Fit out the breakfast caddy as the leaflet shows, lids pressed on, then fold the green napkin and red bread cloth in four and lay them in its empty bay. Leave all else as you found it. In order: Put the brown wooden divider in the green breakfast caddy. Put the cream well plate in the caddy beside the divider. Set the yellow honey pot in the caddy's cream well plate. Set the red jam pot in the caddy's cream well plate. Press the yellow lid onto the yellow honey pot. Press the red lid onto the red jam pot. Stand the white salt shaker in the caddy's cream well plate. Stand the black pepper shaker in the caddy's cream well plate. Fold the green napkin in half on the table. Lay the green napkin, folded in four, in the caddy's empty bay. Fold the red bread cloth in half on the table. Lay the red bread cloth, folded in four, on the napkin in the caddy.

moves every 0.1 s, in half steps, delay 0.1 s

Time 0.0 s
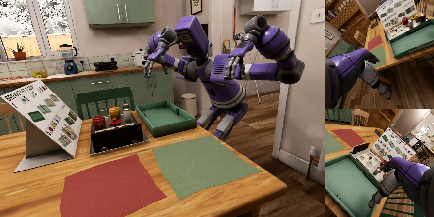C518 R493530495500600500418500443096t515488623i521606624m504606625r487607622e482503575 L581532451500600500582500557096t515512623i521394624m504394625r487393622e653537468

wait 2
Li501500500r500511501
Li502500500m501500500r500542494
Lm502500500r502564467
Li502500500r503553448
Lr503526454
Lr501504475
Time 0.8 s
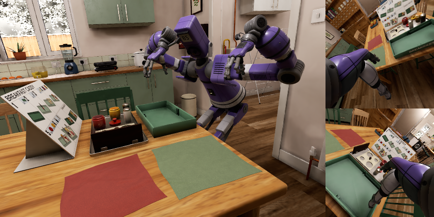C518 R493530495500600500418500443096t515488623i521606624m504606625r487607622e482503575 L581532451500600500582500557096t515512623i524395624m506394625r490460576e653537468

Lr500500492
Lr500500496
hold
Ri501500500r500489501
Ri502500500m501500500r500458494
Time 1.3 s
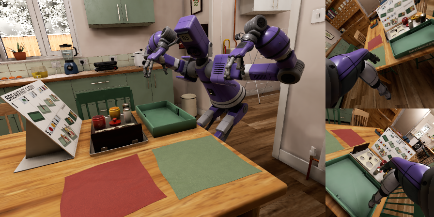C518 R493530495500600500418500443096t515488623i521606624m504606625r487605622e482503575 L581532451500600500582500557096t515512623i524395624m506394625r490460566e653537468

Rm502500500r502436467
Rm502500500r503447447
Ri501500500r502475456
Rr501495477
Rr500499493
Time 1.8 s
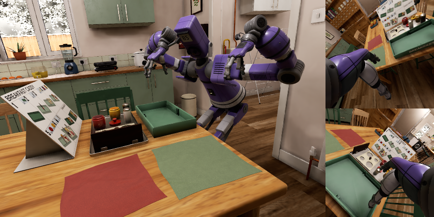C518 R493530495500600500418500443096t515488623i524605624m506606625r490540571e482503575 L581532451500600500582500557096t515512623i524395624m506394625r490460566e653537468

Rr500500495
R500494500r500501496e499504496 L500494500
R503482501e498510488 L503482501e490494491
R503466501e500508483 L503468501e485484484
R503452501e503500480 L503454501e480474482
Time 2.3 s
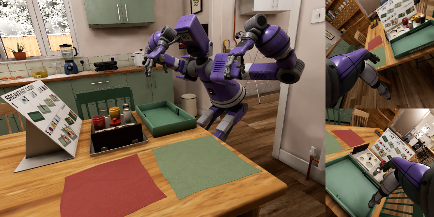C518 R493526495500600500418500443096t515488623i524605624m506606625r490540566e482505573 L581528452500600500582500557096t515512623i524395624m506394625r490460566e651535466

R500454500e505490485 L501454502500500500500e489466489
R500458500e506484489 L500456500e496462495
R500464500499500503500e505484492 L500464500e500464500
R500464500e505482492 L500464500e499466498
R500464500500500500500e508480493 L500462500e502464499
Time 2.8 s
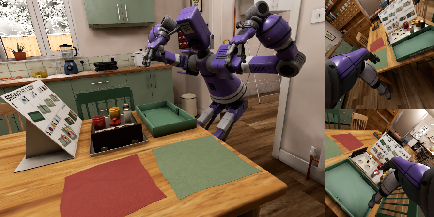C518 R493513495499600499418499443096t515488623i524605624m506606625r490540566e483501570 L581516452500600500582500557096t515512623i524395624m506394625r490460566e649526464

R500464500e506480493 L497464499e502464499
R499466498e507482491 L497466499e499466498
R499466498e507484491 L500464500e499466498
R498468501e506488489 L500468500e499470498
R500470500e506488489 L497468499e499470498
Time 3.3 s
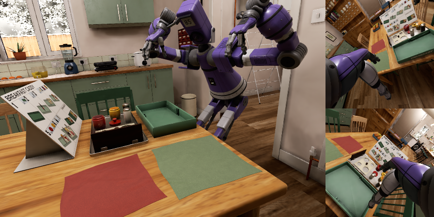C518 R493505495500600500418499443096t515488623i524605624m506606625r490540566e485496568 L581508452500600500582500557096t515512623i524395624m506394625r490460566e649516464

R499476498e504484494 L497474499e500474500
Re502488499 Le498484501
R497498499502500499500
hold
R500498500500500500500
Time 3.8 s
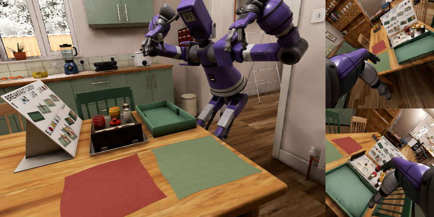C518 R492502495500600501418500443096t515488623i524605624m506606625r490540566e486494567 L581505452500600500582500557096t515512623i524395624m506394625r490460566e649513464

hold
L500498500
R500500500
L499502498
L497508497502498499500
L493514494503498501500
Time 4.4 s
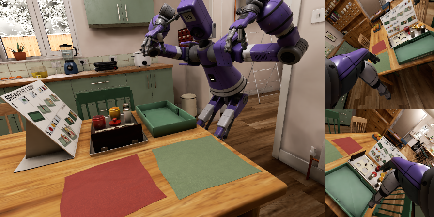C518 R493502495500600500418500443096t515488623i524605624m506606625r490540566e486494567 L580505451500600501582500557096t515512623i524395624m506394625r490460566e649513464

Re498500501 L491518493505498502500e495518498
L491524493e490520497
L486528492505498502500e490522497
L480534493507500502500e492528497
L474536493507500502500e487528494
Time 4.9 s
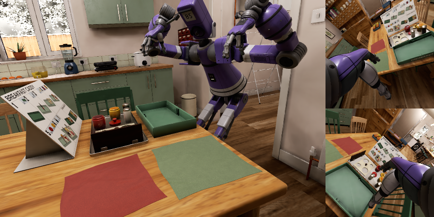C518 R492502495500600500418500443096t515488623i524605624m506606625r490540566e486494567 L577512449498600506581498558096t515512623i524395624m506394625r490460566e647519463

L469538497506502504500e481530495
L463542499506502504500e481534495
L456544504508504503500e476534492
L449542507507506502500e468532489
L443542513505510502500e459532488
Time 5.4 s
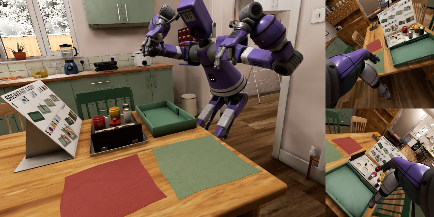C518 R493502495500600500418500443096t515488623i524605624m506606625r490540566e486494567 L565524450496599512584496555096t515512623i524395624m506394625r490460566e641526461

L435540521503512503500e456532487
L433538526501514504500e454528488
L430534531501516502500e452522486
L431528537501516502500e446518487
L430524542499518503500
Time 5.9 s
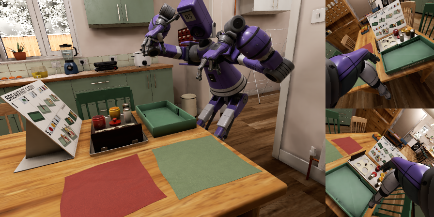C518 R493502495500600500418500443096t515488623i524605624m506606625r490540566e486494567 L549532457497599514590497544096t515512623i524395624m506394625r490460566e629532458

L431522544494518502500
L434518547494518500500e446500487
L441514546494518500500e451492489
L448512544492518501500e456490491
L454512543491516499500e460490492
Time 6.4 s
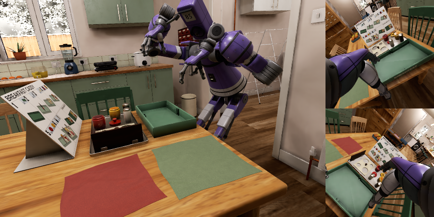C518 R493502495500600500418500443096t515488623i524605624m506606625r490540566e486494567 L533536468498600508596499529096t515512623i524395624m506394625r490460566e615532454

L461510538491514499500e463488493
L468506534492512501500e468488495
L473506530494512500500e473488496
L479504523496508500500e479490495
L485504517496506500500e484492498
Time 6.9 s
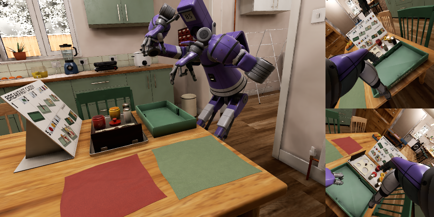C518 R493502495500600500418500443096t515488623i524605624m506606625r490540566e486494567 L524538477500600501598500518096t515512623i524395624m506394625r490460566e606529453

L491502510e491494499
L497500503498502501500
hold
L500500500
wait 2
B502501503
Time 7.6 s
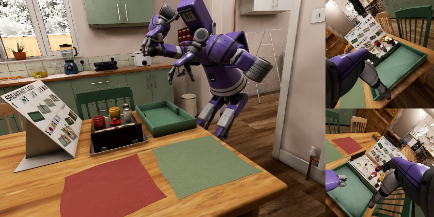C518 R493502495500600500418500443096t515488623i524605624m506606625r490540566e486494567 L523538478500600500599500517096t515512623i524395624m506394625r490460566e605529453

B507504511
B514509523
B521515536
B528520548
B534524559
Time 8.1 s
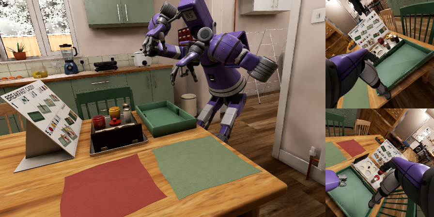C518 R497502480500600500422500437096t515488623i524605624m506606625r490540566e484494547 L528538465500600500597500524096t515512623i524395624m506394625r490460566e614529445

B538527566
B541531573
B544534578
B546535581
B546534581
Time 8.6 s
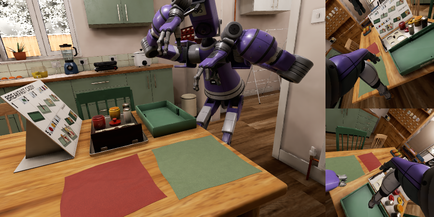C518 R522502428500600500443500418096t515488623i524605624m506606625r490540566e490494493 L556538423500600500586500551096t515512623i524395624m506394625r490460566e642529429

B545533579
L501500502 B542531574
B540530571
B535526563
B530522552
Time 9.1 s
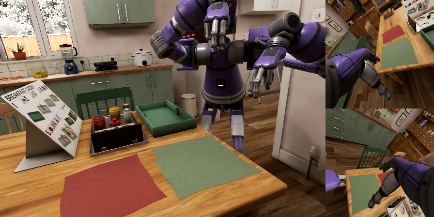C518 R554502391500600500465500406096t515488623i524605624m506606625r490540566e510494443 L589539394500600500571500570096t515512623i524395624m506394625r490460566e673529420

B524517541
B518512531
B510506518
B504503505
B502503493
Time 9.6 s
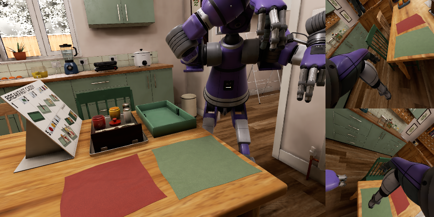C518 R573502376500600500476500403096t515488623i524605624m506606625r490540566e520494425 L607539383500600500563500578096t515512623i524395624m506394625r490460566e685529419

B504506483
B509511474
B513516465
B517520456
B519523447
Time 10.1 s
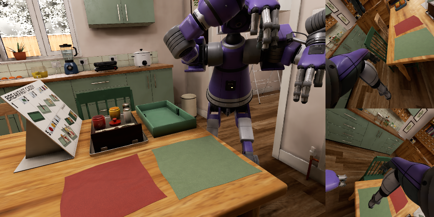C518 R564502373500600500466500406096t515488623i524605624m506606625r490540566e517494427 L599538376500600500570500571096t515512623i524395624m506394625r490460566e680529404

B522525441
B524528435
B527531427
B529533423
B530533420
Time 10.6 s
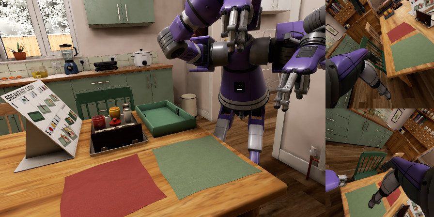C518 R542502367500600500444500417096t515488623i524605624m506606625r490540566e509494431 L577538362500600500586500552096t515512623i524395624m506394625r490460566e662529369

B531535416
B531535416
B532535416
B532535416
B531535417
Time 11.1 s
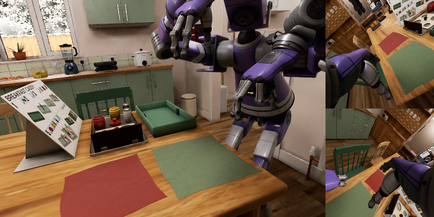C518 R517502367500600500424500435096t515488623i524605624m506606625r490540566e502494439 L549538353500600500596500526096t515512623i524395624m506394625r490460566e628529333

B529533422
B527531426
B526529429
B524527435
B520524444
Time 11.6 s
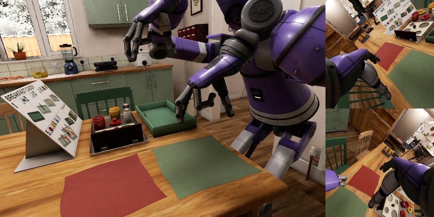C518 R490502375500600500408500461096t515488623i524605624m506606625r490540566e498494447 L516539352500600500600500497096t515512623i524395624m506394625r490460566e592529312

B517521452
B514518459
B511513469
B508510477
B504505488
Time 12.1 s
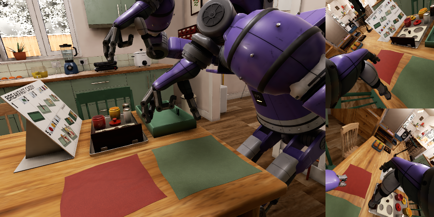C518 R479502381500600500404500474096t515488623i524605624m506606625r490540566e496494452 L502539355500600500599500483096t515512623i524395624m506394625r490460566e571529305

hold
hold
hold
hold
hold
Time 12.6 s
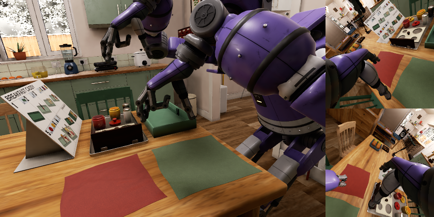C518 R478502382500600500403500474096t515488623i524605624m506606625r490540566e496494452 L501538355500600500598500483096t515512623i524395624m506394625r490460566e570529304

R495510504500492500500t500505501i500492501m500495500e496498519
R491520510500482500500t500510501i500486501m500489500e493500537
R485532517500472500500t500511501i500486501m500488500e489510556
R482542520500466500500t500513500i500489500m500488500e489518560
R479544523500464500500t500512500i500489500m500488500e490532562
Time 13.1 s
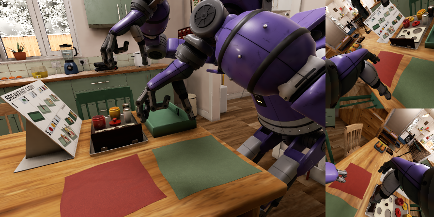C518 R476508385500600500410500457077t515500624i524590626m506594625r490540566e494496462 L501538355500600500598500483096t515512623i524395624m506394625r490460566e570528304

R479546523500462500500t500513500i500489500m500488500e492538557
R478546521499462498500t500514500i500489500m500488500e494546552
R478546521499460498500t500512500i500488500m500488500
R478546521500460500500t500510500i500488500m500488500
R478546521500462500500t500509500i500489500m500488500e501552536
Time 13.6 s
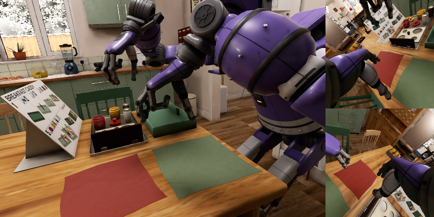C518 R469522391500600500432500426037t515520624i524570626m506573625r490540566e493507474 L501538355500600500598500483096t515512623i524395624m506394625r490460566e570529304

R481546522500462500500t500509500i500494500m500495500e503550529
R479546523500462500500t500508500i500497500m500495500
R478546521500462500500t500503500m500496500
R478546521500462500500t500501499i500498499m500498499
R480546521500462500500t501510497i499494498m500494498r500500498
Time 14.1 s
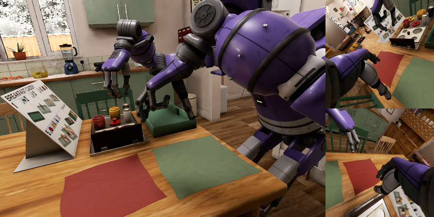C518 R464534397500600500462500408023t515527624i524565625m506566625r490540566e494518481 L501538355500600500598500483096t515512623i524395624m506394625r490460566e570529304

R479546523500462500500t500503499i500498499m500498499r500500499
R479546523500460500500t501509498i500496499m500495499r500500498
R478546521500460500500t501513497i499494499m500494498r500500497
R478550521500460500500t501513496m500494498
R480552521500462500500t499492503i500505502m500504502r500500502
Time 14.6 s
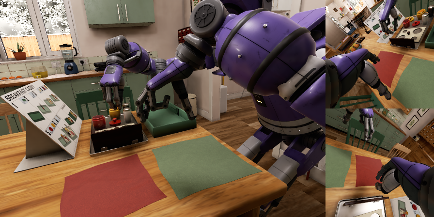C518 R458546402500600500496500400000t517543620i522557623m506558622r490540563e495525483 L501538355500600500598500483096t515512623i524395624m506394625r490460566e570529304

R480552521500462500500i501508502
R480552521500462500500
R481552522500462500500
R482546520501464502500t500498500
R486536514501472502500
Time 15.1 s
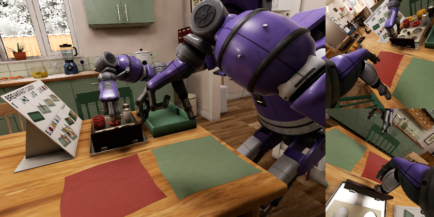C518 R454558407500600499526499403021t515529625i523565626m506565625r490540566e495529478 L501538355500600500598500483096t515512623i524395624m506394625r490460566e570529304

R489526511503480501500
R496514506
R499504503500498500500
hold
hold
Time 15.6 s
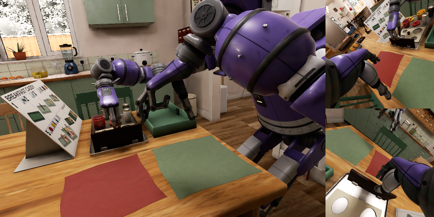C518 R453561409500600500534500406022t515528625i523565626m506565625r490540566e495529476 L501538355500600500598500483096t515512623i524395624m506394625r490460566e570529304

R496516500
R494534500
R496548500
R498548501t500504500i500497500m500497500
R500544500503500501500t500506500i500495500m500495500
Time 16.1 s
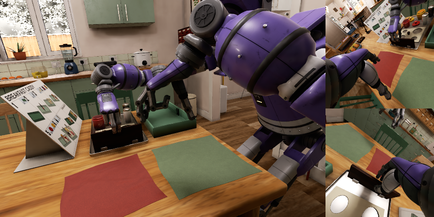C518 R452570409500600500534500406021t515529625i523565626m506564626r490540566e496532475 L501538355500600500598500483096t515512623i524395624m506394625r490460566e570529304

R500532500i500495500m500495500e503508503
R500516500t500505500i500494500m500495500
Rt500505500i500494500m500495500
Rt500505500i500494500m500495500
Rt500503500m500494500
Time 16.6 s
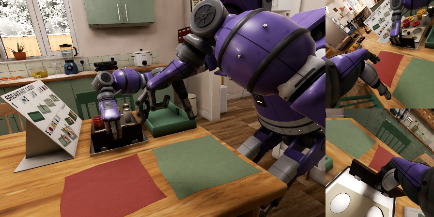C518 R452574409500600501534501406007t515536625i524557626m506557626r490540566e496533475 L501538355500600500598500483096t515512623i524395624m506394625r490460566e570529304

Rt500506497i499497498m500497498
Rt501513495i499494497m500495496r500500497
Rt502519492i498492496m500493495
Rr500500497
Rt502517494r500500497
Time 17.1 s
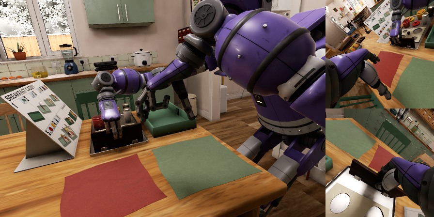C518 R452574409500600501534501406004t515537624i523556625m507556625r490540563e496533475 L501538355500600500598500483096t515512623i524395624m506394625r490460566e570529304

hold
R500496500r500500497
R500478500
R500456500r500501497
R501432502
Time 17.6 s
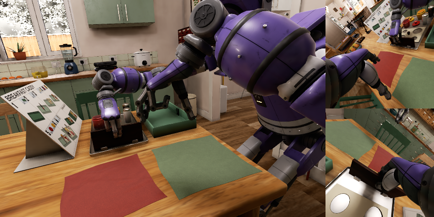C518 R452570409500600501534501406004t515537624i523556625m507556625r490541559e496532476 L501538355500600500598500483096t515512623i524395624m506394625r490460566e570529304

R505424509
R523438532503500503500r500501498
R541460557508500503500
R554482578510502505500e521502593
R559496582511502506500e528502596
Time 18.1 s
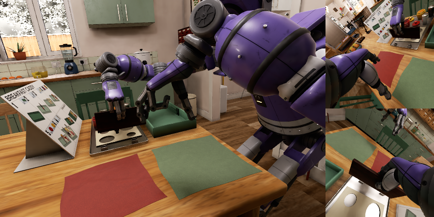C518 R459557419497600505534506406004t515537624i523556625m507556625r490542556e497528488 L501538355500600500598500482096t515512623i524395624m506394625r490460566e570529304

R563502587513500506500
R563502587513500506500
R562502590513500506500
R562500588512500504500
R563502587512500504500
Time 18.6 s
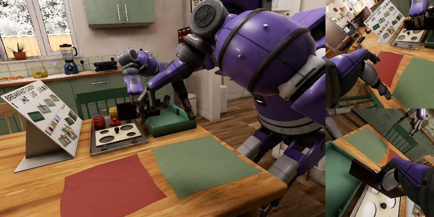C518 R474557442490598516532519407004t515537624i523556625m507556625r490542556e508528512 L501538355500600500598500482096t515512623i524395624m506394625r490460566e570528304

R563502585513500506500
R561502586513500506500
R561500586512500504500
R558500583512500504500
R552502574512500504500
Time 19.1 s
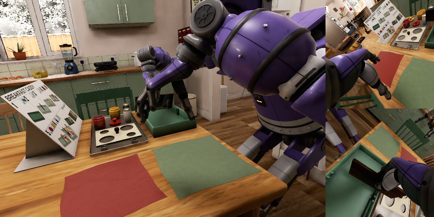C518 R490557465484595527531530410004t515537624i523556625m507556625r490542556e526521532 L501538355500600500598500483096t515512623i524395624m506394625r490460566e570528304

R537512552508500503500
R522518528504500500500
R509514512
hold
hold
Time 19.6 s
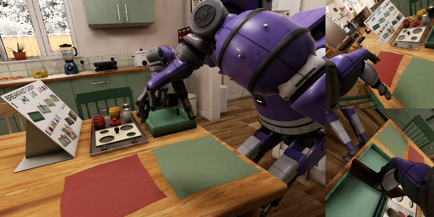C518 R495560473483594530530534411004t515537624i523556625m507556625r490542556e534517538 L501538355500600500598500483096t515512623i524395624m506394625r490460566e570528304

hold
R497508497502500499500
R496516495504500499500
R499518496
R499516498
R504510499500504500500
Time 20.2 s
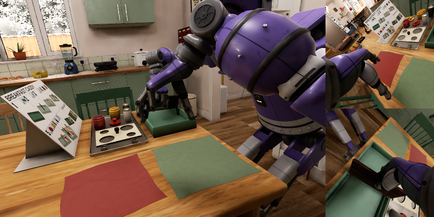C518 R495563472484593532530535412004t515537624i523556625m507556625r490542556e533519537 L501538355500600500598500483096t515512623i524395624m506394625r490460566e570528304

R507506497500506500500
R506504498501506497500
R501506497500504496500
R497508497502502493500
R497508499503500492500
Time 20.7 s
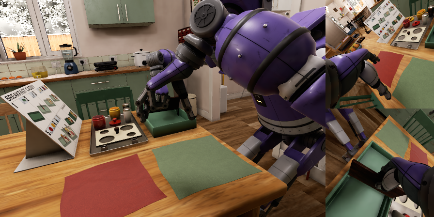C518 R496565472489594534528535411004t515537624i523556625m507557625r490542556e532520536 L501538355500600500598500483096t515512623i524395624m506394625r490460566e570528304

R499504496502496493500
R500502494501496497500
R501502491500496500500
R501500491498496501500
R497498499492496497500
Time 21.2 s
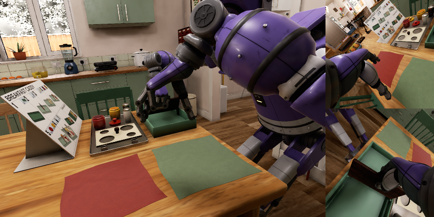C518 R496565470489594533532535412004t515538624i523557625m507557625r490542556e530522535 L501538355500600500598500483096t515512623i524395624m506394625r490460566e570528304

R497498508484498493500
R497498514477500492500
R496498517473500491500
R493502520473500491500
R493506520473500491500
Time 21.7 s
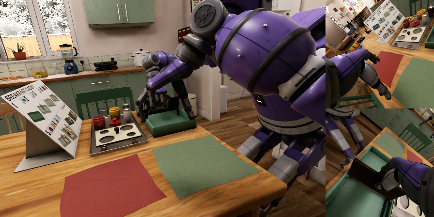C518 R495566473496599515535515407004t515538624i523557625m507557625r490542556e536518539 L501538355500600500598500483096t515512623i524395624m506394625r490460566e570528304

R493506516477500492500
R496504512483500494500
R498502507490500497500t502515494i499492497m499491495r500501499
hold
hold
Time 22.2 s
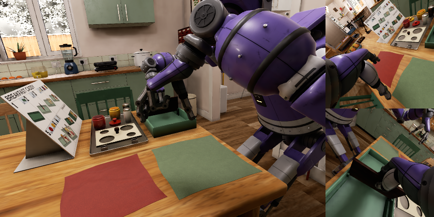C518 R494567475501600501535501406004t516537624i524557625m507556625r490543555e539516541 L501538355500600500598500483096t515512623i524395624m506394625r490460566e570528304

hold
R498502501497500497500
R499508503492500497500
R500522504492500497500
R501532502
R500530500
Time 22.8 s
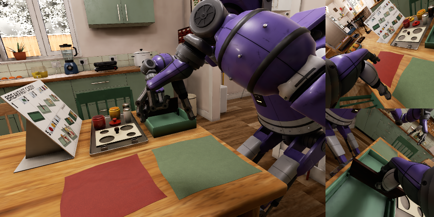C518 R494570476503600497535496406004t516537624i524556625m507556625r490543555e540517541 L501538355500600500598500483096t515512623i524395624m506394625r490460566e570528304

R500522500
hold
hold
R500500500
hold
Rt502512496i499494498m499494497
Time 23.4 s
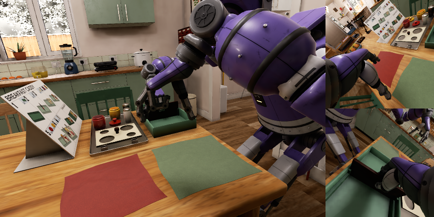C518 R494574476503600497535496406004t516537624i524556625m507556625r490543555e539517540 L501538355500600500598500483096t515512623i524395624m506394625r490460566e570528304

Rt501504499i500498499m500498499
R500498500t500499500i500501500m500501500
Rt500499500i500501500m500501500
Rt500498500i500502500m500502500
Rt500498500i500502500m500502500
Rt500497500i500504500m500503500
Rm500503500r500499502
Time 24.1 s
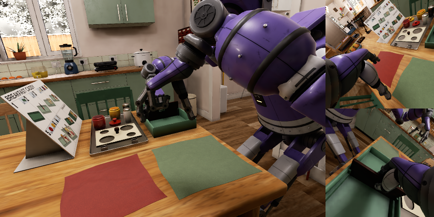C518 R494573476503600497535496406011t516534624i524560625m507560625r490543555e539517540 L501538355500600500598500483096t515512623i524395624m506394625r490460566e570528304

Rt500498500m500503500r500499505
R500496500t499498500r500499506
R500478500r500499505
R495454498500502500500t499497500i499503500m499503500r500499505
R482436488500508500500t500492500i499508500m499508500r500499504
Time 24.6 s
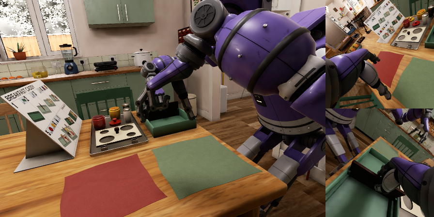C518 R493569476503600497534497406017t515531624i524563625m507563625r490541562e540516541 L501538355500600500598500483096t515512623i524395624m506394625r490460566e570528304

R467432476500516500500t500490500i500510500m499509500r500499503
R450454464500526500500m500507500r500499502e462512480
R435478454500534500500t500496500
R429494448501538502500i500501500
R429500448503538501500
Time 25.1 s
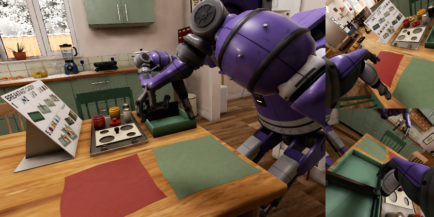C518 R480559466502600497511497401036t515521624i524572625m506572625r490540566e530521535 L501538355500600500598500483096t515512623i524395624m506394625r490460566e570528304

R429500448503538501500
R429502448501538502500
R428502446501538502500
R426502447501538502500
R427500449501538502500e455506455
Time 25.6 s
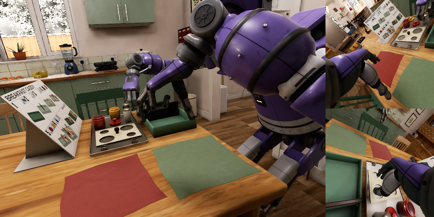C518 R459559451501600498474499404036t515521624i524572625m506572625r490540566e518526524 L501538355500600500598500483096t515512623i524395624m506394625r490460566e570528304

R426502447501538502500
R429508448503538503500
R431518449503536501500
R447546463501528502500
R465568477501518502500
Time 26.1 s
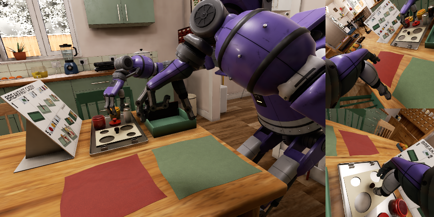C518 R444562439501600499449500414036t515521624i524572625m506572625r490540566e507529511 L501538355500600500598500483096t515512623i524395624m506394625r490460566e570529304

R484572491501510502500
R495552498
R500530500
hold
hold
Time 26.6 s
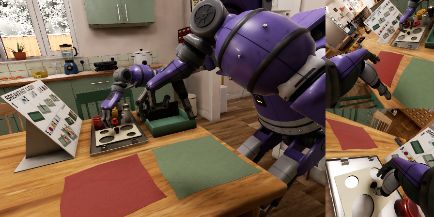C518 R442574438500600500445500417036t515521624i524572625m506572625r490540566e508533509 L501538355500600500598500483096t515512623i524395624m506394625r490460566e570529304

hold
R503516501
R503530503t500503500i500497500m500498500
R503532503t500505500i500495500m500495500
R501526502i500495500
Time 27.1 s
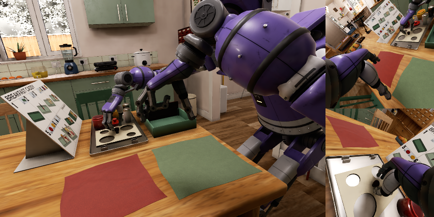C518 R442579438500600500445500417030t515524624i524569625m506569625r490540566e509535509 L501538355500600500598500483096t515512623i524395624m506394625r490460566e570529304

R500516500t500504500i500495500m500495500e501498502
Rt500504500i500495500m500495500
R500498500i500495500
Rt500504500i500495500m500495500
Rt500504500i500495500m500495500
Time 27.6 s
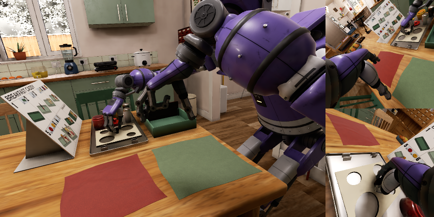C518 R442580438500600500445500417018t515529624i524562626m506562625r490540566e509535509 L501538355500600500598500483096t515512623i524395624m506394625r490460566e570529304

Rt500504500i500494500m500495500
Rt500499500i499500500m500498500
Rt501509497i499495498m500497498r500500499
Rt502519493i498491496m500493496r500500497
Rt503526490i498487495m499490495
R500496500m499490495r500500497
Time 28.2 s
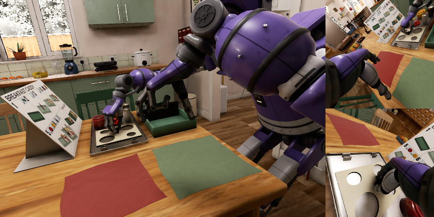C518 R442580438500600500445500417014t515531624i524561625m506560625r490540564e509535509 L501538355500600500598500483096t515512623i524395624m506394625r490460566e570529304

R500474500i497487495r500500497
R500448500t502523492i497486495
R500424500m500491496r500500497
R501410502
R509406512r500501497
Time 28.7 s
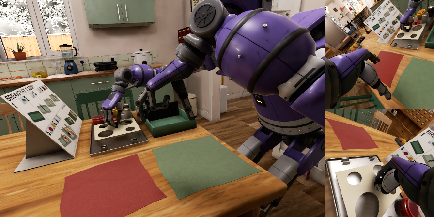C518 R443566439500600500445500417013t515532624i524561626m506559624r490540560e507530510 L501538355500600500598500483096t515512623i524395624m506394625r490460566e570529304

R522414528
R540440555
R558466578r500501498
R568486594
R571496595e584466585
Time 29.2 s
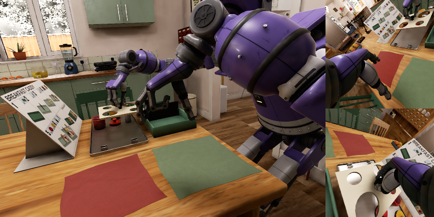C518 R452553451499600500445500417013t515532624i524561626m506559624r490541557e517524524 L501538355500600500598500482096t515512623i524395624m506394625r490460566e570529304

R571502595502502499500r500502499
R571502595
R571502595499502498500
R571500597
R571500597
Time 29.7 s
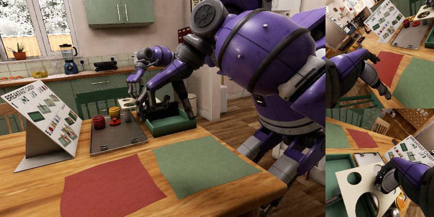C518 R472553479499600500443500418013t515532624i524561626m506559624r490543555e544510543 L501538355500600500598500483096t515512623i524395624m506394625r490460566e570529304

R569502596
R560520584
R549540567
R528550540
R511546517
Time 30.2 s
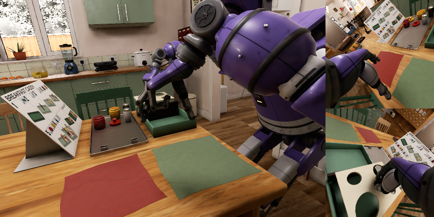C518 R485558497499600500443499418013t515532624i524561626m506559624r490543555e564496546 L501538355500600500598500483096t515512623i524395624m506394625r490460566e570529304

R501530504e496510501
R500510500
hold
hold
R499500498502502495500
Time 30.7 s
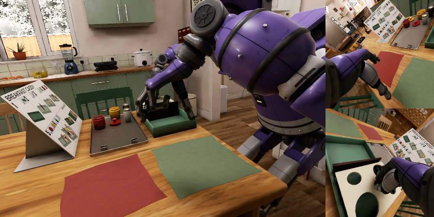C518 R486563498500600500443500418013t515532624i524561626m506559624r490543555e564497546 L501538355500600500598500483096t515512623i524395624m506394625r490460566e570529304

R497502499502502489500
R497502497502502484500
R497504497504502481500
R497502497504502483500
R497504499504500488500
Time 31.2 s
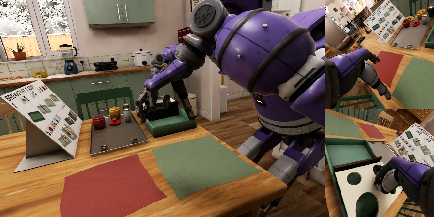C518 R486564498513599503443510419013t515532624i524561626m506559624r490543555e558500546 L501538355500600500598500483096t515512623i524395624m506394625r490460566e570529304

R500512500
R500522500
R496524500
R492520497
R495516498498500505500t501522492m500492497
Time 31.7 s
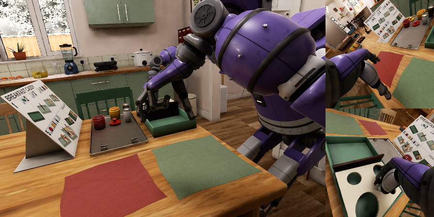C518 R485569498515599504443512419013t515532624i524561626m506559624r490543555e555502545 L501538355500600500598500483096t515512623i524395624m506394625r490460566e570529304

R500514500495500510500
R504514500495500515500
R507516502495500515500
R508514503495500515500
R508512503496500512500
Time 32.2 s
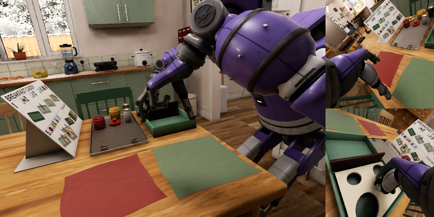C518 R486572498505600500442503418013t514532624i524561626m506559625r490543555e560500546 L501538355500600500598500483096t515512623i524395624m506394625r490460566e570529304

R505508502497500508500
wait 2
R500500500t502517494i498489496m500493497
Rt500506498i499496499m500498499
R500498500t500499500i500501500m500501500
Rt500499500i500501500m500501500
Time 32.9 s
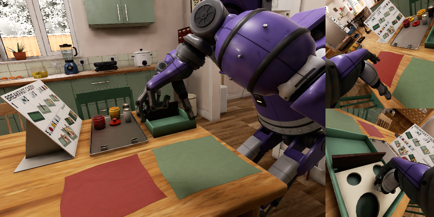C518 R486573498501600498442499418017t514530624i524563626m506561625r490543555e561499546 L501538355500600500598500483096t515512623i524395624m506394625r490460566e570529304

Rt500498500i500502500m500502500
R500500500t500498500i500502500m500502500
Rt500495500i500506500m500507500r500499502
Rr500499505
Rt501497500r500499505
R500494500m501502500r500499505
R497476499r500499505
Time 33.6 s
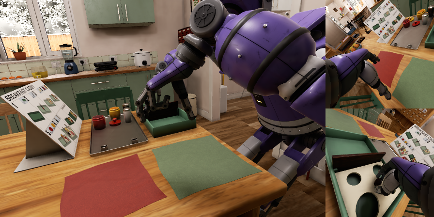C518 R486573498501600498442499418028t515526624i524569626m506568625r490542561e561499546 L501538355500600500598500483096t515512623i524395624m506394625r490460566e570529304

R489456500t500496500i500503499m501504500r500499504
R469444497t500491500i500509499m500509500r500499504
R445446496t500485501i500514500m500514501r500499502
R420466492502500499500t500483500i500517500m500517500
R404486494t500485500i500514500m500515500
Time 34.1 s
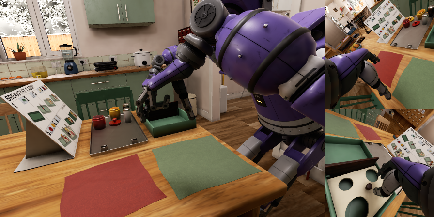C518 R476561497501600498442499418055t515512625i524582626m507582626r490540566e555503545 L501538355500600500598500483096t515512623i524395624m506394625r490460566e570529304

R395498493
R394500492501502502500
R396500491
R394500492e406548446
R395500493503500501500e405534436
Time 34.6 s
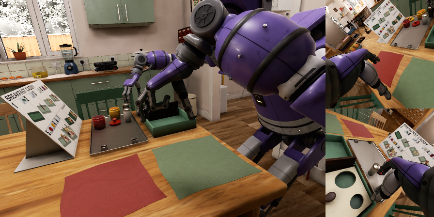C518 R451561495501600498442499419073t515503624i524590625m507591625r490540566e530519535 L501538355500600500598500483096t515512623i524395624m506394625r490460566e570528304

R397502495e410524427
R403508492e414514422
R418516493503500503500
R452526497
R479530502
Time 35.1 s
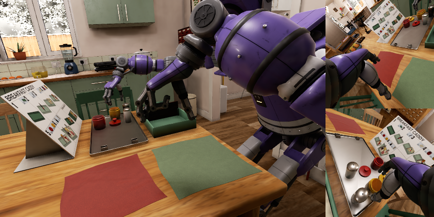C518 R427563493501600499442500418073t515503624i524591625m507591625r490540566e511523517 L501538355500600500598500483096t515512623i524395624m506394625r490460566e570529304

R495520504
hold
R498500501
hold
hold
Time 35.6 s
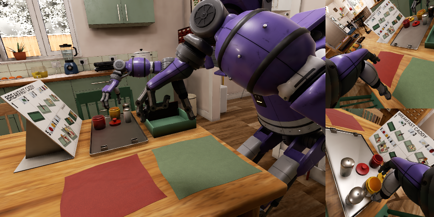C518 R426567493500600500442500419073t515503624i524591625m507591625r490540566e510524517 L501538355500600500598500483096t515512623i524395624m506394625r490460566e570529304

R502518499
R501536497500502500500t500505500i500496500m500497500
R501540497t500507500i500494500m500495500
R500532500m500495500
R500518500t500506500i500494500m500495500
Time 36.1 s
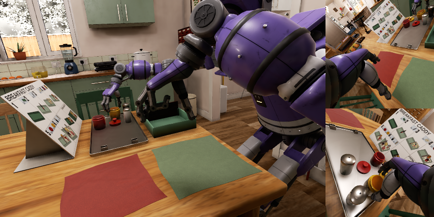C518 R426574493500600500441500419063t515508624i524585625m506587625r490540566e511527517 L501538355500600500598500483096t515512623i524395624m506394625r490460566e570529304

Rt500505500i500494500m500495500
R500500500t500500501m500495500
Ri499500500m500495500
Rm500499500
Rt501510499i499496500m500498499
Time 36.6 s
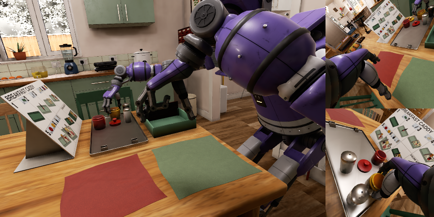C518 R426575493500600500441500419059t514508625i524582625m506581625r490540566e511527516 L501538355500600500598500483096t515512623i524395624m506394625r490460566e570529304

Rt501519498i500491500m500494499r500500497
Rt502524496i500488499m500490498
Rt501522497i499488499r500500497
Rt501523497i499487499m500489498r500500497
R499496498
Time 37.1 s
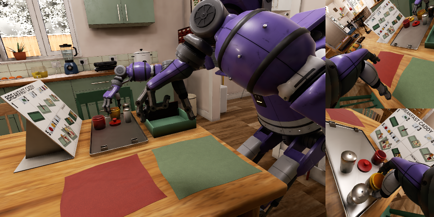C518 R426575493500600500441500419055t515512625i524582625m507581625r490540562e511527516 L501538355500600500598500483096t515512623i524395624m506394625r490460566e570529304

R499476498r500500497
R499452498t502523496r500501497
R500426500
R503410501r500501497
R513408499
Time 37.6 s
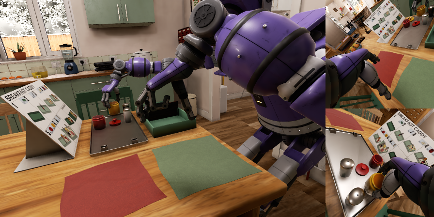C518 R426561493500600500441500419055t514512624i524581626m507581625r490541558e510522517 L501538355500600500598500483096t515512623i524395624m506394625r490460566e570529304

R528418496e519468527
R560446490500502500500i498487498r500501499e549480556
R593474486500504500500
R611496483500506500500
R612498480
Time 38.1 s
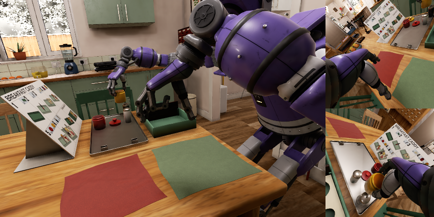C518 R446550490499600501439500421055t514511624i524581625m507581625r490543556e525517532 L501538356500600500598500482096t515512623i524395624m506394625r490460566e570529304

R614500480497504499500
R614502480497504499500
R612504480499506498500
R605514483
R575540488497502497500
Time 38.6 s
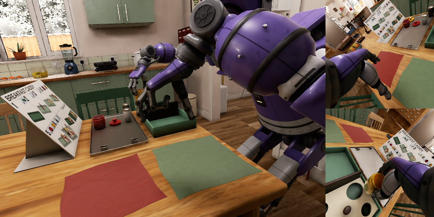C518 R472551486499600501436500423055t514511624i524581625m507581625r490543556e549507544 L501538355500600500598500483096t515512623i524395624m506394625r490460566e570529304

R540566493497502499500
R512566498
R504552499
R500526500
hold
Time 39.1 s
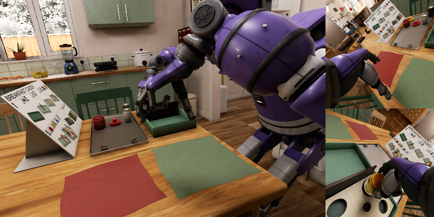C518 R477564485500600500435500424055t515511624i524581625m507581625r490543556e553505545 L501538355500600500598500483096t515512623i524395624m506394625r490460566e570529304

hold
Rt503523496r500501500
hold
R502500499
R502502499
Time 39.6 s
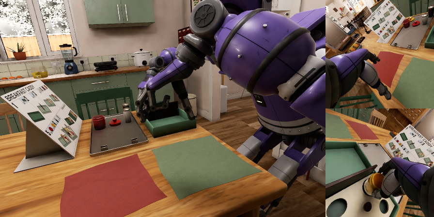C518 R478565485500600500435500424055t516511624i524581625m507581625r490543556e552505545 L501538355500600500598500483096t515512623i524395624m506394625r490460566e570529304

R502510499
R502518499
R500526500
R500532500
R500532500
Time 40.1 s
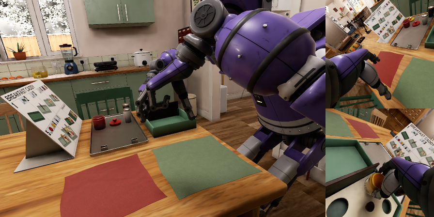C518 R478570485500600500435500424055t516511624i524581625m507581625r490543556e552505545 L501538355500600500598500483096t515512623i524395624m506394625r490460566e570529304

R500526500
R500512500
hold
hold
Rt500512499i499494499m500495499
Rt500499500i500499500m500499500
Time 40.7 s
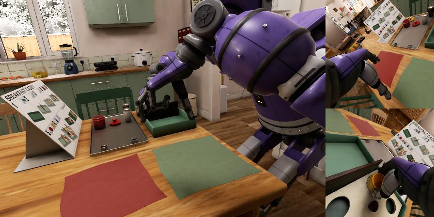C518 R478574485500600500435500424056t516511624i524582625m507581625r490543556e551506545 L501538355500600500598500483096t515512623i524395624m506394625r490460566e570529304

Ri500501500m500501500
Rt500499500i500502500m500502500
Rt500499500i500503500m500503500
Rt500498500i500503500m500503500
Rt500495500i500504500m500505500r500498504
R499500498t500497500r500497506
Rt500499500r500497507
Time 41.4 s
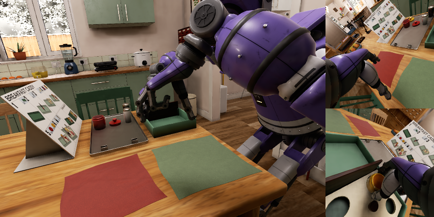C518 R478573485500600500435500424066t516505624i524586625m507586625r490542558e551506545 L501538355500600500598500483096t515512623i524395624m506394625r490460566e570529304

R500496500r500499505
R498476501r500500504
R490454497t500498500i500503500m500503500
R467442487499502498500r500500502
R440444478499504498500i500503500
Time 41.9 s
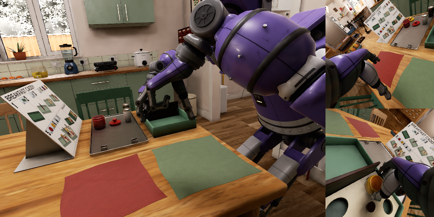C518 R476567484500600500435500424069t515504624i524589625m507589625r490540565e550507544 L501538355500600500598500483096t515512623i524395624m506394625r490460566e570529304

R414464471500508500500
R399486466500508500500e408554460
R391498463500508500500
R389500461501510502500
R391504463501510502500
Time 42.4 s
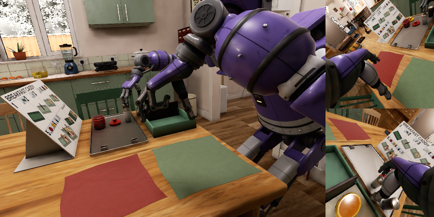C518 R453561476501600499430500428072t515503624i524591625m507590625r490540566e527520533 L501538355500600500598500483096t515512623i524395624m506394625r490460566e570529304

R391502463501510502500
R391500463501508502500
R394502464501508502500
R396506463501508502500e427496404
R404514466501508502500
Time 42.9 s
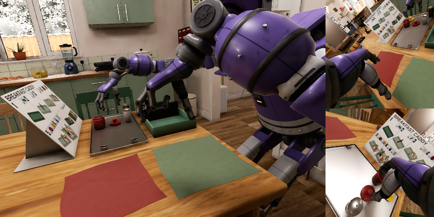C518 R422561465502600499425501434072t515503624i524591625m507590625r490540566e506524510 L501538355500600500598500483096t515512623i524395624m506394625r490460566e570529304

R436524479
R469534493501504504500
R490526502
hold
R498502501
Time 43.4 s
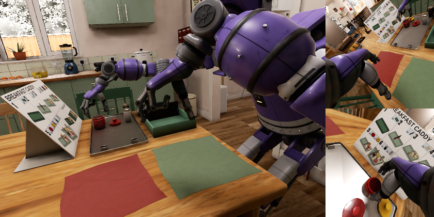C518 R414567462501600500423500437072t515503624i524591625m507590625r490540566e501525501 L501538355500600500598500483096t515512623i524395624m506394625r490460566e570529304

hold
hold
R503518501
R504536500t500503500i500497500m500497500
R503542501t500506500i500495500m500495500
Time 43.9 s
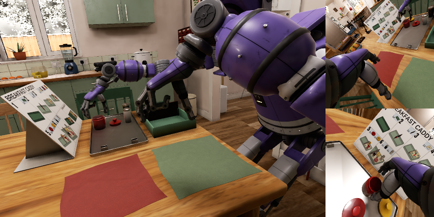C518 R414572462500600500422500437070t516504624i524589625m507589625r490540566e501526501 L501538355500600500598500483096t515512623i524395624m506394625r490460566e570529304

R500532500i500495500
R500518500t499505500i500495500m500495500
Rt499505500i500495500m500495500
R500500500i500495500m500495500
Rt500499500i500495500m500495500
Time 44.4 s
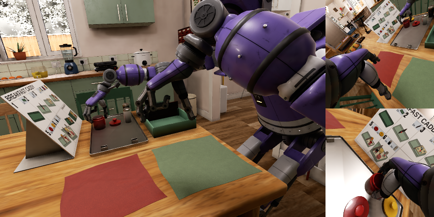C518 R414575462500600500423500437058t515510624i524583625m507583625r490540566e502528501 L501538355500600500598500483096t515512623i524395624m506394625r490460566e570529304

Rt500504500i499498500m500498500
Rt501514499i499495500m500495499r500500498
Rt502523497i499492499m499492498r500500497
Rt502524497i499491499m499491498
Rt501524497i499488499m500489498r500500497
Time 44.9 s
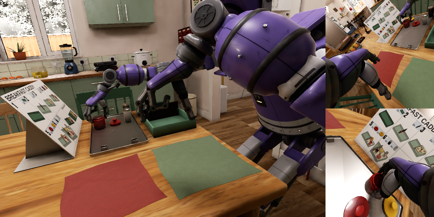C518 R414575462500600500423500437055t515512624i524582625m506582625r490540563e502528501 L501538355500600500598500483096t515512623i524395624m506394625r490460566e570529304

Rr500500497
R500496500
R500476500r500500497
R500450500
R500422500
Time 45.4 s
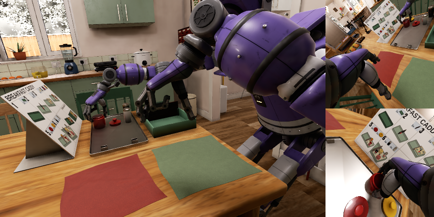C518 R414569462500600500423500437055t515512625i524582625m506582625r490540559e501527501 L501538355500600500598500483096t515512623i524395624m506394625r490460566e570529304

R505408502m500488498r500501497
R521410511e506460528
R539424524502502499500
R565450541502504499500r500501499
R587474552500506500500
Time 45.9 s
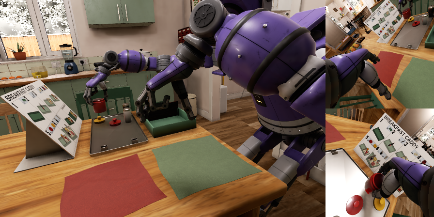C518 R424550468500600501421500438055t515512625i524581626m506581626r490542556e506519511 L501539355500600500598500482096t515512623i524395624m506394625r490460566e570529304

R598492559499506498500
R603496561499506498500
R600498560499506498500
R600500558499506498500
R600500560499506498500
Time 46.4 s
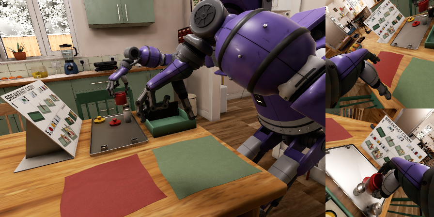C518 R450549484500600501418500443055t515512625i524581626m506581626r490542556e528516534 L501538355500600500598500483096t515512623i524395624m506394625r490460566e570529304

R598500561499504498500
R598498561499504498500
R601498562499506498500e622444539
R600498560497506499500e623444524
R598500559497506499500e620450512
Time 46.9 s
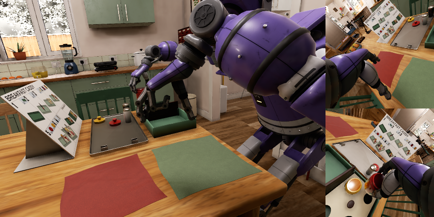C518 R476549500500600500415500447055t515512625i524581626m506581626r490542556e558503546 L501538355500600500598500483096t515512623i524395624m506394625r490460566e570529304

R596506560499506498500
R590514555500506500500
R574538547
R551560532499502498500
R525564516
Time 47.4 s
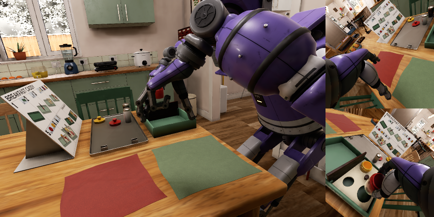C518 R494559511500600499413500450055t515512625i524581626m506581626r490542556e583494545 L501538355500600500598500483096t515512623i524395624m506394625r490460566e570529304

R508550505
R502526499502500499500
R500508500
hold
hold
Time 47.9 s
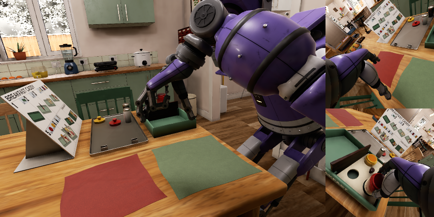C518 R494564511500600500413500450055t515512625i524581626m506581626r490542556e582494545 L501538355500600500598500483096t515512623i524395624m506394625r490460566e570529304

R499502498
R499506498501500502500
R499512498
R500518500
R500528500e493510503
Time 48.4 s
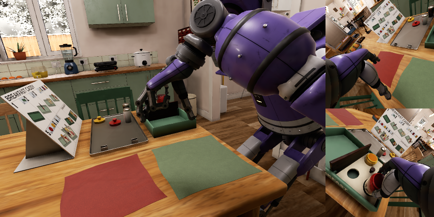C518 R494567511500600501413500450055t515512625i524581626m506581626r490542556e581494545 L501538355500600500598500483096t515512623i524395624m506394625r490460566e570529304

R500534500
R500530500
R502522499
R502514499
hold
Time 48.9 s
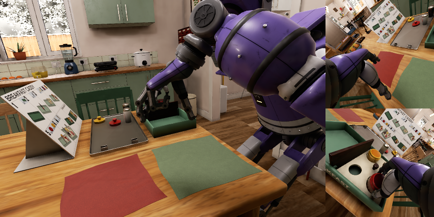C518 R495574511500600500413500450055t515512625i524581626m506581626r490542556e579496546 L501538355500600500598500483096t515512623i524395624m506394625r490460566e570529304

hold
Rt501518498i499491499m500491498r500501500
R500498500t500506500i500497500m500497500
Rt500499500i500501500m500501500r500499500
Rt500499500i500502500r500499500
Rt500499500i500502500m500502500
Rt500498500i500502500m500502500
Rt500495500i500505500m500505500r500500502
Rt500496500i500504500r500499505
R500496500t500498500r500498506
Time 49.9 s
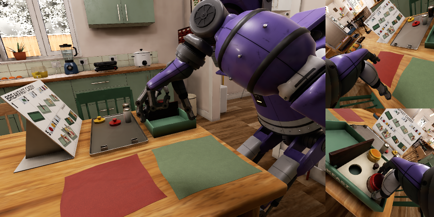C518 R494573511500600501413500450065t515506625i524586626m507586626r490542557e579496546 L501538355500600500598500483096t515512623i524395624m506394625r490460566e570529304

R497476499r500498506
R493454498500502500500t500502500i500498500m500497500r500499506
R474440493500504500500t500507500i500492500m500491500r500500504
R451438484500508500500t500511500i500489500m500488500
R422456476500512500500t500510500i500489500m500488500
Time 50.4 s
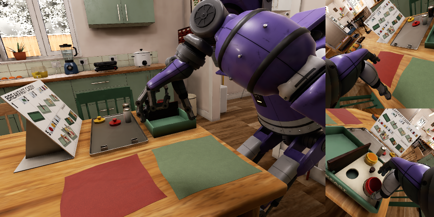C518 R489562509500600501412500453055t515511625i524581626m507580626r490540566e577495546 L501538355500600500598500483096t515512623i524395624m506394625r490460566e570529304

R404482473500514500500t500510500i500495500m500494500e409536507
R391494467498514501500t500508500i500494500m500495500
R389498468498516501500t500503500
R389500468500516500500t500499500i500499500m500499500
R391500467501516502500t501505499i499496499m500496499r500500499
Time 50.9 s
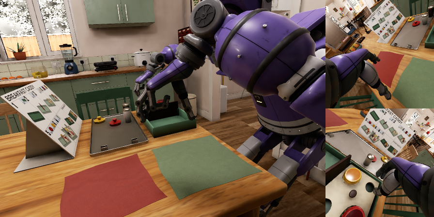C518 R465559502500600500407500464037t515521625i524572626m506572626r490540566e551507545 L501538355500600500598500483096t515512623i524395624m506394625r490460566e570529304

R391500467501516502500t500502500i500499500m500499500r500501500
R392500469501516502500i500499500r500500501
R392500469501516502500m500501500r500500501e401540444
R392500469503516501500e404530434
R392500469503516501500e407520426
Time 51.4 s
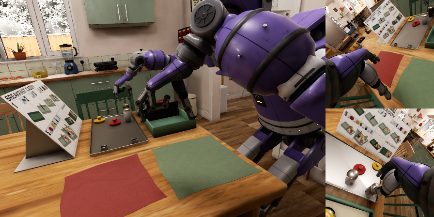C518 R437559494501600499403500478034t515522625i524571625m506571626r490540566e524519531 L501538355500600500598500483096t515512623i524395624m506394625r490460566e570528304

R393504468501514502500e413514420
R392508469501514504500
R397520471503514501500
R424544480503510501500
R449564485501508504500
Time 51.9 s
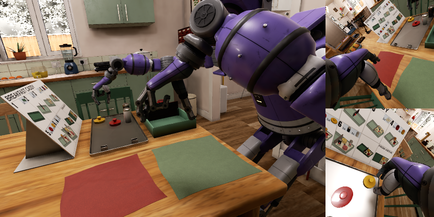C518 R410562485502600499400501491034t515522625i524571625m506571625r490540566e504522508 L501538355500600500598500483096t515512623i524395624m506394625r490460566e570528304

R475566497
R490550502
R497528503
hold
hold
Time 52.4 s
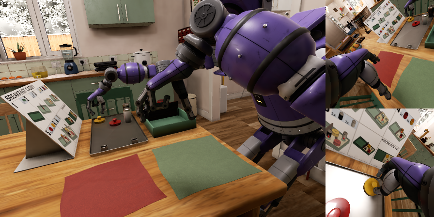C518 R406574484500600499400500493034t515522625i524571625m506571625r490540566e503526504 L501538355500600500598500483096t515512623i524395624m506394625r490460566e570529304

hold
R502516499502498499500
R503530497t500504500i500497500m500497500
R501536497t500507500i500495500m500495500
R500528500i500495500m500495500
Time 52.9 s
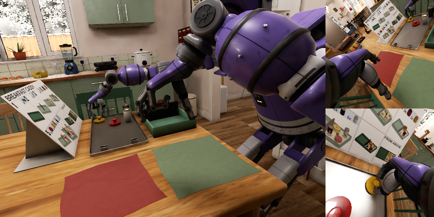C518 R406579484500600500400500492029t515525625i524569626m506569625r490540566e503528503 L501538355500600500598500483096t515512623i524395624m506394625r490460566e570529304

R500516500t500506500i500494500m500495500
Rt500505500i500494500m500495500
Rt500505500i500494500m500495500
Rt500506500i500494500m500495500
Rt500503499i499498499m500499499
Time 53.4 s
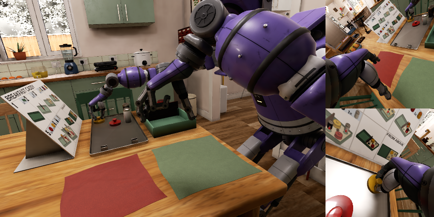C518 R406581484500600500400500492017t515531625i524562626m507562626r490540566e503529503 L501538355500600500598500483096t515512623i524395624m506394625r490460566e570529304

Rt501511496i499495498m500496498r500500498
Rt502519493i498492497m499493496r500500497
Rt503523491i498489496m499490495
Rt502521492m499490496r500500497
Ri498488496r500500497
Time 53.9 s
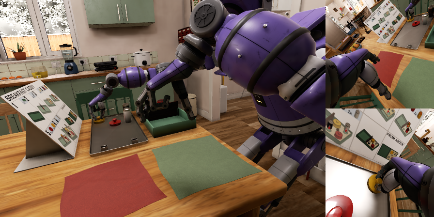C518 R406581484500600500400500492014t515533624i524562625m506562625r490540563e503529503 L501538355500600500598500483096t515512623i524395624m506394625r490460566e570529304

R500496500t502520493
R500476500r500500497
R500452500
R500430500e498466511
R504418499r500501497
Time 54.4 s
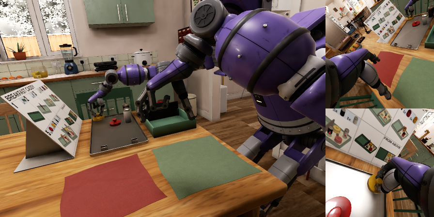C518 R406571484500600500400500492014t515533624i524562625m506561625r490540559e503525504 L501538355500600500598500483096t515512623i524395624m506394625r490460566e570528304

R517416500
R537424501500498500500
R567446502500494500500r500501499
R592468501500492500500
R608488501499492498500
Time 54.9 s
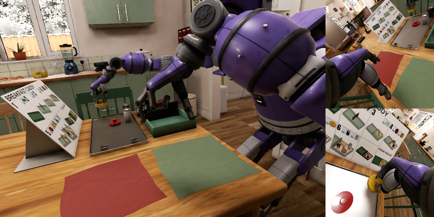C518 R419556484499600501401499489014t515533624i524562625m506561625r490542557e511520518 L501538355500600500598500482096t515512623i524395624m506394625r490460566e570528304

R611498500499492498500r500501499e576486580
R611502500499492498500
R611502500499492498500
R611502500499492496500
R611500500499492496500
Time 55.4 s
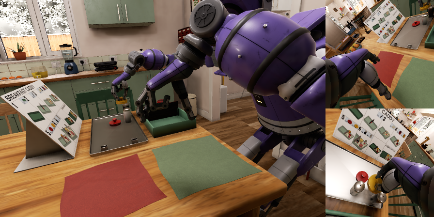C518 R447556484499600501402499482014t515533624i524562625m506561625r490543556e530516536 L501538355500600500598500483096t515512623i524395624m506394625r490460566e570529304

R610500501499492498500
R610502501499492498500
R605510500499492498500
R592520499499494498500
R559530499499496498500
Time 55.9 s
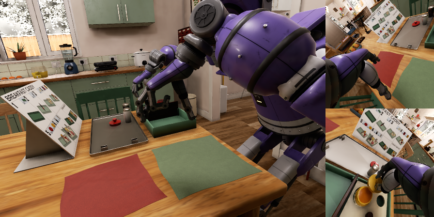C518 R474558485499600501403499476014t515533624i524562625m506561625r490543556e551507545 L501538355500600500598500483096t515512623i524395624m506394625r490460566e570529304

R527536498
R506524500
hold
R500500500
hold
hold
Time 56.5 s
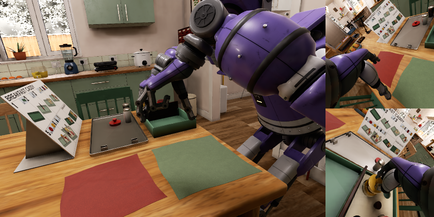C518 R478563485500600501403500475014t515533624i524562625m506561625r490543556e553505545 L501538355500600500598500483096t515512623i524395624m506394625r490460566e570529304

R503504501497500499500
R507506502
hold
R502504499
R499508498
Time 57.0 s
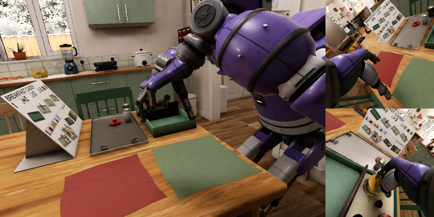C518 R479564485500600500403500476014t515533624i524562625m506561625r490543556e554505545 L501538355500600500598500483096t515512623i524395624m506394625r490460566e570529304

R500514500t501520493
R500516500
R500518500
R500518500
R500516500
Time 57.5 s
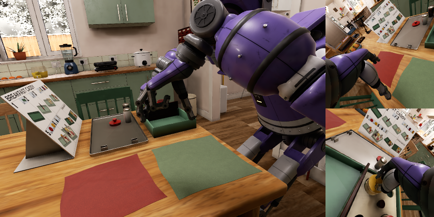C518 R479567485500600500403500475013t514533624i524561625m506561625r490543556e553505545 L502538355500600500598500483096t515512623i524395624m506394625r490460566e570529304

R501518502
R500516500
Rt503521492
hold
Rt502516495i499492498m500493497
R500508500t501506499i500497499m500498499
R503502501t500499500i500501500m500501500
R502500499i500502500m500501500
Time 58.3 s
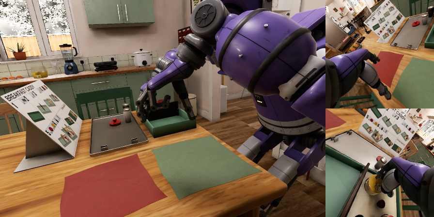C518 R479567485500600500403500475015t514532624i524562625m506562625r490543556e553505545 L501538355500600500598500483096t515512623i524395624m506394625r490460566e570529304

Rt500498500i500502500m500502500
Rt500498500i500502500m500502500
Rt500494500i500506500m500505500r500499502
Rt501493500i499506500m500506500r500499505
Rt501493500i499506500m500504500r500499505
R498498501t502495500i499504500m501501500r500499505
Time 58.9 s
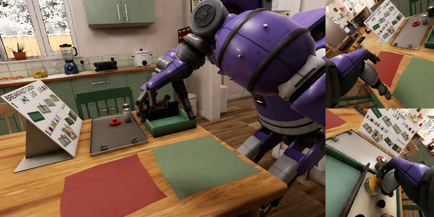C518 R479567485500600500403500475030t514524624i523569625m506569625r490542560e553505545 L501538355500600500598500483096t515512623i524395624m506394625r490460566e570529304

R498480501t501499500r500499505
R491460499500496500500t500498500i500503500m500502500r500499505
R469450491500490500500t500499500i501501500
R442456484500482500500
R419474478500474500500m500501500
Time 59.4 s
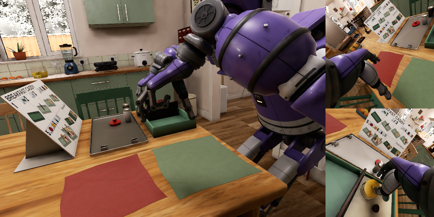C518 R471557482500600500406500467034t515522624i524572625m506571625r490540566e549507544 L501538355500600500598500483096t515512623i524395624m506394625r490460566e570529304

R406490474500470500500
R401498472500470500500e410540460
R399500472501468502500
R399500472501468502500
R402506473501470502500
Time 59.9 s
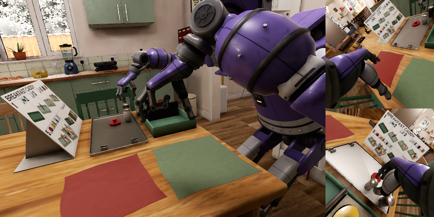C518 R448557476501600500417501444035t515522624i524572625m506571625r490540566e527517533 L501538355500600500598500483096t515512623i524395624m506394625r490460566e570529304

R409520475501472502500
R424540480501476502500
R453562488501486502500
R477572496501494502500
R492564501e500516496
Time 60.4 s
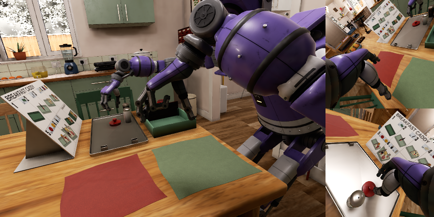C518 R431568471501600500428501430035t515522624i524572625m506571625r490541566e513525520 L501538355500600500598500483096t515512623i524395624m506394625r490460566e570529304

R499546503
R501524502501500502500
hold
hold
R500518500
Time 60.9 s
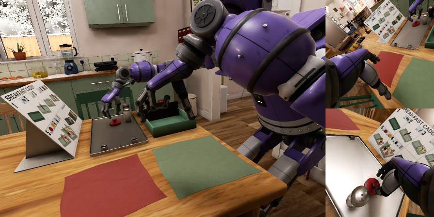C518 R431574471500600500429500430035t515522624i524572625m506571625r490541566e514526520 L501538355500600500598500483096t515512623i524395624m506394625r490460566e570529304

R502532499t500502500i500498500m500497500
R502536499t500504500i500495500m500495500
R500528500
R500518500t500503500i500495500m500495500
Rt500503500i500495500m500495500
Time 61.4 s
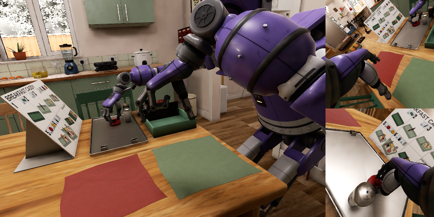C518 R431581471500600500429500430026t515526624i524567625m506566625r490541566e514529519 L501538355500600500598500483096t515512623i524395624m506394625r490460566e570529304

Ri500495500m500495500
Rt500503500i500495500m500495500
Rt500503500i500495500m500495500
Rt500504500i499495500m500495500
Rt500499500i499494500m500499500
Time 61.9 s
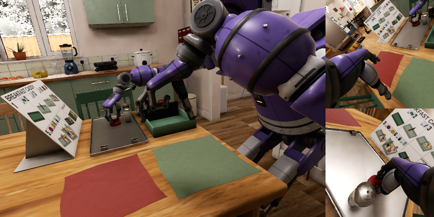C518 R431581471500600500429500430017t515528624i524561626m506560626r490541566e514529520 L501538355500600500598500483096t515512623i524395624m506394625r490460566e570529304

Ri500494500
Rt500506499i500497499m500497499
Rt501516496i499495498m500493497r500500498
R500498500t502524492i498493496m500490495r500500497
R500476500t502521494m500491496
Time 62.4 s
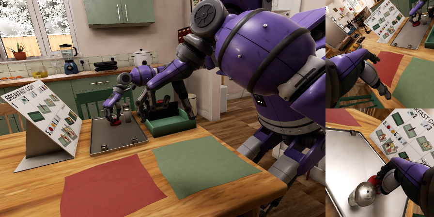C518 R431581471500600500429500430014t516530624i524559625m507558625r490541564e514529520 L501538355500600500598500483096t515512623i524395624m506394625r490460566e570529304

R499450498i498491497r500500497
R499424498t501519494i498490497r500500497
R503410501m499490495
R512410510t501520493i498490496r500500497
R529414519500502500500m499489495
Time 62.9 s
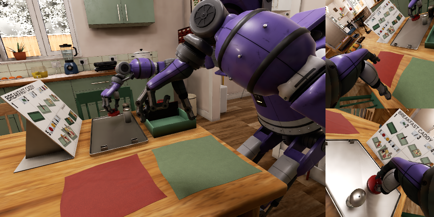C518 R432563472500600500429500430014t516530624i524559626m507559625r490541560e514523522 L501538355500600500598500483096t515512623i524395624m506394625r490460566e570529304

R557440536r500501497e547468550
R581466550500504500500e573468568
R596486560e593468574
R600498560499504498500r500501498
R602500564
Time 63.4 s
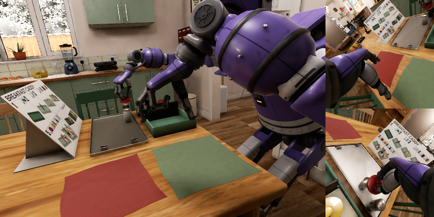C518 R455554486499600501426500433013t516530624i524559625m507558625r490542556e533515538 L501538355500600500598500482096t515512623i524395624m506394625r490460566e570529304

R602502564499504498500
R601502562
R600502560499504498500
R598500561499504498500e616448513
R599502563499504498500e617458504
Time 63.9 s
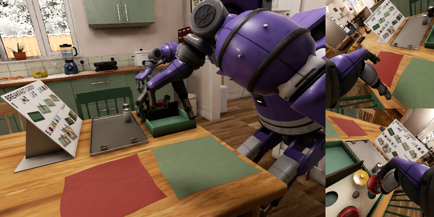C518 R481554502500600501424500435013t516530624i524559625m507558625r490542556e563500546 L501539355500600500598500483096t515512623i524395624m506394625r490460566e570529304

R591516559
R577532550499502498500
R548544531
R520542514500502500500
R503528503
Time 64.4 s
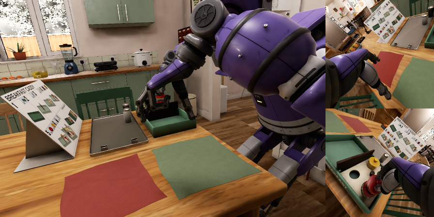C518 R494561511500600500423500436013t516530624i524559625m507558625r490542556e581495545 L501538355500600500598500483096t515512623i524395624m506394625r490460566e570529304

hold
hold
hold
R499502498
R499504498502500499500
R499510498
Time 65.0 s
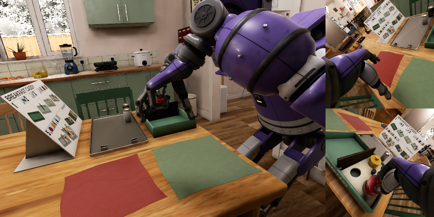C518 R494563511500600501423500437013t516530624i524559625m507558625r490542556e580495545 L501538355500600500598500483096t515512623i524395624m506394625r490460566e570529304

R498514501
R498516501
R500516500
R502516499
R500516500
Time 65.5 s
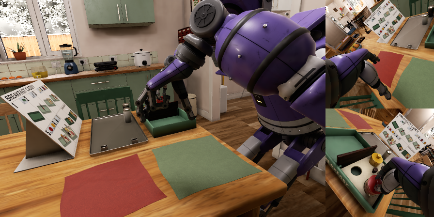C518 R494567511499600501422500437013t515530624i524558625m507558625r490542556e579495546 L501538355500600500598500483096t515512623i524395624m506394625r490460566e570529304

hold
R500514500t503521493i498492497r500501500
Rt502521493i498491496
hold
Rt501516496i498493498m499493497
R500506500t500505499i499498500m500497499
R500500500t500499500i500501500m500501500
R500498500t500499500
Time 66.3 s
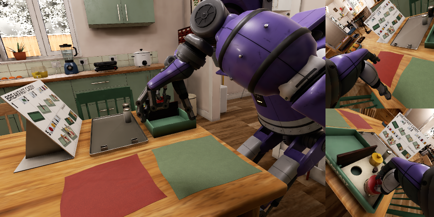C518 R494567511500600501423501437015t515528624i524558625m506559625r490543556e579495546 L501538355500600500598500483096t515512623i524395624m506394625r490460566e570529304

Rt500498500i500502500m500502500
Rt500498500i500502500m500502500
Rt500495500i500508500m500507500r500499502
Ri500508500m500510499r500499505
Rt500498500i500506500m500507500r500499505
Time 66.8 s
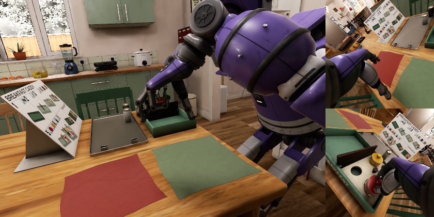C518 R494567511500600501423501437029t515523624i524567625m506567625r490542559e579495546 L501538355500600500598500483096t515512623i524395624m506394625r490460566e570529304

R500496500t500501500r500499505
R497476497t500502500r500499505
R490456491t500498500i500504500m500503500r500499504
R467452474t500492500i500509500m500509500r500499504
R440460455t500490500i500511500m500510500r500499502
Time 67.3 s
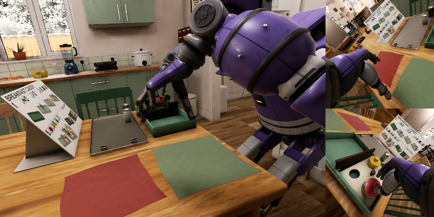C518 R491559508500600501423500437035t515522624i524571625m506572625r490541565e577495546 L502538355500600500598500483096t515512623i524395624m506394625r490460566e570529304

R421480440e410530507
R413492435e398548503
R410498432
R407498431
R411502431
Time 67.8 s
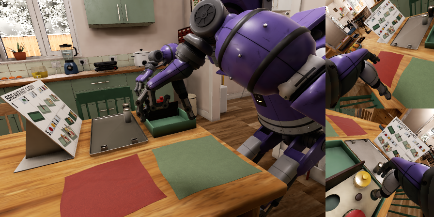C518 R469557491501600501423501437050t515514624i524579625m506579625r490540566e551506545 L501538355500600500598500483096t515512623i524395624m506394625r490460566e570528304

R411502431499500503500
R412504433
R422508442
R449520462
R476530481
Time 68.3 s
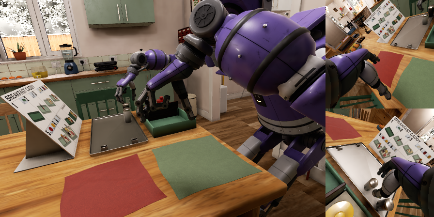C518 R449559476500600500423500437050t515514624i524579625m506579625r490540566e528518534 L501538355500600500598500483096t515512623i524395624m506394625r490460566e570528304

R492526495
hold
hold
hold
R503518501499500498500
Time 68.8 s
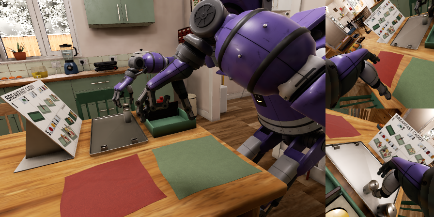C518 R448562475499600500423500437050t515514624i524579625m506579625r490540566e527520533 L501538355500600500598500483096t515512623i524395624m506394625r490460566e570528304

R503538501t500504500i500497500m500497500
R502544499t500506500i500495500m500495500
R500534500m500495500
R500518500t500504500i500495500m500495500
R500506500t500504500i500496500m500495500
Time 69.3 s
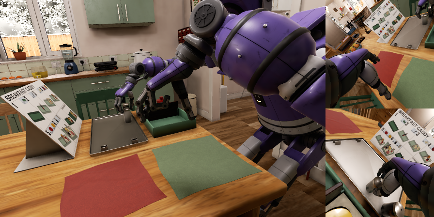C518 R448570475500600500423500437038t515520624i524574625m506573625r490540566e527522533 L501538355500600500598500483096t515512623i524395624m506394625r490460566e570528304

Ri500496500m500495500
Rt500504500i500496500m500495500
Rt500499500i500496500m500499500
Ri500496500
Rt500506499i499499500m500496499
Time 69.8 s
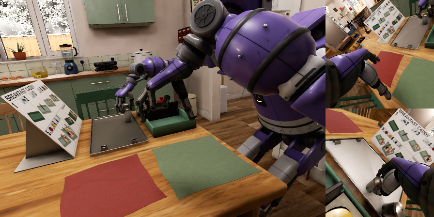C518 R448570475500600500423500437035t515520625i524569625m506570626r490540566e527522533 L501538355500600500598500483096t515512623i524395624m506394625r490460566e570528304

Rt501514497i499497499m500493498r500500497
Rt501512498i499498499m500495498
Rt501512498i499496499m500495498r500500497
R500498500t500512498i499495499m500494498r500500497
R501480502r500500497
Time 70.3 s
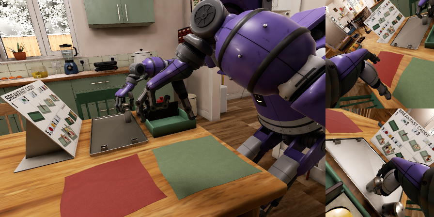C518 R448570475501600500423501437032t515523624i523570625m507570625r490540562e527522533 L501538355500600500598500483096t515512623i524395624m506394625r490460566e570528304

R501458504t500512497
R509440513t501513497m499493498r500500497
R521434526t501514497i500494499
R538448550t501515496i499493498m500491497r500501497
R553466570t501516496i499492498m500491497
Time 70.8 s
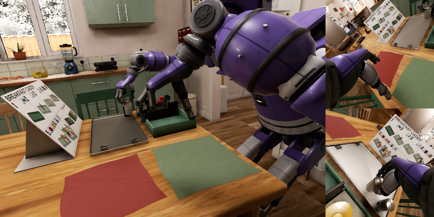C518 R454556483500600500423500437031t515523624i524570625m506569625r490541558e533516537 L501538355500600500598500482096t515512623i524395624m506394625r490460566e570528304

R559488580t501517496i499491498m500490497
R560496584r500501499
R558504578
R551508566e567466517
R534518545r500501499
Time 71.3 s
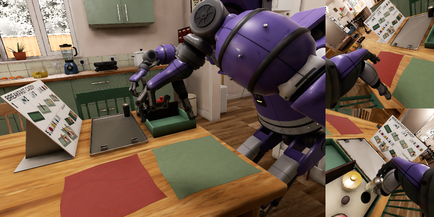C518 R467556501500600500423500437031t515523624i524569625m506569625r490542556e553504545 L501538355500600500598500483096t515512623i524395624m506394625r490460566e570529304

R514526520
R504520505
R501508502
hold
hold
R499510498
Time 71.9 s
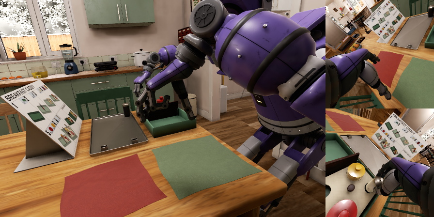C518 R469560504500600500423500437031t515523624i524569625m506569625r490543556e556504546 L501538355500600500598500483096t515512623i524395624m506394625r490460566e570529304

R497520499501500497500
R499530498
R500534500
R500534500
R500528500
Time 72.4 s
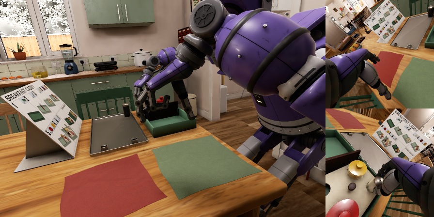C518 R469567504502600501423502437031t515523624i524569625m506569625r490543556e554505545 L501538355500600500598500483096t515512623i524395624m506394625r490460566e570529304

R500516500
hold
hold
hold
Rt500509498i499496499m500495498
R500500500t499500500i500499500m500499500
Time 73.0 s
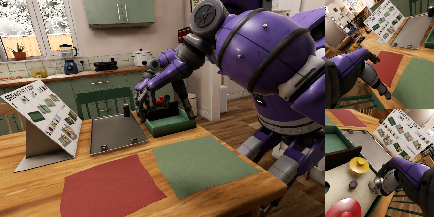C518 R469569504501600500423501437032t515523624i524569625m506569625r490543556e554505545 L501538355500600500598500483096t515512623i524395624m506394625r490460566e570529304

Rt500499500i500501500m500501500
Rt500499500i500502500m500502500
Rt500499500i500503500m500503500
Rt500498500i500503500m500503500
Rt500495500i500505500m500506500r500499504
Rt500496500r500498506
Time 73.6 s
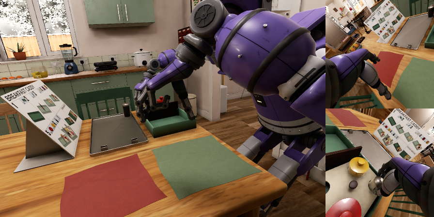C518 R469569504501600501423501437040t515519624i524574625m506573625r490543556e554505545 L501538355500600500598500483096t515512623i524395624m506394625r490460566e570529304

Rt500498500r500498508
R499494498
R499476498r500499504
R493458498t500498500i500503500m500502500
R471452496r500500502
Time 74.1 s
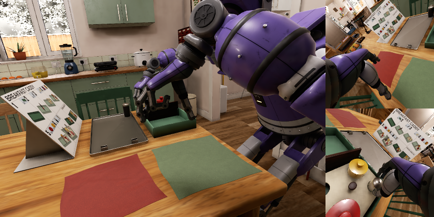C518 R469565503501600501423501437046t515517624i524577625m506577625r490540565e554505545 L501538355500600500598500483096t515512623i524395624m506394625r490460566e570529304

R445458491m500502500
R421476485499500503500
R410492483t500499500
R410500483
R423504484
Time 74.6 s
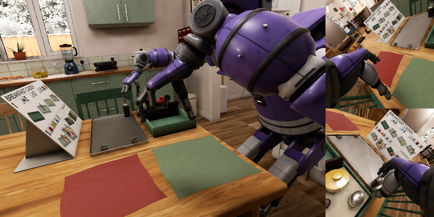C518 R447559499501600500423500437050t515515624i524579625m506579625r490540566e537514539 L501538355500600500598500483096t515512623i524395624m506394625r490460566e570529304

R447512490501500502500
R473518496
R491514499
hold
hold
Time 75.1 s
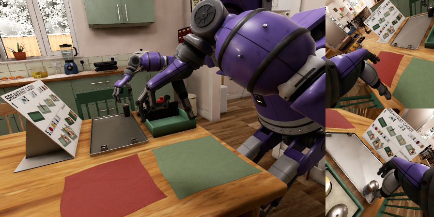C518 R442562498500600500423500436050t515514624i524579625m506579625r490540566e530518535 L501538355500600500598500483096t515512623i524395624m506394625r490460566e570529304

hold
R501520502
R501538502t500503500i500497500m500497500
R501542502t500505500i500495500m500495500
R500536500t500505500m500495500
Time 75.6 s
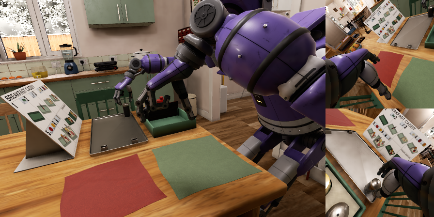C518 R442568499500600500423500436046t515516624i524577625m506577625r490540566e530519535 L501538355500600500598500483096t515512623i524395624m506394625r490460566e570529304

R500520500t500505500i500495500m500495500
Rt500504500i500496500m500495500
Rt500504500i500496500m500495500
R500500500t500504500i500496500m500495500
Rt500499500i500496500m500495500
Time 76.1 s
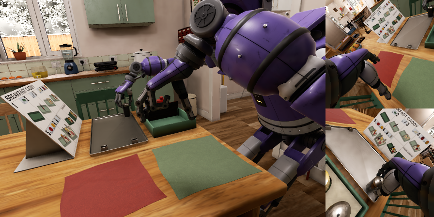C518 R442570499500600500423500437034t515521625i524570625m506570626r490540566e530520535 L501538355500600500598500483096t515512623i524395624m506394625r490460566e570529304

Rt500501500i499500500m500499500
Rt500508498i499498499m500497498r500500499
Rt501517497i499496499m500495498r500500497
Rt502520495i499493498m500493497
Rt501518496i499492498m500492497r500500497
R500496500i499491498m500491497r500500497
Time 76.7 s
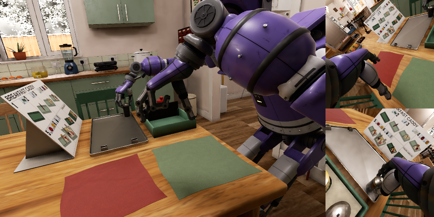C518 R442570499500600500423500437031t515523624i523570625m506569625r490540563e530520535 L501538355500600500598500483096t515512623i524395624m506394625r490460566e570529304

R500474500
R500448500r500500497
R502422499e499476503
R506412500r500501497
R526412496500498500500
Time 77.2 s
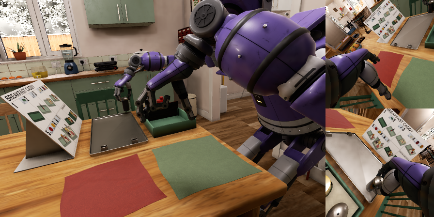C518 R443554499500600500423500437031t515523624i523570625m506569625r490541559e530516536 L501538355500600500598500483096t515512623i524395624m506394625r490460566e570529304

R553424493500494500500
R583450492500492500500t502517496r500501498
R605478488500492500500
R615496486499490498500
R619500486499490498500
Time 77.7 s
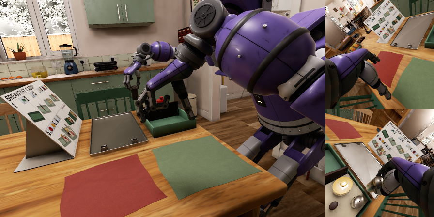C518 R467545496499600501428500431031t515523624i523570625m506569625r490542556e548507544 L501538355500600500598500482096t515512623i524395624m506394625r490460566e570529304

R617500487499490498500e602456519
R621502486499490498500e605462511
R616506485497490499500
R610516486497490499500
R588540490499492498500
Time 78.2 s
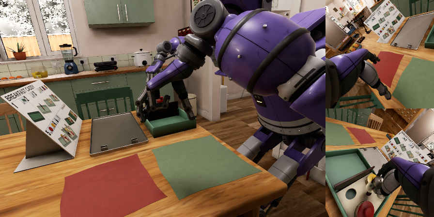C518 R494547493499600500433499426031t515523624i523570625m506569625r490542556e575497546 L501538355500600500598500483096t515512623i524395624m506394625r490460566e570529304

R562564493499494498500
R533566496
R512554498
R502528499
R500510500
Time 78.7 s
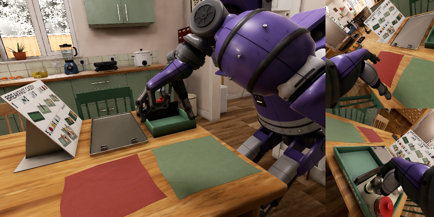C518 R503560492500600500435500424031t515523624i523570625m506569625r490542556e581495545 L501538355500600500598500483096t515512623i524395624m506394625r490460566e570529304

hold
hold
R498508501
R498520501
R500530500
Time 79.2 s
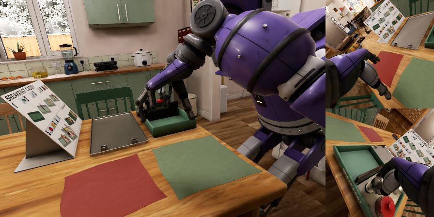C518 R503562492500600500435500424031t515523624i523570625m506569625r490542556e580495545 L501538355500600500598500483096t515512623i524395624m506394625r490460566e570529304

R500534500
R500532500
R500526500
R500516500
hold
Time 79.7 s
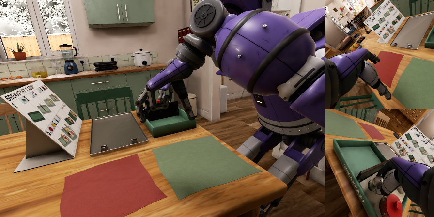C518 R503569492500600500435500424031t515523624i523570625m506569625r490542556e577496546 L501538355500600500598500483096t515512623i524395624m506394625r490460566e570529304

hold
Rt501513497i500494499m500493498r500501500
R500498500t500504499i500498499m500498499e503508501
Rt500499500i500501500m500501500r500499500
Rt500499500m500501500r500499500
Rt500499500i500502500m500502500
Rt500498500i500503500m500502500
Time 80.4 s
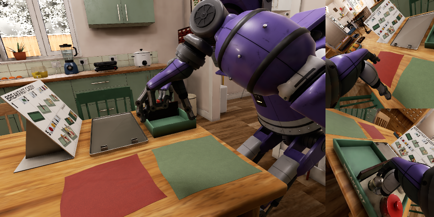C518 R503569492500600500435500424035t515521624i524571625m506571625r490542556e578497546 L501538355500600500598500483096t515512623i524395624m506394625r490460566e570529304

Rt500495500i500505500m500506500r500500502
Rr500499505
Rt500497500r500499505
R500492500r500499506
R500472500r500499505
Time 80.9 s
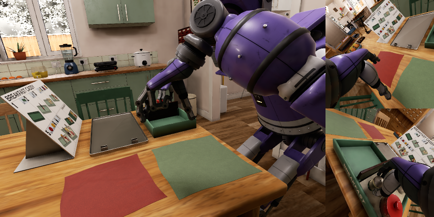C518 R503569492500600500435500424045t515517624i524576625m506576625r490541561e578496546 L501538355500600500598500483096t515512623i524395624m506394625r490460566e570529304

R499450498t500502500i500499500m500499500r500499505
R498434490
R490432474499500498500r500500501
R477450445
R467470420
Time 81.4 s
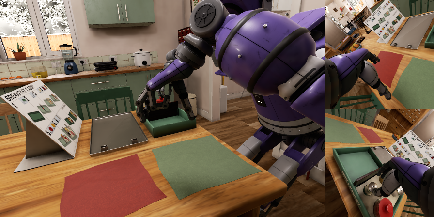C518 R501554486500600500435500424042t515518624i524575625m506576625r490540566e576496546 L501538355500600500598500483096t515512623i524395624m506394625r490460566e570529304

R463482403
R462484401500500500500
R463486403
R460486402
R461486404
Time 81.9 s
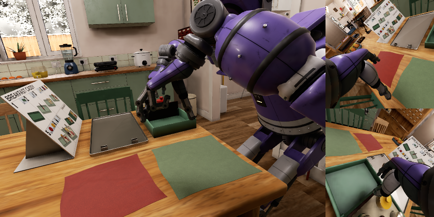C518 R492550464501600500435501424042t515518624i524575625m506576625r490540566e545509543 L501538355500600500598500483096t515512623i524395624m506394625r490460566e570529304

R463486405e378554440
R464486407e388540432
R469488420
R479492440
R488494462
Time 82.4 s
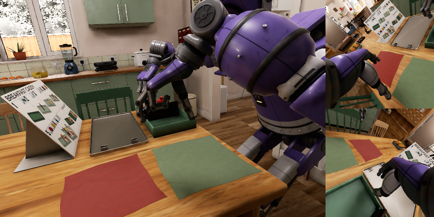C518 R483547440501600500435501424042t515518624i524575625m506576625r490540566e519519527 L501538355500600500598500483096t515512623i524395624m506394625r490460566e570529304

R494496483
R499500496
hold
hold
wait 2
R500494500e499500498 L500494500e501496502
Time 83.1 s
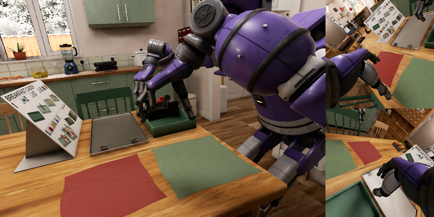C518 R482546437501600500435501424042t515518624i524575625m506576625r490540566e517520525 L501538355500600500598500483096t515512623i524395624m506394625r490460566e570529304

R500482500e500498496 L500482500e499490503
R500468500e500490494 L500468500e498480505
R500458500e499482492 L500458500e496470506
R500448500501500502500e498476490 L500448500e494462507
R500444500e498470490 L500444500e494458507
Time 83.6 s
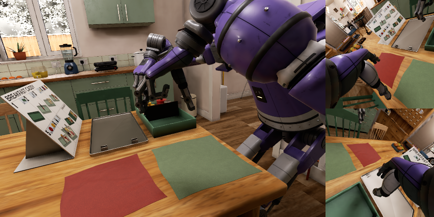C518 R482537437500600500435500424042t515518624i524575625m506576625r490540566e517516523 L501529355500600500598500483096t515512623i524395624m506394625r490460566e569522306

R500446500e499466492 L501446502499500503500e496458506
R500458500e502468495 L501456502e500462504
R500460500e502470495 L500460500500500500500e501462504
R500458500e502468495 L499458498e501460504
R500454500e502464495 L500456500e501458504
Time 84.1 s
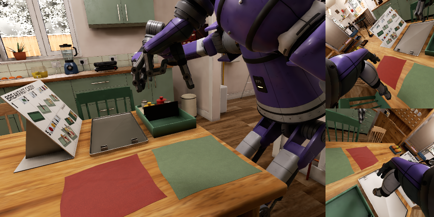C518 R482525437500600500435500424042t515518624i524575625m506576625r490540566e517508521 L501517355499600500598501483096t515512623i524395624m506394625r490460566e569512307

R500456500e505464496 L500458500e502460506
R500456500e505464496 L500456500e504458505
R500456500e505464496 L500454500e504456505
R500456500e507464495 L500456500e506456504
R500460500e509464495 L500460500e507458506
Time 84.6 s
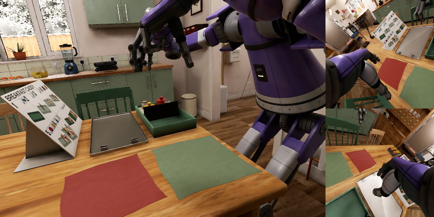C518 R482513437500600500435500424042t515518624i524575625m506576625r490540566e518498520 L501505355499600500598501483096t515512623i524395624m506394625r490460566e569501308

R500468500e511466496 L500466500e511460506
R500478500e512474498 L500478500e513468506
R499494498499500498500e507492495 L500494500e508488505
L500504500501500497500
hold
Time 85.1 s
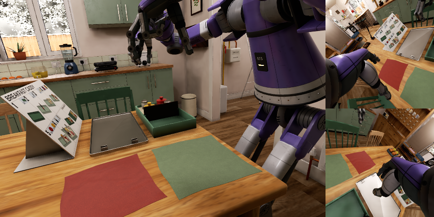C518 R482509437501600500435501424042t515518624i524575625m506576625r490540566e520494519 L501501355500600500598500483096t515512623i524395624m506394625r490460566e572495310

hold
hold
hold
B500496505
B501489515
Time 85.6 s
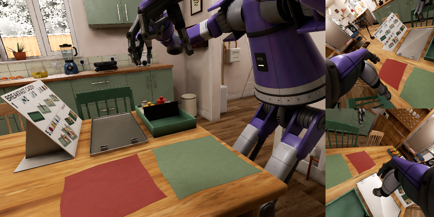C518 R482508437501600500435500424042t515518624i524575625m506576625r490540566e519493519 L502501355500600500599500483096t515512623i524395624m506394625r490460566e572495310

B503480527
B505474536
B505470541
B505471539
B504476533
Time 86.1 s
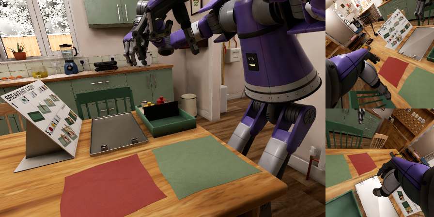C518 R475509434501600500446500416042t515518624i524575625m506576625r490540566e503493520 L506501356500600500600500496096t515512623i524395624m506394625r490460566e581495319

B502484523
B501493512
hold
hold
hold
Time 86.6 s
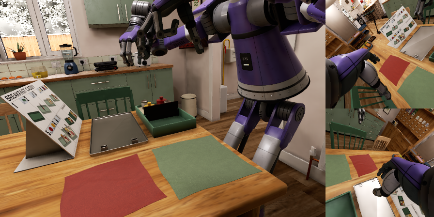C518 R474508432500600500449500414042t515518624i524575625m506576625r490540566e498493519 L507501354500600500600500500096t515512623i524395624m506394625r490460566e584495322

R499500503
hold
hold
hold
R512518493500506500500t500498500i500502500m500502500 L506520500500498500500t500495501i500508501m500505500
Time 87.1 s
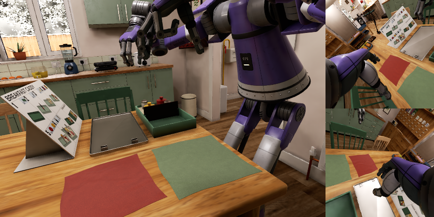C518 R474508432500600500449500414042t515518624i524575625m506576625r490540566e498493519 L507501355500600500600500500096t515512623i524395624m506394625r490460566e584495322

R524540484500512500500 L515544501500496500500t500490501i500514501m500511500
R539566474500518500500 L524572501500492500500t500489501i500514501m500512500
R548578469500522500500 L530586501500490500500t500487500i500511500m500512500
R553586465500526500500 L533598502500488500500t500488500i500511500m500512500
R555588464500526500500 L533600502500488500500t500487500i500511500m500512500
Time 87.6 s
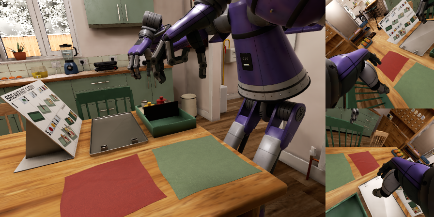C518 R484525426501600500435501424046t515517624i524577625m506577625r490540566e499503515 L513519355500600500600500507069t515496624i524413626m506410625r490460566e597502322

R555590464500526500500 L533600502500490500500t500486500i500511500m500512500
R557592465500526500500 L535602502500490500500i500505500m500511500
R557592463501528502500 L535604502500488500500t500497500i500504500m500505500
R555590464501526502500 L533602502500488500500t500498500i500502500m500504500
R553590465500526500500e535564452 L530600501500488500500t500498500i500504500
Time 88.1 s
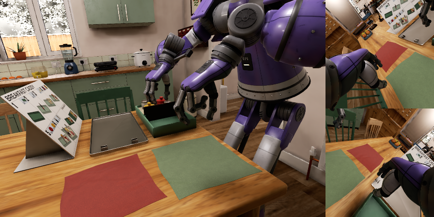C518 R499549417501600500419501442046t515517624i524577625m506578625r490540566e506521503 L522546356500600500599500517045t515484624i524424626m506423625r490460566e613507324

R550586468500524500500e538556455 L530596501500490500500t501487498i499508499m500507498r500500498
R546584469501524502500e542554458 L529592502500490500500t500499500i500501500m500501500r500499500
R545580472501522502500e544550459 L529588502500490500500i500498500m501499500
R543578473500520500500e544544464 L526584501500490500500r500500501
R537570475498518501500e541538467 L522576500500492500500
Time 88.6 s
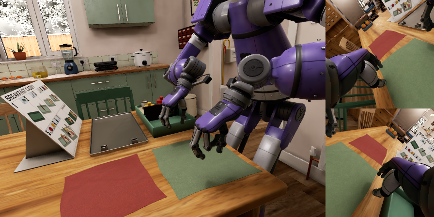C518 R512573408501600500408501461046t515517624i524577625m506578625r490540566e517535492 L530572356500600500596500527041t515482624i524425626m507425625r490460566e621513329

R531558480500514500500e537530473 L518564502500494500500
R524544484500510500500e528520478 L513548501500496500500
R512522491500506500500 L509524501
R504508499 L503508501
hold
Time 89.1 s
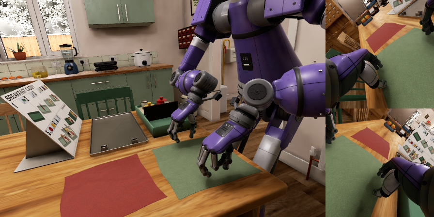C518 R516580406500600500405501467046t515517624i524577625m506578625r490540566e523539487 L533580356500600500596500529042t515482624i524425626m507425625r490460566e624516332

hold
R500512500 L500512500t500502500i500498500m500498500
R500524500 L500524500
R499524503 L500526500499498498500
R499520503 L500518500
R500516500 L499514498
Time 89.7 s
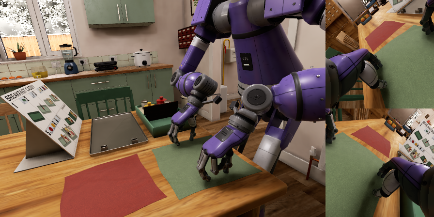C518 R516584406500600500406501467046t515517624i524577625m506578625r490540566e524540488 L533584356501600500596499530046t515484624i524423626m507423625r490460566e623519334

R500514500 L500512500
L500508500
R500508500
R500508500500500500500
Li501498500m499499501
Rt501500500i500501501
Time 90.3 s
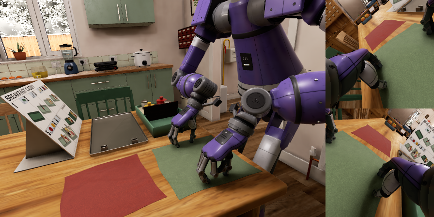C518 R516585406500600500405500467046t514516624i523577625m506577625r490540566e524540488 L532586356500600500596500530046t515484624i524423625m506423625r490460566e624519335

hold
R500506500t501503500i500498500m500498500 Lt500497500i500502500m500502500
Rt501509500i500493500m500492500 Lt500491500i500508500m500508500
Rt501512500i500488500m500488500 Lt500488500i500511500m500512500
Rt501512500i500488500m500489500 Lt500488500i500511500m500511500
Rt500511500m500495500 Lt501488500i500510500m500505500
Rt500503500i500494500m500495500 Lt501495500i500504500m500505500
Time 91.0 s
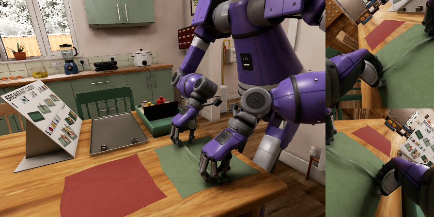C518 R516585406500600500406500467024t515526624i524565625m506565625r490540566e524540488 L533585357501600500596499530025t514475625i524435625m506435625r490460566e623519335

Rt500504500 Lt501494499i500504500
Rt500501500i500499500m499500500 Li500501500m500501500
Rt501509498i500497499m500498499r500500499 Lt501488497i499504499m500502499r500500498
Rt501516496i499494498m500495498r500500497 Lt502484495i499507498m500505497r500500497
Rt502520494i499492497m500492497 Lt502484495i499507498m500506497
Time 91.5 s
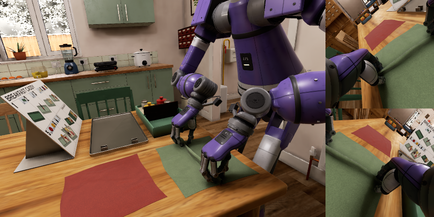C518 R516585406501600500406501467017t515530624i524561625m506562625r490540566e524540488 L532586356501600500596499529013t515467623i523440625m506438625r490460565e623519335

Rr500500497 Lm500505498r500500497
Rt501507498i499496499m500496499r500500497 Lt500495499r500500497
Rt500502499i500498500m500499500 Li499503499m500502500
Rt500504499i499496500m500498500r500500497 Lt500495499i499504499m500502500r500500497
Rt501506498i500495499m500497499r500500497 Lt500494498m500503500
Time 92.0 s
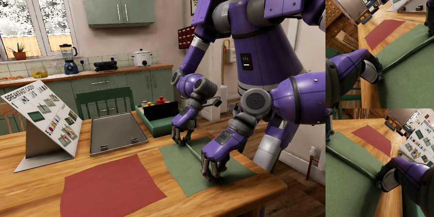C518 R516586406500600500405500467000t516543621i523555624m506556623r490540561e524540488 L532586356500600500596500530000t516457621i523444624m506444622r490460561e623519335

Li500505499r500499497
Rt501507498i499495499m500497499r500501498 Li500506499
R500498500r500501498 L502500499t500493498m499503499r500499498
R502490499t500508497m500497499 L501490502r500499498
R501478497i499494498m500496499r500501499 L499478503t500492498i499506498
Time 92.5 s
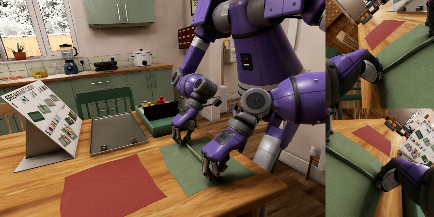C518 R516585406500600500406500467000t516543622i523555625m506554623r490541557e524540488 L533586357501600500596499530000t516457621i524445625m506446623r490459557e623519334

R499468498t501509497i499493498 L499466503i498507498m500503499r500499499e497482486
R500466500r500502499 L500466500t501492497r499498499
R500470500e487494494 L500470500t501491497m500504499
R502480499t501510496i499493497m499496498 L500480500i499508497
Rm499495498 L500490500
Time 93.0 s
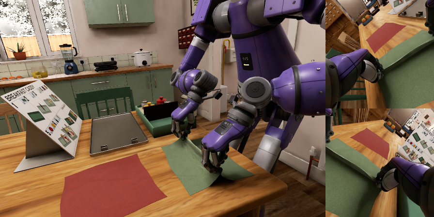C518 R516578405500600500405500467000t516543622i523555625m506554623r490543556e522539487 L532578357501600500596499530000t516457622i523445625m506446623r489456555e623516332

R500498500 Lt501490496m500505498
hold
Li498508497
hold
R500500500
R495484498 L496484500
R490460495 L489460498
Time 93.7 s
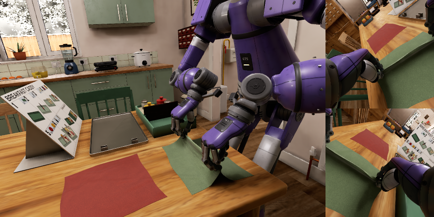C518 R516576405500600500406500467000t516543622i523554625m506553623r490543556e522539487 L532576357501600500595499530000t516457622i524445625m506447624r489456555e623515331

R479434491 L481434495
R474416489e468478472 L473418491
R459414483 L461416487
R445424478500498500500 L444424483500498500500
R430452473 L431450477
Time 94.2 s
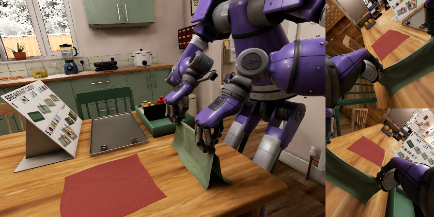C518 R509558402500600500406500467000t516543622i523554625m506553623r490543556e514533480 L525558355501600500595499530000t516457622i524445625m506447624r489456555e614513328

R418476471500498500500 L421476473501498502500
R421500473500498500500e473476491 L426504475501498502500
R438520477 L443524481
R473536491500498500500 L477538492498498501500
R508546503 L511546502
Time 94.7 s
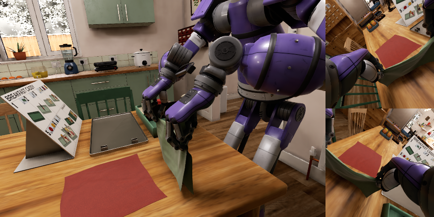C518 R491556395501600500406501466000t516543622i523554625m506553623r490543556e509529477 L508557349501600501595499531000t516457622i524445625m506447624r489456555e602518331

R535548512 L537548514
R547542516499500503500 L546540519e542496499
R550542517 L550540517
R550542517 L549540516
R547542516 L547542516
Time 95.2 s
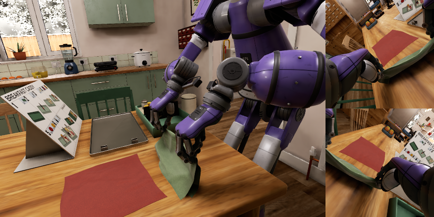C518 R500568399500600500406500465000t516543622i523554625m506553623r490543556e516535482 L518568352500600500595500532000t516457622i524445625m506447624r489456555e612518331

R547546516e522516519 L545544517
R545548517 L544548515
R543548516 L543548516
R537542514 L537542514
R533538513 L532538511
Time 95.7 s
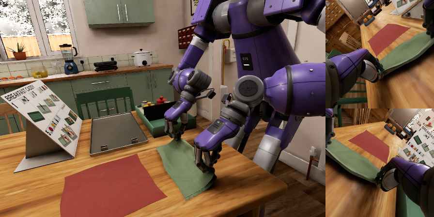C518 R513581404500600500406500465000t516543622i523554625m506553623r490543556e523539487 L530581357500600500595500532000t516457622i524445625m506447624r489456555e622519334

R523524508t500506498i499496499m500500499r500499501 L522524507t500494498i499505498m500501499r500501502
R514512503t499494501i500505500m501508501r500498505 L513512506t500506501i500495500m500493501r501503506
R507504502t499483502i500514500m501516502r500498508 L507504502t499517502i500487500m501485501r501501507
R505502502t499480502i500515500m501516502r500500507 L505502502t499520502i500485500m501484501r501502508
R508502503i500512501r500499506 L510502503m500489501
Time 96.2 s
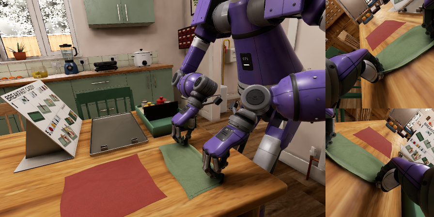C518 R516584405500600500406500465014t515534623i523562625m506563624r490541562e525541488 L534585358500600500595500532013t516466624i524438625m506437624r490458561e624519335

R515500505t500493501 L513500506r500501504
R523500508 L520500507
R527498509 L527498509
R520486507e501500502 L522486507
R510470503e492496497 L510470505
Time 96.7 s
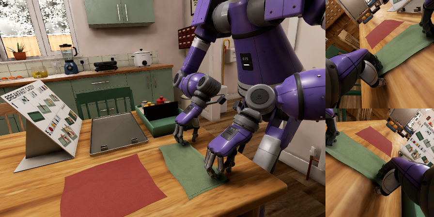C518 R521584407500600500406500465033t515523625i523571626m507570625r490540566e527542489 L539584360500600500595500532032t515477624i524430625m506430625r490459566e628517334

R493452498e484492491 L493452498
R483440494e479490484 L483440494
R480442493 L480442493
R483454494 L483454494
R490474495 L490472495
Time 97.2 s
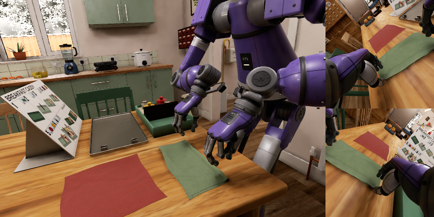C518 R519571406500600500406500465033t515523625i523571626m507570625r490540566e523539486 L536571359500600500595500532032t515477624i524430625m506430625r490459566e625513331

R496490500
R500498500
hold
Rm500501500 Lt500501500i500498500m500498500
R501502497500494500500t500495500i500505500m500505500 L494502502500506500500t500505500i500495500m500495500
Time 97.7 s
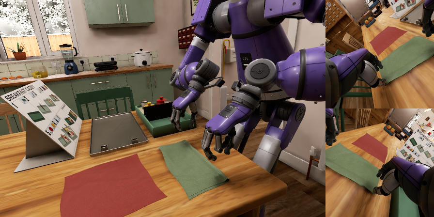C518 R518569406500600500406500465033t515523625i523571626m507570625r490540566e522539486 L535569358500600500595500532032t515477624i524429625m506430625r490459566e625512330

R502502493500486500500 L486502503500514500500
R504504488500476500500 L478504504500522500500
R507506484500468500500 L470506505500530500500
R509508484499464498500 L466508507502536499500
R509506484499462498500e475482514 L464508507502538499500
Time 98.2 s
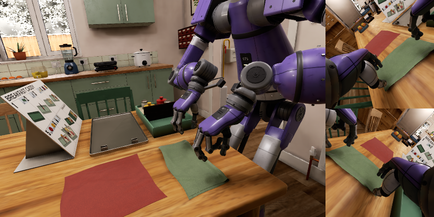C518 R520570402500600500416500445042t515518625i523575626m507575625r490540566e519537488 L529570360500600500599500511042t515482624i524425625m506425625r490459566e621512329

R509506484500462500500e474480510 L464506507500538500500
R508506482500460500500 L462506508500538500500
R508508482500462500500 L464506507500538500500
R508508482500462500500 L464506507501538502500
R508508482499462498500 L464506507501538502500
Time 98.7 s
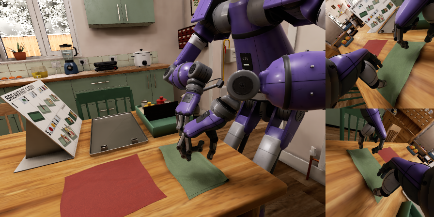C518 R522572398500600501441501420042t515518625i523575626m507575625r490540566e514533489 L520572362500600500597500476042t515482624i524425625m506425625r490459566e611513327

R506506483499462498500 L464508507500536500500
R508506482497462499500 L464508507500538500500
R508506482498462501500e475478497 L464506507500538500500
R509506484500462500500e474476493 L464506507500536500500
R506506483500462500500e475476490 L466506507500536500500
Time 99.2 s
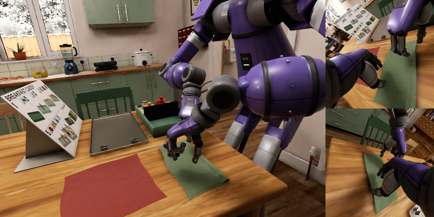C518 R524574393500600500475500403042t515518625i523575626m507575625r490540566e508527489 L509574364500600500582500443042t515482624i524425625m506425625r490459566e599514328

R508508482499462498500 L469508508500538500500
R507508480499462498500 L472510511500538500500
R504510477500462500500 L481510518500538500500
R499512475500462500500 L492512523501538502500
R496516474500462500500 L499514526501538502500
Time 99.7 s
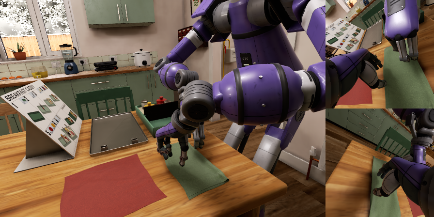C518 R525576388500600500506500400042t515518625i523575626m507575625r490540566e502522483 L504577367500600500561500421042t515482624i524425625m506425625r490459566e587516331

R494516472500462500500 L504516528500538500500
R494516472500464500500 L506516526500532500500e472502511
R494514474500468500500 L505518524500528500500
R495520482500478500500 L504522516500520500500
R499530492499490498500 L503530507
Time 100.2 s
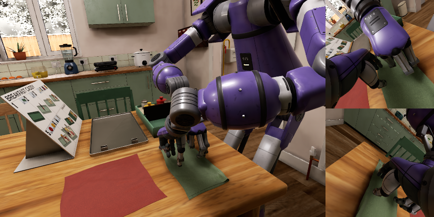C518 R524581381500600500535500406042t515518625i523575626m507575625r490540566e499516474 L505581373500600500537500407042t515482624i524425625m506425625r490459566e581518334

R501532497 L501530502
R500524500500498500500 L500524500
R500514500 L500514500498500501500
hold
hold
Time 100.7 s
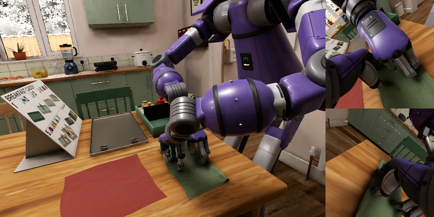C518 R524585381500600500537500407043t515518625i523575625m507575625r490540566e500518473 L505586374500600500536500407042t515482624i524425625m506425625r490459566e580520336

Li500499501
Rt500505500i501497500m500498500 Lt500496501i500501501m500502501
R499508503t500511500i500492500m500492500 Lt500491500i500507500m500507500
Rt500514500i500488500m500489500 Lt500488500i500512500m500511500
Ri500489500m500489500 Lt500487500i500512500m500511500
Rt501508498i500497499m499498499r500500499 Lt500493498i500502499m500502499r500500499
R498508501t502514496i499494498m499495498r500500497 Lt501487496i499505498m500505498r500500497
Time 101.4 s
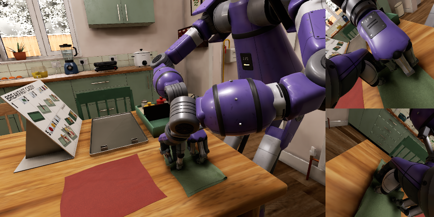C518 R524585381500600500537500407020t515529625i524563625m507563625r490540566e500518473 L505585374500600500536500407019t515471625i524436625m506436625r490459566e580520336

Rt502519494i499492497m499493497 Lt502482494i499508497m500508497
Rr500500497 Li499508499m500508498r500500497
Rt501508497i500496499r500500497 Lt501491498r500500497
Rt500505499i500497500r500500497
Rm500498500r500500497 Lt500496499i499503499m500503499r500500497
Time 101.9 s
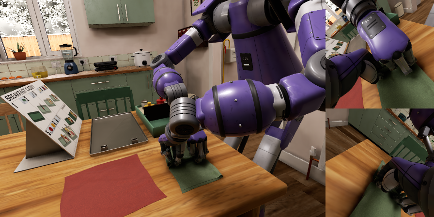C518 R524586381500600500537500407000t516542621i523558623m506558622r490540561e500518473 L505586374500600500536500407000t517457620i523442624m506442623r490459561e580520336

R498494501r500500497 L502494499r500500497
R496484501t501507498i499496500m500496500 L504484499t500495498i500504499m500504499
R497472499i499495499m500496499r500501498e488484502 L502472499r500499497
R498468501t501507498m500496499r500501498e485482501 L502466499i500505499
R500468500t501508497i499494498m500495498e490484502 L500468500t500494498m500504499
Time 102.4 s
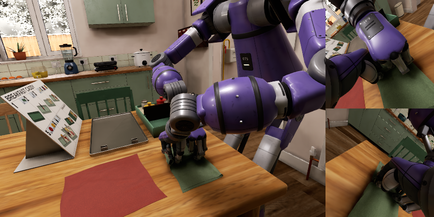C518 R523582381500600500537500407000t516543622i523557624m506557623r490541558e498516473 L506582374500600500536500407000t517457621i523442624m506443623r490459558e581518334

R500474500t501509497r499501499e493488503 L500474500i499505499r499499499
R500484500 L500486500
Rr500502499 Lt500493498i499506499r500499499
L500498500i499506498m499504498r500499499
Lt500492498
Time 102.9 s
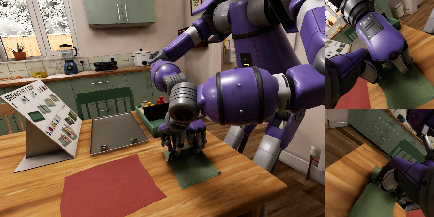C518 R523577381500600500537500407000t516543622i523556624m506556623r490543556e497514473 L506577374500600500536500407000t516457621i523443625m506444623r490457556e582517333

Lt500491497m499505498
Li499506498
R501496502 L501496502i499507498
R500476504500502500500 L500476504
R497452510 L497452510m500505498
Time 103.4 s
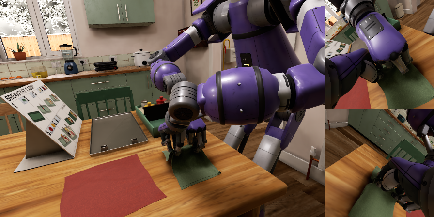C518 R523574381500600500536500407000t516543622i523556624m506556623r490543556e497513474 L506574374500600500536500407000t517457622i523443625m505445624r490457556e582516333

R497430514 L496428517
R497416520 L497416520
R495406526 L496406523502502499500m500505498
R494410530500502500500 L494412530
R491420544e480452542 L492420546e467472498
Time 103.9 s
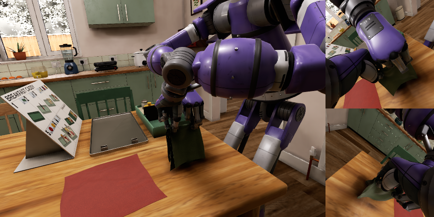C518 R522554387500600500535500406000t516543622i523556624m506556623r490543556e491504480 L505554380500600500535500406000t517457622i524443625m506445624r490457556e579510330

R489436560 L490434562499502498500t500490497
R486458574 L487456573
R484476581502502499500 L485476583i499507497
R484490586 L482488588t500490496i499508497m500506497
R485498585 L484496587
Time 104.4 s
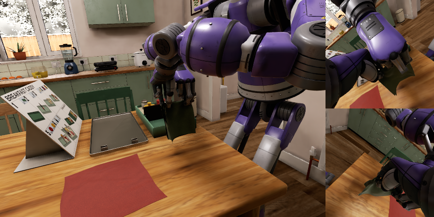C518 R518544408500600500534500406000t516543622i523556624m506556623r490543556e491496499 L501543401501600500535499406000t517457622i524443625m506445624r490457556e566508335

R484500587 L484500587
R484500587 L484500586501502502500
R484502587 L482500588
R484502586 L484500587
R484500587500502500500 L484500587
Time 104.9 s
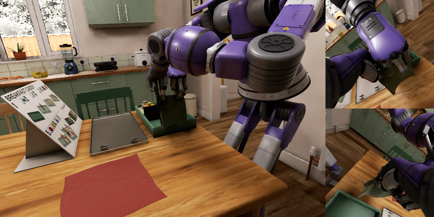C518 R514544428500600500534500406000t516543622i523556624m506556623r490543556e500490524 L497543422500600500534500406000t517457622i524443625m506445624r490457556e553511348

R484500587 L484500587
R484500587 L484500587
R484502586 L484500586500502500500
R484500586 L482500586e461492564
R484500586 L484500586
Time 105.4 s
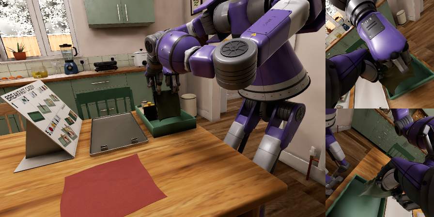C518 R510544451500600500533500406000t516543622i523556624m506556623r490543556e516481543 L492543444501600500533499406000t517457622i524443625m506445624r490457556e542511364

R484500587502502499500 L484500587
R485502583 L485498583e469480563
R488502564 L488498564e472468543
R491500544 L492500546e478468526
R495500521 L495502521
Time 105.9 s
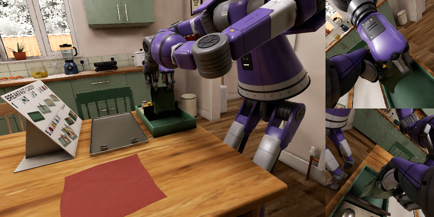C518 R506544469500600500532500405000t516543622i523556624m506556623r490543556e529472552 L489543463501600500533499406000t517457622i524443625m506445624r490457556e534505378

L498500507
hold
R500500500
hold
hold
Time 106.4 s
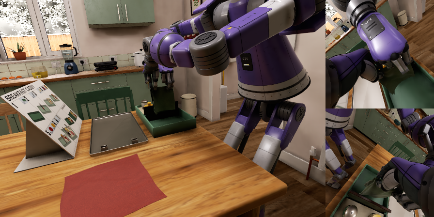C518 R506544470500600500532500405000t516543622i523556624m506556623r490543556e530472553 L488543464501600500533500406000t517457622i524443625m506445624r490457556e533505379

hold
hold
hold
hold
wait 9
R497520508 L497520508e498496505
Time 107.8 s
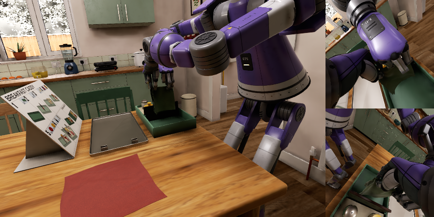C518 R506544470500600500532500405000t516543622i523556624m506556623r490543556e530472553 L488544464500600500533500406000t517457622i524443625m506445624r490457556e533505379

R494540517 L494540517e494492511
R490554523 L492554523500502500500e491488516
R491556521 L493558522e496498519
R499554503 L500556504501500502500e505512507
R506550483 L506552483
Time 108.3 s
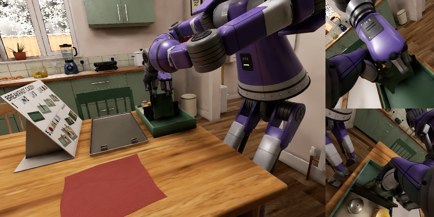C518 R504557474500600500532500405000t516543622i523556624m506556623r490543556e527475551 L487556468500600500532500405000t517457622i524443625m506445624r490457556e533504382

R512544463 L512544463
R516540453 L514540454
R517538450 L517540450
R518538452 L518540452e528530461
R517540455e465532471 L517542455
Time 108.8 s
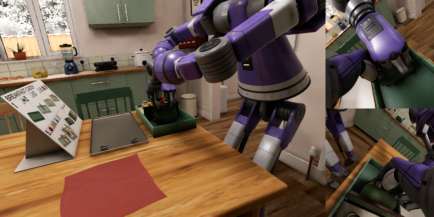C518 R509569462500600501532501405000t516543622i523556624m506556623r490543556e519483546 L491568456500600500532500405000t517457622i524443625m506445624r490457556e538511373

R517544455 L517544455
R513542456 L515544456
R516544457 L513546456
R514540463 L514542463
R511532472 L511532472
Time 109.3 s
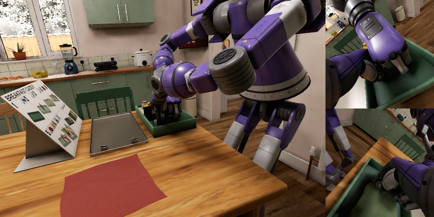C518 R512579452500600501532501405000t516543622i523556624m506556623r490543556e511493537 L495578446500600500532500405000t517457622i524443625m506445624r490457556e545517365

R506518483t501504498i500498499m500499499r500499502 L506520483t499496498i498504498m500502498r500501502
R502504495t500493501i501505500m500505501r500497506 L502504493t499507501i499497500m500495500r500503506
R500496500t499486502i501509501m500510502r500498506 L499496498t498515502i500491500m500490501r500502506
R500492500t499484502i501510501m500510502r500499505 L500492500t498516502i500490501m500489502r501503507
R501484497t499489502i500506501r500499506 L499484498m500493501r500501506
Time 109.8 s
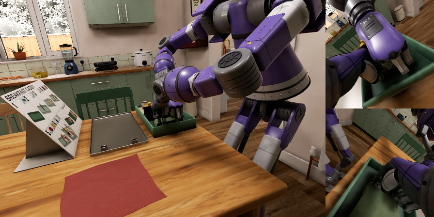C518 R513580450500600501532501405018t515532624i524564625m506564625r490541562e510495535 L496580444500600500532500405017t515468624i524436625m506436625r490460562e547517364

R500472496m500502500 L500472496t500505500i500498500r500500504
R503454492 L503454492t500501500
R505440490 L506440489
R505442490 L504440488
R503452490 L502452489t500503500i500496500m500497500
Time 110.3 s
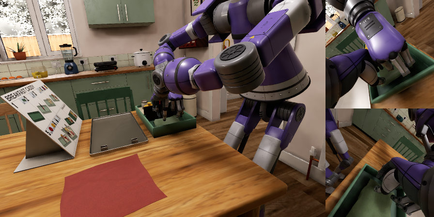C518 R514568448500600501532501405025t515527625i523566625m506566625r490540566e511491537 L496568441499600500532500405024t515473624i524434625m506434625r490460566e546512359

R502472493 L496476478499492498500t500509500i500491500m500491500
L489496461500484500500t500510500i500489500m500489500e513490472
L483506440500474500500m500492500
R497500497t500498500i500502500m500502500 L478510425500468500500
R486502486500508500500t500493500i500508500m500508500 L475512418502464499500
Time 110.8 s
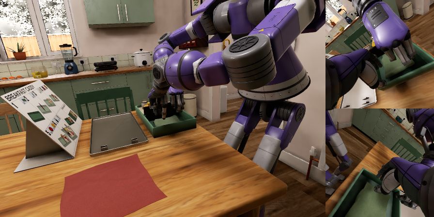C518 R514565447500600501532501405025t515526625i523567625m506567625r490540566e511490537 L493566429500600500548500412045t514483624i524423625m506423625r490460566e550510351

R470502471500518500500t500490500i500511500m500511500 L474512416500462500500
R452506452500526500500 L474510416500462500500
R438508440500534500500e468522456 L473510414500462500500
R434508435498538501500e468524450 L476512415500462500500
R433506431498540501500 L475512413500462500500
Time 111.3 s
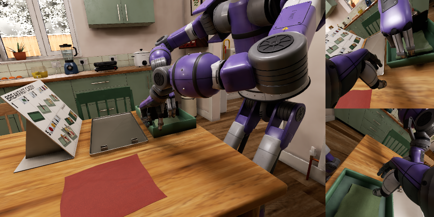C518 R500566433500600500505500400046t514517625i524577625m506578625r490540566e504495528 L486569405500600501577500436045t515483624i524423625m506423625r490460566e560511342

R433506431500538500500 L476512415500464500500
R432508430500538500500 L473510414500462500500
R433508431499538503500 L475510418500462500500
R434508433499540503500 L474510416498462501500
R432508434501540502500 L474510416498464501500e511496489
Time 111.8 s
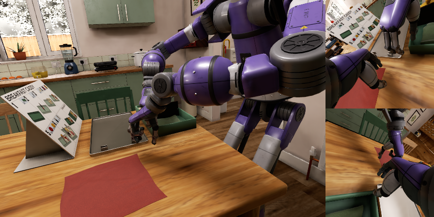C518 R484568416501600500473500404046t514517625i523577625m506578625r490540566e498504512 L480572385500600501593500463045t515483624i524423625m506423625r490460566e566512337

R431508432501540502500 L476512415500464500500
R433508431501538502500e485522422 L474510416500462500500
R433510431498538501500e488520419 L475514413500462500500
R431514432499540503500 L474514416498462501500
R432520434501540502500 L473514414498462501500
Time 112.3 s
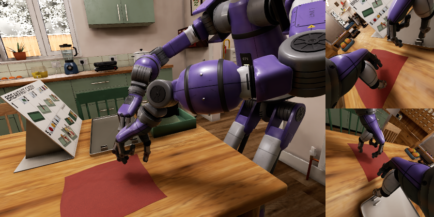C518 R465571396501600500438500421046t514517625i523577625m506578625r490540566e495510491 L473575360500600501600500499045t515483624i524423625m506423625r490460566e568512336

R434522435501538502500 L475514418500462500500
R434526435501536502500 L473516414500462500500
R438530438501536502500 L475518418500464500500
R441532441501534502500 L476516426498466501500
R452526454499528503500 L481514441498474501500
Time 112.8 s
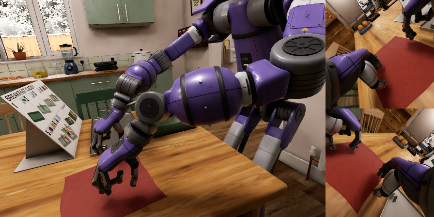C518 R449578380501600500417501445046t514517625i523577625m506578625r490540566e499513464 L467580339500600501595499531045t515483624i524423625m506423625r490460566e564513340

R468518467499518503500 L487508460498482501500
R483510485501510502500 L494504479
R494504496
hold
L501500502500500500500
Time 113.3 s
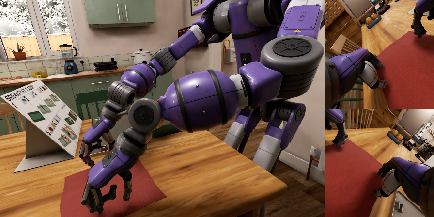C518 R446580377500600500413500450046t514517625i523577625m506578625r490540566e502512454 L466581335500600500593500536045t515483624i524423625m506423625r490460566e562513341

R500504500
R500514500 L502512499
R502524499 L504522500499498498500
R502524499 L504524500
R500520500 L500518500
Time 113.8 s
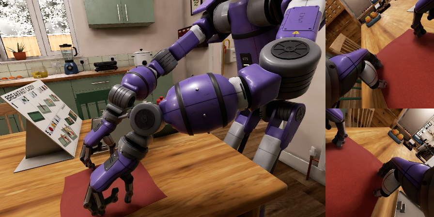C518 R446584377500600500413500450046t514517625i523577625m506578625r490540566e503513452 L467584335501600500593499537045t515483624i524423625m506423625r490460566e561514343

R500516500 L500514500e497500503
R500514500 L501512502e496498501
L502508499
L502508499500500500500
hold
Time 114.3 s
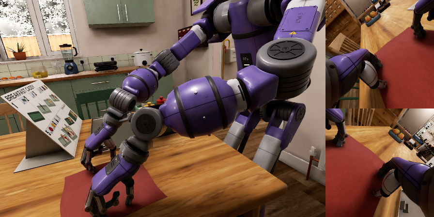C518 R446585377500600500413500450046t514516625i523577625m506578625r490540566e504513450 L467586335500600500593500537045t514483624i524423625m506423625r490460566e561514343

Rt501500499
Li500500501m500500501
R501510502i501500500 Lt501501501
Rt501500500
Rm501500501 L502510499
Rt501502501i500498501m500498501 Lt501497500i500504500m500503500
Rt500508501i500492501m500493501 Lt500492500i500509500m500509500
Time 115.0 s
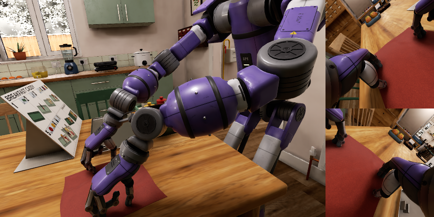C518 R446585377500600500413500450045t515516624i524577626m506576625r490540566e504513450 L467585335500600500593500537044t515483625i524424626m506424625r490460566e561514343

Rt500511500i500488500m500488500 Lt500487500i500513500m500512500
R501510502t500512500i500486500m500487500 Li500513500m500512500
Rt500512500i500492500m500494500 Lt500489499i500508499m500506499
Rt500506500i500494500m500495500 Lt501493499i500505499m500505499
Rt500504500 Lt501496499i500503499m500501499
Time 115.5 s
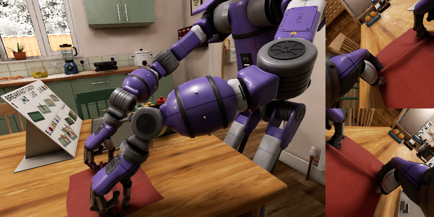C518 R446585377500600500414500450020t515528625i524563626m506564626r490540566e504513450 L467585335500600501593500537019t514472625i524438625m506438625r490460566e561514343

Rt501503499i500496499m500497499 Lt501491498i499505499m500504499r500500498
Rt501510497i499494498m500495498r500501498 Lt502485496i499508498m500506498r500500497
Rt502517495i499491497m499492497r500500497 Lt502483495i499508498m500507498
Rt502517495i499492498 L499508498t502487496i499506498m500506498r500500497
R499508503500500500500r500500497 Lt500495498r500500497
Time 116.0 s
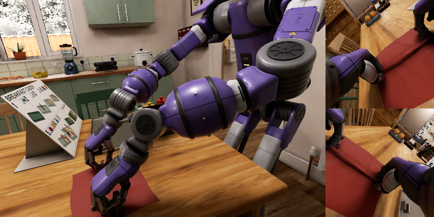C518 R446586377500600500414500450000t516541621i523554624m506555623r490540564e504513450 L466586335500600501593500537000t516458621i523446623m506445622r490460562e560514343

Rt500504499r500500497 Lt500499500i500501500m500500501
Rt500501500i499499500m501500500r500500497 Lt500502501i500500501m500498501r500499497
Ri499498500r500500497 Lt500501501i500501501m500499501
Rt501507498i499495499m500497500r500500497 Lt500494498i499504499m500503499r500499497
Rt501508497m500496499 Lt501491497i499505498m500505498
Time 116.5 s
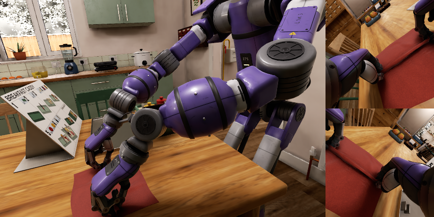C518 R446586377500600499414500450000t516541622i523554624m506554623r490540559e504513450 L466586335500600500593500537000t516459622i523446624m506445623r490459559e561514343

Rt501509497i499495498r500501498 Li499505498r500499498
R501506504i499494498m500497499r500501498 L502504499
R501496502 L503496501t501492497i499506498r500499499
R502486499t501509497r500501499 L501484504m499503499r500499499
R501472497t501510497i499493498m500497499e485486512 L499470503t501491497
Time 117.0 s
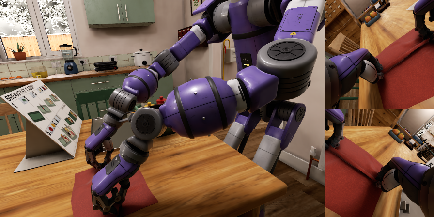C518 R446584377500600500414500450000t516541622i523554625m506553623r490542557e504513451 L467584336500600500593500537000t516458622i523446624m506447623r490457556e561514342

R502466499m500496499r499501499 L497464503i499506498
R500468500r499501499 L498468501m500503499
R500474500t501511496i498492497m499495498 L500474500i499507498m500504499
R500484500r500501500 L500484500t501491497
R501496502
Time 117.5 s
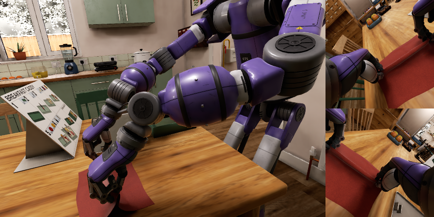C518 R446577377500600500414500450000t516542622i524554625m506552623r489543556e500511454 L466577336500600500593500537000t516459622i523447625m506448623r490457556e562511340

Lt501490496m500504498
Lt501489496i499507497
R502498499 L502496499
R509480501 L508478503
R517456504 L516452507500502500500
R530434510500502500500 L528430511500504500500
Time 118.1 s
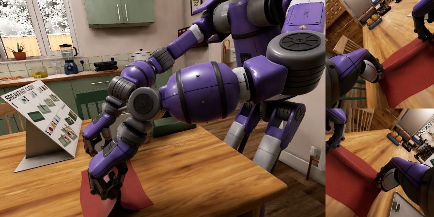C518 R448573377500600500414500450000t516542622i523554625m506552623r490543556e499510458 L468572337500600500593500537000t516458622i524447625m506448623r490457556e564510337

R540426515500504500500 L543420516500506500500
R555428520502506499500 L560428522500508500500e553470454
R569442523502506499500 L572446526501508497500e561474457
R578464526502506499500e492502540 L582470529501508497500e565484464
R582482529499506498500e498508535 L587488531501506497500e570490469
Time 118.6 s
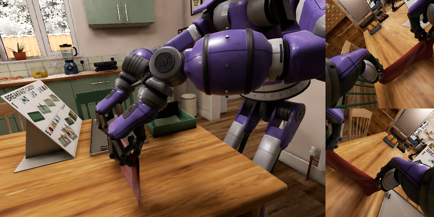C518 R463557382500600500411500454000t516542622i523554625m506552623r490543556e495509469 L483556342500600500595500531000t516458622i524447625m506448623r490457556e579504327

R584494530501506497500e503516531 L591500531502506499500
R587500531501506497500e509520524 L587506531502506499500
R582510529502506499500e512522519 L562528523
R569516525500506500500e512522515 L537546514499504498500
R551536517 L535554514
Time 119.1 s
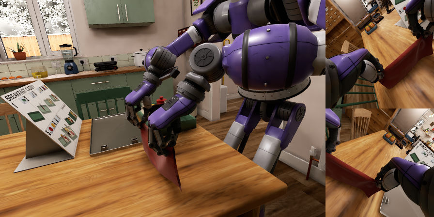C518 R483557390500600500409500459000t516542622i523554625m506552623r490543556e497514476 L501561349500600500596500527000t516458622i524447625m506448623r490457556e593504323

R534548510 L544546515
R534548510 L549540516502500499500
R543544516 L550542517
R546538519 L548542518
R548540518 L548546518
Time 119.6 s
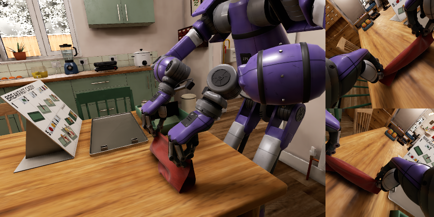C518 R495570394500600500409500459000t516542622i523554625m506552623r490543556e502521479 L515573354501600500596499526000t516458622i524447625m506448623r490457556e602507324

R544540515e516520509 L544546515
R543542516502500499500 L542546514
R543544516 L537542514
R542544514 L530534512i498507498
R537540514 L520522507t500496498i499501499m500499500r500501502
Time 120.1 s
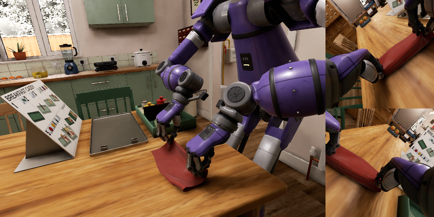C518 R505580398500600501409501459000t516542622i523554625m506552623r490543556e507527481 L524583357501600500596499526000t516458622i524447625m506448623r490457556e608510325

R530532510 L510508503t499509501i500491501m500489502r500501505
R517520506t500504498i499498499m500502500r500499502 L507502502t499517502i500484501m500483502r500503509
R510510503t499491501i500508500m501511501r500499505 L507502502t499519503i500483501m500484502
R505504502t499483502i500516500m501518502r500497509 L510502505t500512501i500489500r500501505
R507502502t499481502i500517500m501517501 L516500507i500496500r500500502
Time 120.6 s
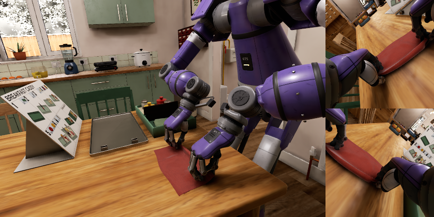C518 R510585400500600501409501459010t515535623i523560625m506561624r490542561e510530482 L526585358501600500596499526030t515475625i524430626m506430626r490460565e610510326

R510500505t500488501i500511500m500510501r500499505 L523500508
R517500506 L525496510
R523500508e503502503 L517482506e508484493
R525496510e501500502 L504464500e502478489
R517480506 L490448495e495474487
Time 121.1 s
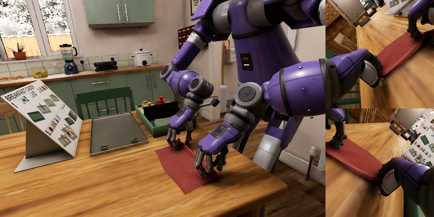C518 R515584402500600500409501459033t515523624i523571625m506571625r490541566e511531483 L530579360501600500596499526032t515476624i524430626m506429626r490460566e612507324

R505464502 L483440494500500500500
R490448495 L481446495
R480442493500500500500 L485462495
R480446493 L492478495
R485460495 L497492499
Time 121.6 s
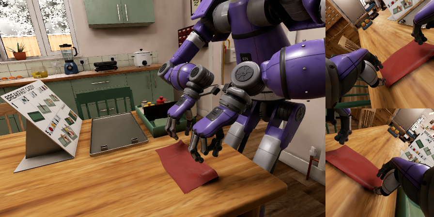C518 R512572400500600500409500459033t515523624i523571625m506571625r490541566e508528482 L527569358501600500596499526032t515476624i524430626m506429626r490460566e611503322

R492480497
R497494499
hold
hold
R501502497500492500500t500495500i500504500m500505500e493492503 L494502500500506500500t500505501i500495500m500495500
R505502496500484500500e490488506 L486504503500516500500
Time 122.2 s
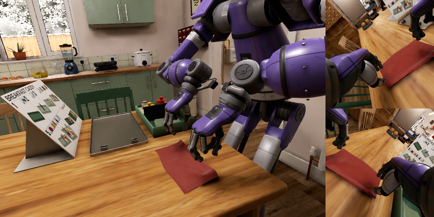C518 R511569400500600500410500457034t515523624i523571625m506572625r490541566e506526481 L526569358501600500597499525033t515477624i524429626m506429626r490460566e611503322

R510504492500474500500m500504500 L479504506500526500500t500505500
R513506489500468500500 L475506507500532500500
R513506489500464500500 L471508507500534500500
R511506489500464500500 L471508507500536500500
R513508489499462498500 L469508508500538500500
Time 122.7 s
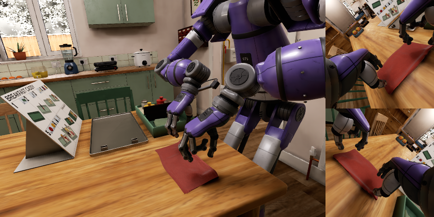C518 R514571398500600501425500434042t515519624i523575625m506575625r490541566e504523484 L520571360501600500600499497042t515482624i524425626m506425626r490460566e606502322

R513506489499462498500e485480510 L469506508500536500500
R513506489500462500500e484478508 L469506510500536500500
R513506489500464500500e485480506 L471506507500536500500
R513508489500464500500e486482503 L471508507501538502500
R511508489499464498500 L471508507500536500500
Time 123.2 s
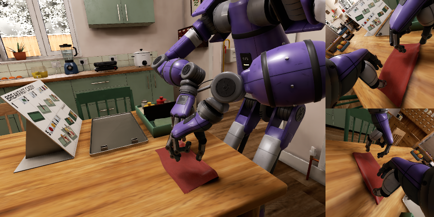C518 R517572395500600501448501414042t515519624i523575625m506575625r490541566e500518486 L512573362501600500595499468042t515482624i524425626m506425626r490460566e597501322

R513506489499464498500 L471506507500536500500
R513506489500462500500 L469506508500536500500
R513506489500462500500 L471506507500538500500e453496507
R512506487500462500500 L471508509500538500500e452498510
R509508486499464498500 L475508512500536500500
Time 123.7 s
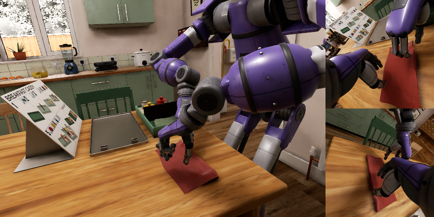C518 R521574392500600501480501402042t515519624i523575625m506575625r490541566e496513484 L505574364501600499579499439042t515482624i524425626m506425626r490460566e586501323

R509510484499462498500 L480510516500538500500
R503512480500464500500 L491512521501538502500
R500512477500464500500e483464462 L497514525501536502500
R496516474500462500500 L502516527500536500500
R493516471500464500500 L504516528500536500500
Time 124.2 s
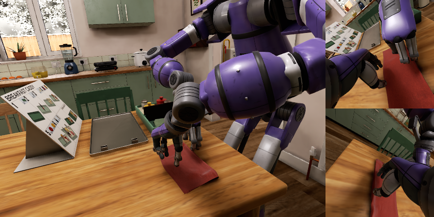C518 R522577387500600500514500401042t515519624i523575625m506575625r490541566e492505476 L501577369500600500555500416042t515482624i524425626m506425626r490460566e577504328

R494516474500468500500 L506518526500530500500
R496514478499474498500 L505520519500524500500
R497522486500484500500 L504526509
R498530494500494500500 L501528504500504500500
R500530500 L501526502
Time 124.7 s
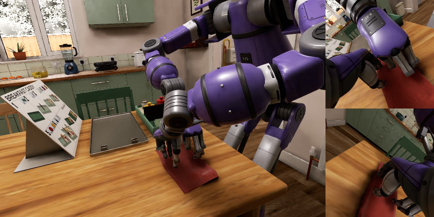C518 R521583381500600500536500407042t515519624i523575625m506575625r490541566e492502467 L502584374500600500536500407042t515482624i524425626m506425626r490460566e573509331

R500522500 L500520500
R500512500 L500512500
Lm500499500
Ri501501501 Lt500499500i500499500
Ri501502501
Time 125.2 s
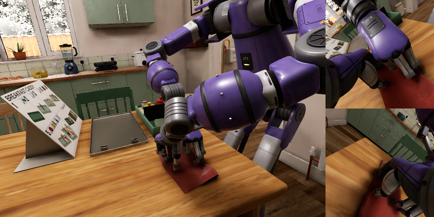C518 R521585381500600500535500406042t515518624i524574625m506575625r490541566e493503466 L502585374500600500536500407042t515482624i524425625m506425625r490460566e573510332

hold
R501506502t500500501
Rt500502500i500498500m500498500 Lt500497500i500502500m500502500
Rt500508500i500492500m500492500 L501506497t500492500i500508500m500508500
Rt500512500i500488500m500488500 Lt500488500i500512500m500511500
Rt500512500i500489500m500488500 Lt500489500i500512500m500511500
R499508503t500506500i500495500m500495500 Lt500491500i500505500m500504500
Rt500504500i500497500m500497500 Lt500497500i500504500m500503500
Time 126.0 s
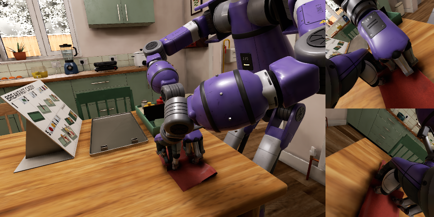C518 R521585381500600500535500406019t515528625i524563625m506563625r490541566e493503467 L502585374500600500536500407019t515471624i524437625m506437625r490460566e573510332

Rt500502499 Lt500497500
Rt501509498i499495499m500496499r500500499 Lt500498499
Rt502516495i499492497m500492497r500500497 Lt501491497i499506498m500505498r500500498
Rt502516495i499492497m500492497 Lt501484495i498509497m500508497r500500497
Ri499494498r500500497
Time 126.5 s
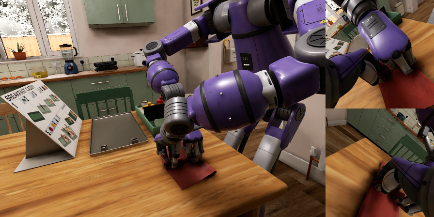C518 R521586381500600500535500406000t516541621i523556623m506556623r490541563e493503466 L502586374500600500536500407005t516463622i523443624m506442623r490460564e573510332

Rt500505499i500497500r500500497 Lr500500497
Lt500494498i500504499m500503499r500500497
Rt501507498i500496499m499497499r500501497 L499504498t500493498
Rt501508498i499495499m499495499r500501497 Li500505499r500499497
Lt500492498i499505499m499504499r500499497
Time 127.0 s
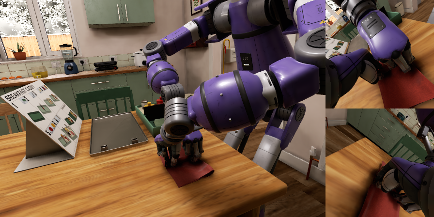C518 R520586381500600500535500406000t516541622i523555624m506555623r490541559e493503467 L502586374500600500536500407000t516459622i523445624m507444623r490459560e573510332

R501504502t501508497r500501497 L502502499
R498496501t501510496i499494498m500495498 L502496499t500491497i499506498r500499498
R496486501i499493498m500494498r500501498 L504486499m500504499r500499498
R497472499r500501499 L502474499t500490497i499507498
R500466500 L501466502m500504499r500499499e499478487
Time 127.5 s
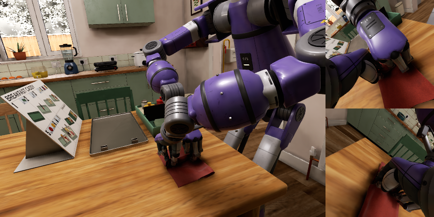C518 R520584381500600500535500406000t516541622i523555624m506554624r490543556e492502467 L503584374500600500536500407000t516459622i523445624m506446623r490458557e574508331

R500468500t501511496 L500468500m500505498
R501474502e492478501 L500474500t501489496i499508498
R500484500e495484498 L500484500m500506498
Ri499493497m500494497
Lt501488496i498508497
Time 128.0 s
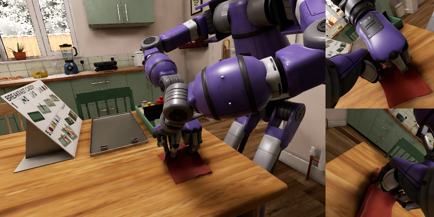C518 R520577381500600500535500406000t516541622i523554624m506553624r489543556e491498468 L503577374500600500536500407000t516459623i524446625m507447624r490457556e574505329

Ri499493498 Li498508497
Lm499506497
Lt501487495i498509497
Rt501512496i499493497
R501498502 L501498502
R500480506 L500480506
R498456511 L498454511
R498428516 L498428516500502500500
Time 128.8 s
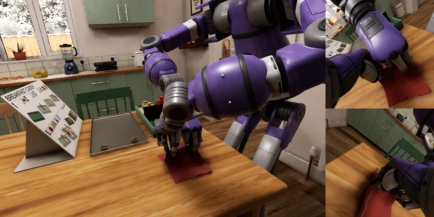C518 R520573382500600500535500406000t516541623i524554625m506553624r489543556e490496469 L503573375500600500536500407000t516459623i524446626m506447624r490457556e574503328

R495410521 L496410523m500506497
R494406530e482438537 L495406532499502498500e487458488
R494410541e486438546 L494410541e480458493
R492426557e490448562 L492426557
R489446571e497460576 L489446573
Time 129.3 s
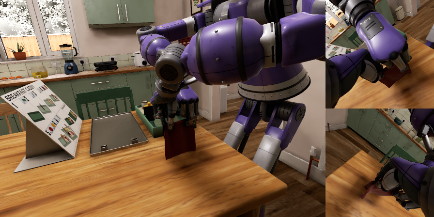C518 R518550391500600500535500406000t516541623i524554625m506553624r489543556e485481481 L501550384500600499535499406000t517459623i524446626m507447624r490457556e571494326

R487472582e504474588 L490470585
R485484589e511482594 L486484591500502500500
R486498591502502499500e518492596 L488498592
R486500591e525492593 L486500591
R486500591 L486498591
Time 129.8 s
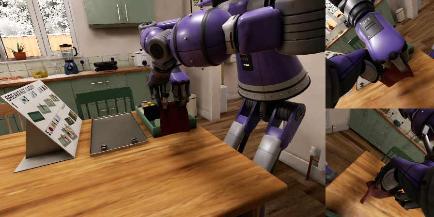C518 R514546414500600500534500406000t516541623i524554625m506553624r489543556e489477505 L498546407501600499534499406000t517459623i524446626m507447624r490457556e557493334

R486502593 L486500593
R488500590 L488500590
R487500589 L488502590501502502500
R486500591 L486502591
R486502591 L486500593e452500565
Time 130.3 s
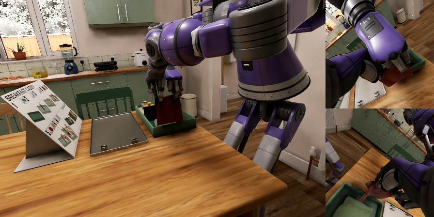C518 R511546438500600500534500406000t516541623i524554625m506553624r489543556e502476530 L494546432500600499533499406000t517459623i524446626m507447624r490457556e543495349

R486502593500502500500 L486500593e454496569
R486500591 L486500591
R486500591 L486498593
R487500589502500499500 L487498589
R487502573 L489500573
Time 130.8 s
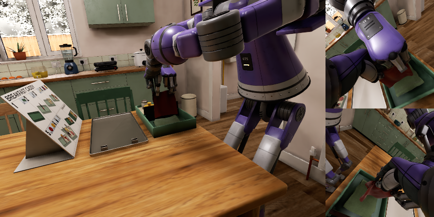C518 R507546459500600500533500406000t516541623i524554625m506553624r489543556e522476549 L491546453501600499533499406000t517459623i524446626m507447624r490457556e533495368

R491500555 L493500554500502500500
R494500530 L496500529
L498500511
hold
hold
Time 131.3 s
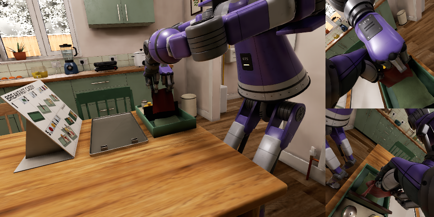C518 R506546469500600500533500406000t516541623i524554625m506553624r489543556e529475552 L489546463501600499533499405000t517459623i524446626m507447624r490457556e531496376

hold
hold
hold
hold
R497520510 L497520508
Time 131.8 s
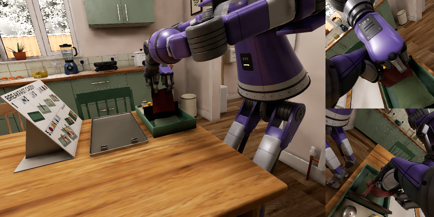C518 R506546469500600500533500406000t516541623i524554625m506553624r489543556e529475552 L489546463501600499533499405000t517459623i524446626m507447624r490457556e531496375

R495542519 L492540518
R492558524 L490556525501498502500e503524529
R495556519 L493556520e505524524
R503554497 L502554495e511526500
R510546470 L512546470
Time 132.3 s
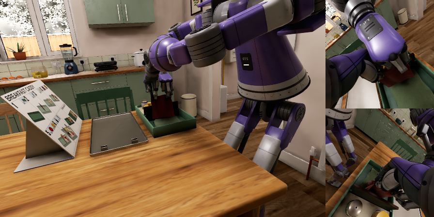C518 R504558473500600500533500406000t516541623i524554625m506553624r489543556e526476551 L487558467500600500533500406000t517459623i524446626m507447624r490457556e532502380

R516540453 L516542451e527538460
R519538448 L517540449e531542458
R519538450e447510463 L517540450
R518540452e447512458 L518540452
R516540451 L517542450
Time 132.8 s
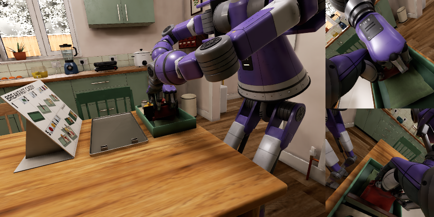C518 R509570460500600500533500406000t516541623i524554625m506553624r489543556e513480541 L492570454500600500533500406000t517459623i524446626m507447624r490457556e539510370

R517542455 L515542456
R515538460 L515540460
R511532468 L511534468t500487495
R506518483t500506498i499497499m499499499r500499502 L506518483t500493497i498504498m499501499r500501502
R502504495t499495500i500506500m500507500r501497506 L502504495t499504500i499495499m499493500r500501505
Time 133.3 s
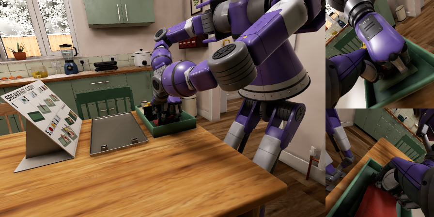C518 R513578451500600501533501406000t516541623i524554625m506553624r489543556e504485531 L495578445500600500533500406000t517459623i524446626m507447624r490457556e544514364

R500496500t499488501i500512500m500513501r500498506 L502496499t499512501i500488500m500487501r500504507
R500494500t499485502i500513501m500513502r500499505 L500494500t499514501i500487500m500487501r500502507
R501488497t500489502i500509501r500500506 L499486498t499511501r500501505
R501478497t500496501i500503501m500503501 L500474496i500497500m500497500r500499503
R502464495 L503456490
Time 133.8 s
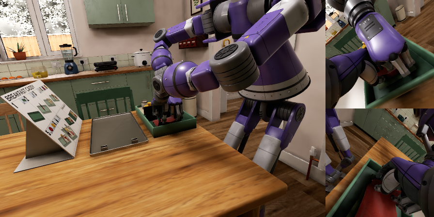C518 R513576451500600500533500406025t515527625i524567626m506567626r490541565e505484532 L496575444500600500533500406024t515473624i523433625m506433625r490460565e544512362

R503452492t500499500i500501500m500501500 L506442487t500503500i500498500m500498500r500500501
R503438490t500493500i500506500m500506500 L509430479502496499500t500508500i500492500m500492500
R503426490t500488500i500512500m500512500 L514426465502490499500t500513500i500487500m500487500
R500412500t500484500i500516500m500516500 L525428443500480500500t500515500i500485500m500485500e524462433
R495404510 L533432425499472498500
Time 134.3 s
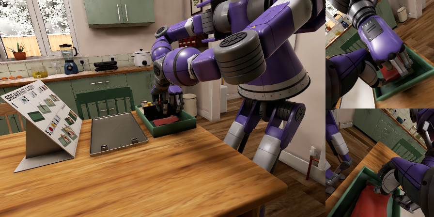C518 R513561449500600500533500406041t515519625i524575626m506575626r490541566e509479538 L498560438500600501538501408043t515482624i524424625m506424625r490460566e547505351

R493406516 L537436417499468498500
R493412516 L539436417500468500500
R494430513 L537438419500468500500
R497452508t500499500 L533444425499472498500
R497476503 L525456441499478498500
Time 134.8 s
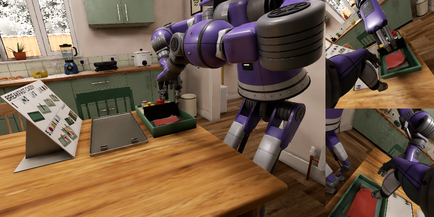C518 R512538453500600500533500406059t515510625i524584626m506584626r490541566e517474545 L509542416499600500564501424059t515490624i524416625m506416625r490460566e562497332

R498492501 L517468459499484498500
L509486479
hold
L500500500500500500500
hold
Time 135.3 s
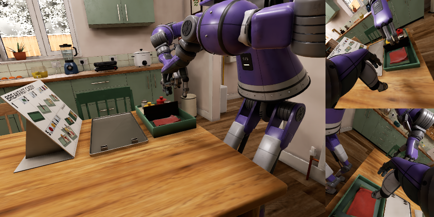C518 R512537453500600500533500406060t515509625i524584626m506584626r490541566e517474545 L511537410500600500570500429059t515490624i524416625m506416625r490460566e567494328

hold
hold
hold
hold
hold
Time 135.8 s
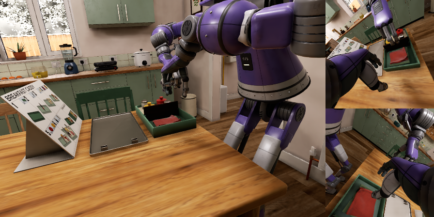C518 R512537453500600500533500406060t515509625i524584626m506584626r490541566e517474545 L511537410500600500570500429059t515490624i524416625m506416625r490460566e567494328

hold
hold
hold
hold
hold
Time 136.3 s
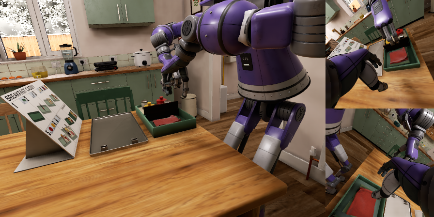C518 R512537453500600500533500406060t515509625i524584626m506584626r490541566e517474545 L511537410500600500570500429059t515490624i524416625m506416625r490460566e567494328

done
